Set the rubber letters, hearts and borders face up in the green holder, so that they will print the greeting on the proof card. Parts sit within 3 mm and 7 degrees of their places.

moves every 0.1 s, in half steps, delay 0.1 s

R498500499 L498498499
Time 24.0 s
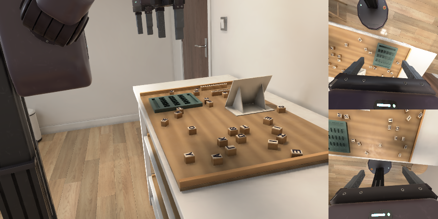C520 R504513437500600500538500408110e500442362 L481513513500600500462500592110e407435534

B500499496
B500496485
R498498496 L498500496 B501491471
B501487457
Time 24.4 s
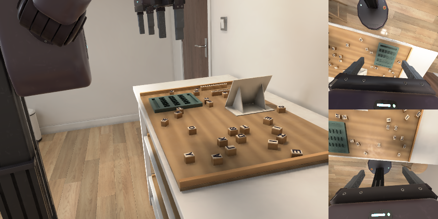C520 R504513434500600500535500406110e499442360 L484513511500600500465500594110e410435533

B501484446
B501482438
B501480432
B501479428
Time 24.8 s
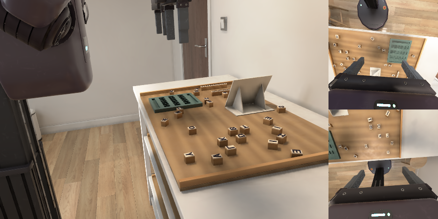C520 R507513409500600500518500402110e490442340 L501513489500600500482500598110e429435526

B501479429
B501481433
B501483439
B501485448
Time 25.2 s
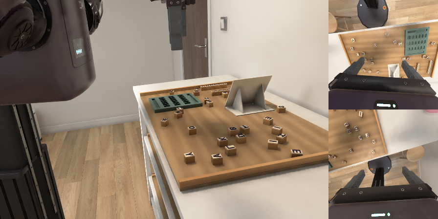C520 R505513381500600500497500400110e473442317 L515513459500600500503500600110e454435511

B501488459
B500492473
B500496487
B501498492
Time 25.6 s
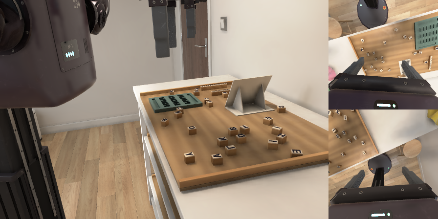C520 R501513366500600500486500401110e460442305 L520513443500600500514500599110e466435500

B503497485
B505493471
B508490456
B510487444
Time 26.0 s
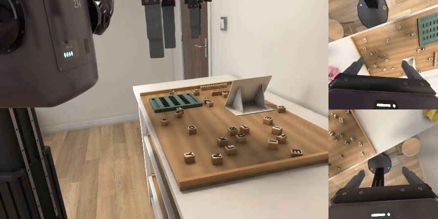C520 R499513360500600499480499402110e456442301 L523513436500600499520501598110e472435495

B510484436
B511482432
B511482430
B511483429
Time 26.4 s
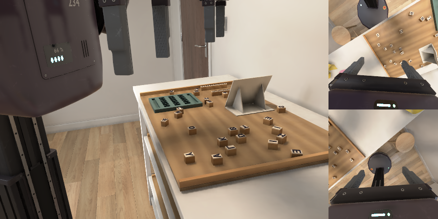C520 R492513335500600500460500408110e438442287 L530513404500600500540500592110e491435475

B510484433
B510486440
B509488449
B507491460
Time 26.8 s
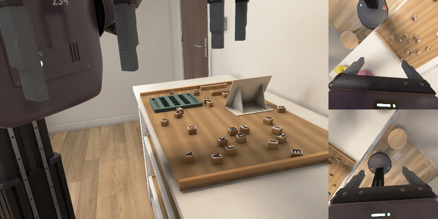C520 R479513314500600500443500418110e416442277 L531513374500600500557500582110e507435450

B504494474
B502497489
hold
hold
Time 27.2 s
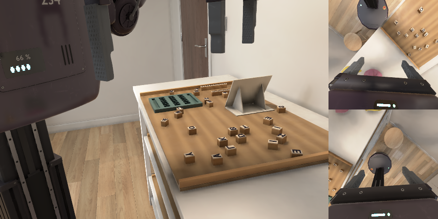C520 R474513307500600500438500422110e407442274 L529513364500600500562500578110e512435439

hold
hold
hold
hold
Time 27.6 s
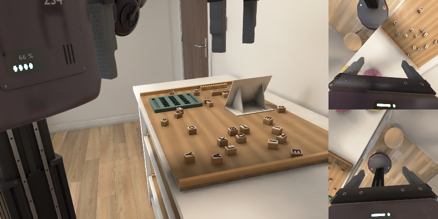C520 R475513308500600500438500422110e407442275 L530513365500600500562500578110e512435439

hold
hold
hold
hold
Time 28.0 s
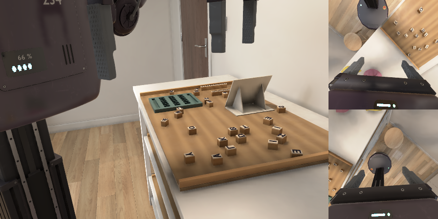C520 R474513308500600500438500422110e407442275 L530513364500600500562500578110e512435439

L499500502
L505502504500504500500
L512504507500510500500
L519508512499516502500
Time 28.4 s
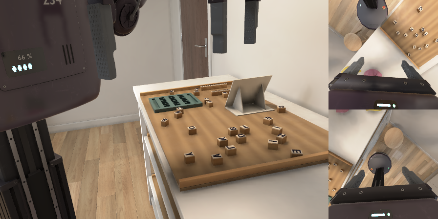C520 R474513307500600500438500422110e407442275 L531513365500600500564500577110e512435439

L527512518499522502500
L534516521497526500500e499500504
L541518526498530499500e496500505
L546522532498534499500e500504507
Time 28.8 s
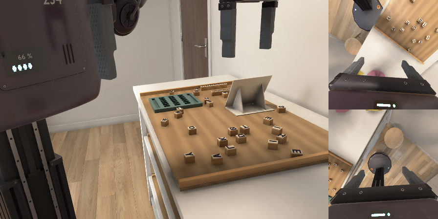C520 R474513308500600500438500422110e407442274 L538517369499600499577502564110e513436441

L550526540497538500500e501506508
L554528545498542499500e502504511
L554530551498542499500e503506510
L551532556498544499500e502506511
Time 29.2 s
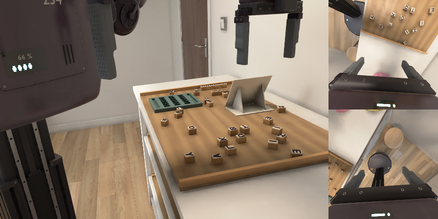C520 R474513308500600500438500422110e407442275 L550523378498600498592503538110e512437444

L549534562500544497500e500506513
L545534566500544497500e500506513
L542534567500544497500
L538532566501542496500
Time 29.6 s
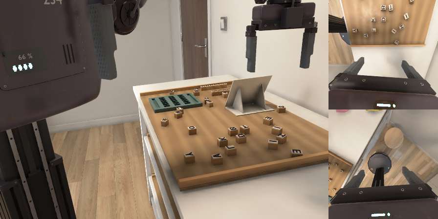C520 R474513308500600500438500422110e407442274 L561531392498600497600502505110e512438448

L531530566501538496500
L524528561502536497500
L520526557504532498500
L514520548501526498500
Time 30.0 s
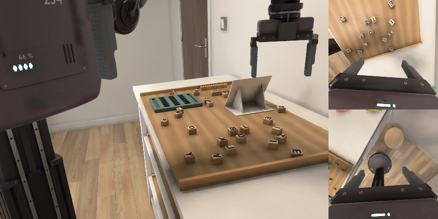C520 R475513308500600500438500422110e407442274 L569538406499600499597500477110e512440451

L510516540501522498500
L507512530501516498500
L503508520501510498500
L498502509
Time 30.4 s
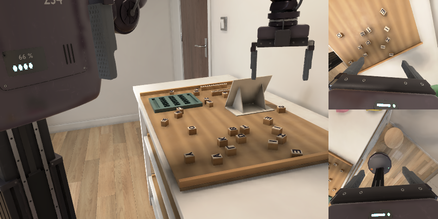C520 R474513308500600500438500422110e407442274 L572542414500600499593500462110e512441453

hold
hold
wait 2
L493496500
hold
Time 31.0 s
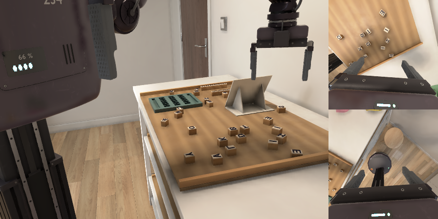C520 R474513308500600500438500422110e407442274 L571542414500600500592500461110e511441453

hold
hold
L497510500500500500460
L496524499500500500460e520522507
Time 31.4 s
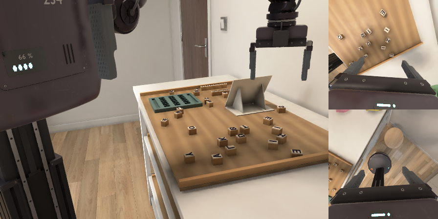C520 R474513308500600500438500422110e407442274 L571542414500600500592500461110e511441453

L496548499501500498460e530538513
L498570499e538542506
L498594499500500500460
L498604499500500500460
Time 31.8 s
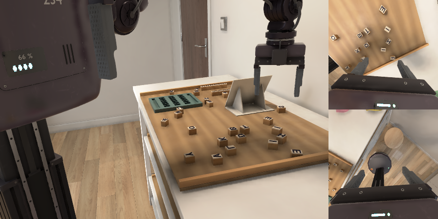C520 R474513308500600500438500422110e407442274 L571555414500600500592500461077e516448455

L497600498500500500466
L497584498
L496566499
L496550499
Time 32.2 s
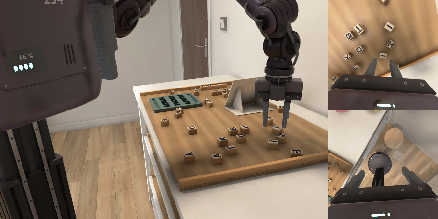C520 R475513308500600500438500422110e407442274 L571577414499600500592501461036e526458453

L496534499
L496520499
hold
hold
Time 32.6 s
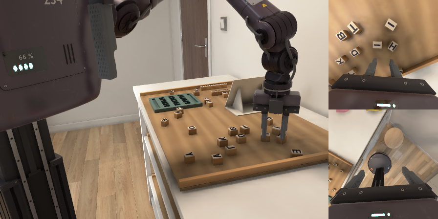C520 R474513308500600500438500422110e407442274 L571584414500600500592500461036e529463452

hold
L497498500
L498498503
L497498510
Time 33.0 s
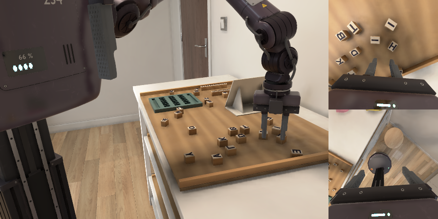C520 R474513308500600500438500422110e407442274 L571584414500600500592500461036e529463452

L496498519
L495498534500498500500
L495500546500496500500e488498516
L496500549500496500500
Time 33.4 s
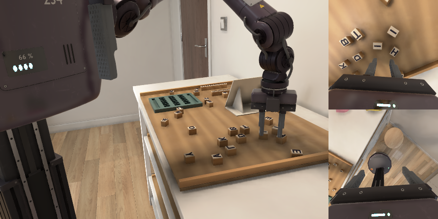C520 R475513308500600500438500422110e407442274 L571584419500600500593500462036e528463455

L494500548501496498500
L494500538
L494502525500498500500
L496508512
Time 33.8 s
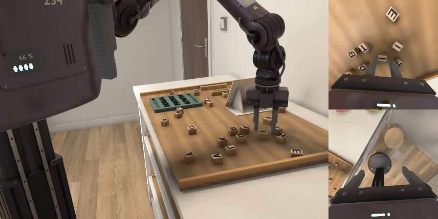C520 R474513308500600500438500422110e407442275 L570585429500600500593500464036e524463459

L498516503
L499518502
L497514500500500500481
L496508499
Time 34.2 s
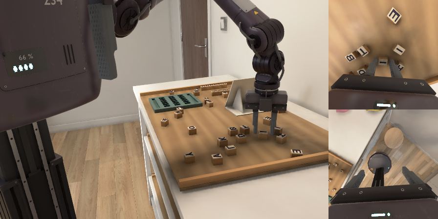C520 R475513308500600500438500422110e407442274 L570588430500600500594500465036e525465460

hold
hold
L497496500
hold
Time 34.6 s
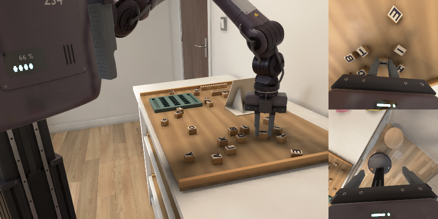C520 R474513308500600500438500422110e407442274 L570589430500600500594500465025e526466460

L497496500501500498491
L497486500
L495474504
L488462509500498500500
L483456520500496500500
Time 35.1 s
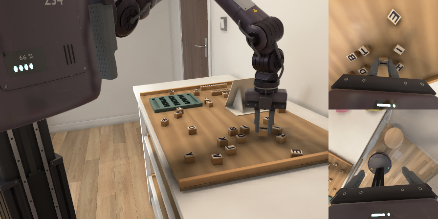C520 R475513308500600500438500422110e407442275 L570586430500600501594500465025e524464460

L468460543500492500500
L450470567500486500500e451456518
L436480585503482500500e445450514
L430484597504482498500e443452510
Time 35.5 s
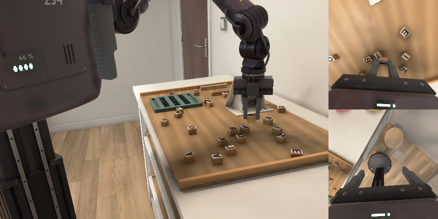C520 R474513308500600500438500422110e407442274 L562578442500600501596500473025e515455464

L426490602504482498500e444458508
L425492604506480499500
L425494604507480498500
L428494603506482495500
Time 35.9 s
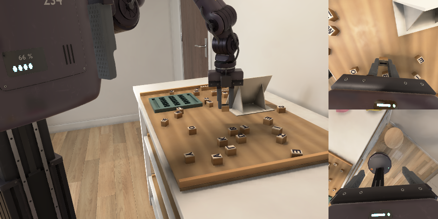C520 R474513308500600500438500422110e407442275 L546576464502600505599499487025e502445466

L428496603506482495500
L425496604507482498500
L425494604508482496500
L426494602506484495500
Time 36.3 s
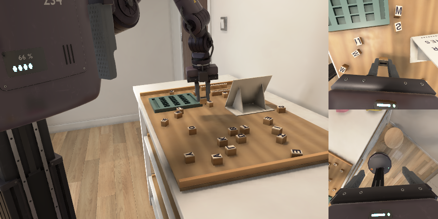C520 R474513308500600500438500422110e407442274 L530576487504599509600496501025e493440466

L429494599506484495500
L433494592506486495500
L442498581505488496500
L451504568504490498500
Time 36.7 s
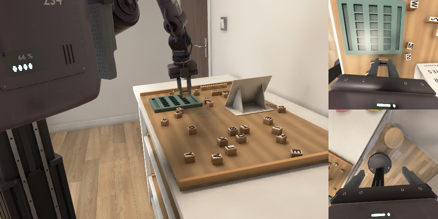C520 R474513308500600500438500422110e407442275 L515575509507599514599492512025e486440468

L460512553504492498500
L471516538502494497500
L483516520501496498500
L491512508
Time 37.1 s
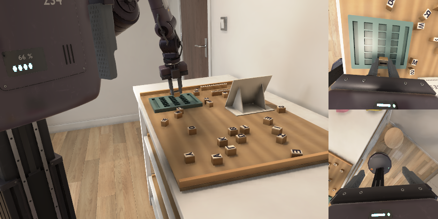C520 R475513308500600500438500422110e407442275 L508578519507598517598490518025e484443472

L496508502
L498502499
hold
hold
L496510499
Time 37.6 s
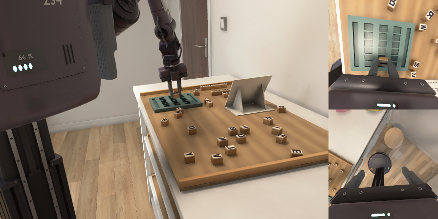C520 R475513308500600500438500422110e407443274 L508579520507598517598490518025e485445474

L496522499
L497524500
L497516500
L498510499
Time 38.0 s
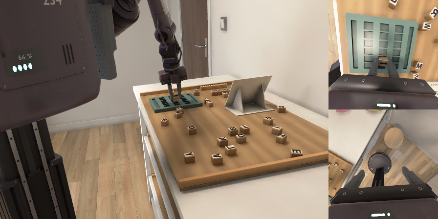C520 R474513308500600500438500422110e407442274 L507583520507598517598490518025e486448476

L497506498498500499500
L494502495494498501500
L494502495490498503500
L496508499481500508500
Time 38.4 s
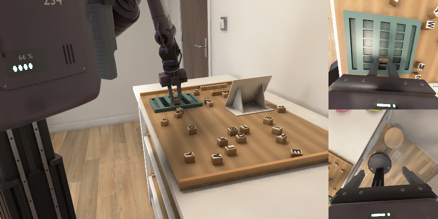C520 R474513308500600500438500422110e407443274 L507585519507599515598490519025e486449477

L499514502473500512500
L499512502481500508500
hold
hold
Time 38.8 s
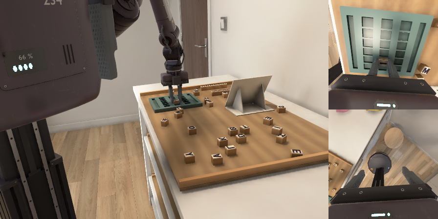C520 R475513308500600500438500422110e407442274 L507587520500600500598500520025e489454479

L497498500500500500511
hold
hold
hold
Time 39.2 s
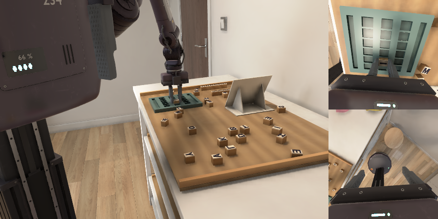C520 R474513308500600500438500422110e407443274 L507587520500600500598500520025e489454479

hold
hold
hold
L498488499
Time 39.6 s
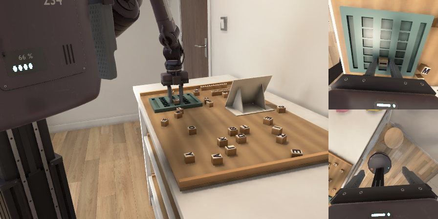C520 R474513308500600500438500422110e407442274 L507587520500600500598500520036e489454479

L498476499
L497466490500496500500
L496462479500492500500
L497472458501484498500
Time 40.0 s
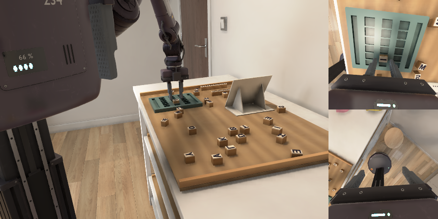C520 R475513308500600500438500422110e407443274 L507582518500600500598500522036e488450477

L499486434500476500500
L499494414500468500500
L497498403500466500500
L497498408500468500500
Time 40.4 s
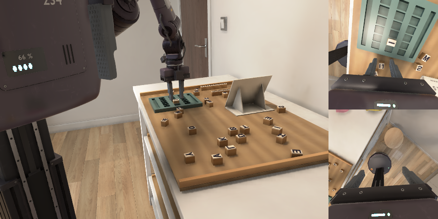C520 R474513308500600500438500422110e407442275 L508579503500600500591500541036e483443473

L499500422500474500500
L499510442500482500500
L498522463498488499500
L499524482
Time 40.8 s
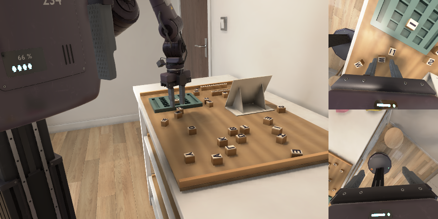C520 R474513307500600500438500422110e407442275 L508581487500600501583500556036e481441471

L499518494
L498508499500500500500
L496500499
hold
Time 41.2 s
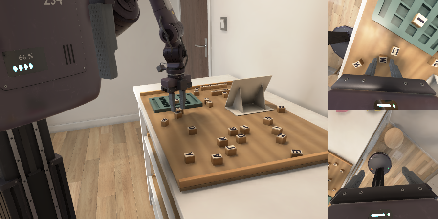C520 R475513308500600500438500422110e407442275 L508584486500600500582500558036e482444473

hold
L497510500
L499522502500498500500
L499524502
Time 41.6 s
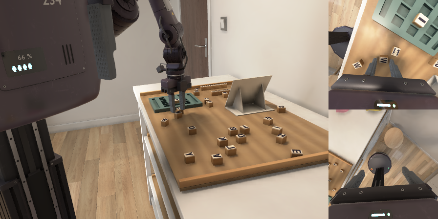C520 R474513308500600500438500422110e407442275 L508586485500600500582500558036e482444474

L497516500500500500481
L498508499
hold
hold
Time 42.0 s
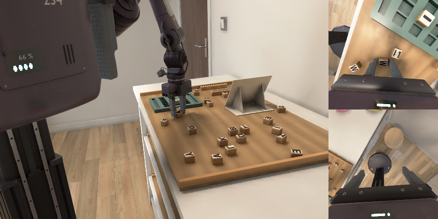C520 R475513308500600500438500422110e407442275 L508589486500600500581500558036e485448476

hold
L497498500
L497496500
L497488500500500500491
L497476500
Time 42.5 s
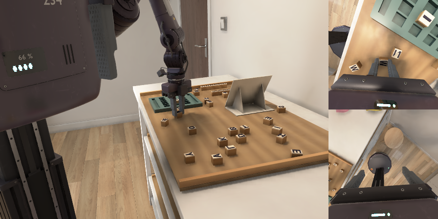C520 R475513308500600500438500422110e407442275 L508589486500600500581500558025e485447476

L498460503500502500500
L496450512498506499500
L496454535498516496500
L500466557496526495500e506482482
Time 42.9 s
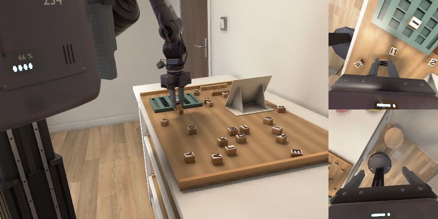C520 R474513308500600500438500422110e407442275 L508580488500600500584500555025e481442472

L499478574492532491500e537496488
L500488583489534484500e536512502
L502492577492532484500e511522518
L499494564492526487500
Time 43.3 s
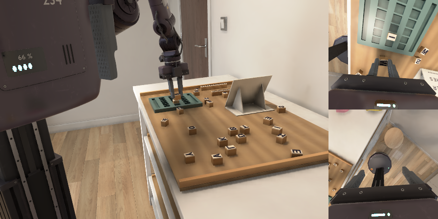C520 R475513308500600500438500422110e407442275 L508576504508599493594495533025e485441469

L496504545494518491500
L497516528498510493500
L499520514
L501516506501502498500
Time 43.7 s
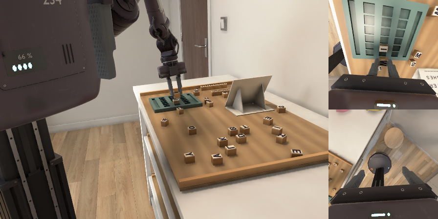C520 R474513308500600500438500422110e407442274 L508578514513598488597490522025e484447475

L500508500
hold
hold
L493510500
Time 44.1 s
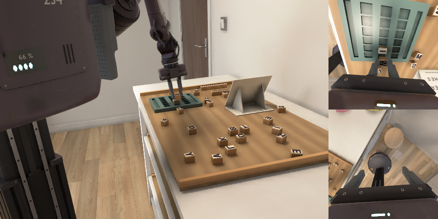C520 R475513308500600500438500422110e407442274 L509580514513598488597489521025e485448476

L494520498497498500500
L497522498
L497516500
L497510500
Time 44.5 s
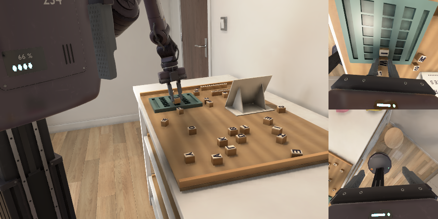C520 R474513308500600500438500422110e407442274 L508584514513598487597490522025e485451478

L497506500
L493502502503500502500
L492502504508500506500
L496508499515500516500
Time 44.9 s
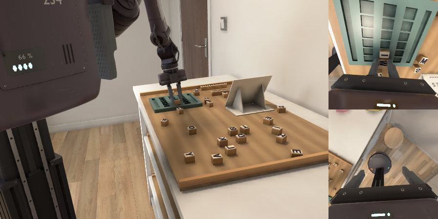C520 R474513308500600500438500422110e407442274 L508585514512599489597491522025e486452479

L497514498520502523500
L497510498515502516500
hold
hold
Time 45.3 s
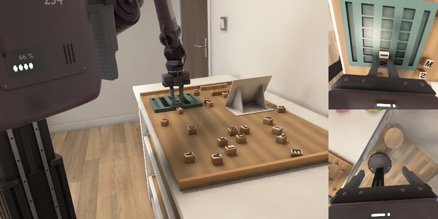C520 R475513307500600500438500422110e407442274 L508587514500600500598500520025e494451476

hold
L496500499499500502511
hold
hold
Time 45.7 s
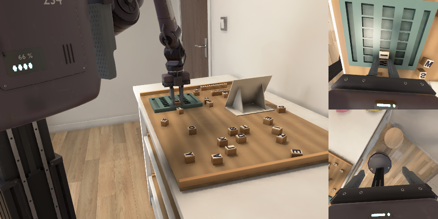C520 R474513308500600500438500422110e407442274 L508587514500600500598500520025e494451476

hold
L497498500
L498488499501500498500
L498476499501498498500
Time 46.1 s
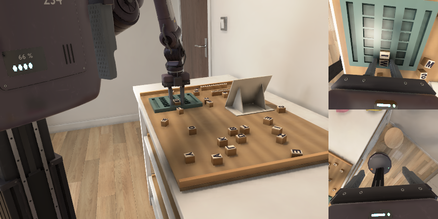C520 R474513308500600500438500422110e407442274 L508587514499600500598501520036e494452476

L496466492501494498500
L491462478500488500500
L484472458500474500500
L478486439500460500500
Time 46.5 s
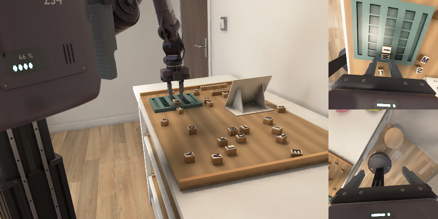C520 R474513308500600500438500422110e407442274 L507580510500600500596500528036e491446472

L471494416498448499500
L467498400498442499500e493472472
L465498396500442500500e526472459
L467498400500446500500e540476457
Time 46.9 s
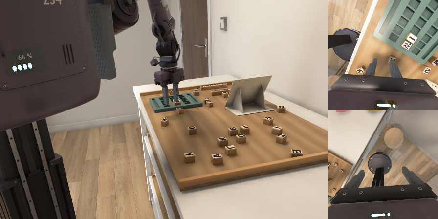C520 R474513308500600500438500422110e407442275 L501579491500600500577500563036e486439468

L472498411500452500500e539484462
L474502425499460502500e525492476
L479512444497470500500e513504500
L485522464498480499500
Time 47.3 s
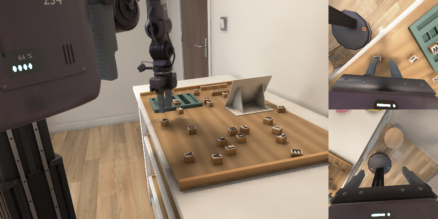C520 R475513307500600500438500422110e407442275 L496580472500600500552500586036e493435460

L490522480
L495516494500498500500
L498508499
hold
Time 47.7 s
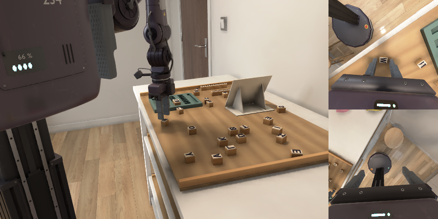C520 R474513308500600500438500422110e407442275 L494584469500600500546500589036e495439463

hold
hold
hold
hold
hold
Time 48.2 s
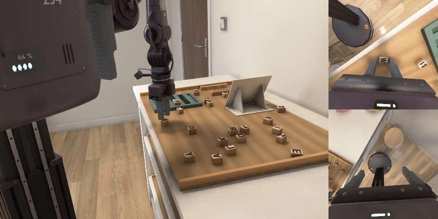C520 R474513308500600500438500422110e407442274 L494584469500600500546500589036e496439463

L499500502
hold
hold
hold
L498510499
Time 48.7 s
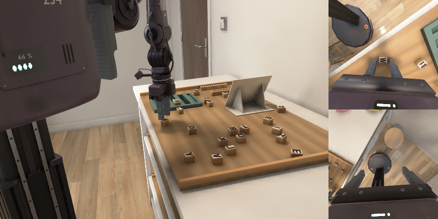C520 R474513308500600500438500422110e407442275 L494584469500600500546500589036e496439464

L497520498
L497522498
L497516500500500500481
L497508500
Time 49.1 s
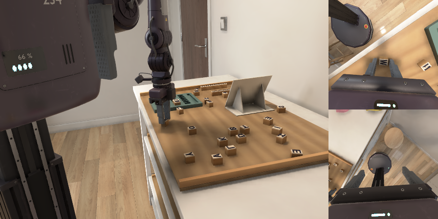C520 R475513308500600500438500422110e407442275 L495588469500600500546500589036e497443466

hold
hold
hold
hold
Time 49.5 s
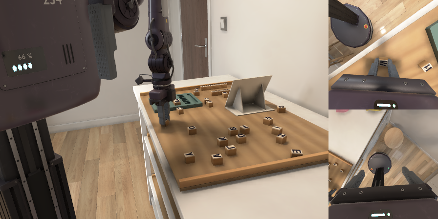C520 R474513308500600500438500422110e407442274 L494589469500600500546500589025e498444467

L497498500
L497488500500500500491
L497476500
L498460506498504499500
L498450516498510499500
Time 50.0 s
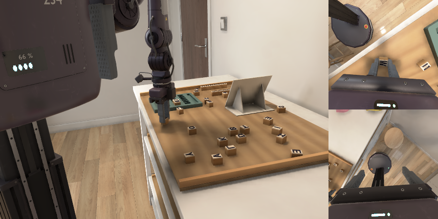C520 R475513308500600500438500422110e407442275 L495587469500600500546500589025e497441465

L500456537497524500500e508470456
L501470558496540502500e544494461
L503480582493552502500e553516482
L505488596489560502500e537528510
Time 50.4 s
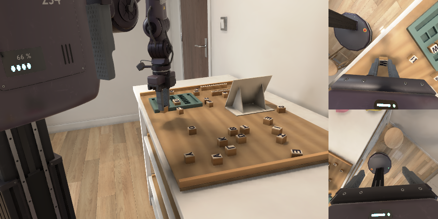C520 R474513307500600500438500422110e407442275 L495578477499600498562502579025e499435456

L503492600486560499500e521536528
L501494596486556499500
L500494583487548500500
L503496570488540499500
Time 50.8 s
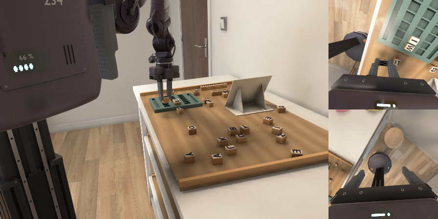C520 R475513308500600500438500422110e407442275 L496576498496599489590509543025e505443461

L502508551491530498500
L501518536496520499500
L500520520498510499500
L497516508
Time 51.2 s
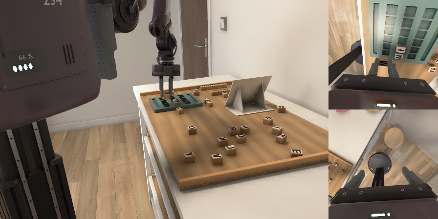C520 R475513308500600500438500422110e407443274 L497577510492598483597511520025e506451468

hold
L497500498
hold
hold
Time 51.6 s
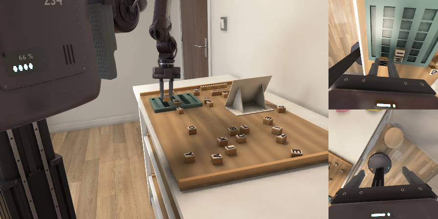C520 R474513308500600500438500422110e407443274 L497580511492598484598511519025e506453470

L499512502
L499522502498500499500
L500522500
L499516502
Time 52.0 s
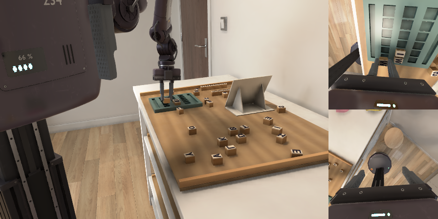C520 R474513308500600500438500422110e407443275 L497582511493598483598511519025e506455471

L497510500
L497506500
L500502503504498498500
L501502506511498496500
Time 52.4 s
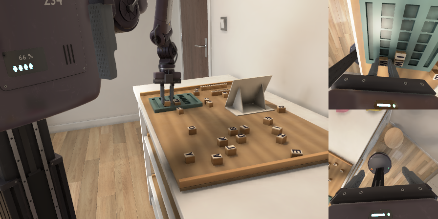C520 R474513308500600500438500422110e407443274 L497585512493598483598510519025e507457472

L499508502522500491500
L497512498527500488500
L497508498519500492500
hold
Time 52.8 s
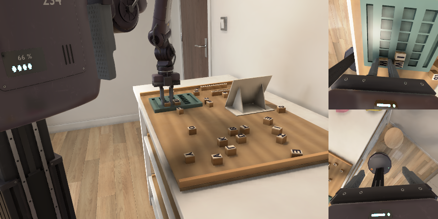C520 R474513307500600500438500422110e407443275 L497587512499600497598502520025e507455470

hold
hold
L498502499498500499511
hold
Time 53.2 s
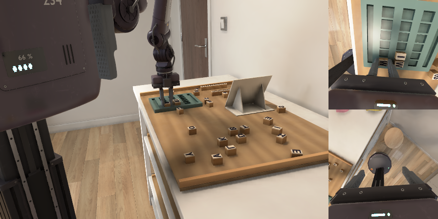C520 R474513308500600500438500422110e407442275 L497587512500600500598500520025e507454470

hold
hold
L497496500
L497486500
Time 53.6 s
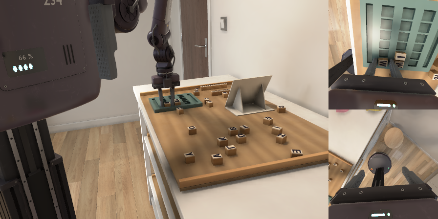C520 R475513308500600500438500422110e407443275 L498588512500600499598500520036e507455470

L500476497
L510468487500504500500
L522466477500510500500
L544474458500520500500
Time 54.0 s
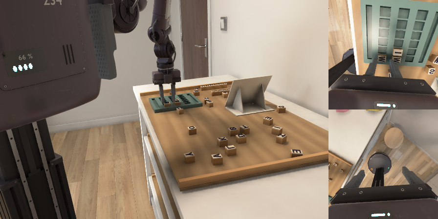C520 R474513308500600500438500422110e407443274 L500582510500600499598500518036e507451467

L566484439500528500500
L580492427500532500500
L588496419500536500500
L592498414500536500500
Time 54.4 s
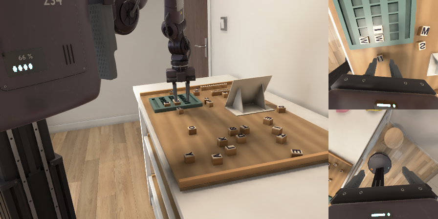C520 R475513308500600500438500422110e407442275 L515579496500600500600500496036e509444459

L591498416501536498500
L592498417500536497500e524494465
L592498417498534499500e526500465
L594500415500532500500e520504477
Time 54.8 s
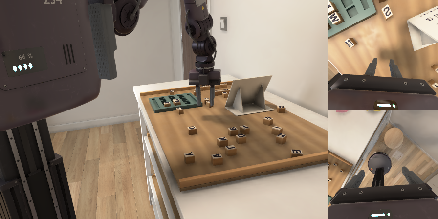C520 R474513308500600500438500422110e407442275 L536579477500600500595500469036e514441450

L594498415500534500500e505510506
L594496415498534499500e500518530
L592494414498532499500e517526518
L590494417500530500500e535528486
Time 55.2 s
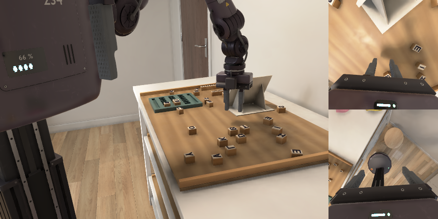C520 R474513308500600500438500422110e407442275 L558579458500600500584500445036e516443450

L586498422500528500500e544528468
L576502429500524497500e544528465
L563504440500520497500
L546512455498516499500
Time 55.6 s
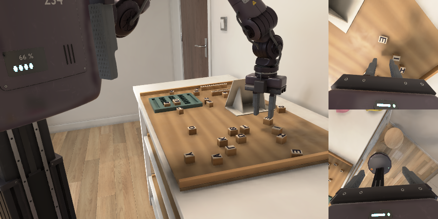C520 R475513307500600500438500422110e407442274 L576579442500600500571500430036e524449445

L531516468498512499500
L516516482
L506514492500502500500
L501506498
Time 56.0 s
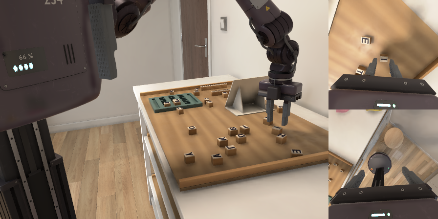C520 R475513308500600500438500422110e407442274 L583583436500600500566500425036e530454441

hold
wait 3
L496498499
hold
hold
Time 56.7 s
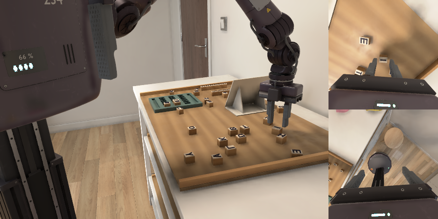C520 R475513308500600500438500422110e407442274 L583584436500600500566500425036e531455440

hold
L497508500501496498500
L497520500501494498500
L496522499
L498516499498498499481
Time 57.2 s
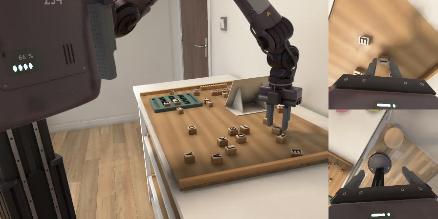C520 R474513308500600500438500422110e407442274 L583587436500600500568500426036e532457441

L497508500
L497500500500500500500
hold
hold
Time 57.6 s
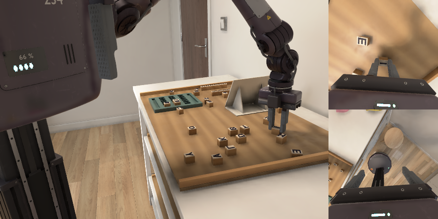C520 R474513308500600500438500422110e407442274 L583589436500600500568500427025e532459441

hold
L497496500500500500491
L497486500
L494472501
L486460509501496498500
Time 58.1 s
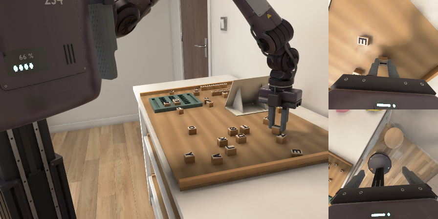C520 R475513308500600500438500422110e407442274 L583587436500600500568500427025e532458441

L470454523501490498500e473464510
L449460544500482500500e463462522
L429472564500474500500e456464535
L413482580503470500500e451466538
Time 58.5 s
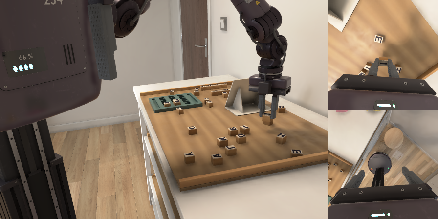C520 R474513307500600500438500422110e407442274 L575579443501600500575499434025e525450445

L404488588504466498500e448468533
L401492589504466498500e450472527
L401492589504466498500e453476522
L403494590505466496500e458478519
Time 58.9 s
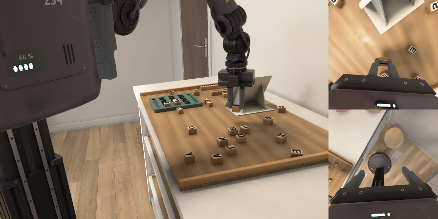C520 R474513308500600500438500422110e407442275 L554577462502600503590499456025e513442453

L402496591507466498500e464482515
L399496592507468498500e465488514
L402496591506470495500e468492513
L403496590506470495500e472494517
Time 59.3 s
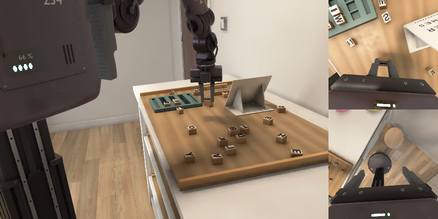C520 R474513308500600500438500422110e407442274 L533576482504600508598498480025e504438456

L402496591506470495500e474500521
L403496590505470494500e475504524
L406496585505472494500
L416498575504476495500
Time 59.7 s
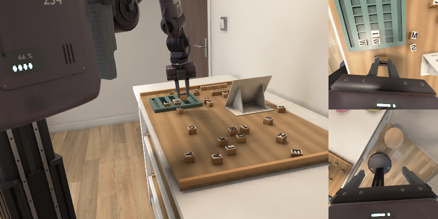C520 R474513308500600500438500422110e407442274 L512575502506599513600493503025e497438461

L429504564504480495500e495518524
L446510549502484497500e513526520
L458516536504488498500e513526520
L474516521503494500500e506520519
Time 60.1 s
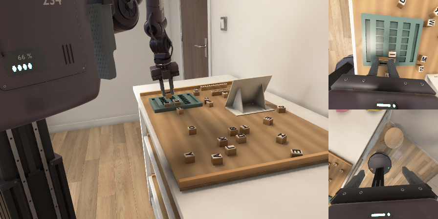C520 R474513308500600500438500422110e407442274 L498577515507599516598490517025e496442466

L488514509e502514514
L495508504e502510507
hold
hold
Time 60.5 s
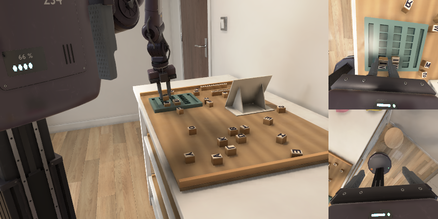C520 R474513308500600500438500422110e407442274 L496580517507598516598490518025e497445469

hold
hold
L497510500
L497520500500500497500
L498520499
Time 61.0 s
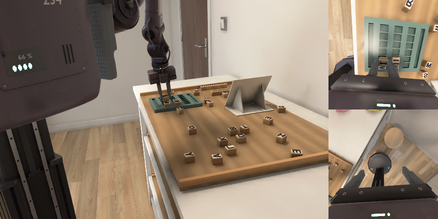C520 R474513308500600500438500422110e407442274 L496582517507598516598490518025e497446470

L498514499
L497510500
L496506499500498500500
L495502496496498502500
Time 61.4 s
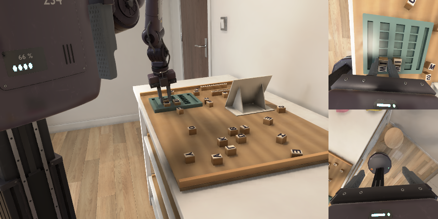C520 R474513308500600500438500422110e407442274 L496585517508598516598489518025e497449472

L495502494489500504500
L497510498480500507500
L499516502473500512500
L500512500481500508500
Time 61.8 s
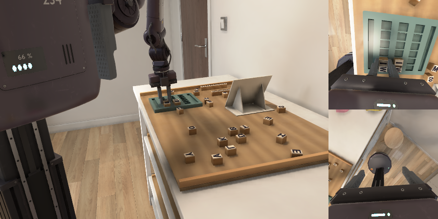C520 R474513308500600500438500422110e407442274 L496586517503600505598496520025e498451473

L498502499493500502500
hold
hold
L498502499500500500511
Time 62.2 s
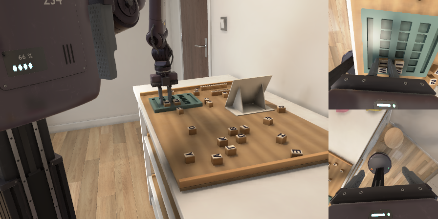C520 R474513308500600500438500422110e407442274 L496587517501600500598499520025e498453475

hold
hold
hold
L497498500
hold
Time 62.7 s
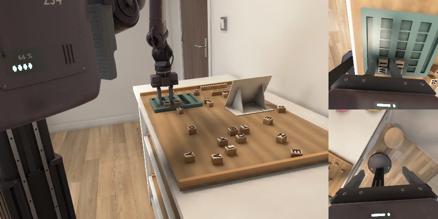C520 R475513308500600500438500422110e407442274 L496588517500600500598500520036e499454475

L496496499
L497488500
L500476497
L505466486
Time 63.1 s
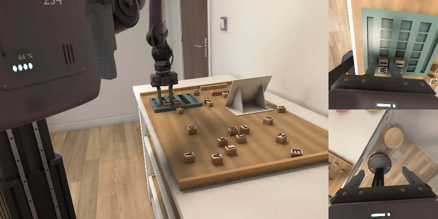C520 R474513308500600500438500422110e407442274 L496587517500600500598500520036e498453474

L514462471
L530470447498502499500
L543482422
L552490404500502500500
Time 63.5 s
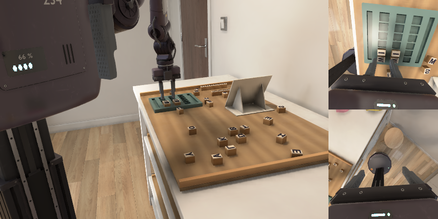C520 R474513308500600500438500422110e407442274 L500580511501600499598499519036e498445469

L556492395500504500500
L558494389500504500500
L557496388
L552498387500502500500
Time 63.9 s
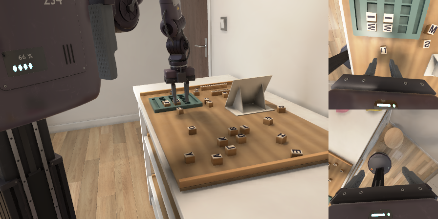C520 R475513308500600500438500422110e407442275 L513578488501600500599500517036e499438460

L548498386500504500500
L545498384
L541498381498502499500e502508511
L534498378498504499500e491530548
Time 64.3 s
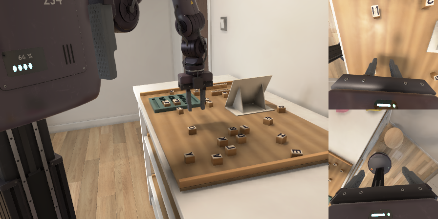C520 R474513308500600500438500422110e407442275 L525578462500600500599500515036e501436455

L528496376e503548560
L519494377500504500500e532552534
L511496376e557552510
L499500377500502500500e567558500
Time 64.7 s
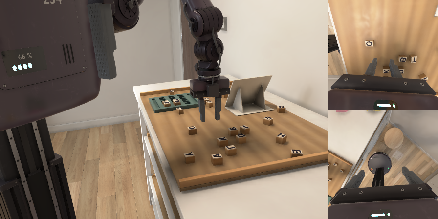C520 R474513308500600500438500422110e407442274 L531577435500600500599500513036e503444464

L493500382500504500500e574568495
L487504398e573574490
L485510416e567568478
L487518438
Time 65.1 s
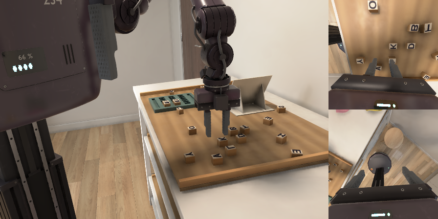C520 R475513307500600500438500422110e407442275 L531578410500600500599500511036e518458463

L491524456498502499500
L492522474
L496514489
L498506496
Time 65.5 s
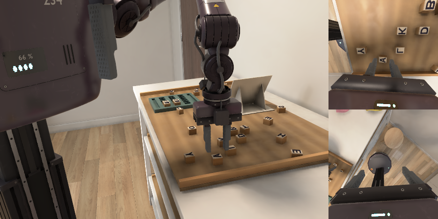C520 R475513308500600500438500422110e407442275 L529583400500600500599500510036e528466457

hold
hold
hold
L494510501
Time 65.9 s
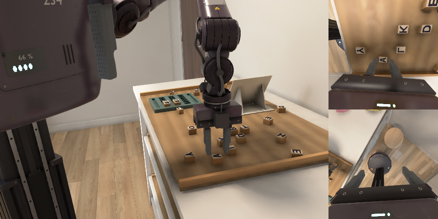C520 R474513308500600500438500422110e407442275 L529584399500600500600500510036e528466456

L494522501500498500500
L497522500
L499516502500498500481
L497508500
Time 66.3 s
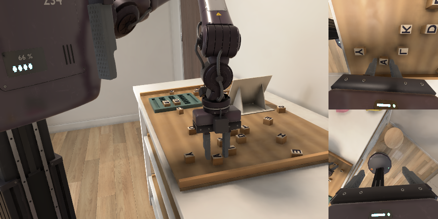C520 R474513308500600500438500422110e407442275 L528588399500600500599500511036e530468454

hold
hold
hold
hold
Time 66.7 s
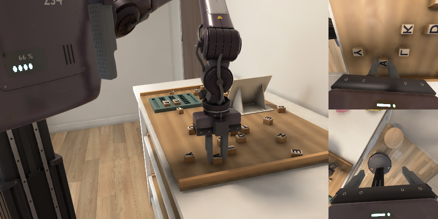C520 R474513308500600500438500422110e407442275 L528589399500600500599500511025e531469454

L497496500500502500491
L497486500
L499474502500502500500
L502464511501512498500
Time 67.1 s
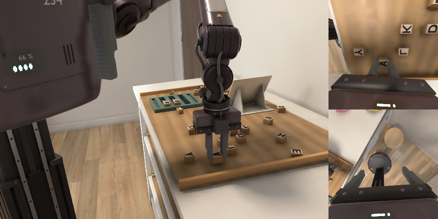C520 R475513308500600500438500422110e407442275 L528587399500600500599500510025e530468455

L505456524501526498500
L508462539500546500500
L514474555500564500500e454458525
L517484568503576500500e456442509
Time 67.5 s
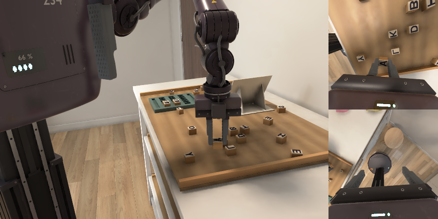C520 R474513308500600500438500422110e407442275 L530580406500600500599500483025e523464462

L518486576504584498500e453436500
L514490581503586500500e453438492
L511492586503584500500e457444488
L509492592506582499500e461450486
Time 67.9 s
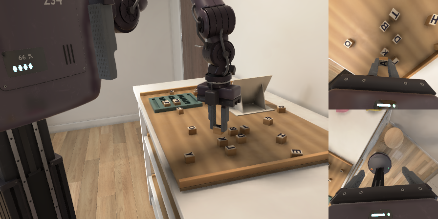C520 R474513308500600500438500422110e407442275 L534577423501600502570501428025e512450463

L507494598506580499500e462466497
L503496602504580501500e464478505
L497496608506578502500e469480502
L492496611509576502500e468488506
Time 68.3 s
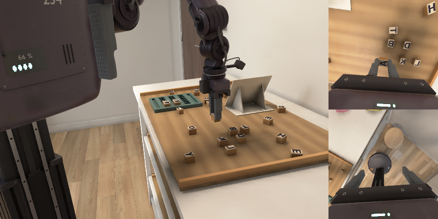C520 R474513308500600500438500422110e407442275 L536576445502600504516504401025e503442462

L489496612509572502500e476490502
L486496612508570503500
L481496616508568503500
L478496616508566503500
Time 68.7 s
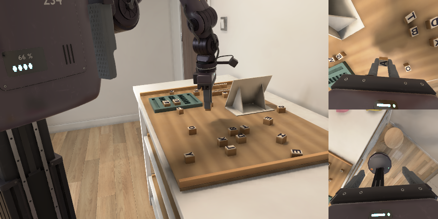C520 R474513308500600500438500422110e407442275 L534576470504600508463509408025e497439462

L474496618509564504500
L469496619509560504500e521508496
L465496616508558503500e526514499
L462496614508556503500
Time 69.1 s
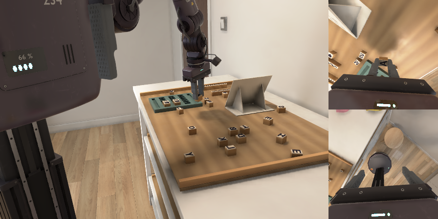C520 R474513308500600500438500422110e407442275 L528575496505599512424512436025e500439460

L463498607509552504500
L465502596508544506500
L469506582506536505500
L474512561505528504500
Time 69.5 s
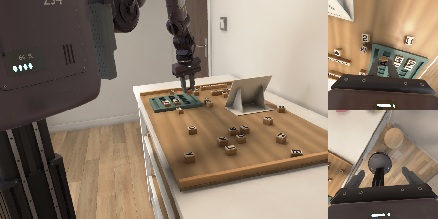C520 R474513308500600500438500422110e407442274 L521576519507599515406511468025e504444464

L479514544503520502500
L487514528503510500500
L493514512501504498500
hold
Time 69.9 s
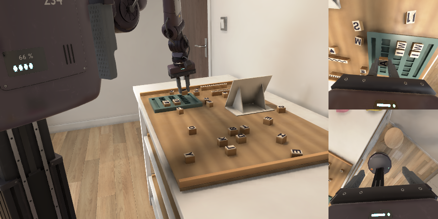C520 R474513308500600500438500422110e407443274 L517579528508598516402511481025e506451468

hold
L497498498500500500500
hold
hold
hold
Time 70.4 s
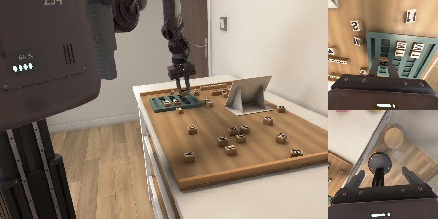C520 R474513308500600500438500422110e407443274 L517580528508598516402511481025e506452469

L499510502
L500520503502500501500
L499520502
L499514502
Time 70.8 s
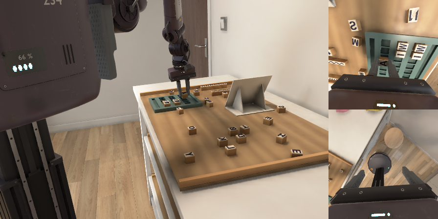C520 R474513308500600500438500422110e407442274 L518583528507598517402510482025e507454470

L497510500
L494506498
L494502495497500500500
L495502494490500503500
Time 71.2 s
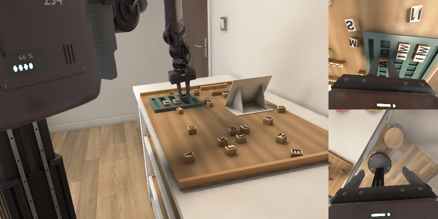C520 R474513308500600500438500422110e407443274 L517585528507598517402510481025e508456471

L498508499478498509500
L500514503473498512500
L499510502481500508500
hold
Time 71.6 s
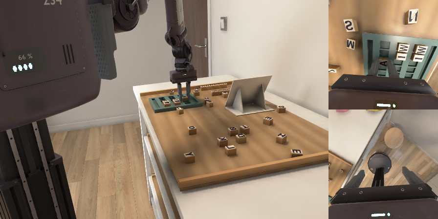C520 R474513308500600500438500422110e407442274 L517587528500600501402500480025e508460474

hold
L498498499500500500500
hold
hold
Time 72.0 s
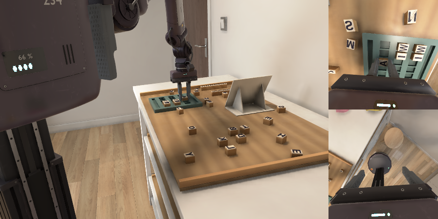C520 R474513308500600500438500422110e407443274 L517587528499600500402499480025e508461474

hold
L496498499500500500511
hold
hold
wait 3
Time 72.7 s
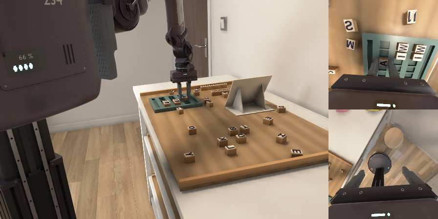C520 R474513308500600500438500422110e407443274 L517587528499600500402499480034e508461474

hold
L500490500
L500480500
L503470490501492498500
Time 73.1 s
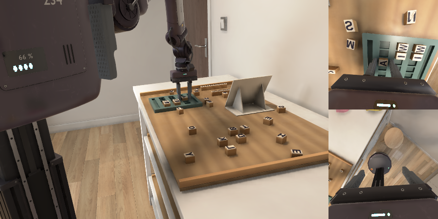C520 R474513308500600500438500422110e407443274 L518586528499600500402499480036e508461474

L510466473500482497500
L521472448500468500500
L531482426499454502500
L541492408500444500500
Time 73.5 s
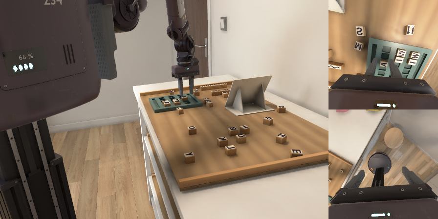C520 R474513308500600500438500422110e407443274 L520580522500600500406500466036e506453470

L548496399500438500500
L549498394500434500500
L549498392500434500500
L549498392500436500500
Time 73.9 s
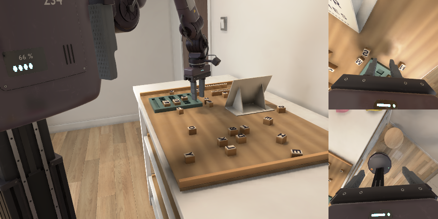C520 R475513308500600500438500422110e407442274 L531579500500600500431500427036e504446465

L550498390500438500500
L553498390500438500500e499510512
L551498388500438500500
L550498390500442500500
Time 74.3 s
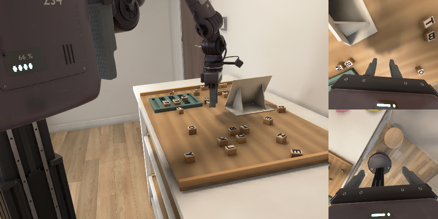C520 R474513308500600500438500422110e407442275 L543579476500600500473500404036e503445465

L548498396501446498500
L542500407500450497500
L536504419498458499500
L528510436500468500500
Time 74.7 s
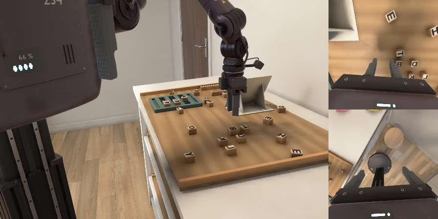C520 R475513308500600500438500422110e407442274 L554579453500600500514500401036e507451468

L520516453500476500500
L512518471498486499500
L504516488498494499500
L498510496500498500500
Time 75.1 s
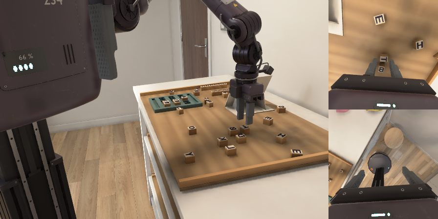C520 R475513308500600500438500422110e407442274 L560583442500600500533500406036e513460470

hold
hold
L496508502500498500500
L496520502500496500500
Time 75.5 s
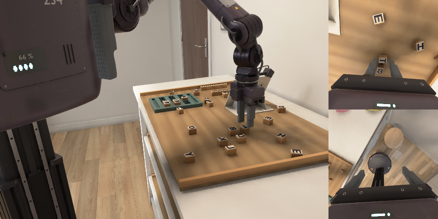C520 R474513308500600500438500422110e407442274 L560584441500600500534500406036e514462470

L496522502
L497516500501500498481
hold
hold
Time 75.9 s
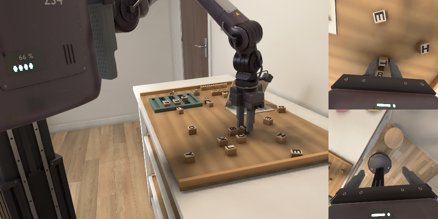C520 R475513308500600500438500422110e407442274 L560589442500600500535500407036e515465470

hold
L497498500
hold
L497498500500500500491
L497488500
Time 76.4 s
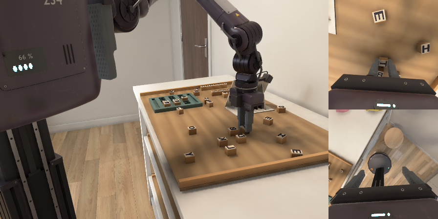C520 R474513308500600500438500422110e407442274 L560589442500600501535500406025e515465470

L496476502498498499500
L490462510498494499500
L483454520500490500500
L470460543502478501500
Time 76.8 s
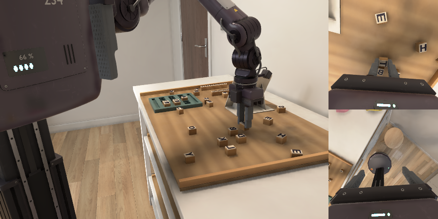C520 R475513308500600500438500422110e407442274 L559585443501600500537500407025e513461470

L456470565502468501500
L446480585501458498500
L440486597502452497500
L436490602504452498500
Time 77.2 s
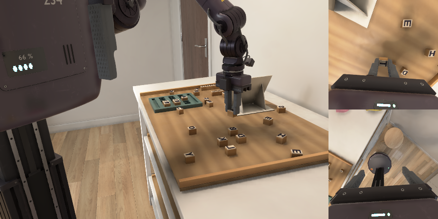C520 R474513308500600500438500422110e407442274 L551578456500600501558501418025e502451471

L435492604505452496500
L436494602506452495500
L436494602506454495500
L435494604506454495500
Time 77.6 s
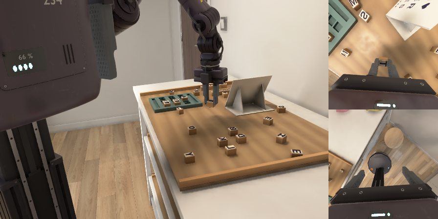C520 R474513308500600500438500422110e407442274 L537576479503600505584501446025e490445472

L435496604505454494500
L435496604506456492500
L437494605506458492500
L437494600505460494500
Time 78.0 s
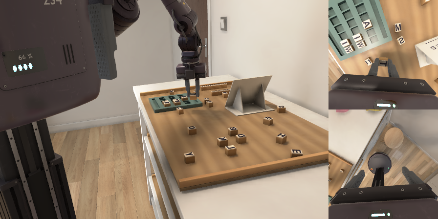C520 R474513308500600500438500422110e407442274 L523576502505599510598498478025e481444473

L440496593505462494500e482508511
L447500580503468492500e504508505
L457504568502474494500e518510503
L468510553502480497500e513516510
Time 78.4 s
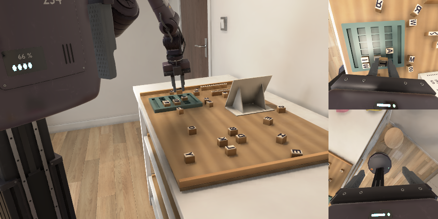C520 R474513308500600500438500422110e407442274 L510575523507599514599492506025e477445476

L477514538502486497500e501520516
L484516521502492497500e498516513
L491514508501496498500
hold
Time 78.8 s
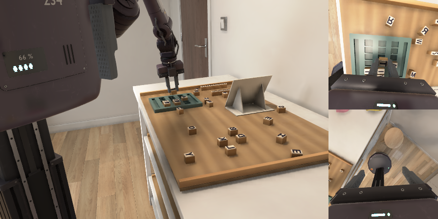C520 R475513308500600500438500422110e407443275 L505579532507598516598490518025e478449478

L498500499
hold
hold
L497510500
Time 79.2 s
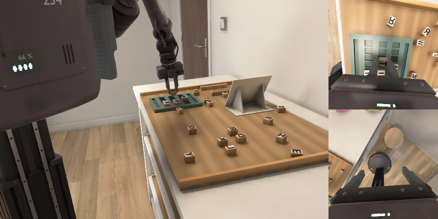C520 R475513308500600500438500422110e407443274 L505580532507598517598490518025e479450479

L497522500
L497522500
L498516499
L498510499
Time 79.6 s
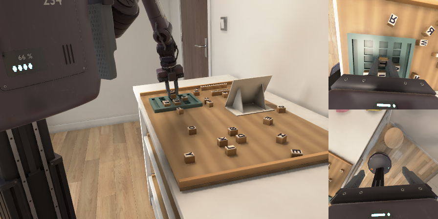C520 R474513308500600500438500422110e407443274 L505583532507598517598490518025e480452480

L497506498498500499500
L494502495494500501500
L494502495490500503500
L496508499481500508500
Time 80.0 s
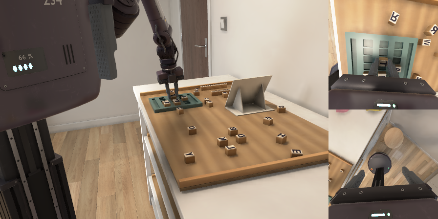C520 R474513308500600500438500422110e407443274 L505585532507599515598490519025e480454481

L499516502473500512500
L499512502480500510500
hold
hold
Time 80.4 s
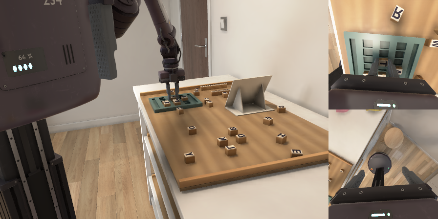C520 R475513308500600500438500422110e407442275 L505587532500600499598500519025e484459483

hold
L497502498500500500511
hold
hold
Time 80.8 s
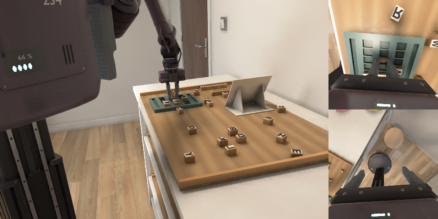C520 R474513308500600500438500422110e407443274 L505587532500600500598500519025e484459483

hold
L497496500
L497484500
L500472497501498498500
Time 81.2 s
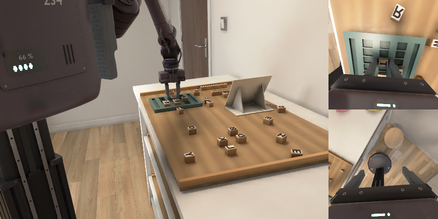C520 R475513308500600500438500422110e407443274 L505588532500600500598500519036e484459483

L506462485500490500500
L518454469500478500500
L536458445500462500500
L551466426498448499500
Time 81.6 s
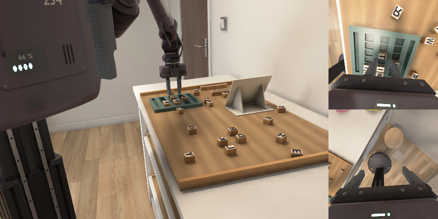C520 R474513308500600500438500422110e407443274 L507580528500600500596500528036e482453480

L563472412498440499500
L570478407500436500500
L574482405499436502500
L577484408499436502500
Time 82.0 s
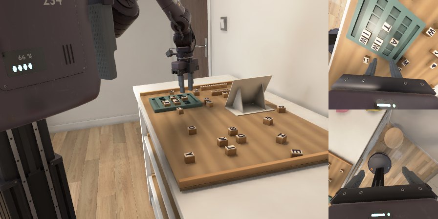C520 R474513308500600500438500422110e407442275 L521574510501600500575499566036e478447477

L581486408500436500500
L583488410498438499500
L584494411498440499500
L588498413500438500500
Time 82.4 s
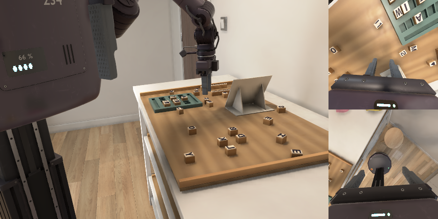C520 R475513308500600500438500422110e407442275 L539571489500600500536500593036e482451479

L591502416500438500500
L592508421500440500500
L592516427500440500500
L590522433500442500500
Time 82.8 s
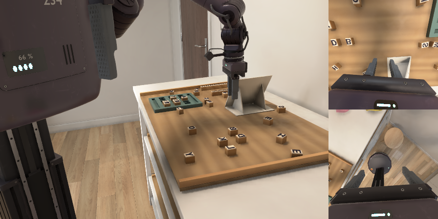C520 R475513308500600500438500422110e407442275 L560571471500600500490500599036e496463481

L578526443498450499500
L565530456500458497500
L548532469501468498500
L532532477500478500500
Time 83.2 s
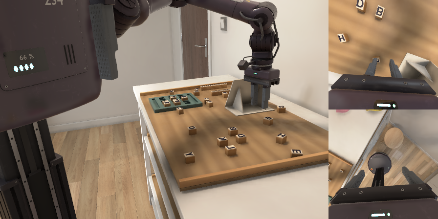C520 R475513308500600500438500422110e407443274 L579578458500600500452500588036e512480478

L517526488500488500500
L505518496501496498500
L498508499
hold
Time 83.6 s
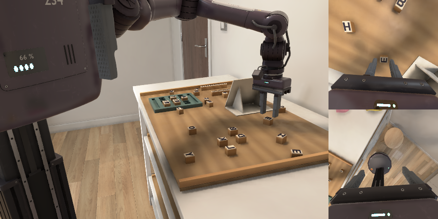C520 R475513308500600500438500422110e407443274 L584584455500600500443500582036e517489475

hold
hold
L498508503500494500500
L496520505498490499500
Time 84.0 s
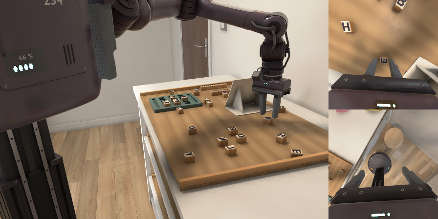C520 R474513308500600500438500422110e407442274 L584584455500600500443500582036e517489475

L495522504498494499500
L496514502500498500481
L497506500
hold
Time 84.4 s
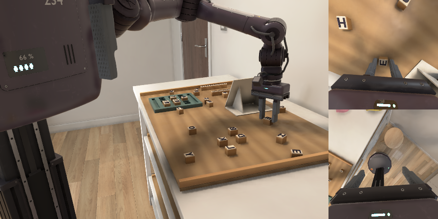C520 R475513308500600500438500422110e407442274 L584589456500600500439500579036e518490475

hold
L496498499
hold
hold
L496488499500500500491
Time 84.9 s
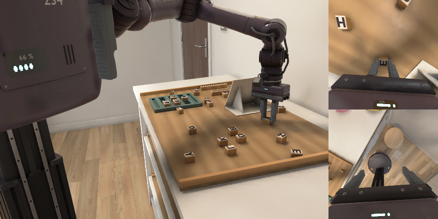C520 R474513308500600500438500422110e407442274 L584589456500600500439500579025e518490475

L494474501
L489456504500504500500
L480444510501512498500
L457448520501526498500
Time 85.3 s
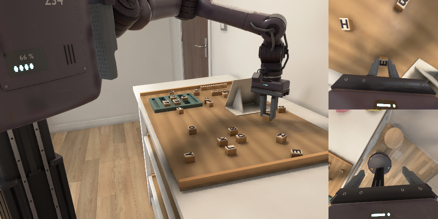C520 R475513308500600500438500422110e407443274 L583584456500600500440500580025e517487476

L433460532500540500500
L412472547502552501500
L402478557503560500500
L400484563503562500500
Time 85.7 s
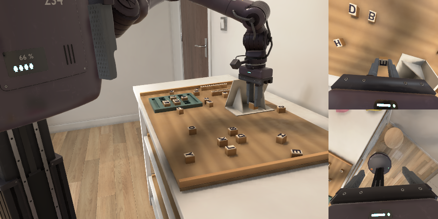C520 R474513308500600500438500422110e407442274 L570575463501600501466499594025e505470480

L401488569504560501500
L403492573507560500500
L407494578507560500500
L410494583507558500500
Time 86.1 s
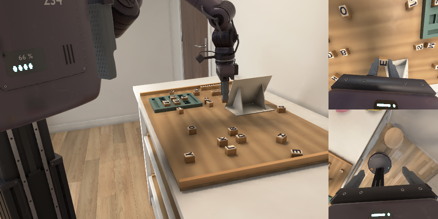C520 R474513308500600500438500422110e407442275 L548573478502600504512495599025e489454479

L412496587507556500500
L416498589509556502500
L420498593509558504500
L425498596509558504500
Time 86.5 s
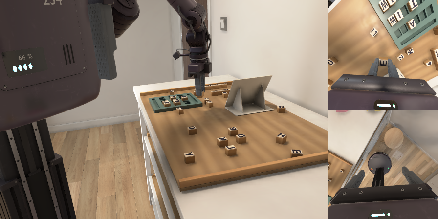C520 R474513308500600500438500422110e407442275 L529572497504600509553490584025e478446475

L430500597509558504500
L434502598509556504500
L441506596509554504500
L452510584508548503500
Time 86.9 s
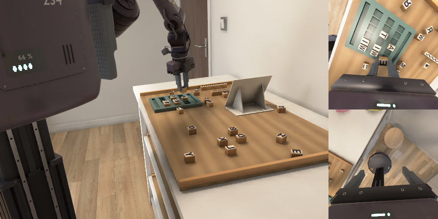C520 R474513308500600500438500422110e407442275 L514573519505599513584488553025e477444474

L460514570508540503500
L469518554505530504500
L480522537503520502500
L487520520504512501500
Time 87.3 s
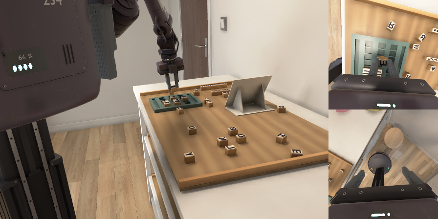C520 R474513308500600500438500422110e407443274 L505576535507599515597489524025e479449478

L494516508
hold
L497500500
hold
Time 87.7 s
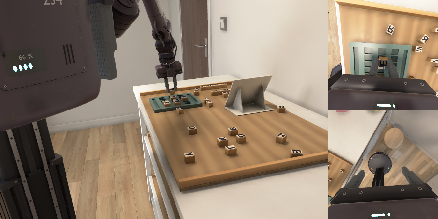C520 R475513308500600500438500422110e407443274 L504580538507598517598489518025e480452480

hold
L497510498497498500500
L498522496
L498522496
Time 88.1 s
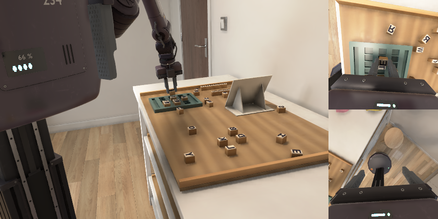C520 R474513308500600500438500422110e407443274 L504581538507598516598490519025e481453480

L497516498
L497510500
L497506498
L495502496496498499500
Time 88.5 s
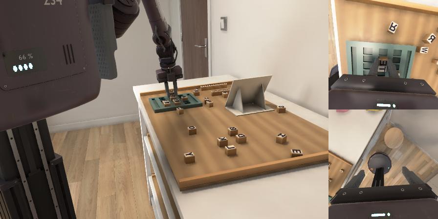C520 R474513308500600500438500422110e407443274 L504585538507599516598490519025e482456482

L495504494489498502500
L497510498478500509500
L498514499472500514500
L498510499483500510500
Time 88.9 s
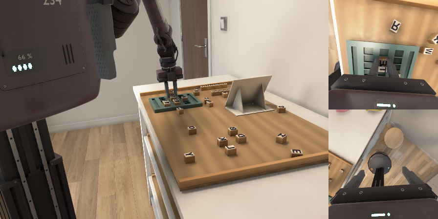C520 R474513308500600500438500422110e407443274 L504586538503600504598496521025e483458483

L498504499495500504500
hold
hold
L497500500500500500500
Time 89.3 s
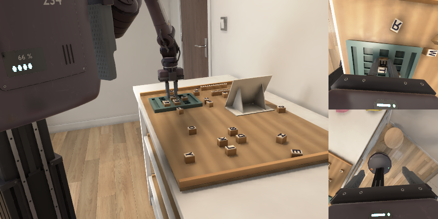C520 R474513307500600500438500422110e407443274 L504587538500600500598500521025e485462484

hold
hold
hold
L497498500
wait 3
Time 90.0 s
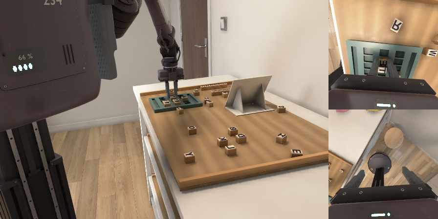C520 R474513308500600500438500422110e407443274 L504587538499600499598501521025e485462484

L497498500500500500511
hold
hold
hold
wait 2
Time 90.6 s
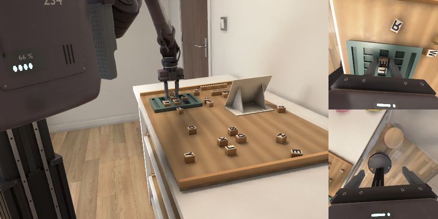C520 R474513308500600500438500422110e407443274 L504587538499600499598501521036e485462484

hold
L498492499
L500484497
L504472495501494498500
L512464491500482497495
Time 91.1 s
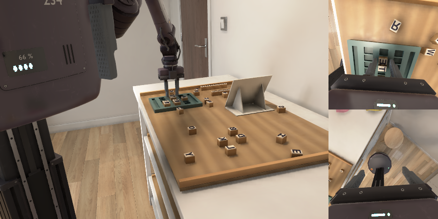C520 R475513308500600500438500422110e407443274 L504585537499600500598501522036e485460484

L525470486500464500500
L543484480500446500500
L560494473500432500500
L574500468500420500500
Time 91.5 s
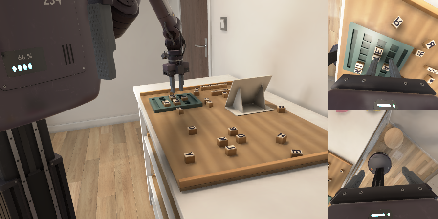C520 R474513308500600500438500422110e407443274 L512579534500600500585500552031e483456482

L578500466500416500500
L578498466500416500500
L572496467500424500500
L566498469500434500500
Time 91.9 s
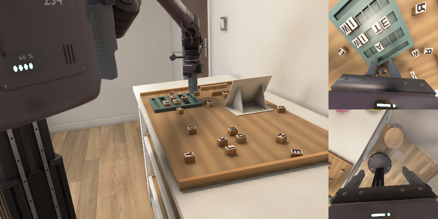C520 R475513308500600500438500422110e407443274 L530580526500600500538500593031e484460484

L552504477500448500500
L539516482498462499500
L523522490498476499500
L508520496500488500500
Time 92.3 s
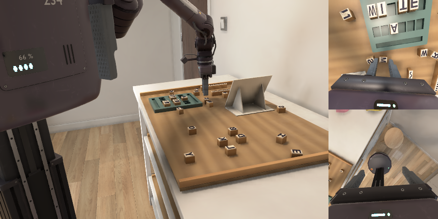C520 R475513308500600500438500422110e407443274 L541582522500600499502501600031e488466485

L500512497
hold
hold
L497498500
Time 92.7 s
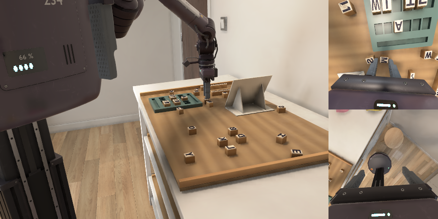C520 R474513308500600500438500422110e407443274 L541584521500600500499500600031e490469486

hold
L496506502
L495516504
L498520503
L497518500501500498486
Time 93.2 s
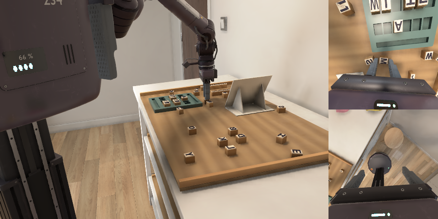C520 R474513308500600500438500422110e407443274 L541586522500600499500501600031e490470486

L497512500
hold
hold
hold
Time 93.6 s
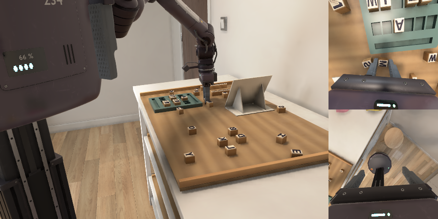C520 R475513308500600500438500422110e407443274 L541589522500600500499500600025e491472487

hold
L498498499500500500491
L498490499
L496478499
L492464501500506500500
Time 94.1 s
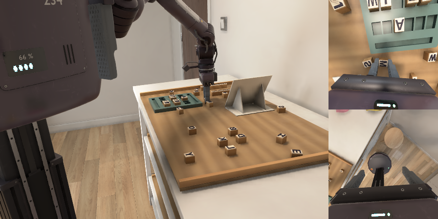C520 R475513308500600500438500422110e407443274 L541589522500600500500500600025e491471486

L486450505500516500500
L476452515503534500500
L464464521503554500500
L456478529506570499500
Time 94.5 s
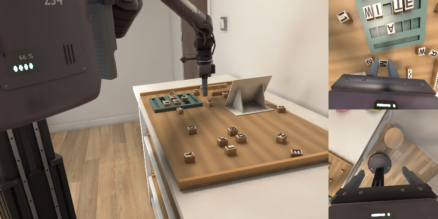C520 R474513308500600500438500422110e407443274 L539580524500600501514499599025e488465485

L446486535508582499500
L441490538511586498500
L442492541516584499500
L446492539517578500500
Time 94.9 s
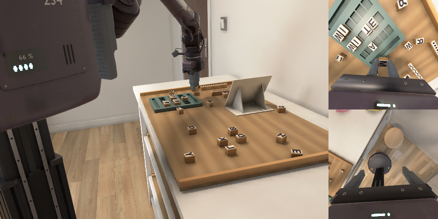C520 R475513308500600500438500422110e407443274 L528576531503600506567494574025e485457482

L450494533513568502500
L458502526512554504500
L467514520510540503500
L480520513506524502500
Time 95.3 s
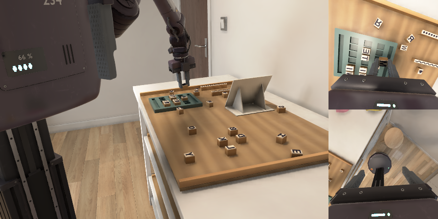C520 R474513308500600500438500422110e407443274 L518576538507599515595489530025e484453480

L491518506502510501500
L494512501
hold
hold
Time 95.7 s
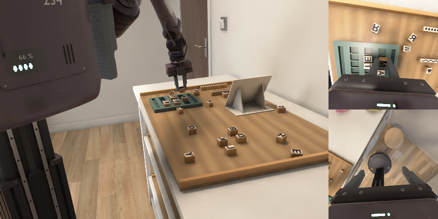C520 R475513308500600500438500422110e407443274 L515580540507598516598490518025e485455481

L497500500
L497508500501502498500
L497518500
L497520500
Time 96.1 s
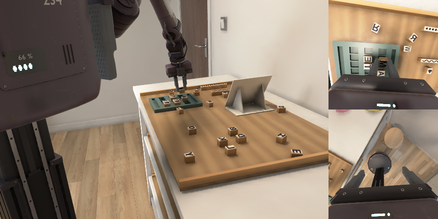C520 R474513308500600500438500422110e407443274 L515581540508598516598489518025e485456481

L498516499500500500500
L497510498
L496504499
L494502498496500502500
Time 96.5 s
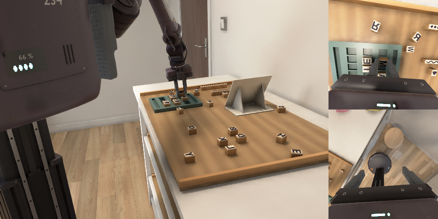C520 R475513308500600500438500422110e407443274 L515585540508598516598489517025e486458482

L494502495490500503500
L497508498480498507500
L499514502473498512500
L499512502480500510500
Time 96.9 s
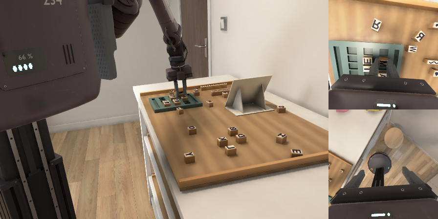C520 R474513308500600500438500422110e407443274 L515586540505600508598494519025e487461483

hold
L497498500
hold
L497498500501500498511
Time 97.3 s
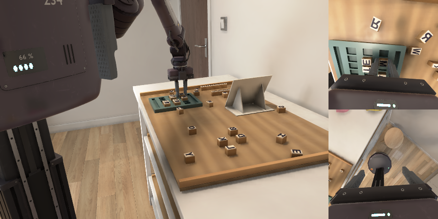C520 R474513308500600500438500422110e407443274 L515587540500600499598500519025e490466485

hold
hold
hold
hold
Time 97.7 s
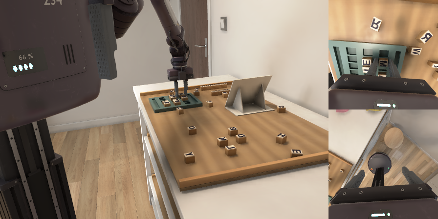C520 R474513308500600500438500422110e407443274 L515587540501600500598499519036e490465485

hold
hold
L498486499
L500474497500502500500
L503464492500512500500
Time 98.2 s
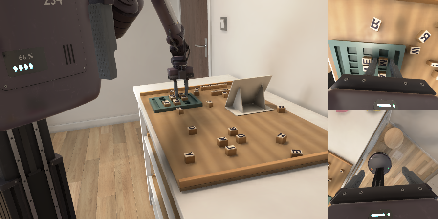C520 R475513308500600500438500422110e407443274 L515586540501600500598499519036e489465484

L512462484500524500500
L524474471500544500500
L537488458500562500500
L548496446500576500500
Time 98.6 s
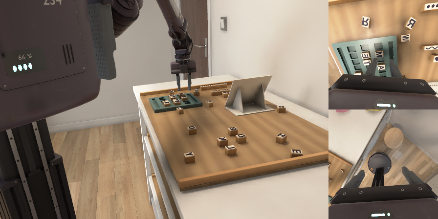C520 R474513308500600500438500422110e407443274 L519579535500600500600500493036e491458481

L554498441500584500500
L557498438500586500500
L557496438500584500500
L550496443500574500500
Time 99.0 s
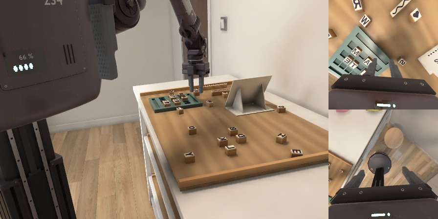C520 R475513308500600500438500422110e407443274 L532579522500600500576500435036e501454474

L543500450498562499500
L533510462498546499500
L525520474500534500500
L514522485500518500500
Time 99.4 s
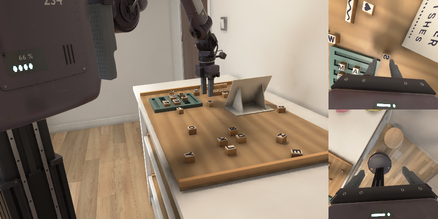C520 R474513308500600500438500422110e407443274 L542581512500600500541500409036e508453468

L504516495501506498500
L498508499
hold
hold
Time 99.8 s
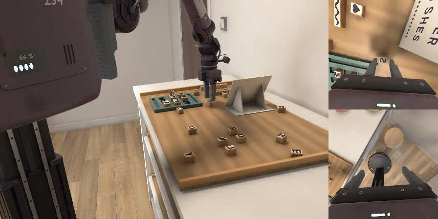C520 R475513308500600500438500422110e407443274 L543584511500600501536500407036e510455469

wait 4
L498498499
hold
hold
hold
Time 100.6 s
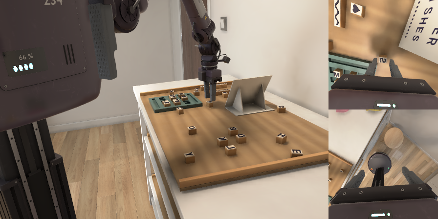C520 R474513308500600500438500422110e407443274 L543584511500600501536500407036e510455469

L496510502500502500500
L495522504
L496524502500502500500
L498518499498502499481
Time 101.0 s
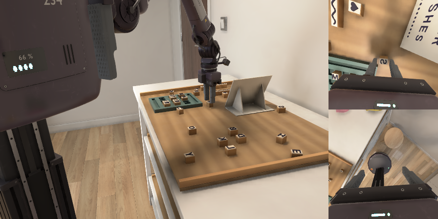C520 R474513308500600500438500422110e407443274 L543587511500600500535500406036e511457469

L498508499
L497500500500500500500
hold
hold
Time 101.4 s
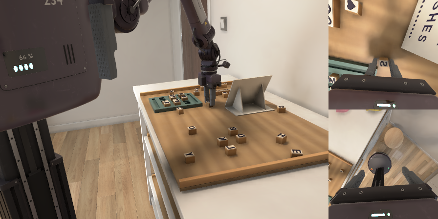C520 R474513308500600500438500422110e407443274 L543589511500600500535500406028e511460470

hold
hold
L497488498500500500491
L496474499500498500500
L489458504500492500500
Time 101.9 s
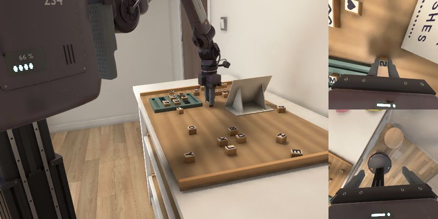C520 R475513308500600500438500422110e407443274 L543588511500600500535500406025e511459470

L477450510501482498500
L456458522501466498500
L438470536501450498500
L421480546502436497500
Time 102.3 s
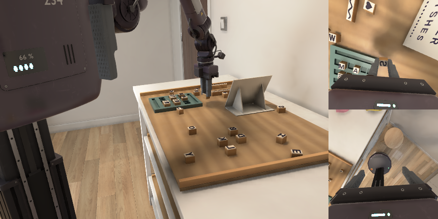C520 R475513307500600500438500422110e407443274 L538579514501600501548501413025e507452469

L410488553505426496500
L406492555508424493500
L405494554509428492500
L405492554509430492500
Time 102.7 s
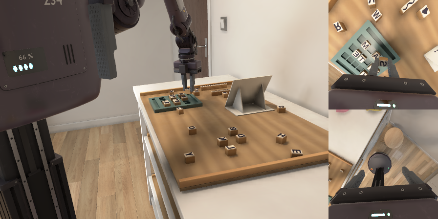C520 R474513308500600500438500422110e407443274 L520576525503600505586500450025e496449473

L409492552508434489500
L418494549507444490500
L430500540504454491500
L446508532503464492500
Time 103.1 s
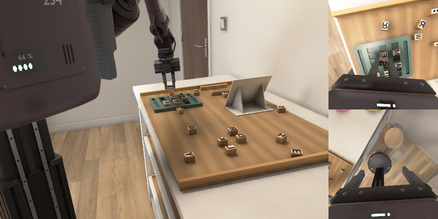C520 R474513308500600500438500422110e407443274 L500575537506599513600494497025e483449477

L460518523502474494500
L478518513502486497500
L492516504
hold
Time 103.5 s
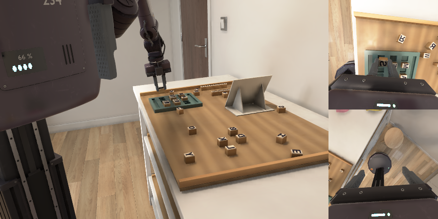C520 R474513308500600500438500422110e407443275 L491579542508598516598489518025e477452480

L498500499500500500500
hold
hold
L497510498
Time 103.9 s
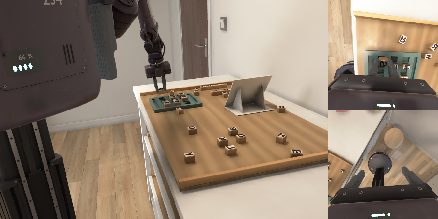C520 R474513308500600500438500422110e407443274 L491580542507598516598490518025e477453481

L495520496
L497522498
L497516500
L498510499
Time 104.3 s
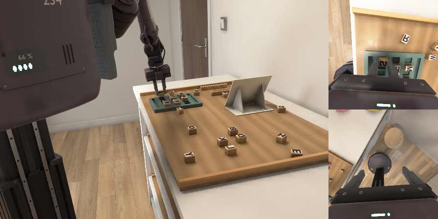C520 R474513308500600500438500422110e407443275 L491584542507598516598490518025e477455482

L497506498
L494504495496500502500
L494502495490498503500
L496508499480498507500
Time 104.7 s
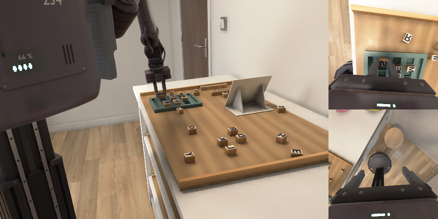C520 R474513308500600500438500422110e407443274 L491585541507599514598491518025e478456483

L499516502472500511500
L497512500480500510500
L498504499
hold
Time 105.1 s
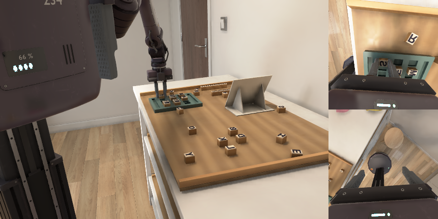C520 R475513308500600500438500422110e407443275 L491587542500600499598500520025e481462485

hold
L497502498500500500511
hold
hold
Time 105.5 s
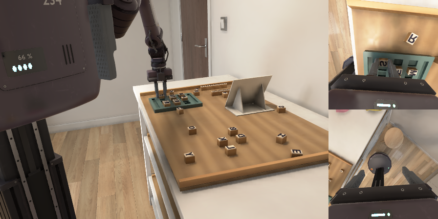C520 R474513308500600500438500422110e407443274 L491587542500600500598500520025e481462485

hold
hold
hold
L497496500
L498486499
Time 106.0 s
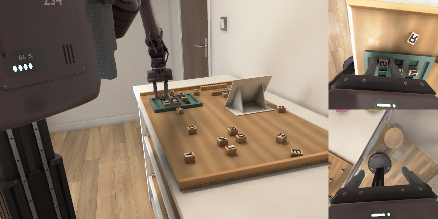C520 R474513308500600500438500422110e407443274 L491588541500600500598500520036e481462485

L500474497
L507456488500498500500
L515442474500494500500
L530434450500488500500
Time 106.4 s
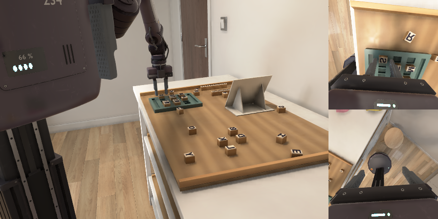C520 R474513308500600500438500422110e407443274 L492582540500600500598500520036e481458483

L550436427498484499500
L565444416498484499500
L575454414500484500500
L584466415500484500500
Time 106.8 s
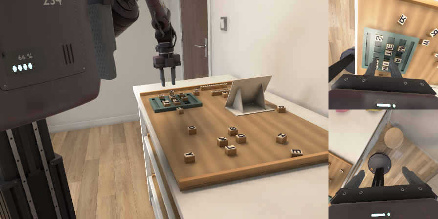C520 R474513308500600500438500422110e407443274 L503569526501600500595500531036e481444473

L587478418498484499500
L590486417498486499500
L590492417500488500500
L589498414500488500500
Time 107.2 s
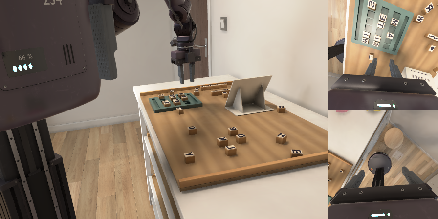C520 R475513308500600500438500422110e407442275 L522563507501600500591499542036e483438467

L586502412498488499500
L582508407498490499500
L578510406500490500500e548518499
L573514402500490500500
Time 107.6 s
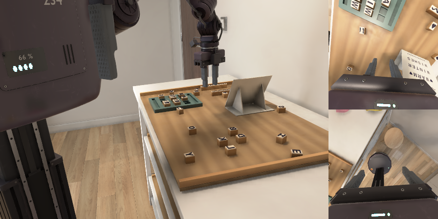C520 R475513308500600500438500422110e407442275 L542564488500600500587500550036e490440467

L570516400500492500500
L565518396498492499500
L562520394498492499500
L557524393500494500500e566546492
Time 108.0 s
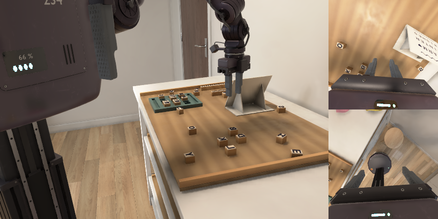C520 R475513308500600500438500422110e407442274 L559568465500600500583500556036e501446467

L553526392500494500500e571550486
L549528394501494498500e568556483
L545528399500494497500e564558478
L539526412498494499500e559552472
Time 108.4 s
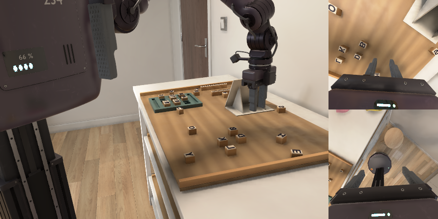C520 R475513308500600500438500422110e407442274 L571574442500600501580500560036e516457464

L532524427498496499500e552538464
L522524444498498499500
L514524458498498499500
L508518473
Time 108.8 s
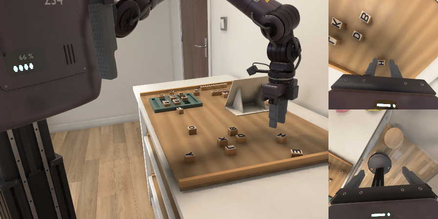C520 R475513308500600500438500422110e407442274 L579581425500600500578500563036e527465457

L502512487
L498506496
L497500500
hold
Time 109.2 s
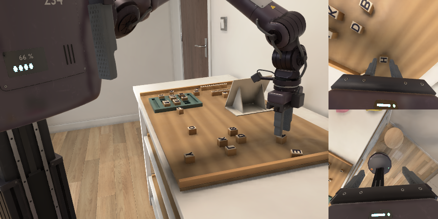C520 R474513308500600500438500422110e407442274 L580584422500600500577500563036e530467454

hold
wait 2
L496508502500496500500
L498520503500494500500
L498520503
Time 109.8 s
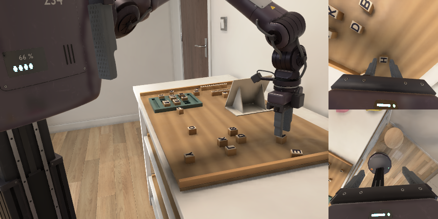C520 R474513308500600500438500422110e407442274 L580585422500600500577500564036e530468454

L497516500500498500481
hold
hold
hold
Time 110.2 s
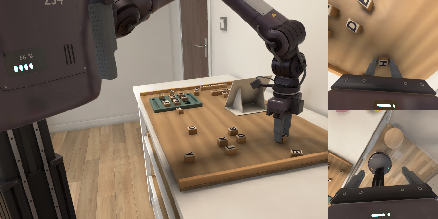C520 R475513308500600500438500422110e407442274 L581589422500600500575500566031e532470453

hold
hold
L497496500501500498491
L497488500
L494476501
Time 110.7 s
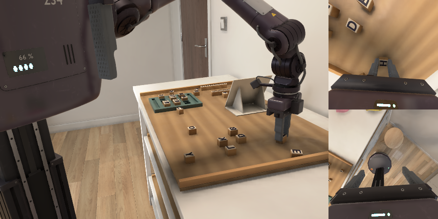C520 R475513308500600500438500422110e407442274 L581589422500600500575500566025e531470453

L488462509500502500500
L478456523500504500500
L462460544500508500500e462480541
L446472562502510501500e452472544
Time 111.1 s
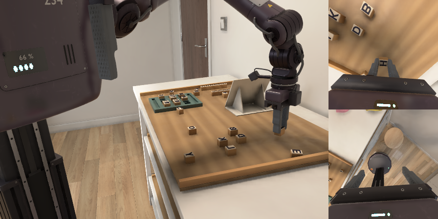C520 R475513308500600500438500422110e407442274 L579582424500600500576500565025e527467458

L434482578503512500500e444456535
L427484588503514500500e439444524
L420488593503514500500e438440513
L417492598503514500500e440442503
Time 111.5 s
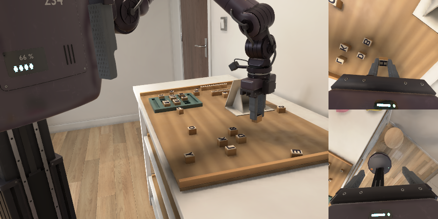C520 R474513308500600500438500422110e407442275 L566577441501600501582499557025e514457466

L417494600506514499500
L419494599506514499500
L419496599506514499500
L419496599506512499500
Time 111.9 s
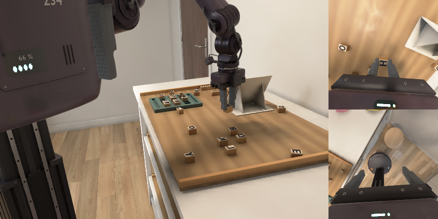C520 R474513308500600500438500422110e407443275 L548576462502600504588496548025e501445467

L419496599506512499500
L419496599507514498500e476480492
L420496597507512498500
L420496597508512499500
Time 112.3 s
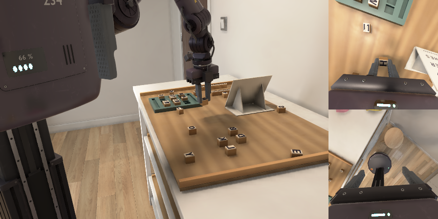C520 R474513308500600500438500422110e407442275 L530576484504600508592493538025e493440465

L420496597507512500500
L419494599506512499500
L421496596506512499500
L426498589506510499500e514516511
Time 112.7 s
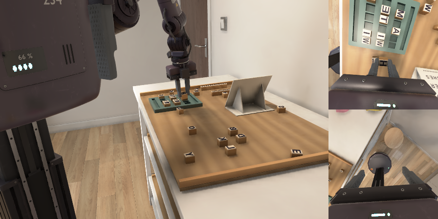C520 R475513308500600500438500422110e407442274 L513575506506599512595491529025e489439467

L433500580506510499500e518520513
L442504567506508499500e502524521
L454510551504506501500
L466514539503504500500
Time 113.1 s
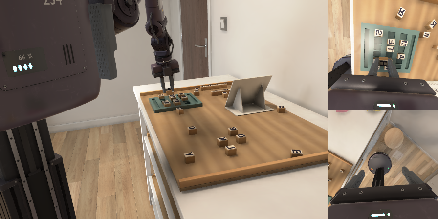C520 R475513308500600500438500422110e407443275 L499576524507599515597490521025e490443470

L478516523503502500500
L488514509
L496508502
L497502500500500500500
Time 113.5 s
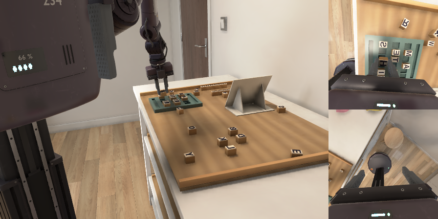C520 R474513308500600500438500422110e407443275 L494579530507598517598490519025e489448474

hold
hold
L498510499498500499500
L498522499
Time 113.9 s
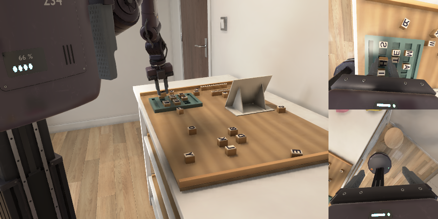C520 R474513308500600500438500422110e407443275 L494580530507598517598490519025e490448474

L498522499498500499500
L498516499
L496510499
L496506499
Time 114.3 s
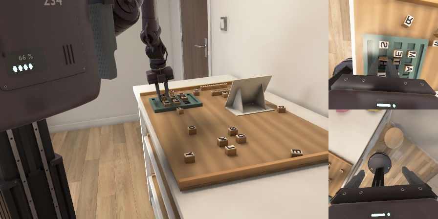C520 R475513308500600500438500422110e407443275 L494584530508598516598489519025e490451477

L495504496496498502500
L495504494490498503500
L498508499480500507500
L499514502473500512500
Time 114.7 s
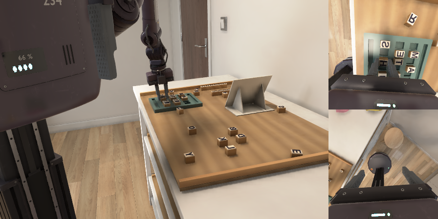C520 R474513308500600500438500422110e407443275 L493585529506599513598491520025e490453478

L499510502481500508500
hold
hold
L497498500500500500500
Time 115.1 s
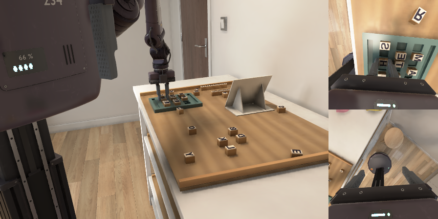C520 R475513308500600500438500422110e407443275 L494587530501600499598500520025e491457480

hold
L497498500
hold
L497498500500500500511
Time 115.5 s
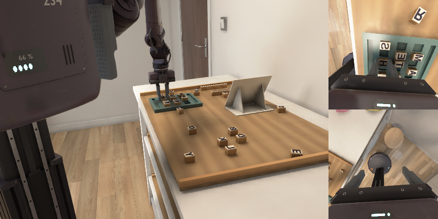C520 R474513308500600500438500422110e407443275 L494587529500600499598500520025e491457480

hold
hold
hold
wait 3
L498492499501500498500
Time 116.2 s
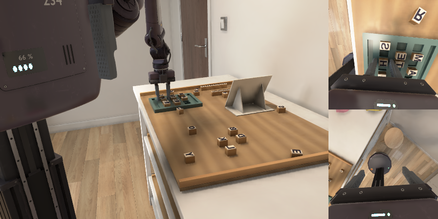C520 R474513308500600500438500422110e407443275 L493587530500600499598500520036e491457480

L500482497
L505472486500502500500
L514466471500504500500
L531472448500506500500
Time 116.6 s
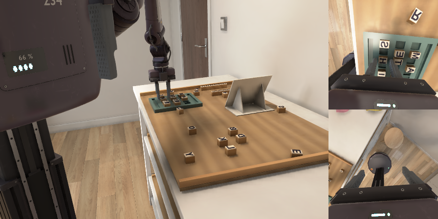C520 R474513308500600500438500422110e407443275 L494584528500600499598500520036e491454478

L546482425500510500500
L558492409500512500500
L563496400500512500500
L566498395498512499500
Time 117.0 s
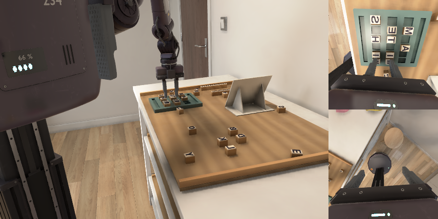C520 R474513308500600500438500422110e407443275 L504579513500600499599500513036e495446470

L567498393498514499500
L566498395500514500500
L565500394500512500500
L567500393501512498500
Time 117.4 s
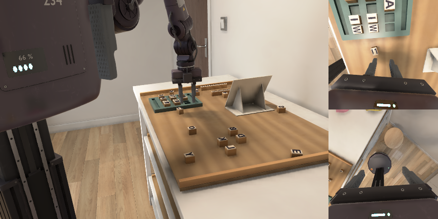C520 R474513308500600500438500422110e407443275 L520579489500600499600500503036e498441463

L567500393500512500500
L567498393498512499500
L567498393498512499500
L566496395500512500500e538518489
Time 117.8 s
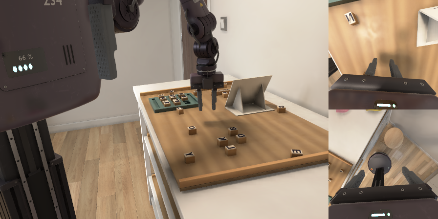C520 R475513308500600500438500422110e407443275 L535580466500600500600500494036e502441461

L567496393500512500500e545524486
L569496392500512500500e548530489
L567494393498512499500e554534485
L567494393500512497500e556534475
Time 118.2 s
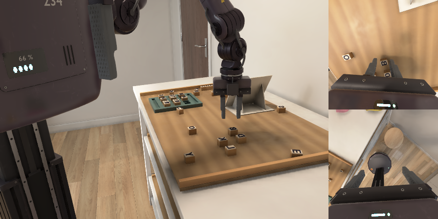C520 R474513308500600500438500422110e407443275 L551579442500600500599500484036e512446458

L567494393501512498500e560534460
L565494396500510500500e560530447
L564494398498510499500e554524435
L556498409498510499500e547520430
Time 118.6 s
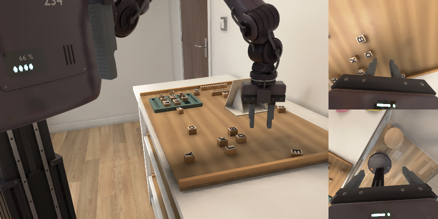C520 R475513308500600500438500422110e407442275 L566579419500600501597500476036e524453450

L546502422498508499500
L536506439498506499500
L526512455498506499500e525530466
L516514472e520530483
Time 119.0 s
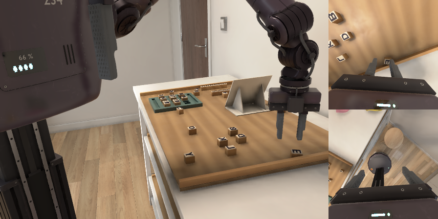C520 R475513307500600500438500422110e407442275 L577580402500600500596500470036e533457436

L505512486
L500506497
hold
hold
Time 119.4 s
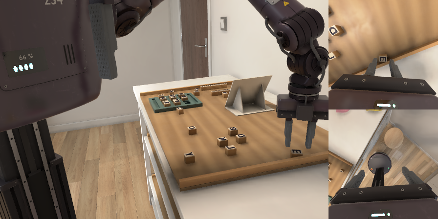C520 R475513308500600500438500422110e407442275 L580583398500600500595500469036e536461434

hold
L497508500500498500500
L497520500500496500500
L497520500
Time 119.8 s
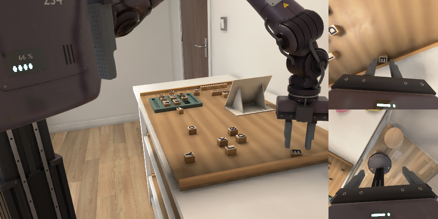C520 R474513308500600500438500422110e407442275 L580584398500600500595500470036e536461434

L499514502500498500481
L497506500
hold
hold
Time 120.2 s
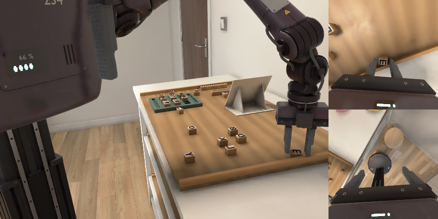C520 R475513308500600500438500422110e407442275 L580587398500600500596500471036e537464433

L497498500
hold
L497496500
L497488500501500498491
L495476504501502498500
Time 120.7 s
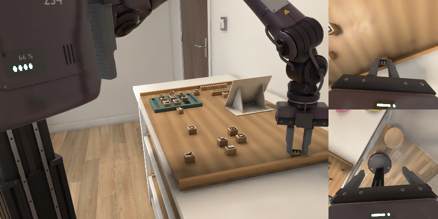C520 R474513308500600500438500422110e407442275 L580587398500600500596500471025e537464433

L489464512500508500500
L481458526500516500500
L464464551500532500500
L452474571502546501500
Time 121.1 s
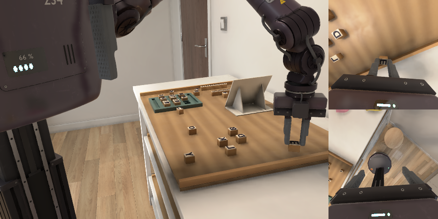C520 R475513308500600500438500422110e407442275 L578581401500600500594500465025e534459437

L442484587503554500500e457466548
L436490595503558500500e451460538
L434494598503560500500e450458530
L433494602504562501500e449460524
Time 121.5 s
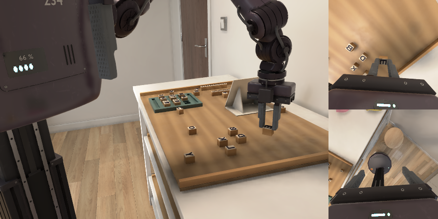C520 R474513308500600500438500422110e407443275 L566577419501600501573500432025e523451449

L433494602504562501500e448472533
L433496602504560501500e445482544
L431498603504560501500e446482535
L431498603506560502500e450480523
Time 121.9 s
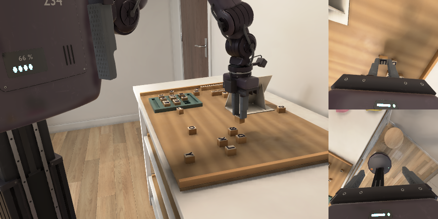C520 R474513308500600500438500422110e407443275 L552576441502600503534502406025e511444457

L432498601506558502500
L433498602507558500500
L432496604509558502500
L431496603508556503500
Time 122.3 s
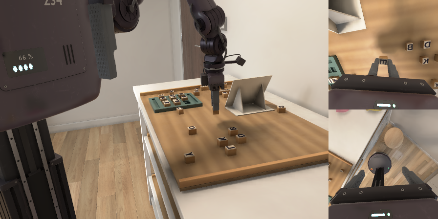C520 R474513308500600500438500422110e407443275 L538576464503600506490506401025e501438459

L432496604508556503500
L432496604508556503500e510500493
L432494604508554503500e518508496
L432492604508554503500
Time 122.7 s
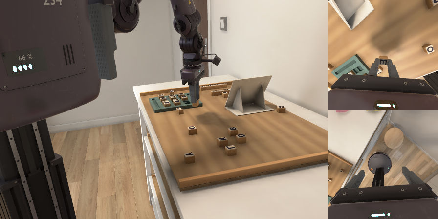C520 R474513308500600500438500422110e407442275 L523575487504599510449511415025e500436457

L431492603506554505500
L431494603506552505500
L435494601509548504500
L436496595508546506500
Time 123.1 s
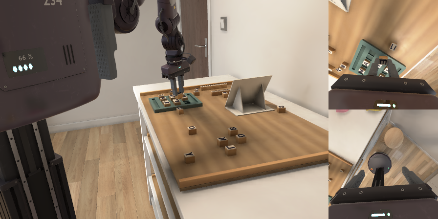C520 R474513308500600500438500422110e407443275 L508574510506599513419512443025e503441460

L443500582506542505500
L453504570505536504500
L462508554505526504500
L470512540503518502500
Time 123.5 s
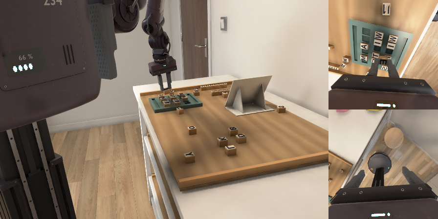C520 R474513308500600500438500422110e407443275 L496574529507599515405511472025e504450469

L482514524503512500500
L492512511
L496508502502500501500
hold
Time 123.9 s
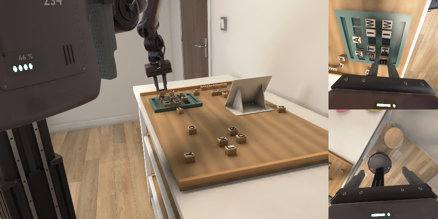C520 R474513308500600500438500422110e407443274 L492578535508598516402511482025e504455473

L498498499500500500500
hold
L497500500
L496510502
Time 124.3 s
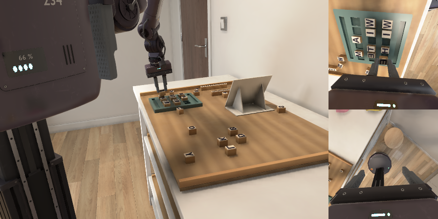C520 R474513308500600500438500422110e407443275 L493578535507598517402510481025e504456473

L494520501e493514512
L496522499
L498518499501500498500
L498510499
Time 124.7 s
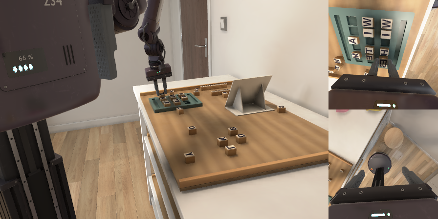C520 R474513308500600500438500422110e407443275 L492582536507598517402511482025e503458475

L497506498498500499500
L494504495494500501500
L494502495490500503500
L497508500481500508500
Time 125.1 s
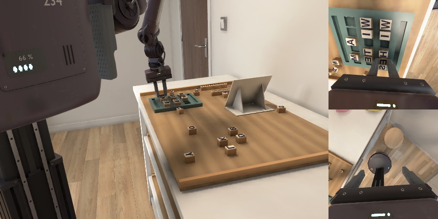C520 R474513308500600500438500422110e407443275 L492584535507599514402510481025e503459476

L499514504473500512500
L499510504481500508500
L498502503495500504500
hold
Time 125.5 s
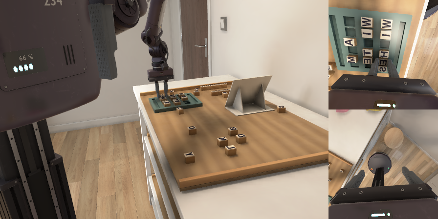C520 R475513308500600500438500422110e407443275 L492586536501600500402501480025e503465479

hold
L497500500500500500511
hold
hold
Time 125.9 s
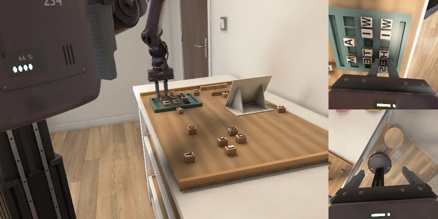C520 R474513308500600500438500422110e407443275 L492586536501600500402501481025e503465479

hold
L498496499
L498486499
L497476500500498500500
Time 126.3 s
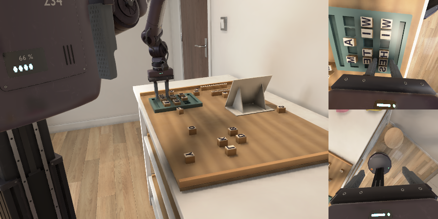C520 R474513308500600500438500422110e407443275 L492585536500600500402500480036e503465479

L498468506498492499500
L502466511498484499500
L508476523500468500500
L513492532500450500500
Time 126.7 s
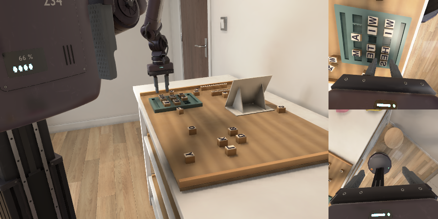C520 R474513308500600500438500422110e407443275 L493579538501600500404500471036e502461478

L518502546500434500500
L522504557500424500500
L526502559500420500500e450522530
L524498558500424500500e443524530
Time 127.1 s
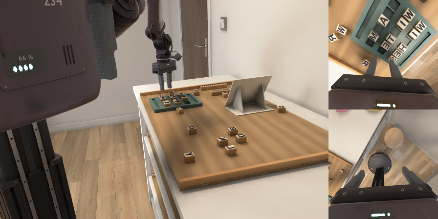C520 R475513308500600500438500422110e407443275 L498579549500600500432500427036e495464482

L520496553500434500500e455532524
L518498546502442501500e476540519
L515510534502456501500e491544516
L510522523502472501500e498546513
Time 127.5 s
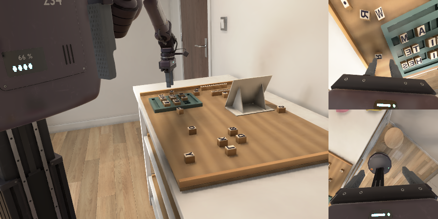C520 R474513308500600500438500422110e407443274 L503579560500600500474500403036e485471488

L505522514500486500500
L499516504
L496508499503500500500
hold
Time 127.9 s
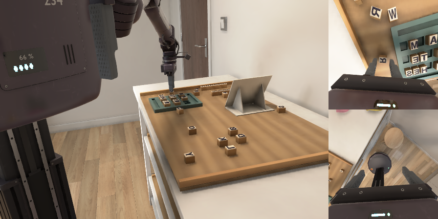C520 R475513308500600500438500422110e407443274 L504584562500600499484499401036e485478490

L496496499500500500500
L498498499
hold
hold
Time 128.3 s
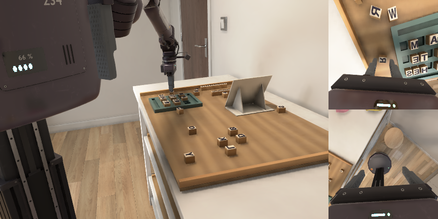C520 R474513308500600500438500422110e407443274 L504584562500600500484500401036e485478490

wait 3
L497498498
hold
hold
L498510503
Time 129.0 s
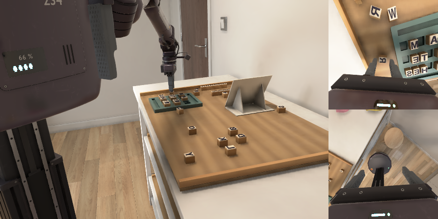C520 R474513308500600500438500422110e407443274 L504584562500600500484500401036e485478490

L498522503500498500500
L497522500
L498516499500498500481
L497508498
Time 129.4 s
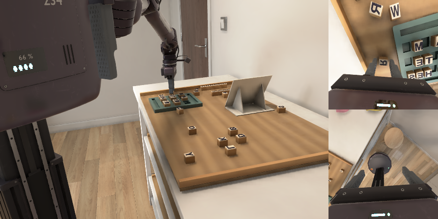C520 R474513308500600500438500422110e407443274 L504588563500600500485500401036e483483491

hold
hold
hold
hold
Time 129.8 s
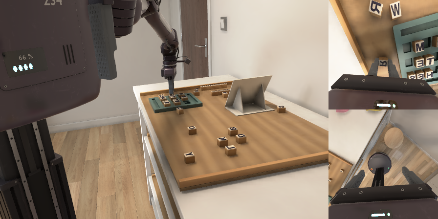C520 R474513308500600500438500422110e407443274 L504589562500600500485500401025e483484491

hold
L498488499500500500491
L498476499
L498460496501492498500
L500452490501480498500e485466496
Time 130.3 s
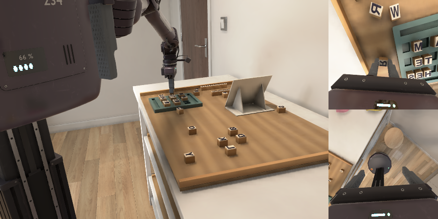C520 R475513308500600500438500422110e407443274 L504587562500600500485500401025e483483491

L502456481501462498500e484470498
L508470473501446498500e480474497
L512482467501430498500e470480497
L514488461502420497500
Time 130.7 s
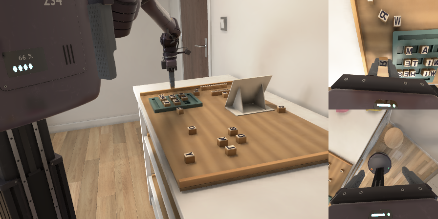C520 R474513308500600500438500422110e407443274 L505578559501600501513501401025e478475490

L514490458504416495500
L515492456505416494500
L515494456507416490500
L517496458506416489500
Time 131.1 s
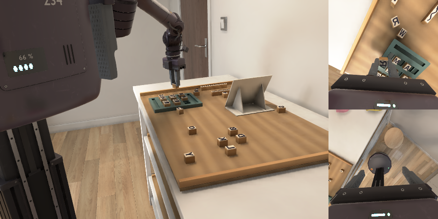C520 R475513308500600500438500422110e407443275 L509576550502600505569502428025e468472490

L517494458504420488500
L516494459504426488500e456522499
L515496464504434488500e463526500
L511500468503444490500
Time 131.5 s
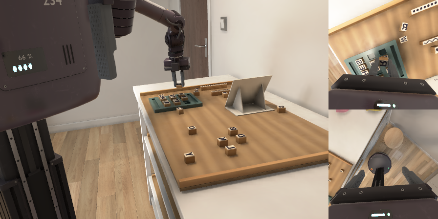C520 R474513308500600500438500422110e407443275 L513575540505599512598497481025e456475490

L509510474502456491500
L507520480500468493500
L503520490501482496500e502504501
L498514496e507492500
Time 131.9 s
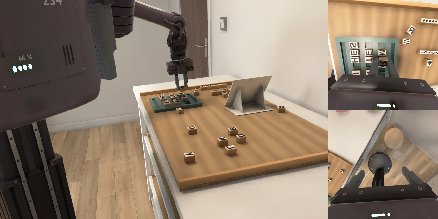C520 R474513308500600500438500422110e407443275 L516577535507598516598490516025e452480490

L497506498
hold
hold
L496510499498498499500
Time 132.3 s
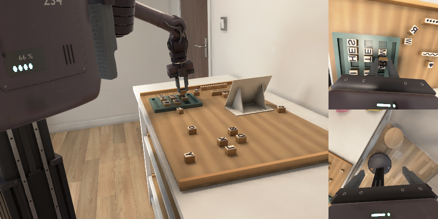C520 R475513308500600500438500422110e407443275 L516580534507598517598490518025e453479490

L496522499e510502503
L497522500e518496503
L497516500e512494501
L497510500e512494501
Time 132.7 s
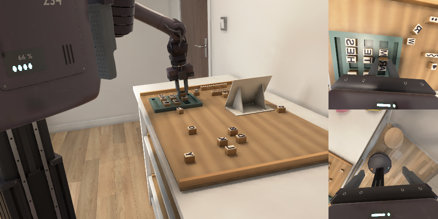C520 R474513308500600500438500422110e407443275 L516583534507598516598489519025e454479490

L497504498e514490501
L494502495496500502500e513488500
L494504495490500503500e519494502
L496510499480498507500
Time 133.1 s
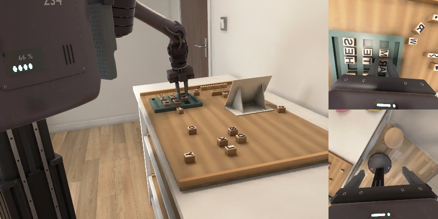C520 R474513308500600500438500422110e407443274 L516585534507599515598490519025e457477490

L497514500473498512500
L497510500482500511500
hold
hold
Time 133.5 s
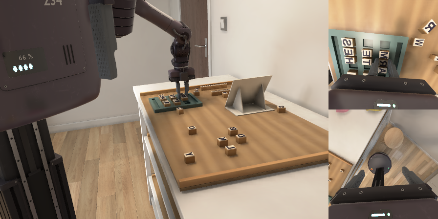C520 R475513308500600500438500422110e407443275 L516587534500600500598500521025e467479491

hold
L497498500
hold
hold
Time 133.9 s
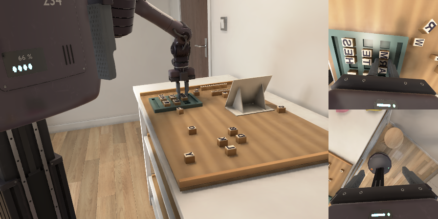C520 R474513308500600500438500422110e407443275 L516587534500600500598500521025e467479491

hold
L497498500501500498511
hold
hold
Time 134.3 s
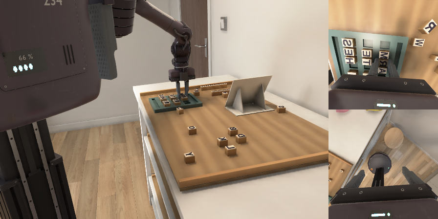C520 R475513308500600500438500422110e407443275 L516587534500600500598500521025e467479491

hold
hold
hold
hold
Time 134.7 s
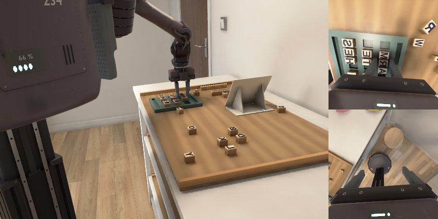C520 R474513308500600500438500422110e407443274 L516587534501600500598499521036e466479491

L497490498
L498480496500498500500
L496470492500490500500
L494464485500480500500
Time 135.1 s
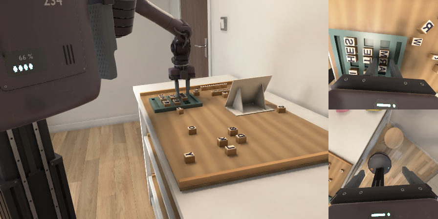C520 R474513308500600500438500422110e407443275 L516584534500600500598500522036e466477491

L493472472498460499500
L492484461498442499500
L490494450500426500500
L489498442500416500500
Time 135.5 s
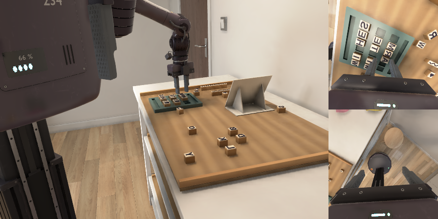C520 R474513308500600500438500422110e407443275 L515579527501600500584499555036e459476490

L487500438498414499500e468500493
L488500436498414499500e495450486
L488498436499414502500e523412480
L488496433499416502500e538406473
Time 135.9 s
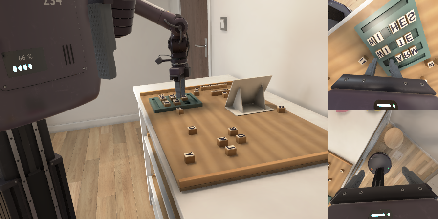C520 R474513308500600500438500422110e407443275 L513580513501600501533499594036e453473488

L487498438498424499500e536422472
L488500446498434499500e530444477
L490508457498446499500e525470486
L492518467498460499500e524488495
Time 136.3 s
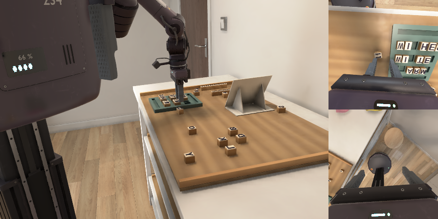C520 R475513307500600500438500422110e407442275 L511580500500600500479500598036e460456483

L494520481498476499500e520498500
L496518492500490500500e520502503
L497512498500496500500e516502502
Le506502502
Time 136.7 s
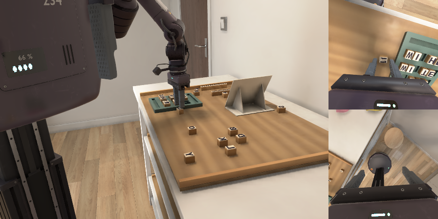C520 R474513308500600500438500422110e407443275 L510584497500600500464500593036e465455482

hold
hold
L497510500
L499520502500498500500e522506504
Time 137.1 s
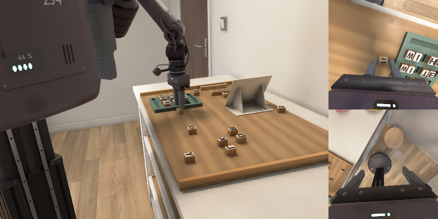C520 R474513308500600500438500422110e407442274 L510585497500600500463500593036e465455482

L499520502e529502502
L497516500500500500481e522502501
Le512502501
hold
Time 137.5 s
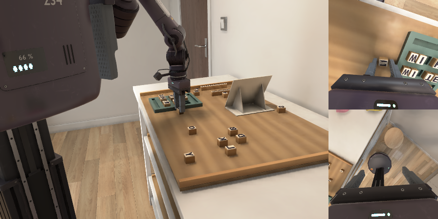C520 R475513308500600500438500422110e407443275 L510589497500600500463500593036e470456483

hold
hold
hold
hold
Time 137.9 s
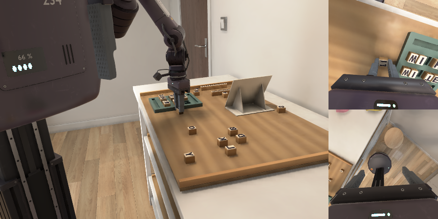C520 R474513308500600500438500422110e407442274 L510589497500600500463500593025e470456483

L498488499500500500491
L497474500500502500500
L496458505500510500500
L496450512501522498500
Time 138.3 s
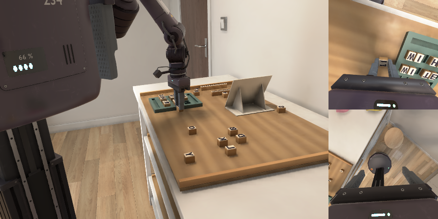C520 R475513308500600500438500422110e407442275 L510585497500600500464500593025e469454482

L493458522501544498500e518458469
L492472531503562500500e537462470
L493484540506576499500
L492490547508586499500e543480480
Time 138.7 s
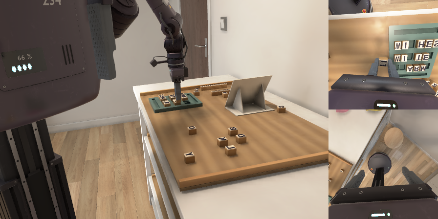C520 R474513308500600500438500422110e407443275 L509577502501600502502498600025e472446476

L490492550510590500500e555484476
L490492550512590501500e548492483
L492492551513588502500
L490492550513584502500
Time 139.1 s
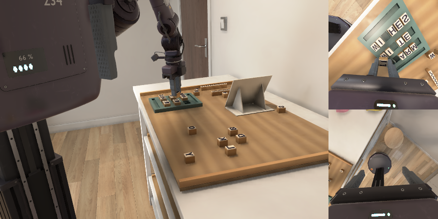C520 R475513308500600500438500422110e407443275 L508576514503600508565492576025e482442472

L491494546513572502500
L490498540512562504500
L493508532510550503500
L495518524508536503500
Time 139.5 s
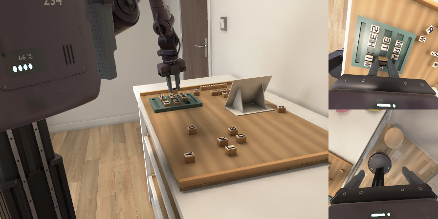C520 R474513308500600500438500422110e407443275 L506575523506599515594489532025e488443471

L496520512503520502500
L496516505
L497508500501502498500
hold
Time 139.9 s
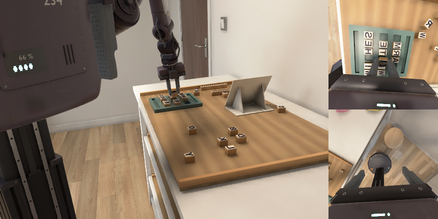C520 R475513308500600500438500422110e407443275 L506580526507598516598490519025e491447473

hold
hold
L497510500
L497520500
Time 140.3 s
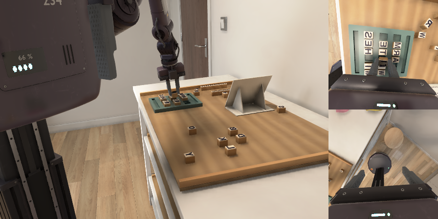C520 R474513308500600500438500422110e407443274 L506580526508598517598489518025e491447473

L497520500
L497516500
L498510499500500500500
L497506498
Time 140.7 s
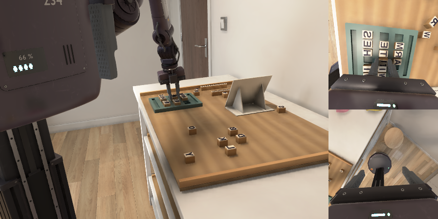C520 R475513308500600500438500422110e407443275 L506584526508598516598489518025e492450475

L495502496496500502500
L494502495490500503500
L497508498480500507500
L499514502473498512500
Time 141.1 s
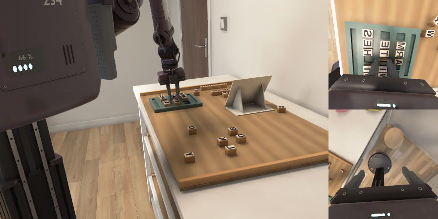C520 R474513308500600500438500422110e407443274 L506585526506599511598492519025e492451476

L499512502480498510500
L498504499
hold
hold
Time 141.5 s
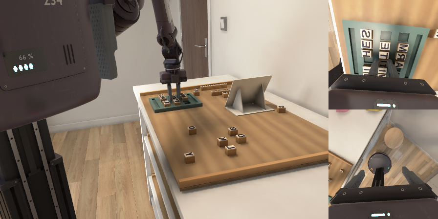C520 R475513308500600500438500422110e407443275 L506587526500600500598500520025e494456479

L498500499500500500511
hold
hold
hold
hold
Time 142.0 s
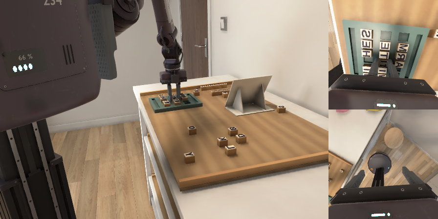C520 R474513308500600500438500422110e407443275 L506587526500600500598500520027e494456479

L497500500
L497496500
L497486500
L499474502
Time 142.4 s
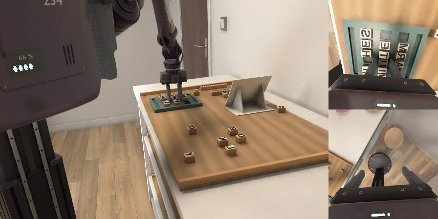C520 R475513308500600500438500422110e407443275 L506587526500600500598500520036e494456479

L504464508
L512462517
L532474537500498500500
L552490554500496500500
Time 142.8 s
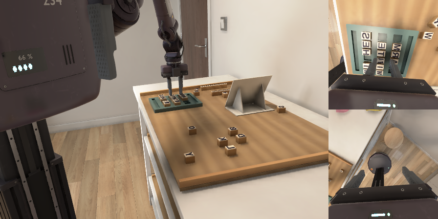C520 R474513307500600500438500422110e407443274 L509580529500600500598500520036e493453477

L567498570500496500500
L576498579500496500500
L570494573500496500500
L559494562501496498500
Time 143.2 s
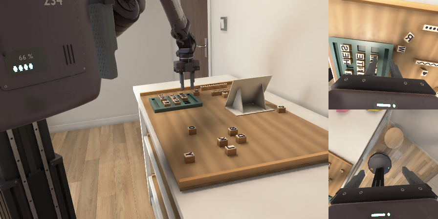C520 R475513308500600500438500422110e407443275 L524579544499600499597501523036e497463481

L542502547
L529514532
L515518516
L505516506
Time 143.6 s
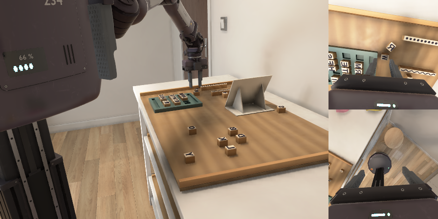C520 R474513308500600500438500422110e407443274 L533581554500600499597500525036e500477484

L499508502
hold
hold
L494510501500504500500
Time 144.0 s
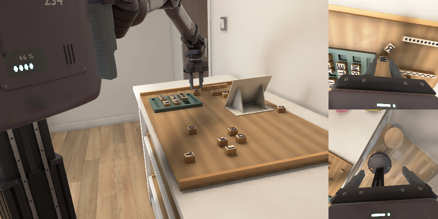C520 R474513308500600500438500422110e407443274 L534583554500600500597500525036e501480485

L494520501500506500500
L498520499
L498516499501502498500
L497508498
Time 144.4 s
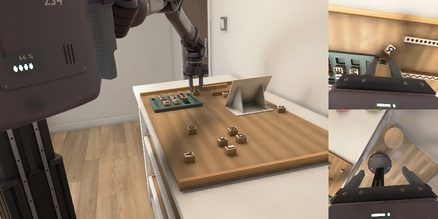C520 R475513308500600500438500422110e407443274 L534587554500600500598500522036e501483485

hold
hold
L496498499500500500481
hold
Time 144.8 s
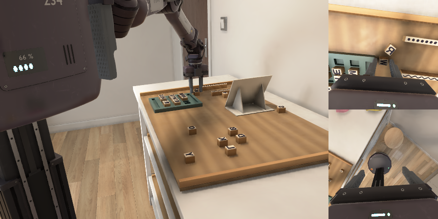C520 R474513308500600500438500422110e407443274 L534588554500600500598500522036e501483485

hold
hold
hold
hold
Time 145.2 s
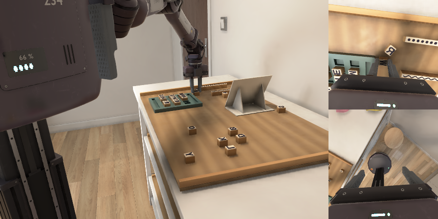C520 R475513308500600500438500422110e407443274 L534588554500600500598500522025e501484485

L497494498
L497486498500500500491
L497474498
L493458492
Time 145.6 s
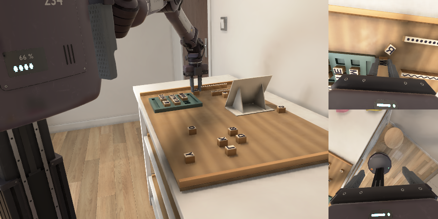C520 R475513308500600500438500422110e407443274 L534586554500600500598500522025e501483485

L488450483
L476456462497500498500
L467472438494500495500
L458482416490500490500
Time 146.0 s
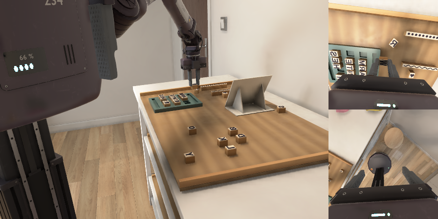C520 R475513308500600500438500422110e407443274 L530577548501600499598499522025e499471483

L455488406488502486500e462430481
L456488412487502488500
L464490425488500489500
L472502447490500493500
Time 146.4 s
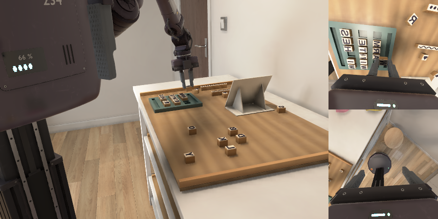C520 R474513308500600500438500422110e407443274 L521575529510599491597492521025e492455479

L480516463494500495500
L489520482
L493516492
L497508498
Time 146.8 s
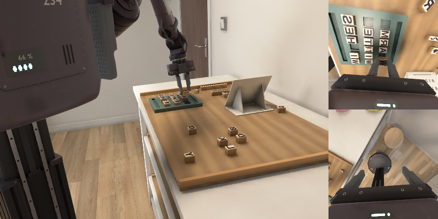C520 R475513308500600500438500422110e407443275 L518578522513598488597489522025e488452478

hold
hold
L496510502
L498520503
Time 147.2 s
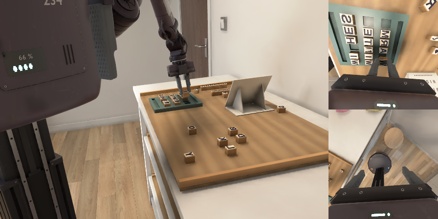C520 R474513308500600500438500422110e407443274 L518579522513598488597489522025e488453479

L499520502
L497516500
L497510500
L494504501
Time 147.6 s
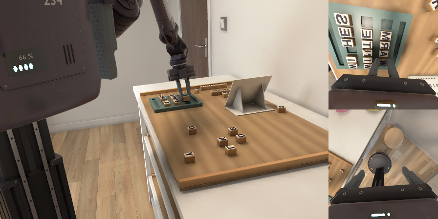C520 R475513308500600500438500422110e407443275 L518583523513598487597490522025e489456480

L493502502503500502500
L493504502508500506500
L497508500515500516500
L500514497520500523500
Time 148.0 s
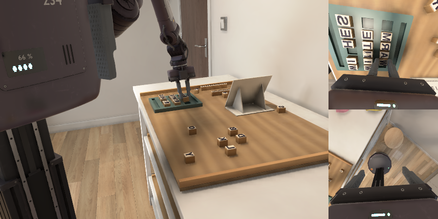C520 R474513308500600500438500422110e407443274 L518584523510599492597492521025e490456480

L498510499514500515500
hold
hold
hold
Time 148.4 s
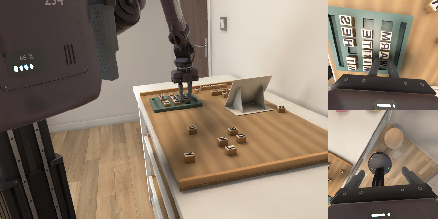C520 R475513308500600500438500422110e407443275 L518586522500600500598500521025e497456477

L497500500500500500511
hold
hold
hold
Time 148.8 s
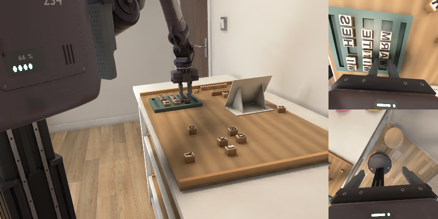C520 R474513308500600500438500422110e407443275 L518586523500600500598500521025e497456477

hold
hold
L497496498
L497486498
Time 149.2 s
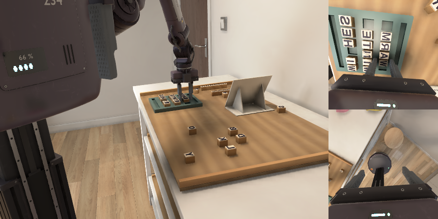C520 R474513308500600500438500422110e407443274 L518586523500600500598500521036e497456477

L500476500500498500500
L508468503500490500500
L515464506500480500500
L532474511500464500500
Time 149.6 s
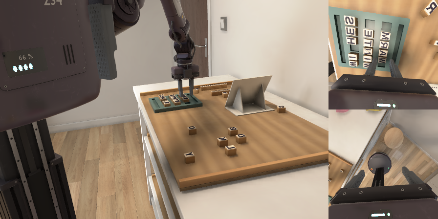C520 R474513308500600500438500422110e407443274 L520581523500600500597500526036e496453476

L548488519500448500500
L566500522500434500500
L577504528500424500500
L581502528500420500500
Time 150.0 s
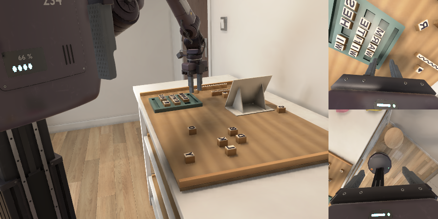C520 R474513308500600500438500422110e407443275 L532579527500600500577500564036e496456478

L584498528500420500500
L582496527500424500500
L580496527501428498500
L571498526503436500500
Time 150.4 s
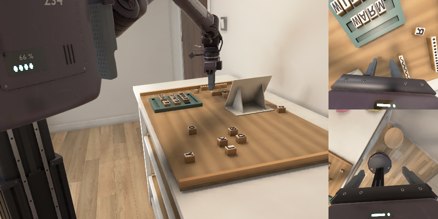C520 R475513308500600500438500422110e407443274 L551579534500600499527501596036e502469481

L559502522502448501500
L545512516500460500500
L532520511501472498500
L515518506501486498500
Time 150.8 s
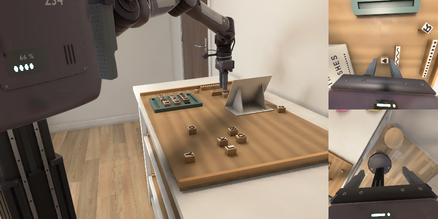C520 R475513308500600500438500422110e407443274 L564581538499600500490500599036e513485479

L503514502
L496506502501500498500
hold
hold
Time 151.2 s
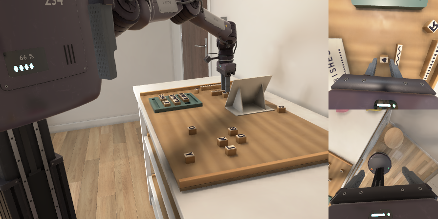C520 R474513308500600500438500422110e407443274 L566584539500600500486500599036e515491477

L496498499500500500500
hold
hold
hold
hold
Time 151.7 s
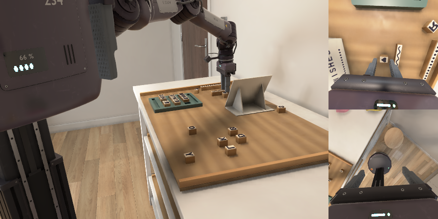C520 R474513308500600500438500422110e407443274 L566584539500600500486500599036e515491477

hold
L494498498
hold
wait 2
L495510504500496500500
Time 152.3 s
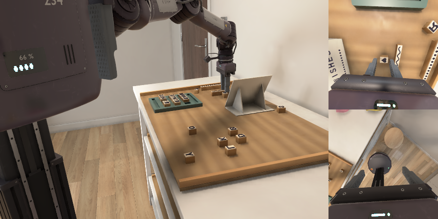C520 R474513308500600500438500422110e407443274 L565584539500600500486500599036e515491477

L495522504500494500500
L497524500500496500500
L497516500500498500481
L496508499
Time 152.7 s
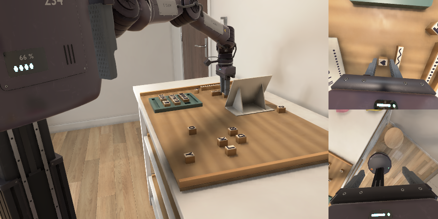C520 R475513308500600500438500422110e407443274 L565588539500600500482500598036e515494477

hold
hold
hold
hold
L498496499501500498491
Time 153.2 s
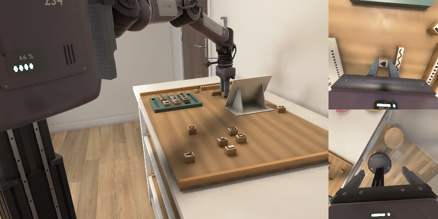C520 R474513308500600500438500422110e407443274 L565589539500600500482500598025e515494477

L498486499
L494474498500502500500
L486460495500508500500
L478450489498518499500
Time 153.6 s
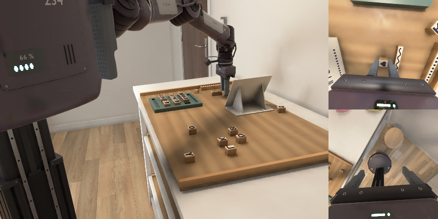C520 R475513308500600500438500422110e407443274 L565587539500600500483500599025e515492477

L462454481498538499500
L445468474498556499500
L430480467498568496500
L422486461495578494500
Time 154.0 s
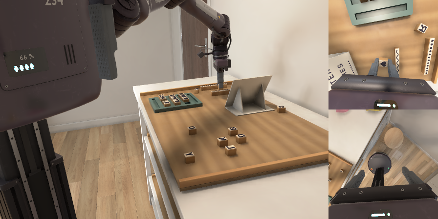C520 R474513308500600500438500422110e407443274 L558578536501600500511500599025e507476481

L415492456494582491500
L414494455496580489500
L415494456497576488500
L418492459497572488500
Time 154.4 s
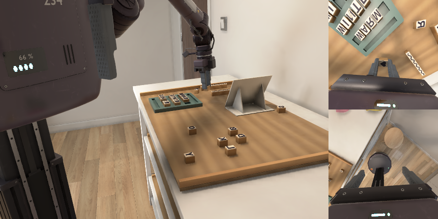C520 R474513308500600500438500422110e407443274 L540576527506600495566499575025e493460481

L428494463497564488500
L438498469498554489500
L451510476499540492500
L465518484499528494500
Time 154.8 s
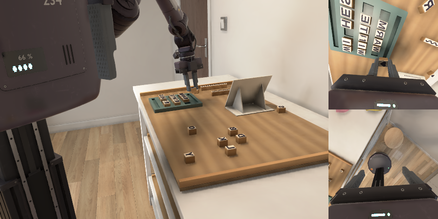C520 R474513308500600500438500422110e407443275 L525575519512599489593493535025e485451478

L480520490501516496500
L491516496501506498500
L496508499
hold
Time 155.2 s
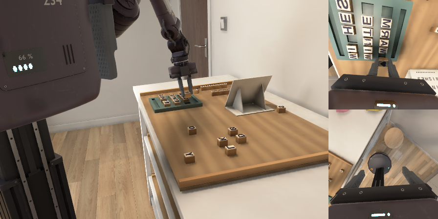C520 R475513308500600500438500422110e407443275 L520579516513598488597490522025e484451479

L497498500500500500500
hold
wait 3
L500498500
hold
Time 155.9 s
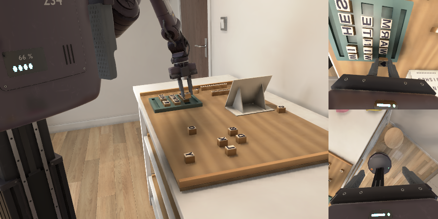C520 R474513308500600500438500422110e407443275 L520580516513598488597490522025e484452479

hold
hold
L496510499
L494522501501502498500
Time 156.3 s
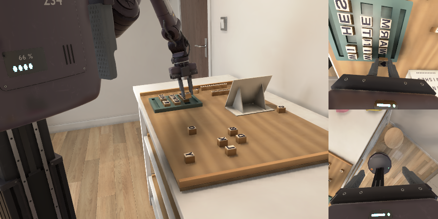C520 R474513308500600500438500422110e407443275 L520580516513598488597490522025e484452479

L497522500
L497516500
L497510500
L496506499
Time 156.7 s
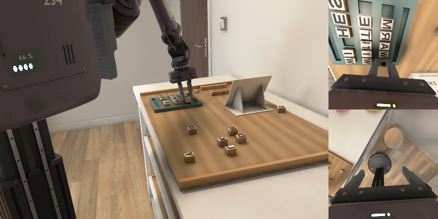C520 R475513308500600500438500422110e407443275 L520585516513598488597489521025e485455481

L493502502503500502500
L492502504508500506500
L497508500514500515500
L498514499520500523500
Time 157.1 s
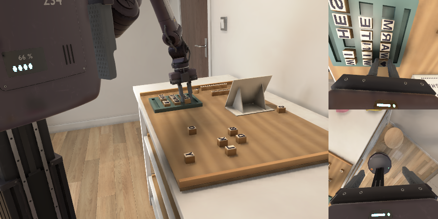C520 R474513308500600500438500422110e407443274 L519586517510599492598492520025e487455480

L498510499514502515500
hold
L497500500500500500500
hold
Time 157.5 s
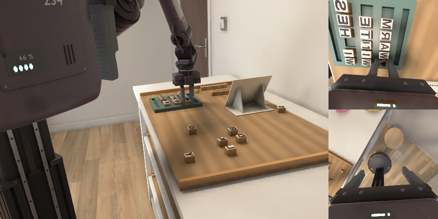C520 R475513308500600500438500422110e407443275 L520587516500600500598500519025e493455478

hold
L497500500500500500511
hold
hold
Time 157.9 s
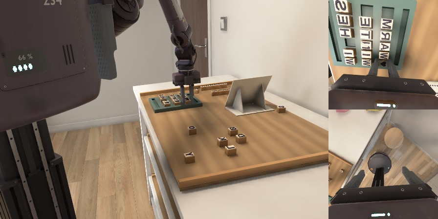C520 R474513308500600500438500422110e407443275 L520587517500600500598500519025e494455478

hold
hold
hold
hold
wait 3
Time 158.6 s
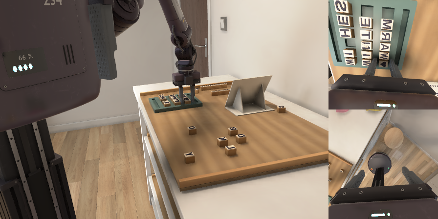C520 R474513308500600500438500422110e407443275 L520588517500600500598500519036e494455478

L497496498
L497486498
L498474499
L498452499
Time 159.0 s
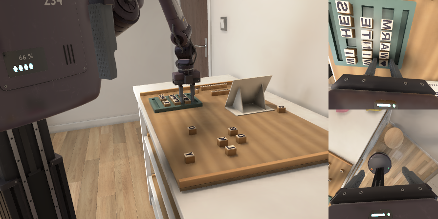C520 R475513308500600500438500422110e407443274 L519586517500600500598500519036e493454478

L497430500
L497404500
L498392499
L496406499
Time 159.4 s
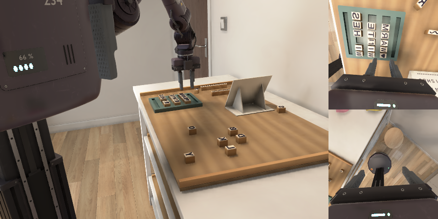C520 R474513308500600500438500422110e407443274 L520569517500600500598500519036e489444472

L496430499
L499442502e518470456
L500442503e572474431
L499436502e600486417
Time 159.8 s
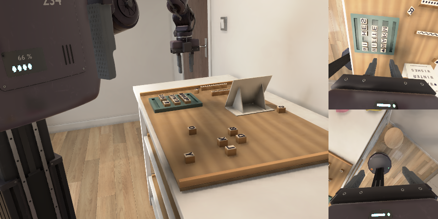C520 R474513308500600500438500422110e407443275 L520553517500600500598500519036e487435462

L497428498e592502427
L495434496e567508448
L496446499e541510468
L496462502e522508484
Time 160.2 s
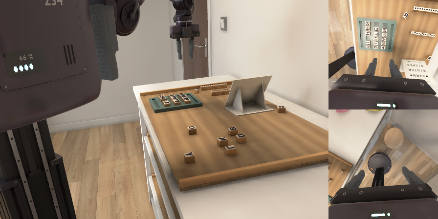C520 R475513307500600500438500422110e407443275 L520539516500600501598500519036e506434446

L496476502e510504493
Le505502496
L498496499
hold
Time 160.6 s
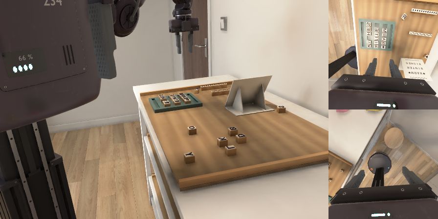C520 R474513308500600500438500422110e407443275 L520535517500600500598500519036e509435444

hold
R496500499 L496500499
R496508499e502506501 L496508499e502510501
R497524500e502522501 L497524500e502526501
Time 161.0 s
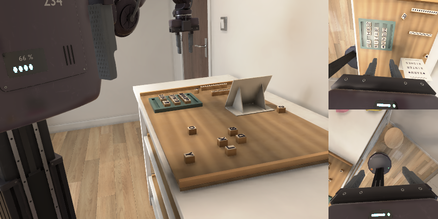C520 R474513308500600500438500422110e407443275 L520535516500600500598500519036e509435443

R497538500e503538500 L497538500e502538501
R497546500e504544498 L497546500e502544501
R496548499e504544498 L497546500e502544501
R496540499e502540501 L497538500e500542500
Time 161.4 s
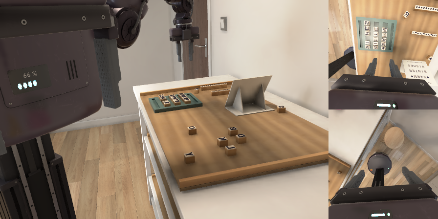C520 R475522308500600500438500422110e407450274 L520544516500600500598500519036e509442444

R496524499e501532506 L496526499e498534496
R497508500 L496508499
hold
hold
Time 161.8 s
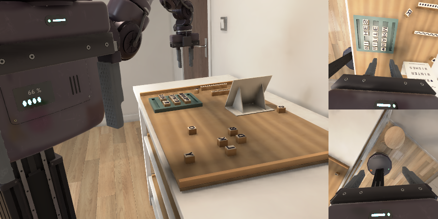C520 R474527308500600500438500422110e407457275 L520548516500600500598500519036e509449444

hold
hold
L509498502
L525494506e512510504
L549490512500502500500e517518510
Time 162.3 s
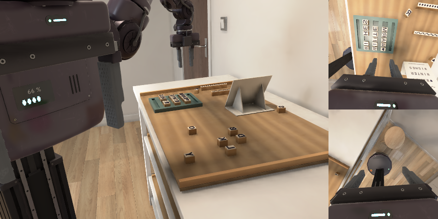C520 R475527308500600500438500422110e407457275 L521548517500600500598500519036e509449444

L572488517500504500500e510518520
L596486522500506500500
L612486521500506500500
L620496507500508500500
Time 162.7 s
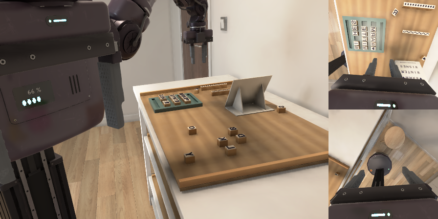C520 R475527308500600500438500422110e407457275 L537546520500600500599500517036e511453448

L623510489501508498500
L622520471501508498500
L618524456501508498500
L612524444501506498500
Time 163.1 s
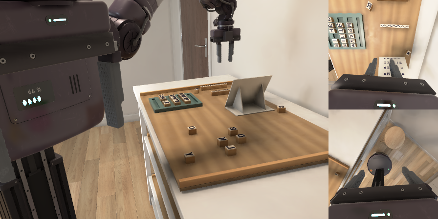C520 R475527308500600500438500422110e407457275 L564548519499600500599501511036e515460454

L604518431498508499500
L597508417498508499500
L586502409501508498500
L571512406501508498500
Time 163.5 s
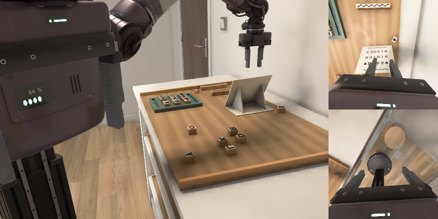C520 R475527308500600500438500422110e407457275 L589552504499600500600501505036e523468452

L559528412500506497500
L541556428498504499500
L527580448500504500500
L514590468
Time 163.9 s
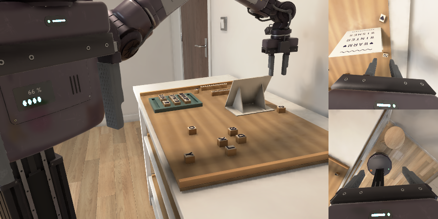C520 R474527307500600500438500422110e407457275 L603559485499600500600501500036e530472445

L506584482e528552493
L500570490
L498554496
L497534498
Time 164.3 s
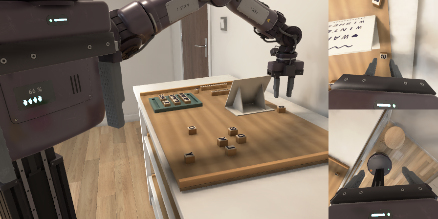C520 R475527308500600500438500422110e407457275 L605578480499600500600501499036e536482443

L496518499
L496506499
hold
hold
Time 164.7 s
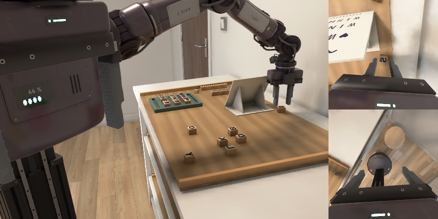C520 R474527308500600500438500422110e407457274 L605584480499600500600501499036e537485443

hold
hold
L497496498
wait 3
L496502502498502499500
L496508505
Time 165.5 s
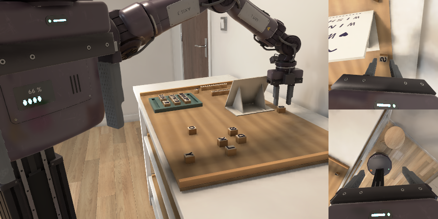C520 R475527308500600500438500422110e407457275 L605584479499600500600501499036e537485443

L496512502
L496514502
L496516502
L496512499500502500481
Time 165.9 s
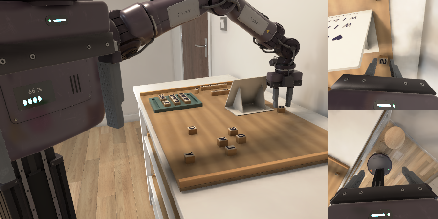C520 R475527308500600500438500422110e407457275 L605587480500600500600500498036e537487444

L496504499
hold
hold
hold
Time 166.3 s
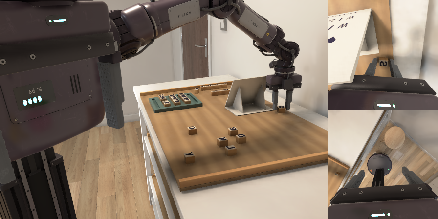C520 R475527308500600500438500422110e407457275 L605589480500600500600500498032e537489445

hold
L497496498
L497486498501500498491
L496470499
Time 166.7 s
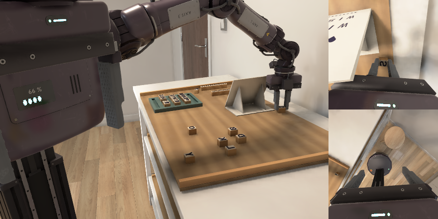C520 R475527308500600500438500422110e407457275 L605589480500600500600500498025e537488445

L494446498500500500500
L491424498
L483404492
L474392488
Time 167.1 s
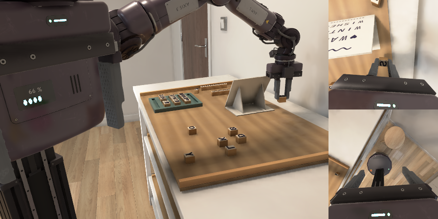C520 R475527308500600500438500422110e407457275 L605576480500600500600500498025e535481443

L468398489e474438478
L468414489
L473432490
L478448493
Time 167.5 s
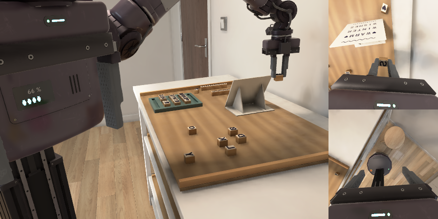C520 R474527308500600500438500422110e407457275 L599555477501600500600499498025e529465438

L484466495
L491478496
L494488498
hold
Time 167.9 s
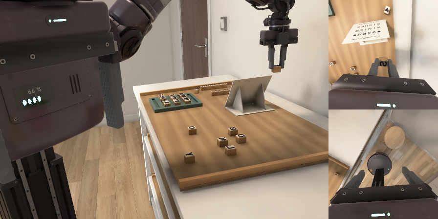C520 R475527308500600500438500422110e407457275 L596548476500600500600500498025e525460436

L496498499
hold
B499501500
B493506500
B482515500
B470524500
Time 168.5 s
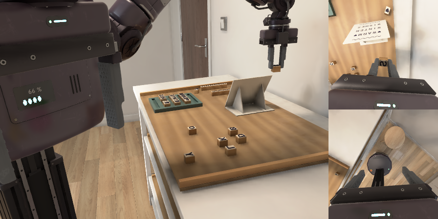C520 R474527308500600500438500422110e407457276 L596548477500600500600500498025e524459438

B462531501
B459534501
B461532500
B469525500
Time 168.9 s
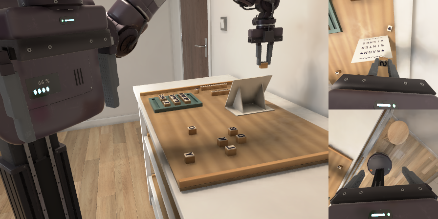C520 R470527329500600500438500422110e402456295 L591548498500600500600500498025e520459457

B480516500
B492506500
hold
hold
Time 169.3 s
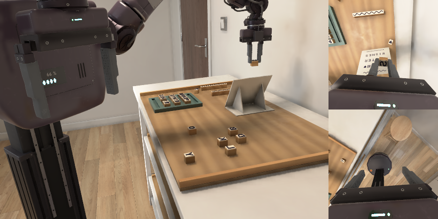C520 R467527342500600500438500422110e400457308 L589548511500600499600500498025e517459469

hold
hold
hold
hold
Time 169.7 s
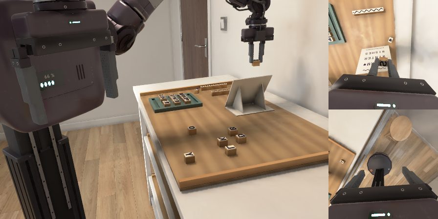C520 R468527340500600500438500422110e400457307 L589548509500600500600500498025e517459469

hold
hold
hold
L491500506500506500500
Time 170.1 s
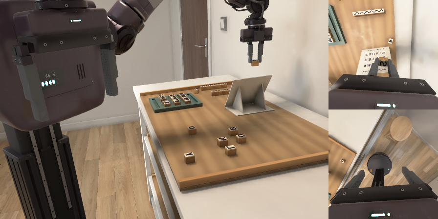C520 R467527341500600500438500422110e400457307 L589548510500600500600500498025e517459469

L481504516498516499500
L466510525498528499500
L452514534500540500500
L436518545500556500500
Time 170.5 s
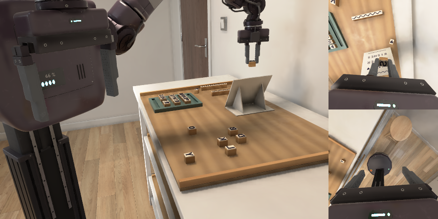C520 R467527341500600500438500422110e400457307 L585550513500600499599500486025e517459469

L426522552500568500500
L422524554497572500500
L419526552497576500500e518524503
L416528539496578499500e524528495
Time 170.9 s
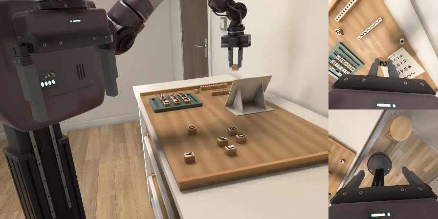C520 R467527341500600500438500422110e400457307 L570555523500600499581499441025e518460469

L415526526494580501500
L415524516494582501500
L414524508494582498500
L412524504492580497500
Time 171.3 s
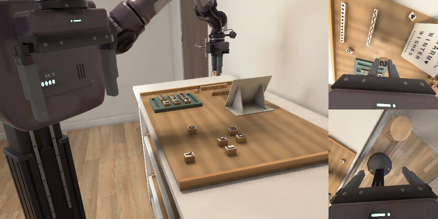C520 R467527341500600500438500422110e400457307 L552561530498600495532496405025e523466468

L410524503492580497500e510518503
L410524500492582497500e501506508
L409522494491582496500e503508510
L407520490491580496500e501506508
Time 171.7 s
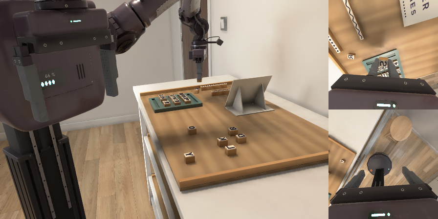C520 R467527341500600500438500422110e400457307 L533567531497600491471491405025e525469468

L405518486491578496500e501506508
L406518482489574494500e499504512
L410516480490570493500e502510511
L420518480492562494500e504514511
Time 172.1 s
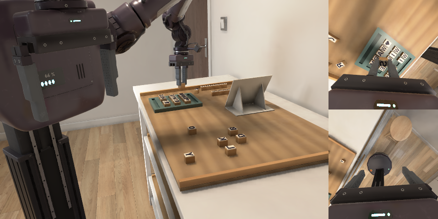C520 R467527341500600500438500422110e400457307 L513571528495599487422487438025e525471470

L430518483494552495500e499506512
L448522486495538496500e498504513
L461524488495526496500
L475520494498516499500
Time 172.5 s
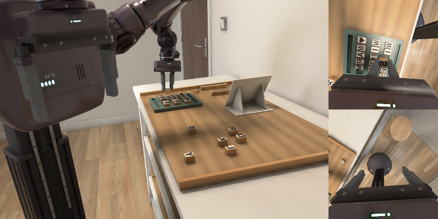C520 R467527341500600500438500422110e400457307 L498576524493598484404489473025e525473473

L490514497500508500500
L497508498
hold
L497498500
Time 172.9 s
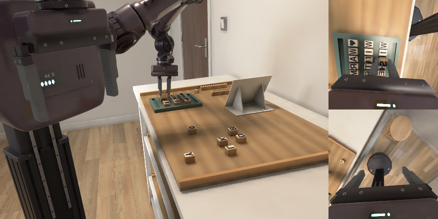C520 R467527341500600500438500422110e400457307 L495580523492598484402489481025e525475475

hold
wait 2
L497500500
hold
hold
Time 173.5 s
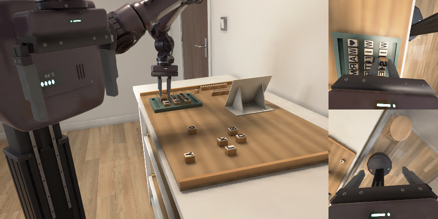C520 R467527341500600500438500422110e400457307 L495580523492598484402489481025e525475475

hold
L496510502500502497500
L496520502501502496500
L497520500
L496516499
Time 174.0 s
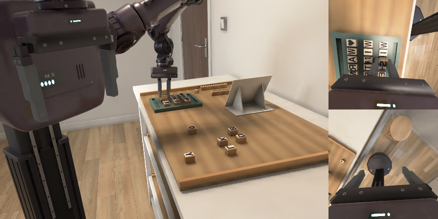C520 R467527341500600500438500422110e400457307 L495582524494598484402491482025e525476477

L497510500
L499506502
L500504503506500499500
L500504503510500497500
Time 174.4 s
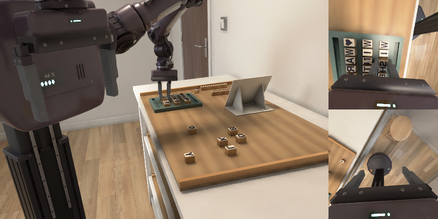C520 R467527341500600500438500422110e400457307 L495585524494599484402491482025e525476478

L499508502520500490500
L497512500528498486500e495474476
L497508500519498492500e491472486
L497504500e495490496
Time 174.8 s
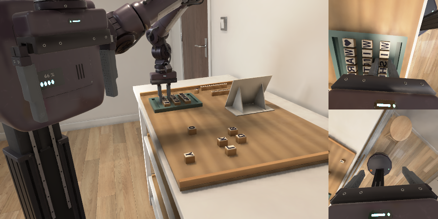C520 R467527340500600500438500422110e400457307 L495587524500600498402500480025e525474474

hold
hold
L499500502
hold
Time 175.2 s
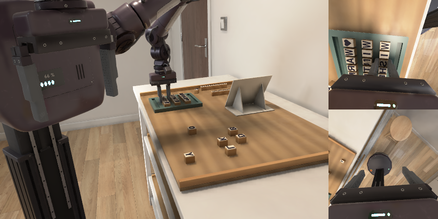C520 R467527341500600500438500422110e400457308 L495587524501600500402501480025e525472473

hold
hold
L497498500
hold
hold
hold
L497498500500500500511
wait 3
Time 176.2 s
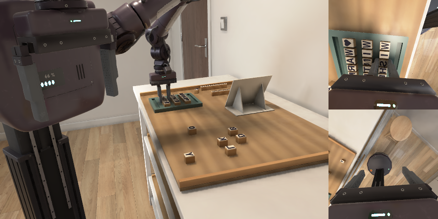C520 R467527341500600500438500422110e400457308 L495587524501600500402501480031e525472473

hold
L498494499
L498484499
L507474500501496498500
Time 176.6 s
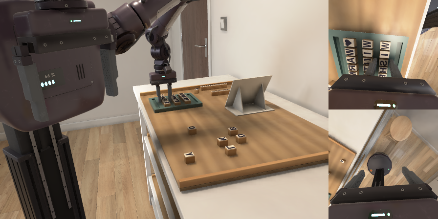C520 R467527341500600500438500422110e400457308 L495586524501600500402501480036e525472473

L526466502501492498500
L554470505498484499500
L582482507498474499500
L605492506500468500500
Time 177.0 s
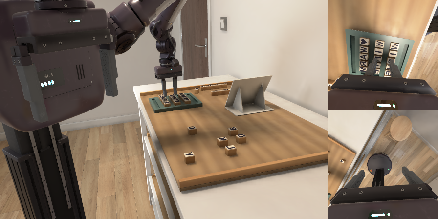C520 R467527341500600500438500422110e400457308 L504580524501600500404501471036e524468468

L621496508500464500500
L627498507500462500500e496494499
L626498505500464500500e498500506
L627498500498464499500e498502516
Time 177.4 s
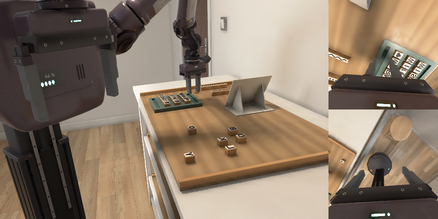C520 R468527341500600500438500422110e400457308 L531580526500600500416500446036e522465465

L628496496498464499500
L625496493500464500500
L627496490501462498500
L622496487501460498500
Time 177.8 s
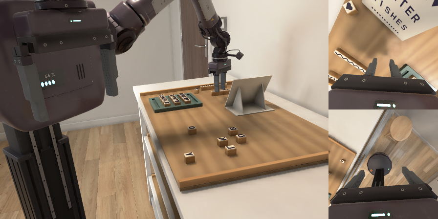C520 R467527341500600500438500422110e400457307 L561579525500600500434500425036e522466471

L619496484501458498500
L608498486501460498500
L592502487501464498500
L574508488500470497500
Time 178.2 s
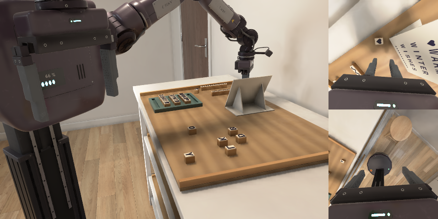C520 R468527341500600500438500422110e400457307 L586579522500600500460500408036e524474478

L554516491498478499500
L532518497500486500500
L514516498501494498500
L502508497
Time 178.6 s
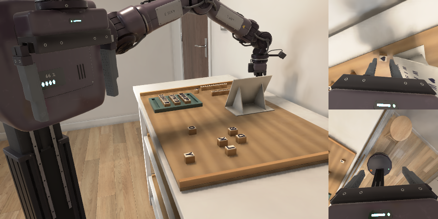C520 R468527341500600500438500422110e400457307 L598583521499600500474500403036e527486482

L496502499501500498500
hold
hold
L497500500
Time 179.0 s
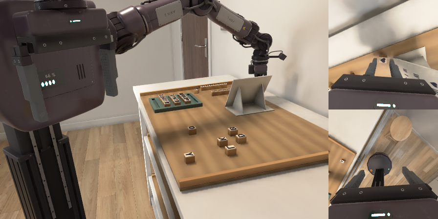C520 R467527341500600500438500422110e400457307 L598584520500600500475500403036e527487482

L497508500500502500500
L499518502500504500500
L500518500498504499500
L496514499498502499481
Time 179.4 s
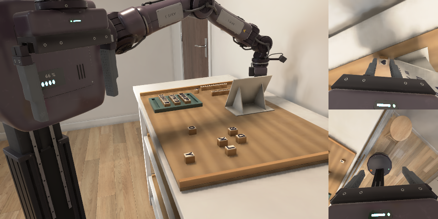C520 R467527341500600500438500422110e400457307 L598588521500600500473500404036e528489482

L496506499
hold
hold
hold
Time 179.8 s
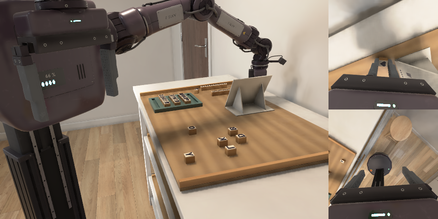C520 R467527341500600500438500422110e400457307 L598589521500600500472500404025e528491483

hold
L496496499500500500491
L496486499
L494472498500498500500
L484458501500490500500
L470452507503480500500
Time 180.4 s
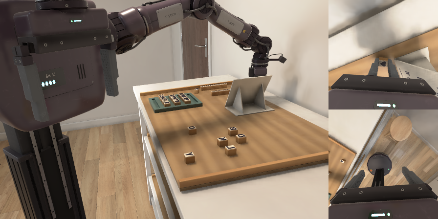C520 R468527341500600500438500422110e400457307 L598587521500600499473500404025e528489483

L445458514503462500500
L423470520501444498500
L407480528501432498500
L397486531501426498500e461442506
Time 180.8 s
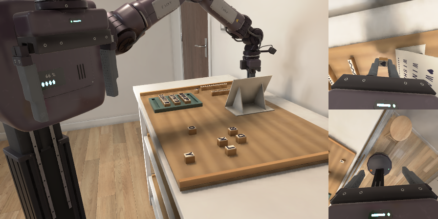C520 R467527341500600500438500422110e400457307 L587578523501600501501501400025e522474482

L394492531504424498500e459448504
L394494531505424496500e453452510
L392494531505424494500e450456513
L390494533505424494500
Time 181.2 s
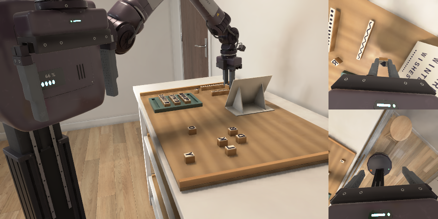C520 R467527341500600500438500422110e400457307 L565577531503600504556502417025e511461484

L390494533505426494500
L390496533504428491500
L392496531506432489500
L394494531504436491500
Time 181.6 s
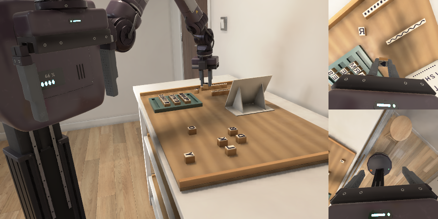C520 R467527341500600500438500422110e400457307 L541576538505599510592499462025e499453488

L407496528502442491500
L420502523502452491500
L438510519502464494500e480498510
L454516515501474496500
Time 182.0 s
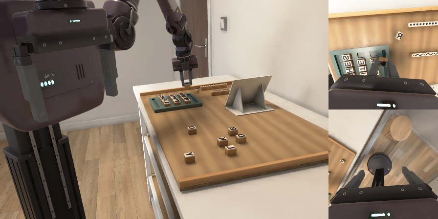C520 R467527341500600500438500422110e400457307 L520576544507599515600492505025e487449491

L472518507500484497500
L488516503501494498500
hold
hold
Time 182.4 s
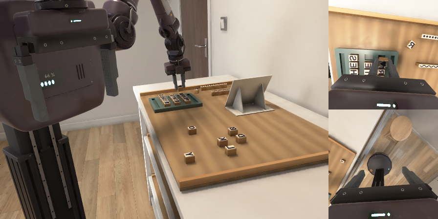C520 R467527341500600500438500422110e400457308 L514580546508598516598489519025e486450493

hold
hold
L497510500
L496520502
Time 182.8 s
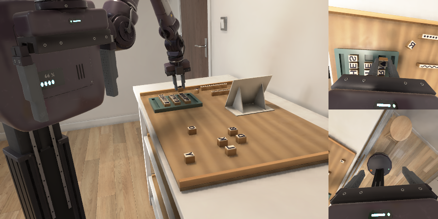C520 R467527341500600500438500422110e400457307 L514580546507598517598489518025e486450493

L498520503
L499516502
L497510498
L495504496
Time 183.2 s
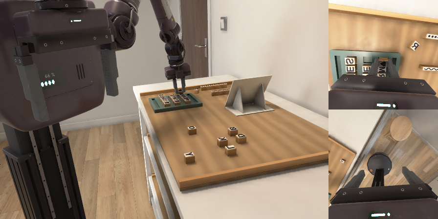C520 R468527341500600500438500422110e400457307 L514585547507598516598490518025e487453496

L494502495494500501500
L494504495490500503500
L497510500480498507500
L499516502473498512500
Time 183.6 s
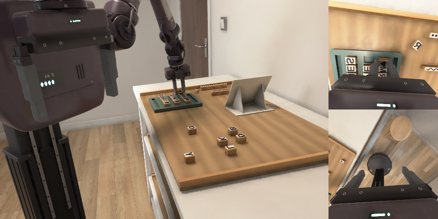C520 R467527341500600500438500422110e400457307 L513585546506599511598492519025e487454497

L497512500480500510500
hold
hold
hold
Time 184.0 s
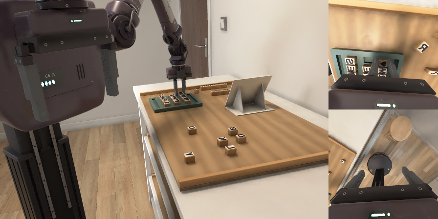C520 R468527341500600500438500422110e400457307 L514587546500600499598500520025e489458501

L498500499500500500511
hold
hold
hold
L497496500
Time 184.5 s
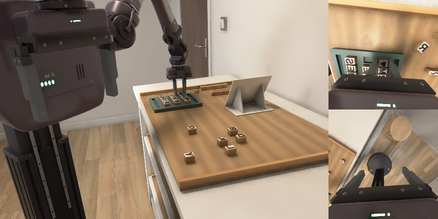C520 R467527341500600500438500422110e400457307 L513587546500600499598500520036e489458501

L497484500
L499472502501498498500
L504464505501490498500
L512462511500478500500
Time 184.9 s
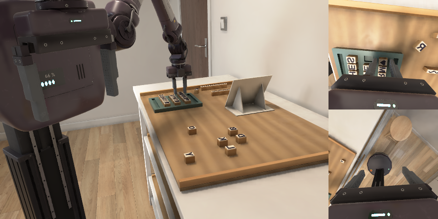C520 R467527341500600500438500422110e400457307 L514585546501600500598499521036e488456500

L526474522500458500500
L539490532497438500500
L549498542499426502500
L556498549500420500500
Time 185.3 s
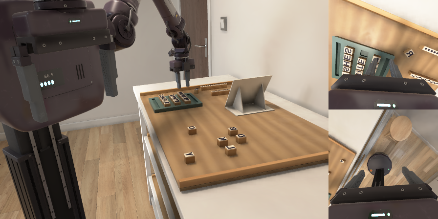C520 R467527340500600500438500422110e400457307 L519579551501600499587500550036e486457501

L554496545500424500500
L547498538502436501500
L534508528503452500500
L524518521501466498500
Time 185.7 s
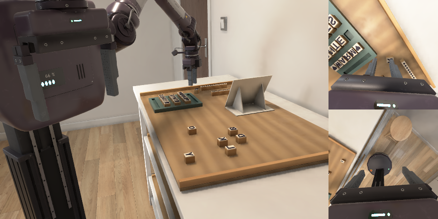C520 R467527341500600500438500422110e400457307 L532579561500600500547501588036e488466508

L512522511500482500500
L502518504500494500500
L499508502
L497500500
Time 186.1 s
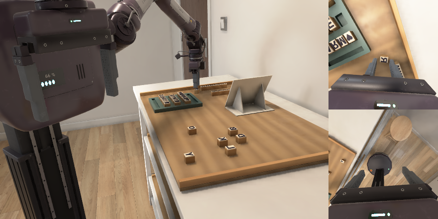C520 R467527341500600500438500422110e400457307 L535584564500600500531500595036e490472511

hold
hold
L497510500500506500500
L499522502500510500500
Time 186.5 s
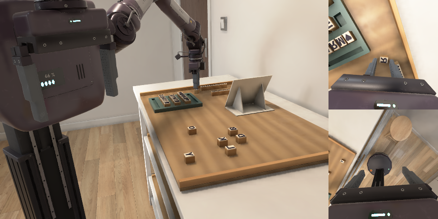C520 R467527341500600500438500422110e400457307 L535584564500600500532500595036e490472511

L499524502
L497518500500502500481
hold
hold
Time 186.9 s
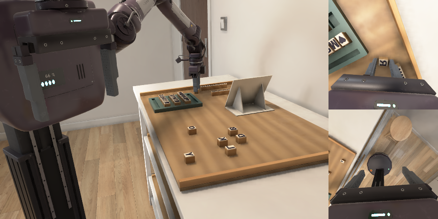C520 R468527341500600500438500422110e400457307 L536589564500600500536501593036e492475512

L497498500501500498500
L497498500
hold
hold
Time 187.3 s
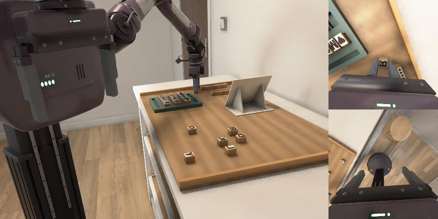C520 R467527341500600500438500422110e400457307 L535589564500600500536500593025e492475512

L498488499500500500491
L497476498
L491460496500506500500
L484450491500512500500
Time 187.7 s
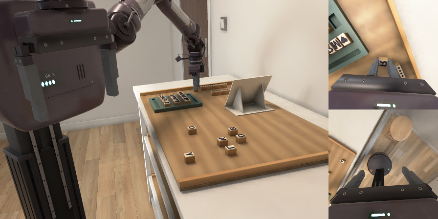C520 R468527341500600500438500422110e400457307 L535586564500600500537500593025e491474511

L469454482501526498500e486452475
L452466471504544498500e481444468
L434478461508560499500
L424486455511568498500
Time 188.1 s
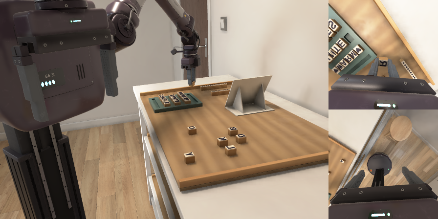C520 R467527341500600500438500422110e400457307 L528577559501600503560497580025e487463506

L420490453513566500500
L424492455513562500500
L433494460513554500500e510464447
L442498467512546501500e554478438
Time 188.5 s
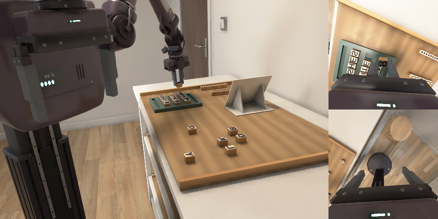C520 R467527341500600500438500422110e400457307 L511575549506599512590490541025e482450496

L456508475509534502500e565496454
L469520482506522502500e547510480
L482522491e526512499
L491516498500504500500
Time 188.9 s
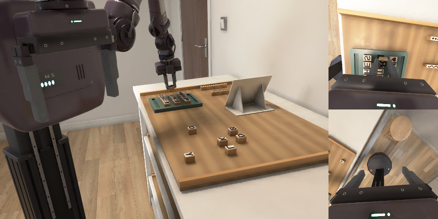C520 R468527340500600500438500422110e400457308 L503578544507598517598490519025e492448486

L496506499
hold
hold
hold
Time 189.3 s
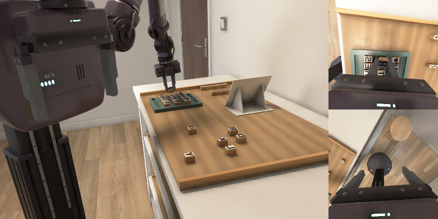C520 R467527341500600500438500422110e400457308 L502580544507598516598490518025e494450487

hold
hold
L496512502
L496522502501498498500
L499520502
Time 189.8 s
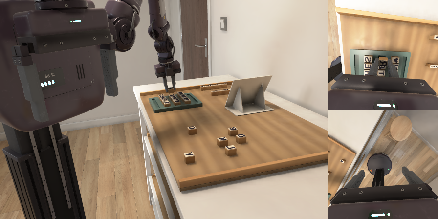C520 R467527341500600500438500422110e400457308 L502581544507598516598490518025e494450488

L498516499
L498510499
L497506498
L495502496496500502500
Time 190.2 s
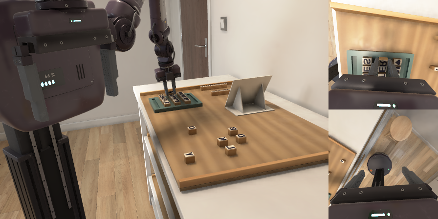C520 R467527341500600500438500422110e400457308 L503585544508598517598489519025e495453491

L494502495489500504500
L496508499480500507500
L498514503473498512500
L499510502481498508500
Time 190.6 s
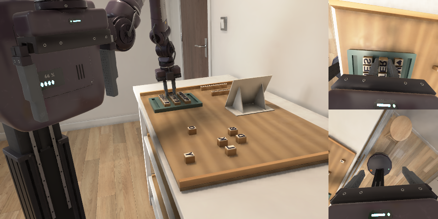C520 R467527341500600500438500422110e400457308 L502586544504600508598494520025e495454493

L497502500
hold
hold
L497502500500500500511
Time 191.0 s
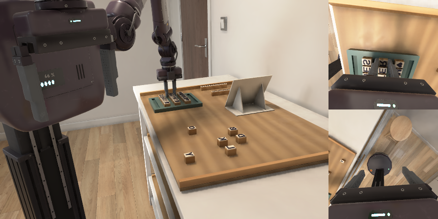C520 R467527341500600500438500422110e400457307 L502587544501600500598499521025e495457496

hold
hold
hold
hold
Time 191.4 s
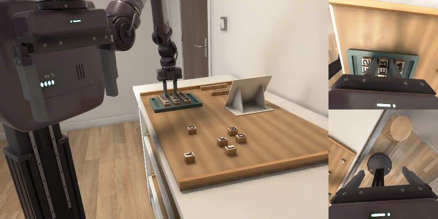C520 R467527341500600500438500422110e400457308 L502588544500600500598500521036e495457496

hold
L498494499
L498484499
L500474500500498500500
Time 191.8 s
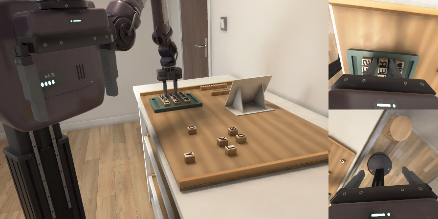C520 R467527341500600500438500422110e400457308 L502587544500600500598500521036e495457496

L513466502501490498500
L528464503501476498488
L554474505500458500500
L580488507498442499500
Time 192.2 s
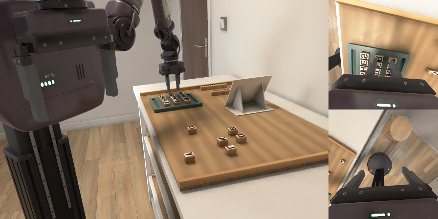C520 R467527341500600500438500422110e400457308 L507580544501600501594499534036e493453493

L596496509498430499500
L606498512500426500500
L612500511500424500500
L613498509500424500500
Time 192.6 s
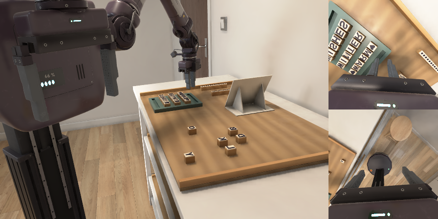C520 R467527341500600500438500422110e400457308 L530580547500600500564499577024e493456497

L611496508500426500500
L607496507500430500500e544556515
L597498507500438500500e548558509
L584502508500448500500e544558505
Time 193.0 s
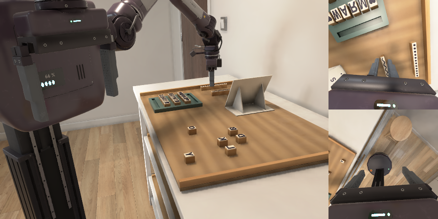C520 R467527341500600500438500422110e400457307 L555579549500600500514500599024e500467502

L565510506501460498500
L545518506501472498500
L522520504501484498500
L507516500
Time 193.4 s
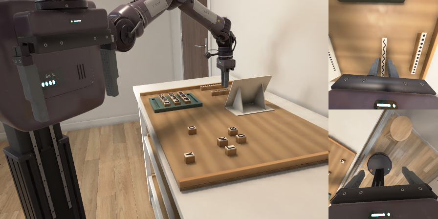C520 R468527341500600500438500422110e400457307 L568582550500600500486500599024e508479503

L498506499
L496500499500500500500
hold
hold
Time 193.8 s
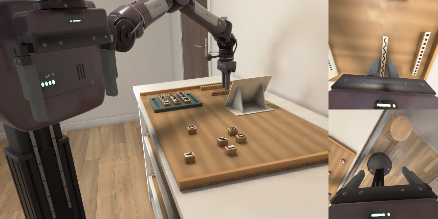C520 R467527341500600500438500422110e400457307 L569584550500600500484500599024e509482503

L497510500
L496520502
L497522500
L497516500500500497483
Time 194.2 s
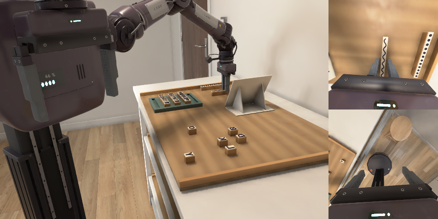C520 R467527341500600500438500422110e400457307 L569587551499600500485500599024e510484504

L496508499
hold
hold
hold
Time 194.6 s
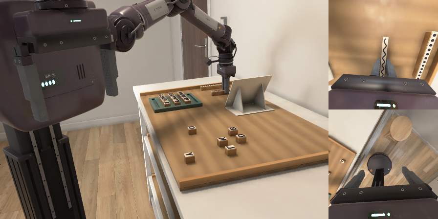C520 R467527341500600500438500422110e400457307 L569589550501600500485500599013e510485504

hold
L497496500
L496486499
L494474498
L490458497500508500500
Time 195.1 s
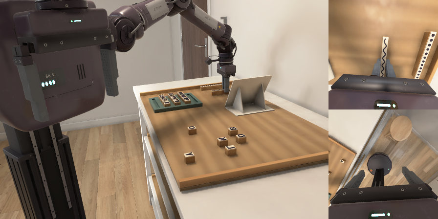C520 R468527341500600500438500422110e400457307 L569588551500600500485500599013e510484504

L482450491500518500500
L465456486501536498500
L448468479502554497500
L434478475504568495500e467432478
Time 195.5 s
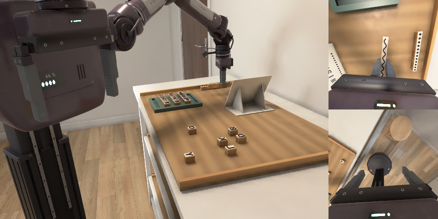C520 R467527341500600500438500422110e400457307 L564579548501600501506499600013e505475503

L426486472505578494500
L423490470506582492500
L421492468507580490500
L420494470510576490500
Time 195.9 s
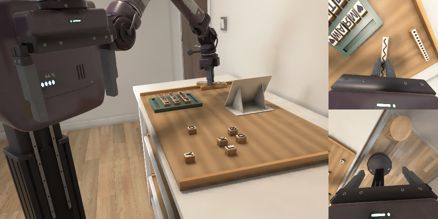C520 R467527341500600500438500422110e400457307 L548576542508600503561493579013e497459497

L424494471513572490500
L432494474513564492500e489468464
L441498476512554494500e497478470
L454508481508540496500e501490486
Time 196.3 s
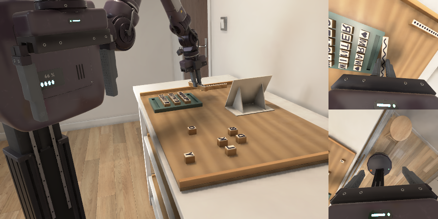C520 R467527341500600500438500422110e400457308 L532575536517598506591482537013e491450489

L467518488507528498500
L479520494503516500500
L491516498500506500500
L497508500
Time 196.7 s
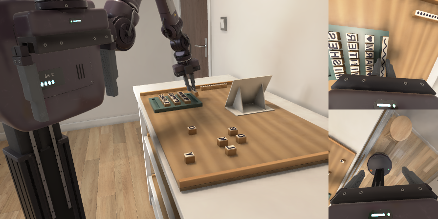C520 R467527341500600500438500422110e400457308 L526579533520598506596480519013e492449488

hold
L496498499501500498500
hold
hold
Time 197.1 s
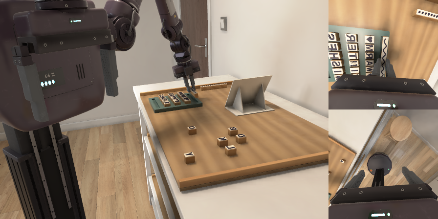C520 R467527341500600500438500422110e400457307 L526580533520598506596479519013e492450489

L500508500
L500520500497500500500
L498522499
L497516500
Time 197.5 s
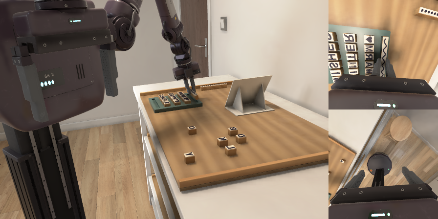C520 R467527341500600500438500422110e400457307 L527583533520598505596479519013e493451490

L497508500
L496504499
L498500496
L498500496498500499500
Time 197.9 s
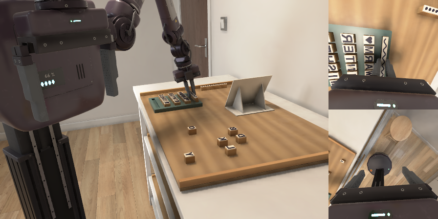C520 R467527341500600500438500422110e400457307 L526585533520598505596479519013e494453492

L497500498
L496500499497500500500
L496502499495500506500
L493502500496500512500
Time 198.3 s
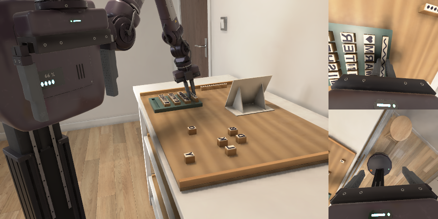C520 R467527341500600500438500422110e400457307 L526586533519598503596480520013e493453493

L496504499496500519500
L500506500495500524500
L500508500497500520500
L500504500498500513500
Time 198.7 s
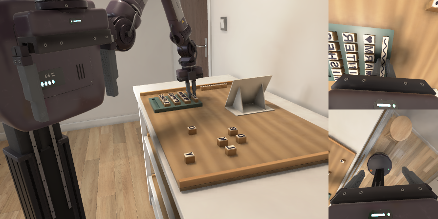C520 R468527341500600500438500422110e400457307 L527587533504600500598496520013e498455492

hold
L497500500
hold
hold
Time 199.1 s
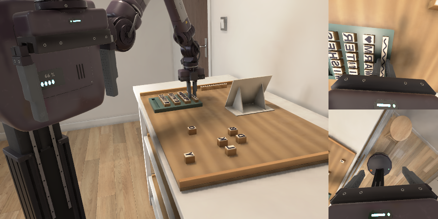C520 R467527341500600500438500422110e400457307 L527587533500600499598500520013e500457492

L497500500499500502511
hold
hold
hold
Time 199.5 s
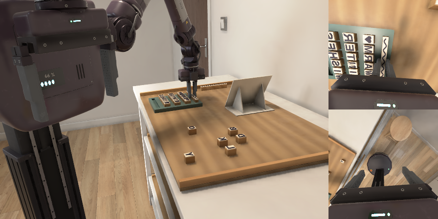C520 R467527341500600500438500422110e400457307 L527587533499600499598501520013e500457492

hold
hold
L498496499
L498486499501500498500
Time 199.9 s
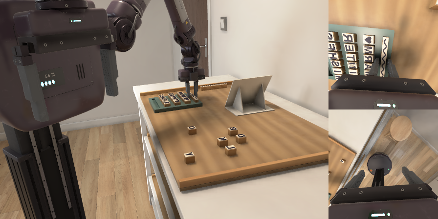C520 R467527341500600500438500422110e400457307 L526588533499600499598501520024e500457492

L500474500501498498500
L504466508501490498500
L511464518498478499500
L524472535498460499500
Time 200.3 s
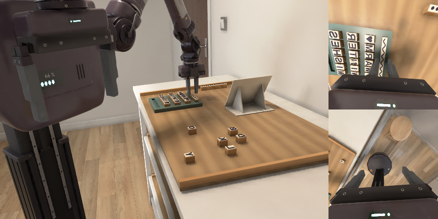C520 R467527341500600500438500422110e400457307 L528582534501600500597500525024e498454490

L534486551500444500500
L544496565502432501500
L552498574500422500500
L555498576500418500500
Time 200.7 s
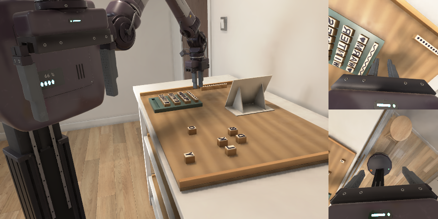C520 R467527341500600500438500422110e400457307 L537579547500600500576500566024e496458497

L555496576500420500500
L555496576502424501500
L554496575502428501500
L550498567500436500500
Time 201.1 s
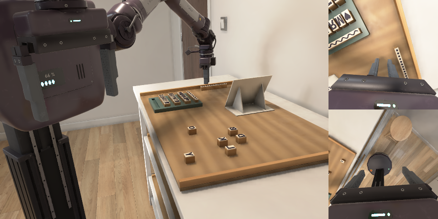C520 R467527341500600500438500422110e400457307 L549579564500600499525501597024e499473506

L541500558501446498500
L531508546503460500500
L520516533503472500500
L508520519503484500500
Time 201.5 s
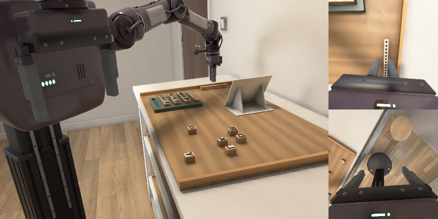C520 R467527341500600500438500422110e400457307 L558581575499600499487501599024e506492510

L502514507
L499506502501500498500
hold
hold
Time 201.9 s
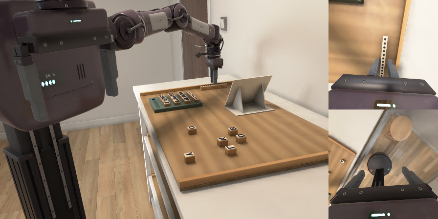C520 R467527341500600500438500422110e400457307 L560584577500600500482500598024e508500510

hold
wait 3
L494496498
hold
hold
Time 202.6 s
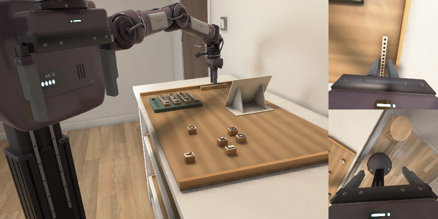C520 R467527341500600500438500422110e400457307 L559584577500600500483500598024e508499510

L496498499
hold
L497504498
L497514498
L496522499
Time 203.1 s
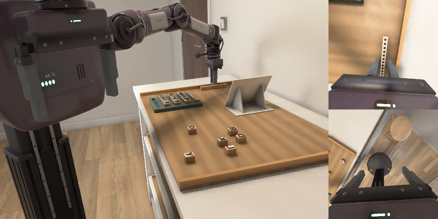C520 R467527341500600500438500422110e400457307 L559585577500600500483500598024e508499510

L496522499
L496512499500500500483
L496504499
hold
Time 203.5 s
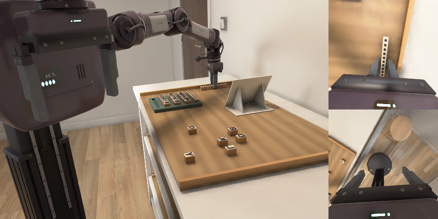C520 R468527341500600500438500422110e400457307 L559589577500600500482500598024e509503510

hold
hold
hold
hold
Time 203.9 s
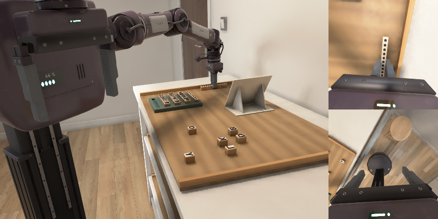C520 R467527341500600500438500422110e400457307 L559589577500600500482500598013e509504510

hold
L496490499
L496480499
L487466498500504500500
L475456496500512500500
L454454495500524500500
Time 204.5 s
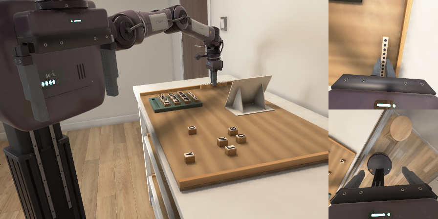C520 R468527341500600500438500422110e400457307 L559586577500600500484500599013e508500510

L426466492499542502500
L402476487499556502500e451408498
L390482483498564503500e456416489
L386486472495566506500e466428482
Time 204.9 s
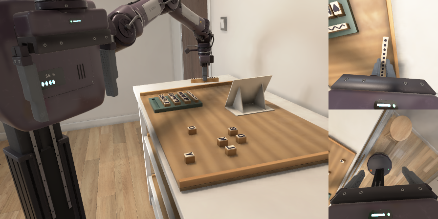C520 R467527341500600500438500422110e400457307 L544578575499600500514500599013e499480511

L390492457491568508500e480438473
L397492441492566511500
L406492422492560511500
L411492408490554510500
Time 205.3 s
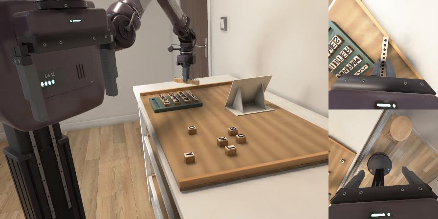C520 R467527341500600500438500422110e400457307 L521576566493600498561506579013e493464504

L413494402488550509500
L417496403490544507500
L421498406491540506500
L428500413491538506500
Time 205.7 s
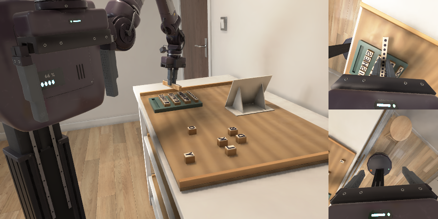C520 R467527341500600500438500422110e400457307 L502575545485599495586515549013e494452491

L435504424492532504500e514482455
L447508438493524502500e518492466
L459512454494518501500e517500480
L473516470496512502500
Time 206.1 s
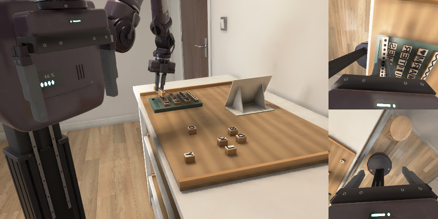C520 R467527341500600500438500422110e400457308 L488576528481598494595520526013e496448481

L485516484497506500500
L492510494
L494504498
hold
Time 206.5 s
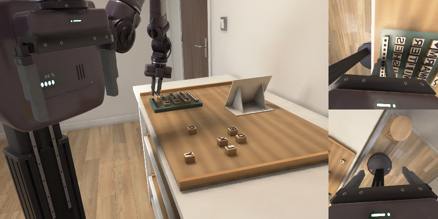C520 R467527341500600500438500422110e400457308 L485579524480598493596521520013e498449481

hold
L497498500500502500500
hold
hold
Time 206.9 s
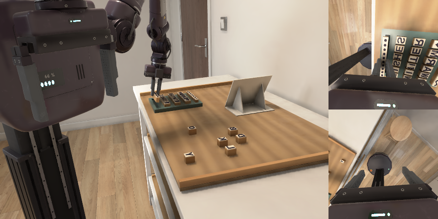C520 R467527341500600500438500422110e400457308 L484580524480598493596521519013e498449481

L499512502503500500500
L499526502504500501500
L500524500
L498516499
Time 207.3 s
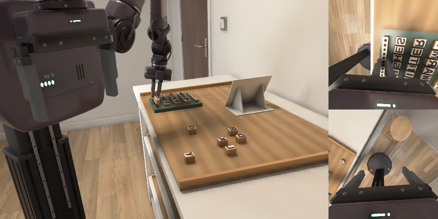C520 R467527341500600500438500422110e400457308 L485583524480598495596521519013e499450483

L496510499
L497506500
L498502503
L496500505503500500500
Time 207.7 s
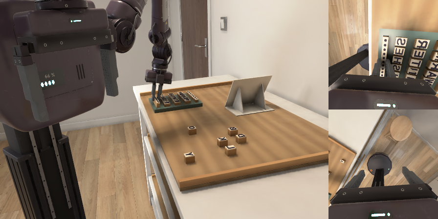C520 R467527341500600500438500422110e400457308 L485585524479598495596521519013e500452485

L496502505
L498502499503500500500
L500500500505500494500
L500500500504500488500
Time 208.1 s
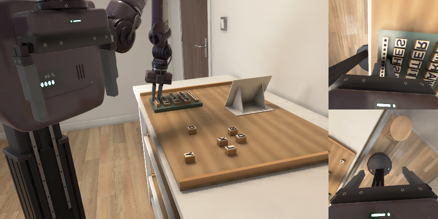C520 R467527341500600500438500422110e400457308 L485586525480598497596521519013e500452485

L498504499504500481500
L498508499505500476500e489500512
L497508498504500478500e501506508
L497504500502500487500e506508505
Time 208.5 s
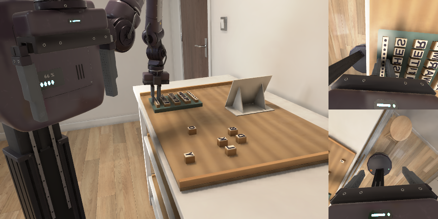C520 R467527341500600500438500422110e400457308 L485587525493600500598507520013e497452487

L498504499502500494500
hold
hold
L497500500
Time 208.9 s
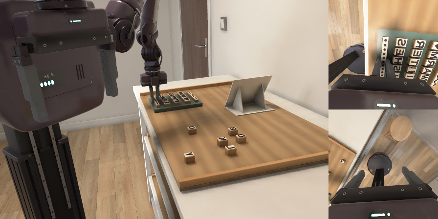C520 R467527341500600500438500422110e400457308 L484587525500600502598500520013e498452487

hold
hold
hold
L497498500
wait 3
L498498499500500500511
hold
hold
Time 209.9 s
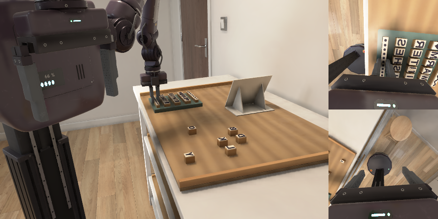C520 R467527341500600500438500422110e400457308 L485587525499600502598500520013e498452487

L497500500
hold
hold
hold
L497494498
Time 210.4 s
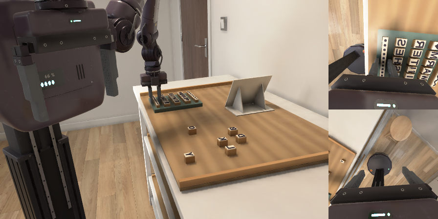C520 R467527341500600500438500422110e400457308 L485587525500600502598500520024e498452487

L497486498e508496486
L497468500e520494467
L499446502501500498540e530490447
L499426504498500499540e540494433
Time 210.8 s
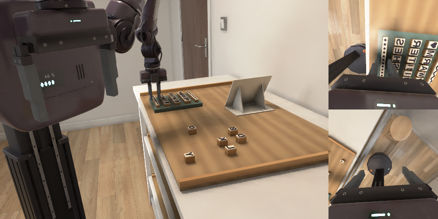C520 R467527341500600500438500422110e400457308 L485582525500600502598500520024e500451484

L500410510498500499540e557512428
L501410516498500499540e560526440
L502420517497500500540e546528462
L502436517497500500540e528520479
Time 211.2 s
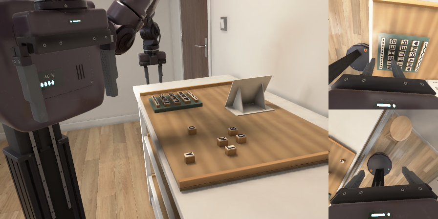C520 R467527340500600500438500422110e400457308 L485564527500600501598500520053e511453469

L501448516498500499540e517516490
L497462510498500499540e512514497
L498476506498500499532e510510500
L499488502e507506500
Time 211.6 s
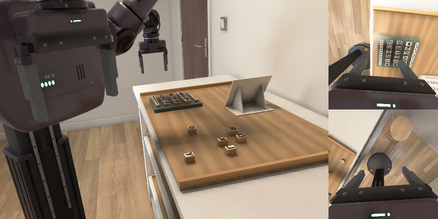C520 R467527341500600500438500422110e400457308 L486554530500600500598500520099e516457466

hold
hold
hold
hold
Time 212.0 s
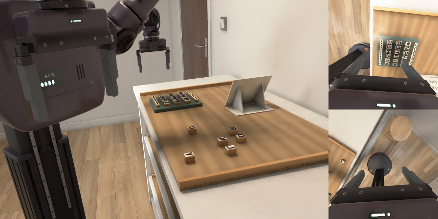C520 R467527341500600500438500422110e400457308 L486553530500600500598500520109e517458466

hold
L497500500
hold
hold
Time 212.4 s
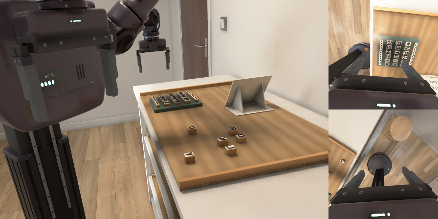C520 R467527341500600500438500422110e400457308 L486553530500600500598500520109e517458466

hold
hold
hold
hold
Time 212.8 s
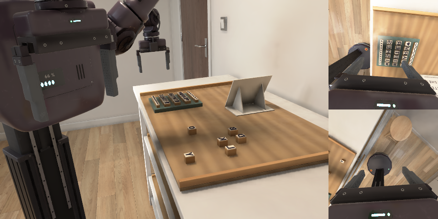C520 R467527341500600500438500422110e400457308 L486553530500600500598500520109e517458466

done
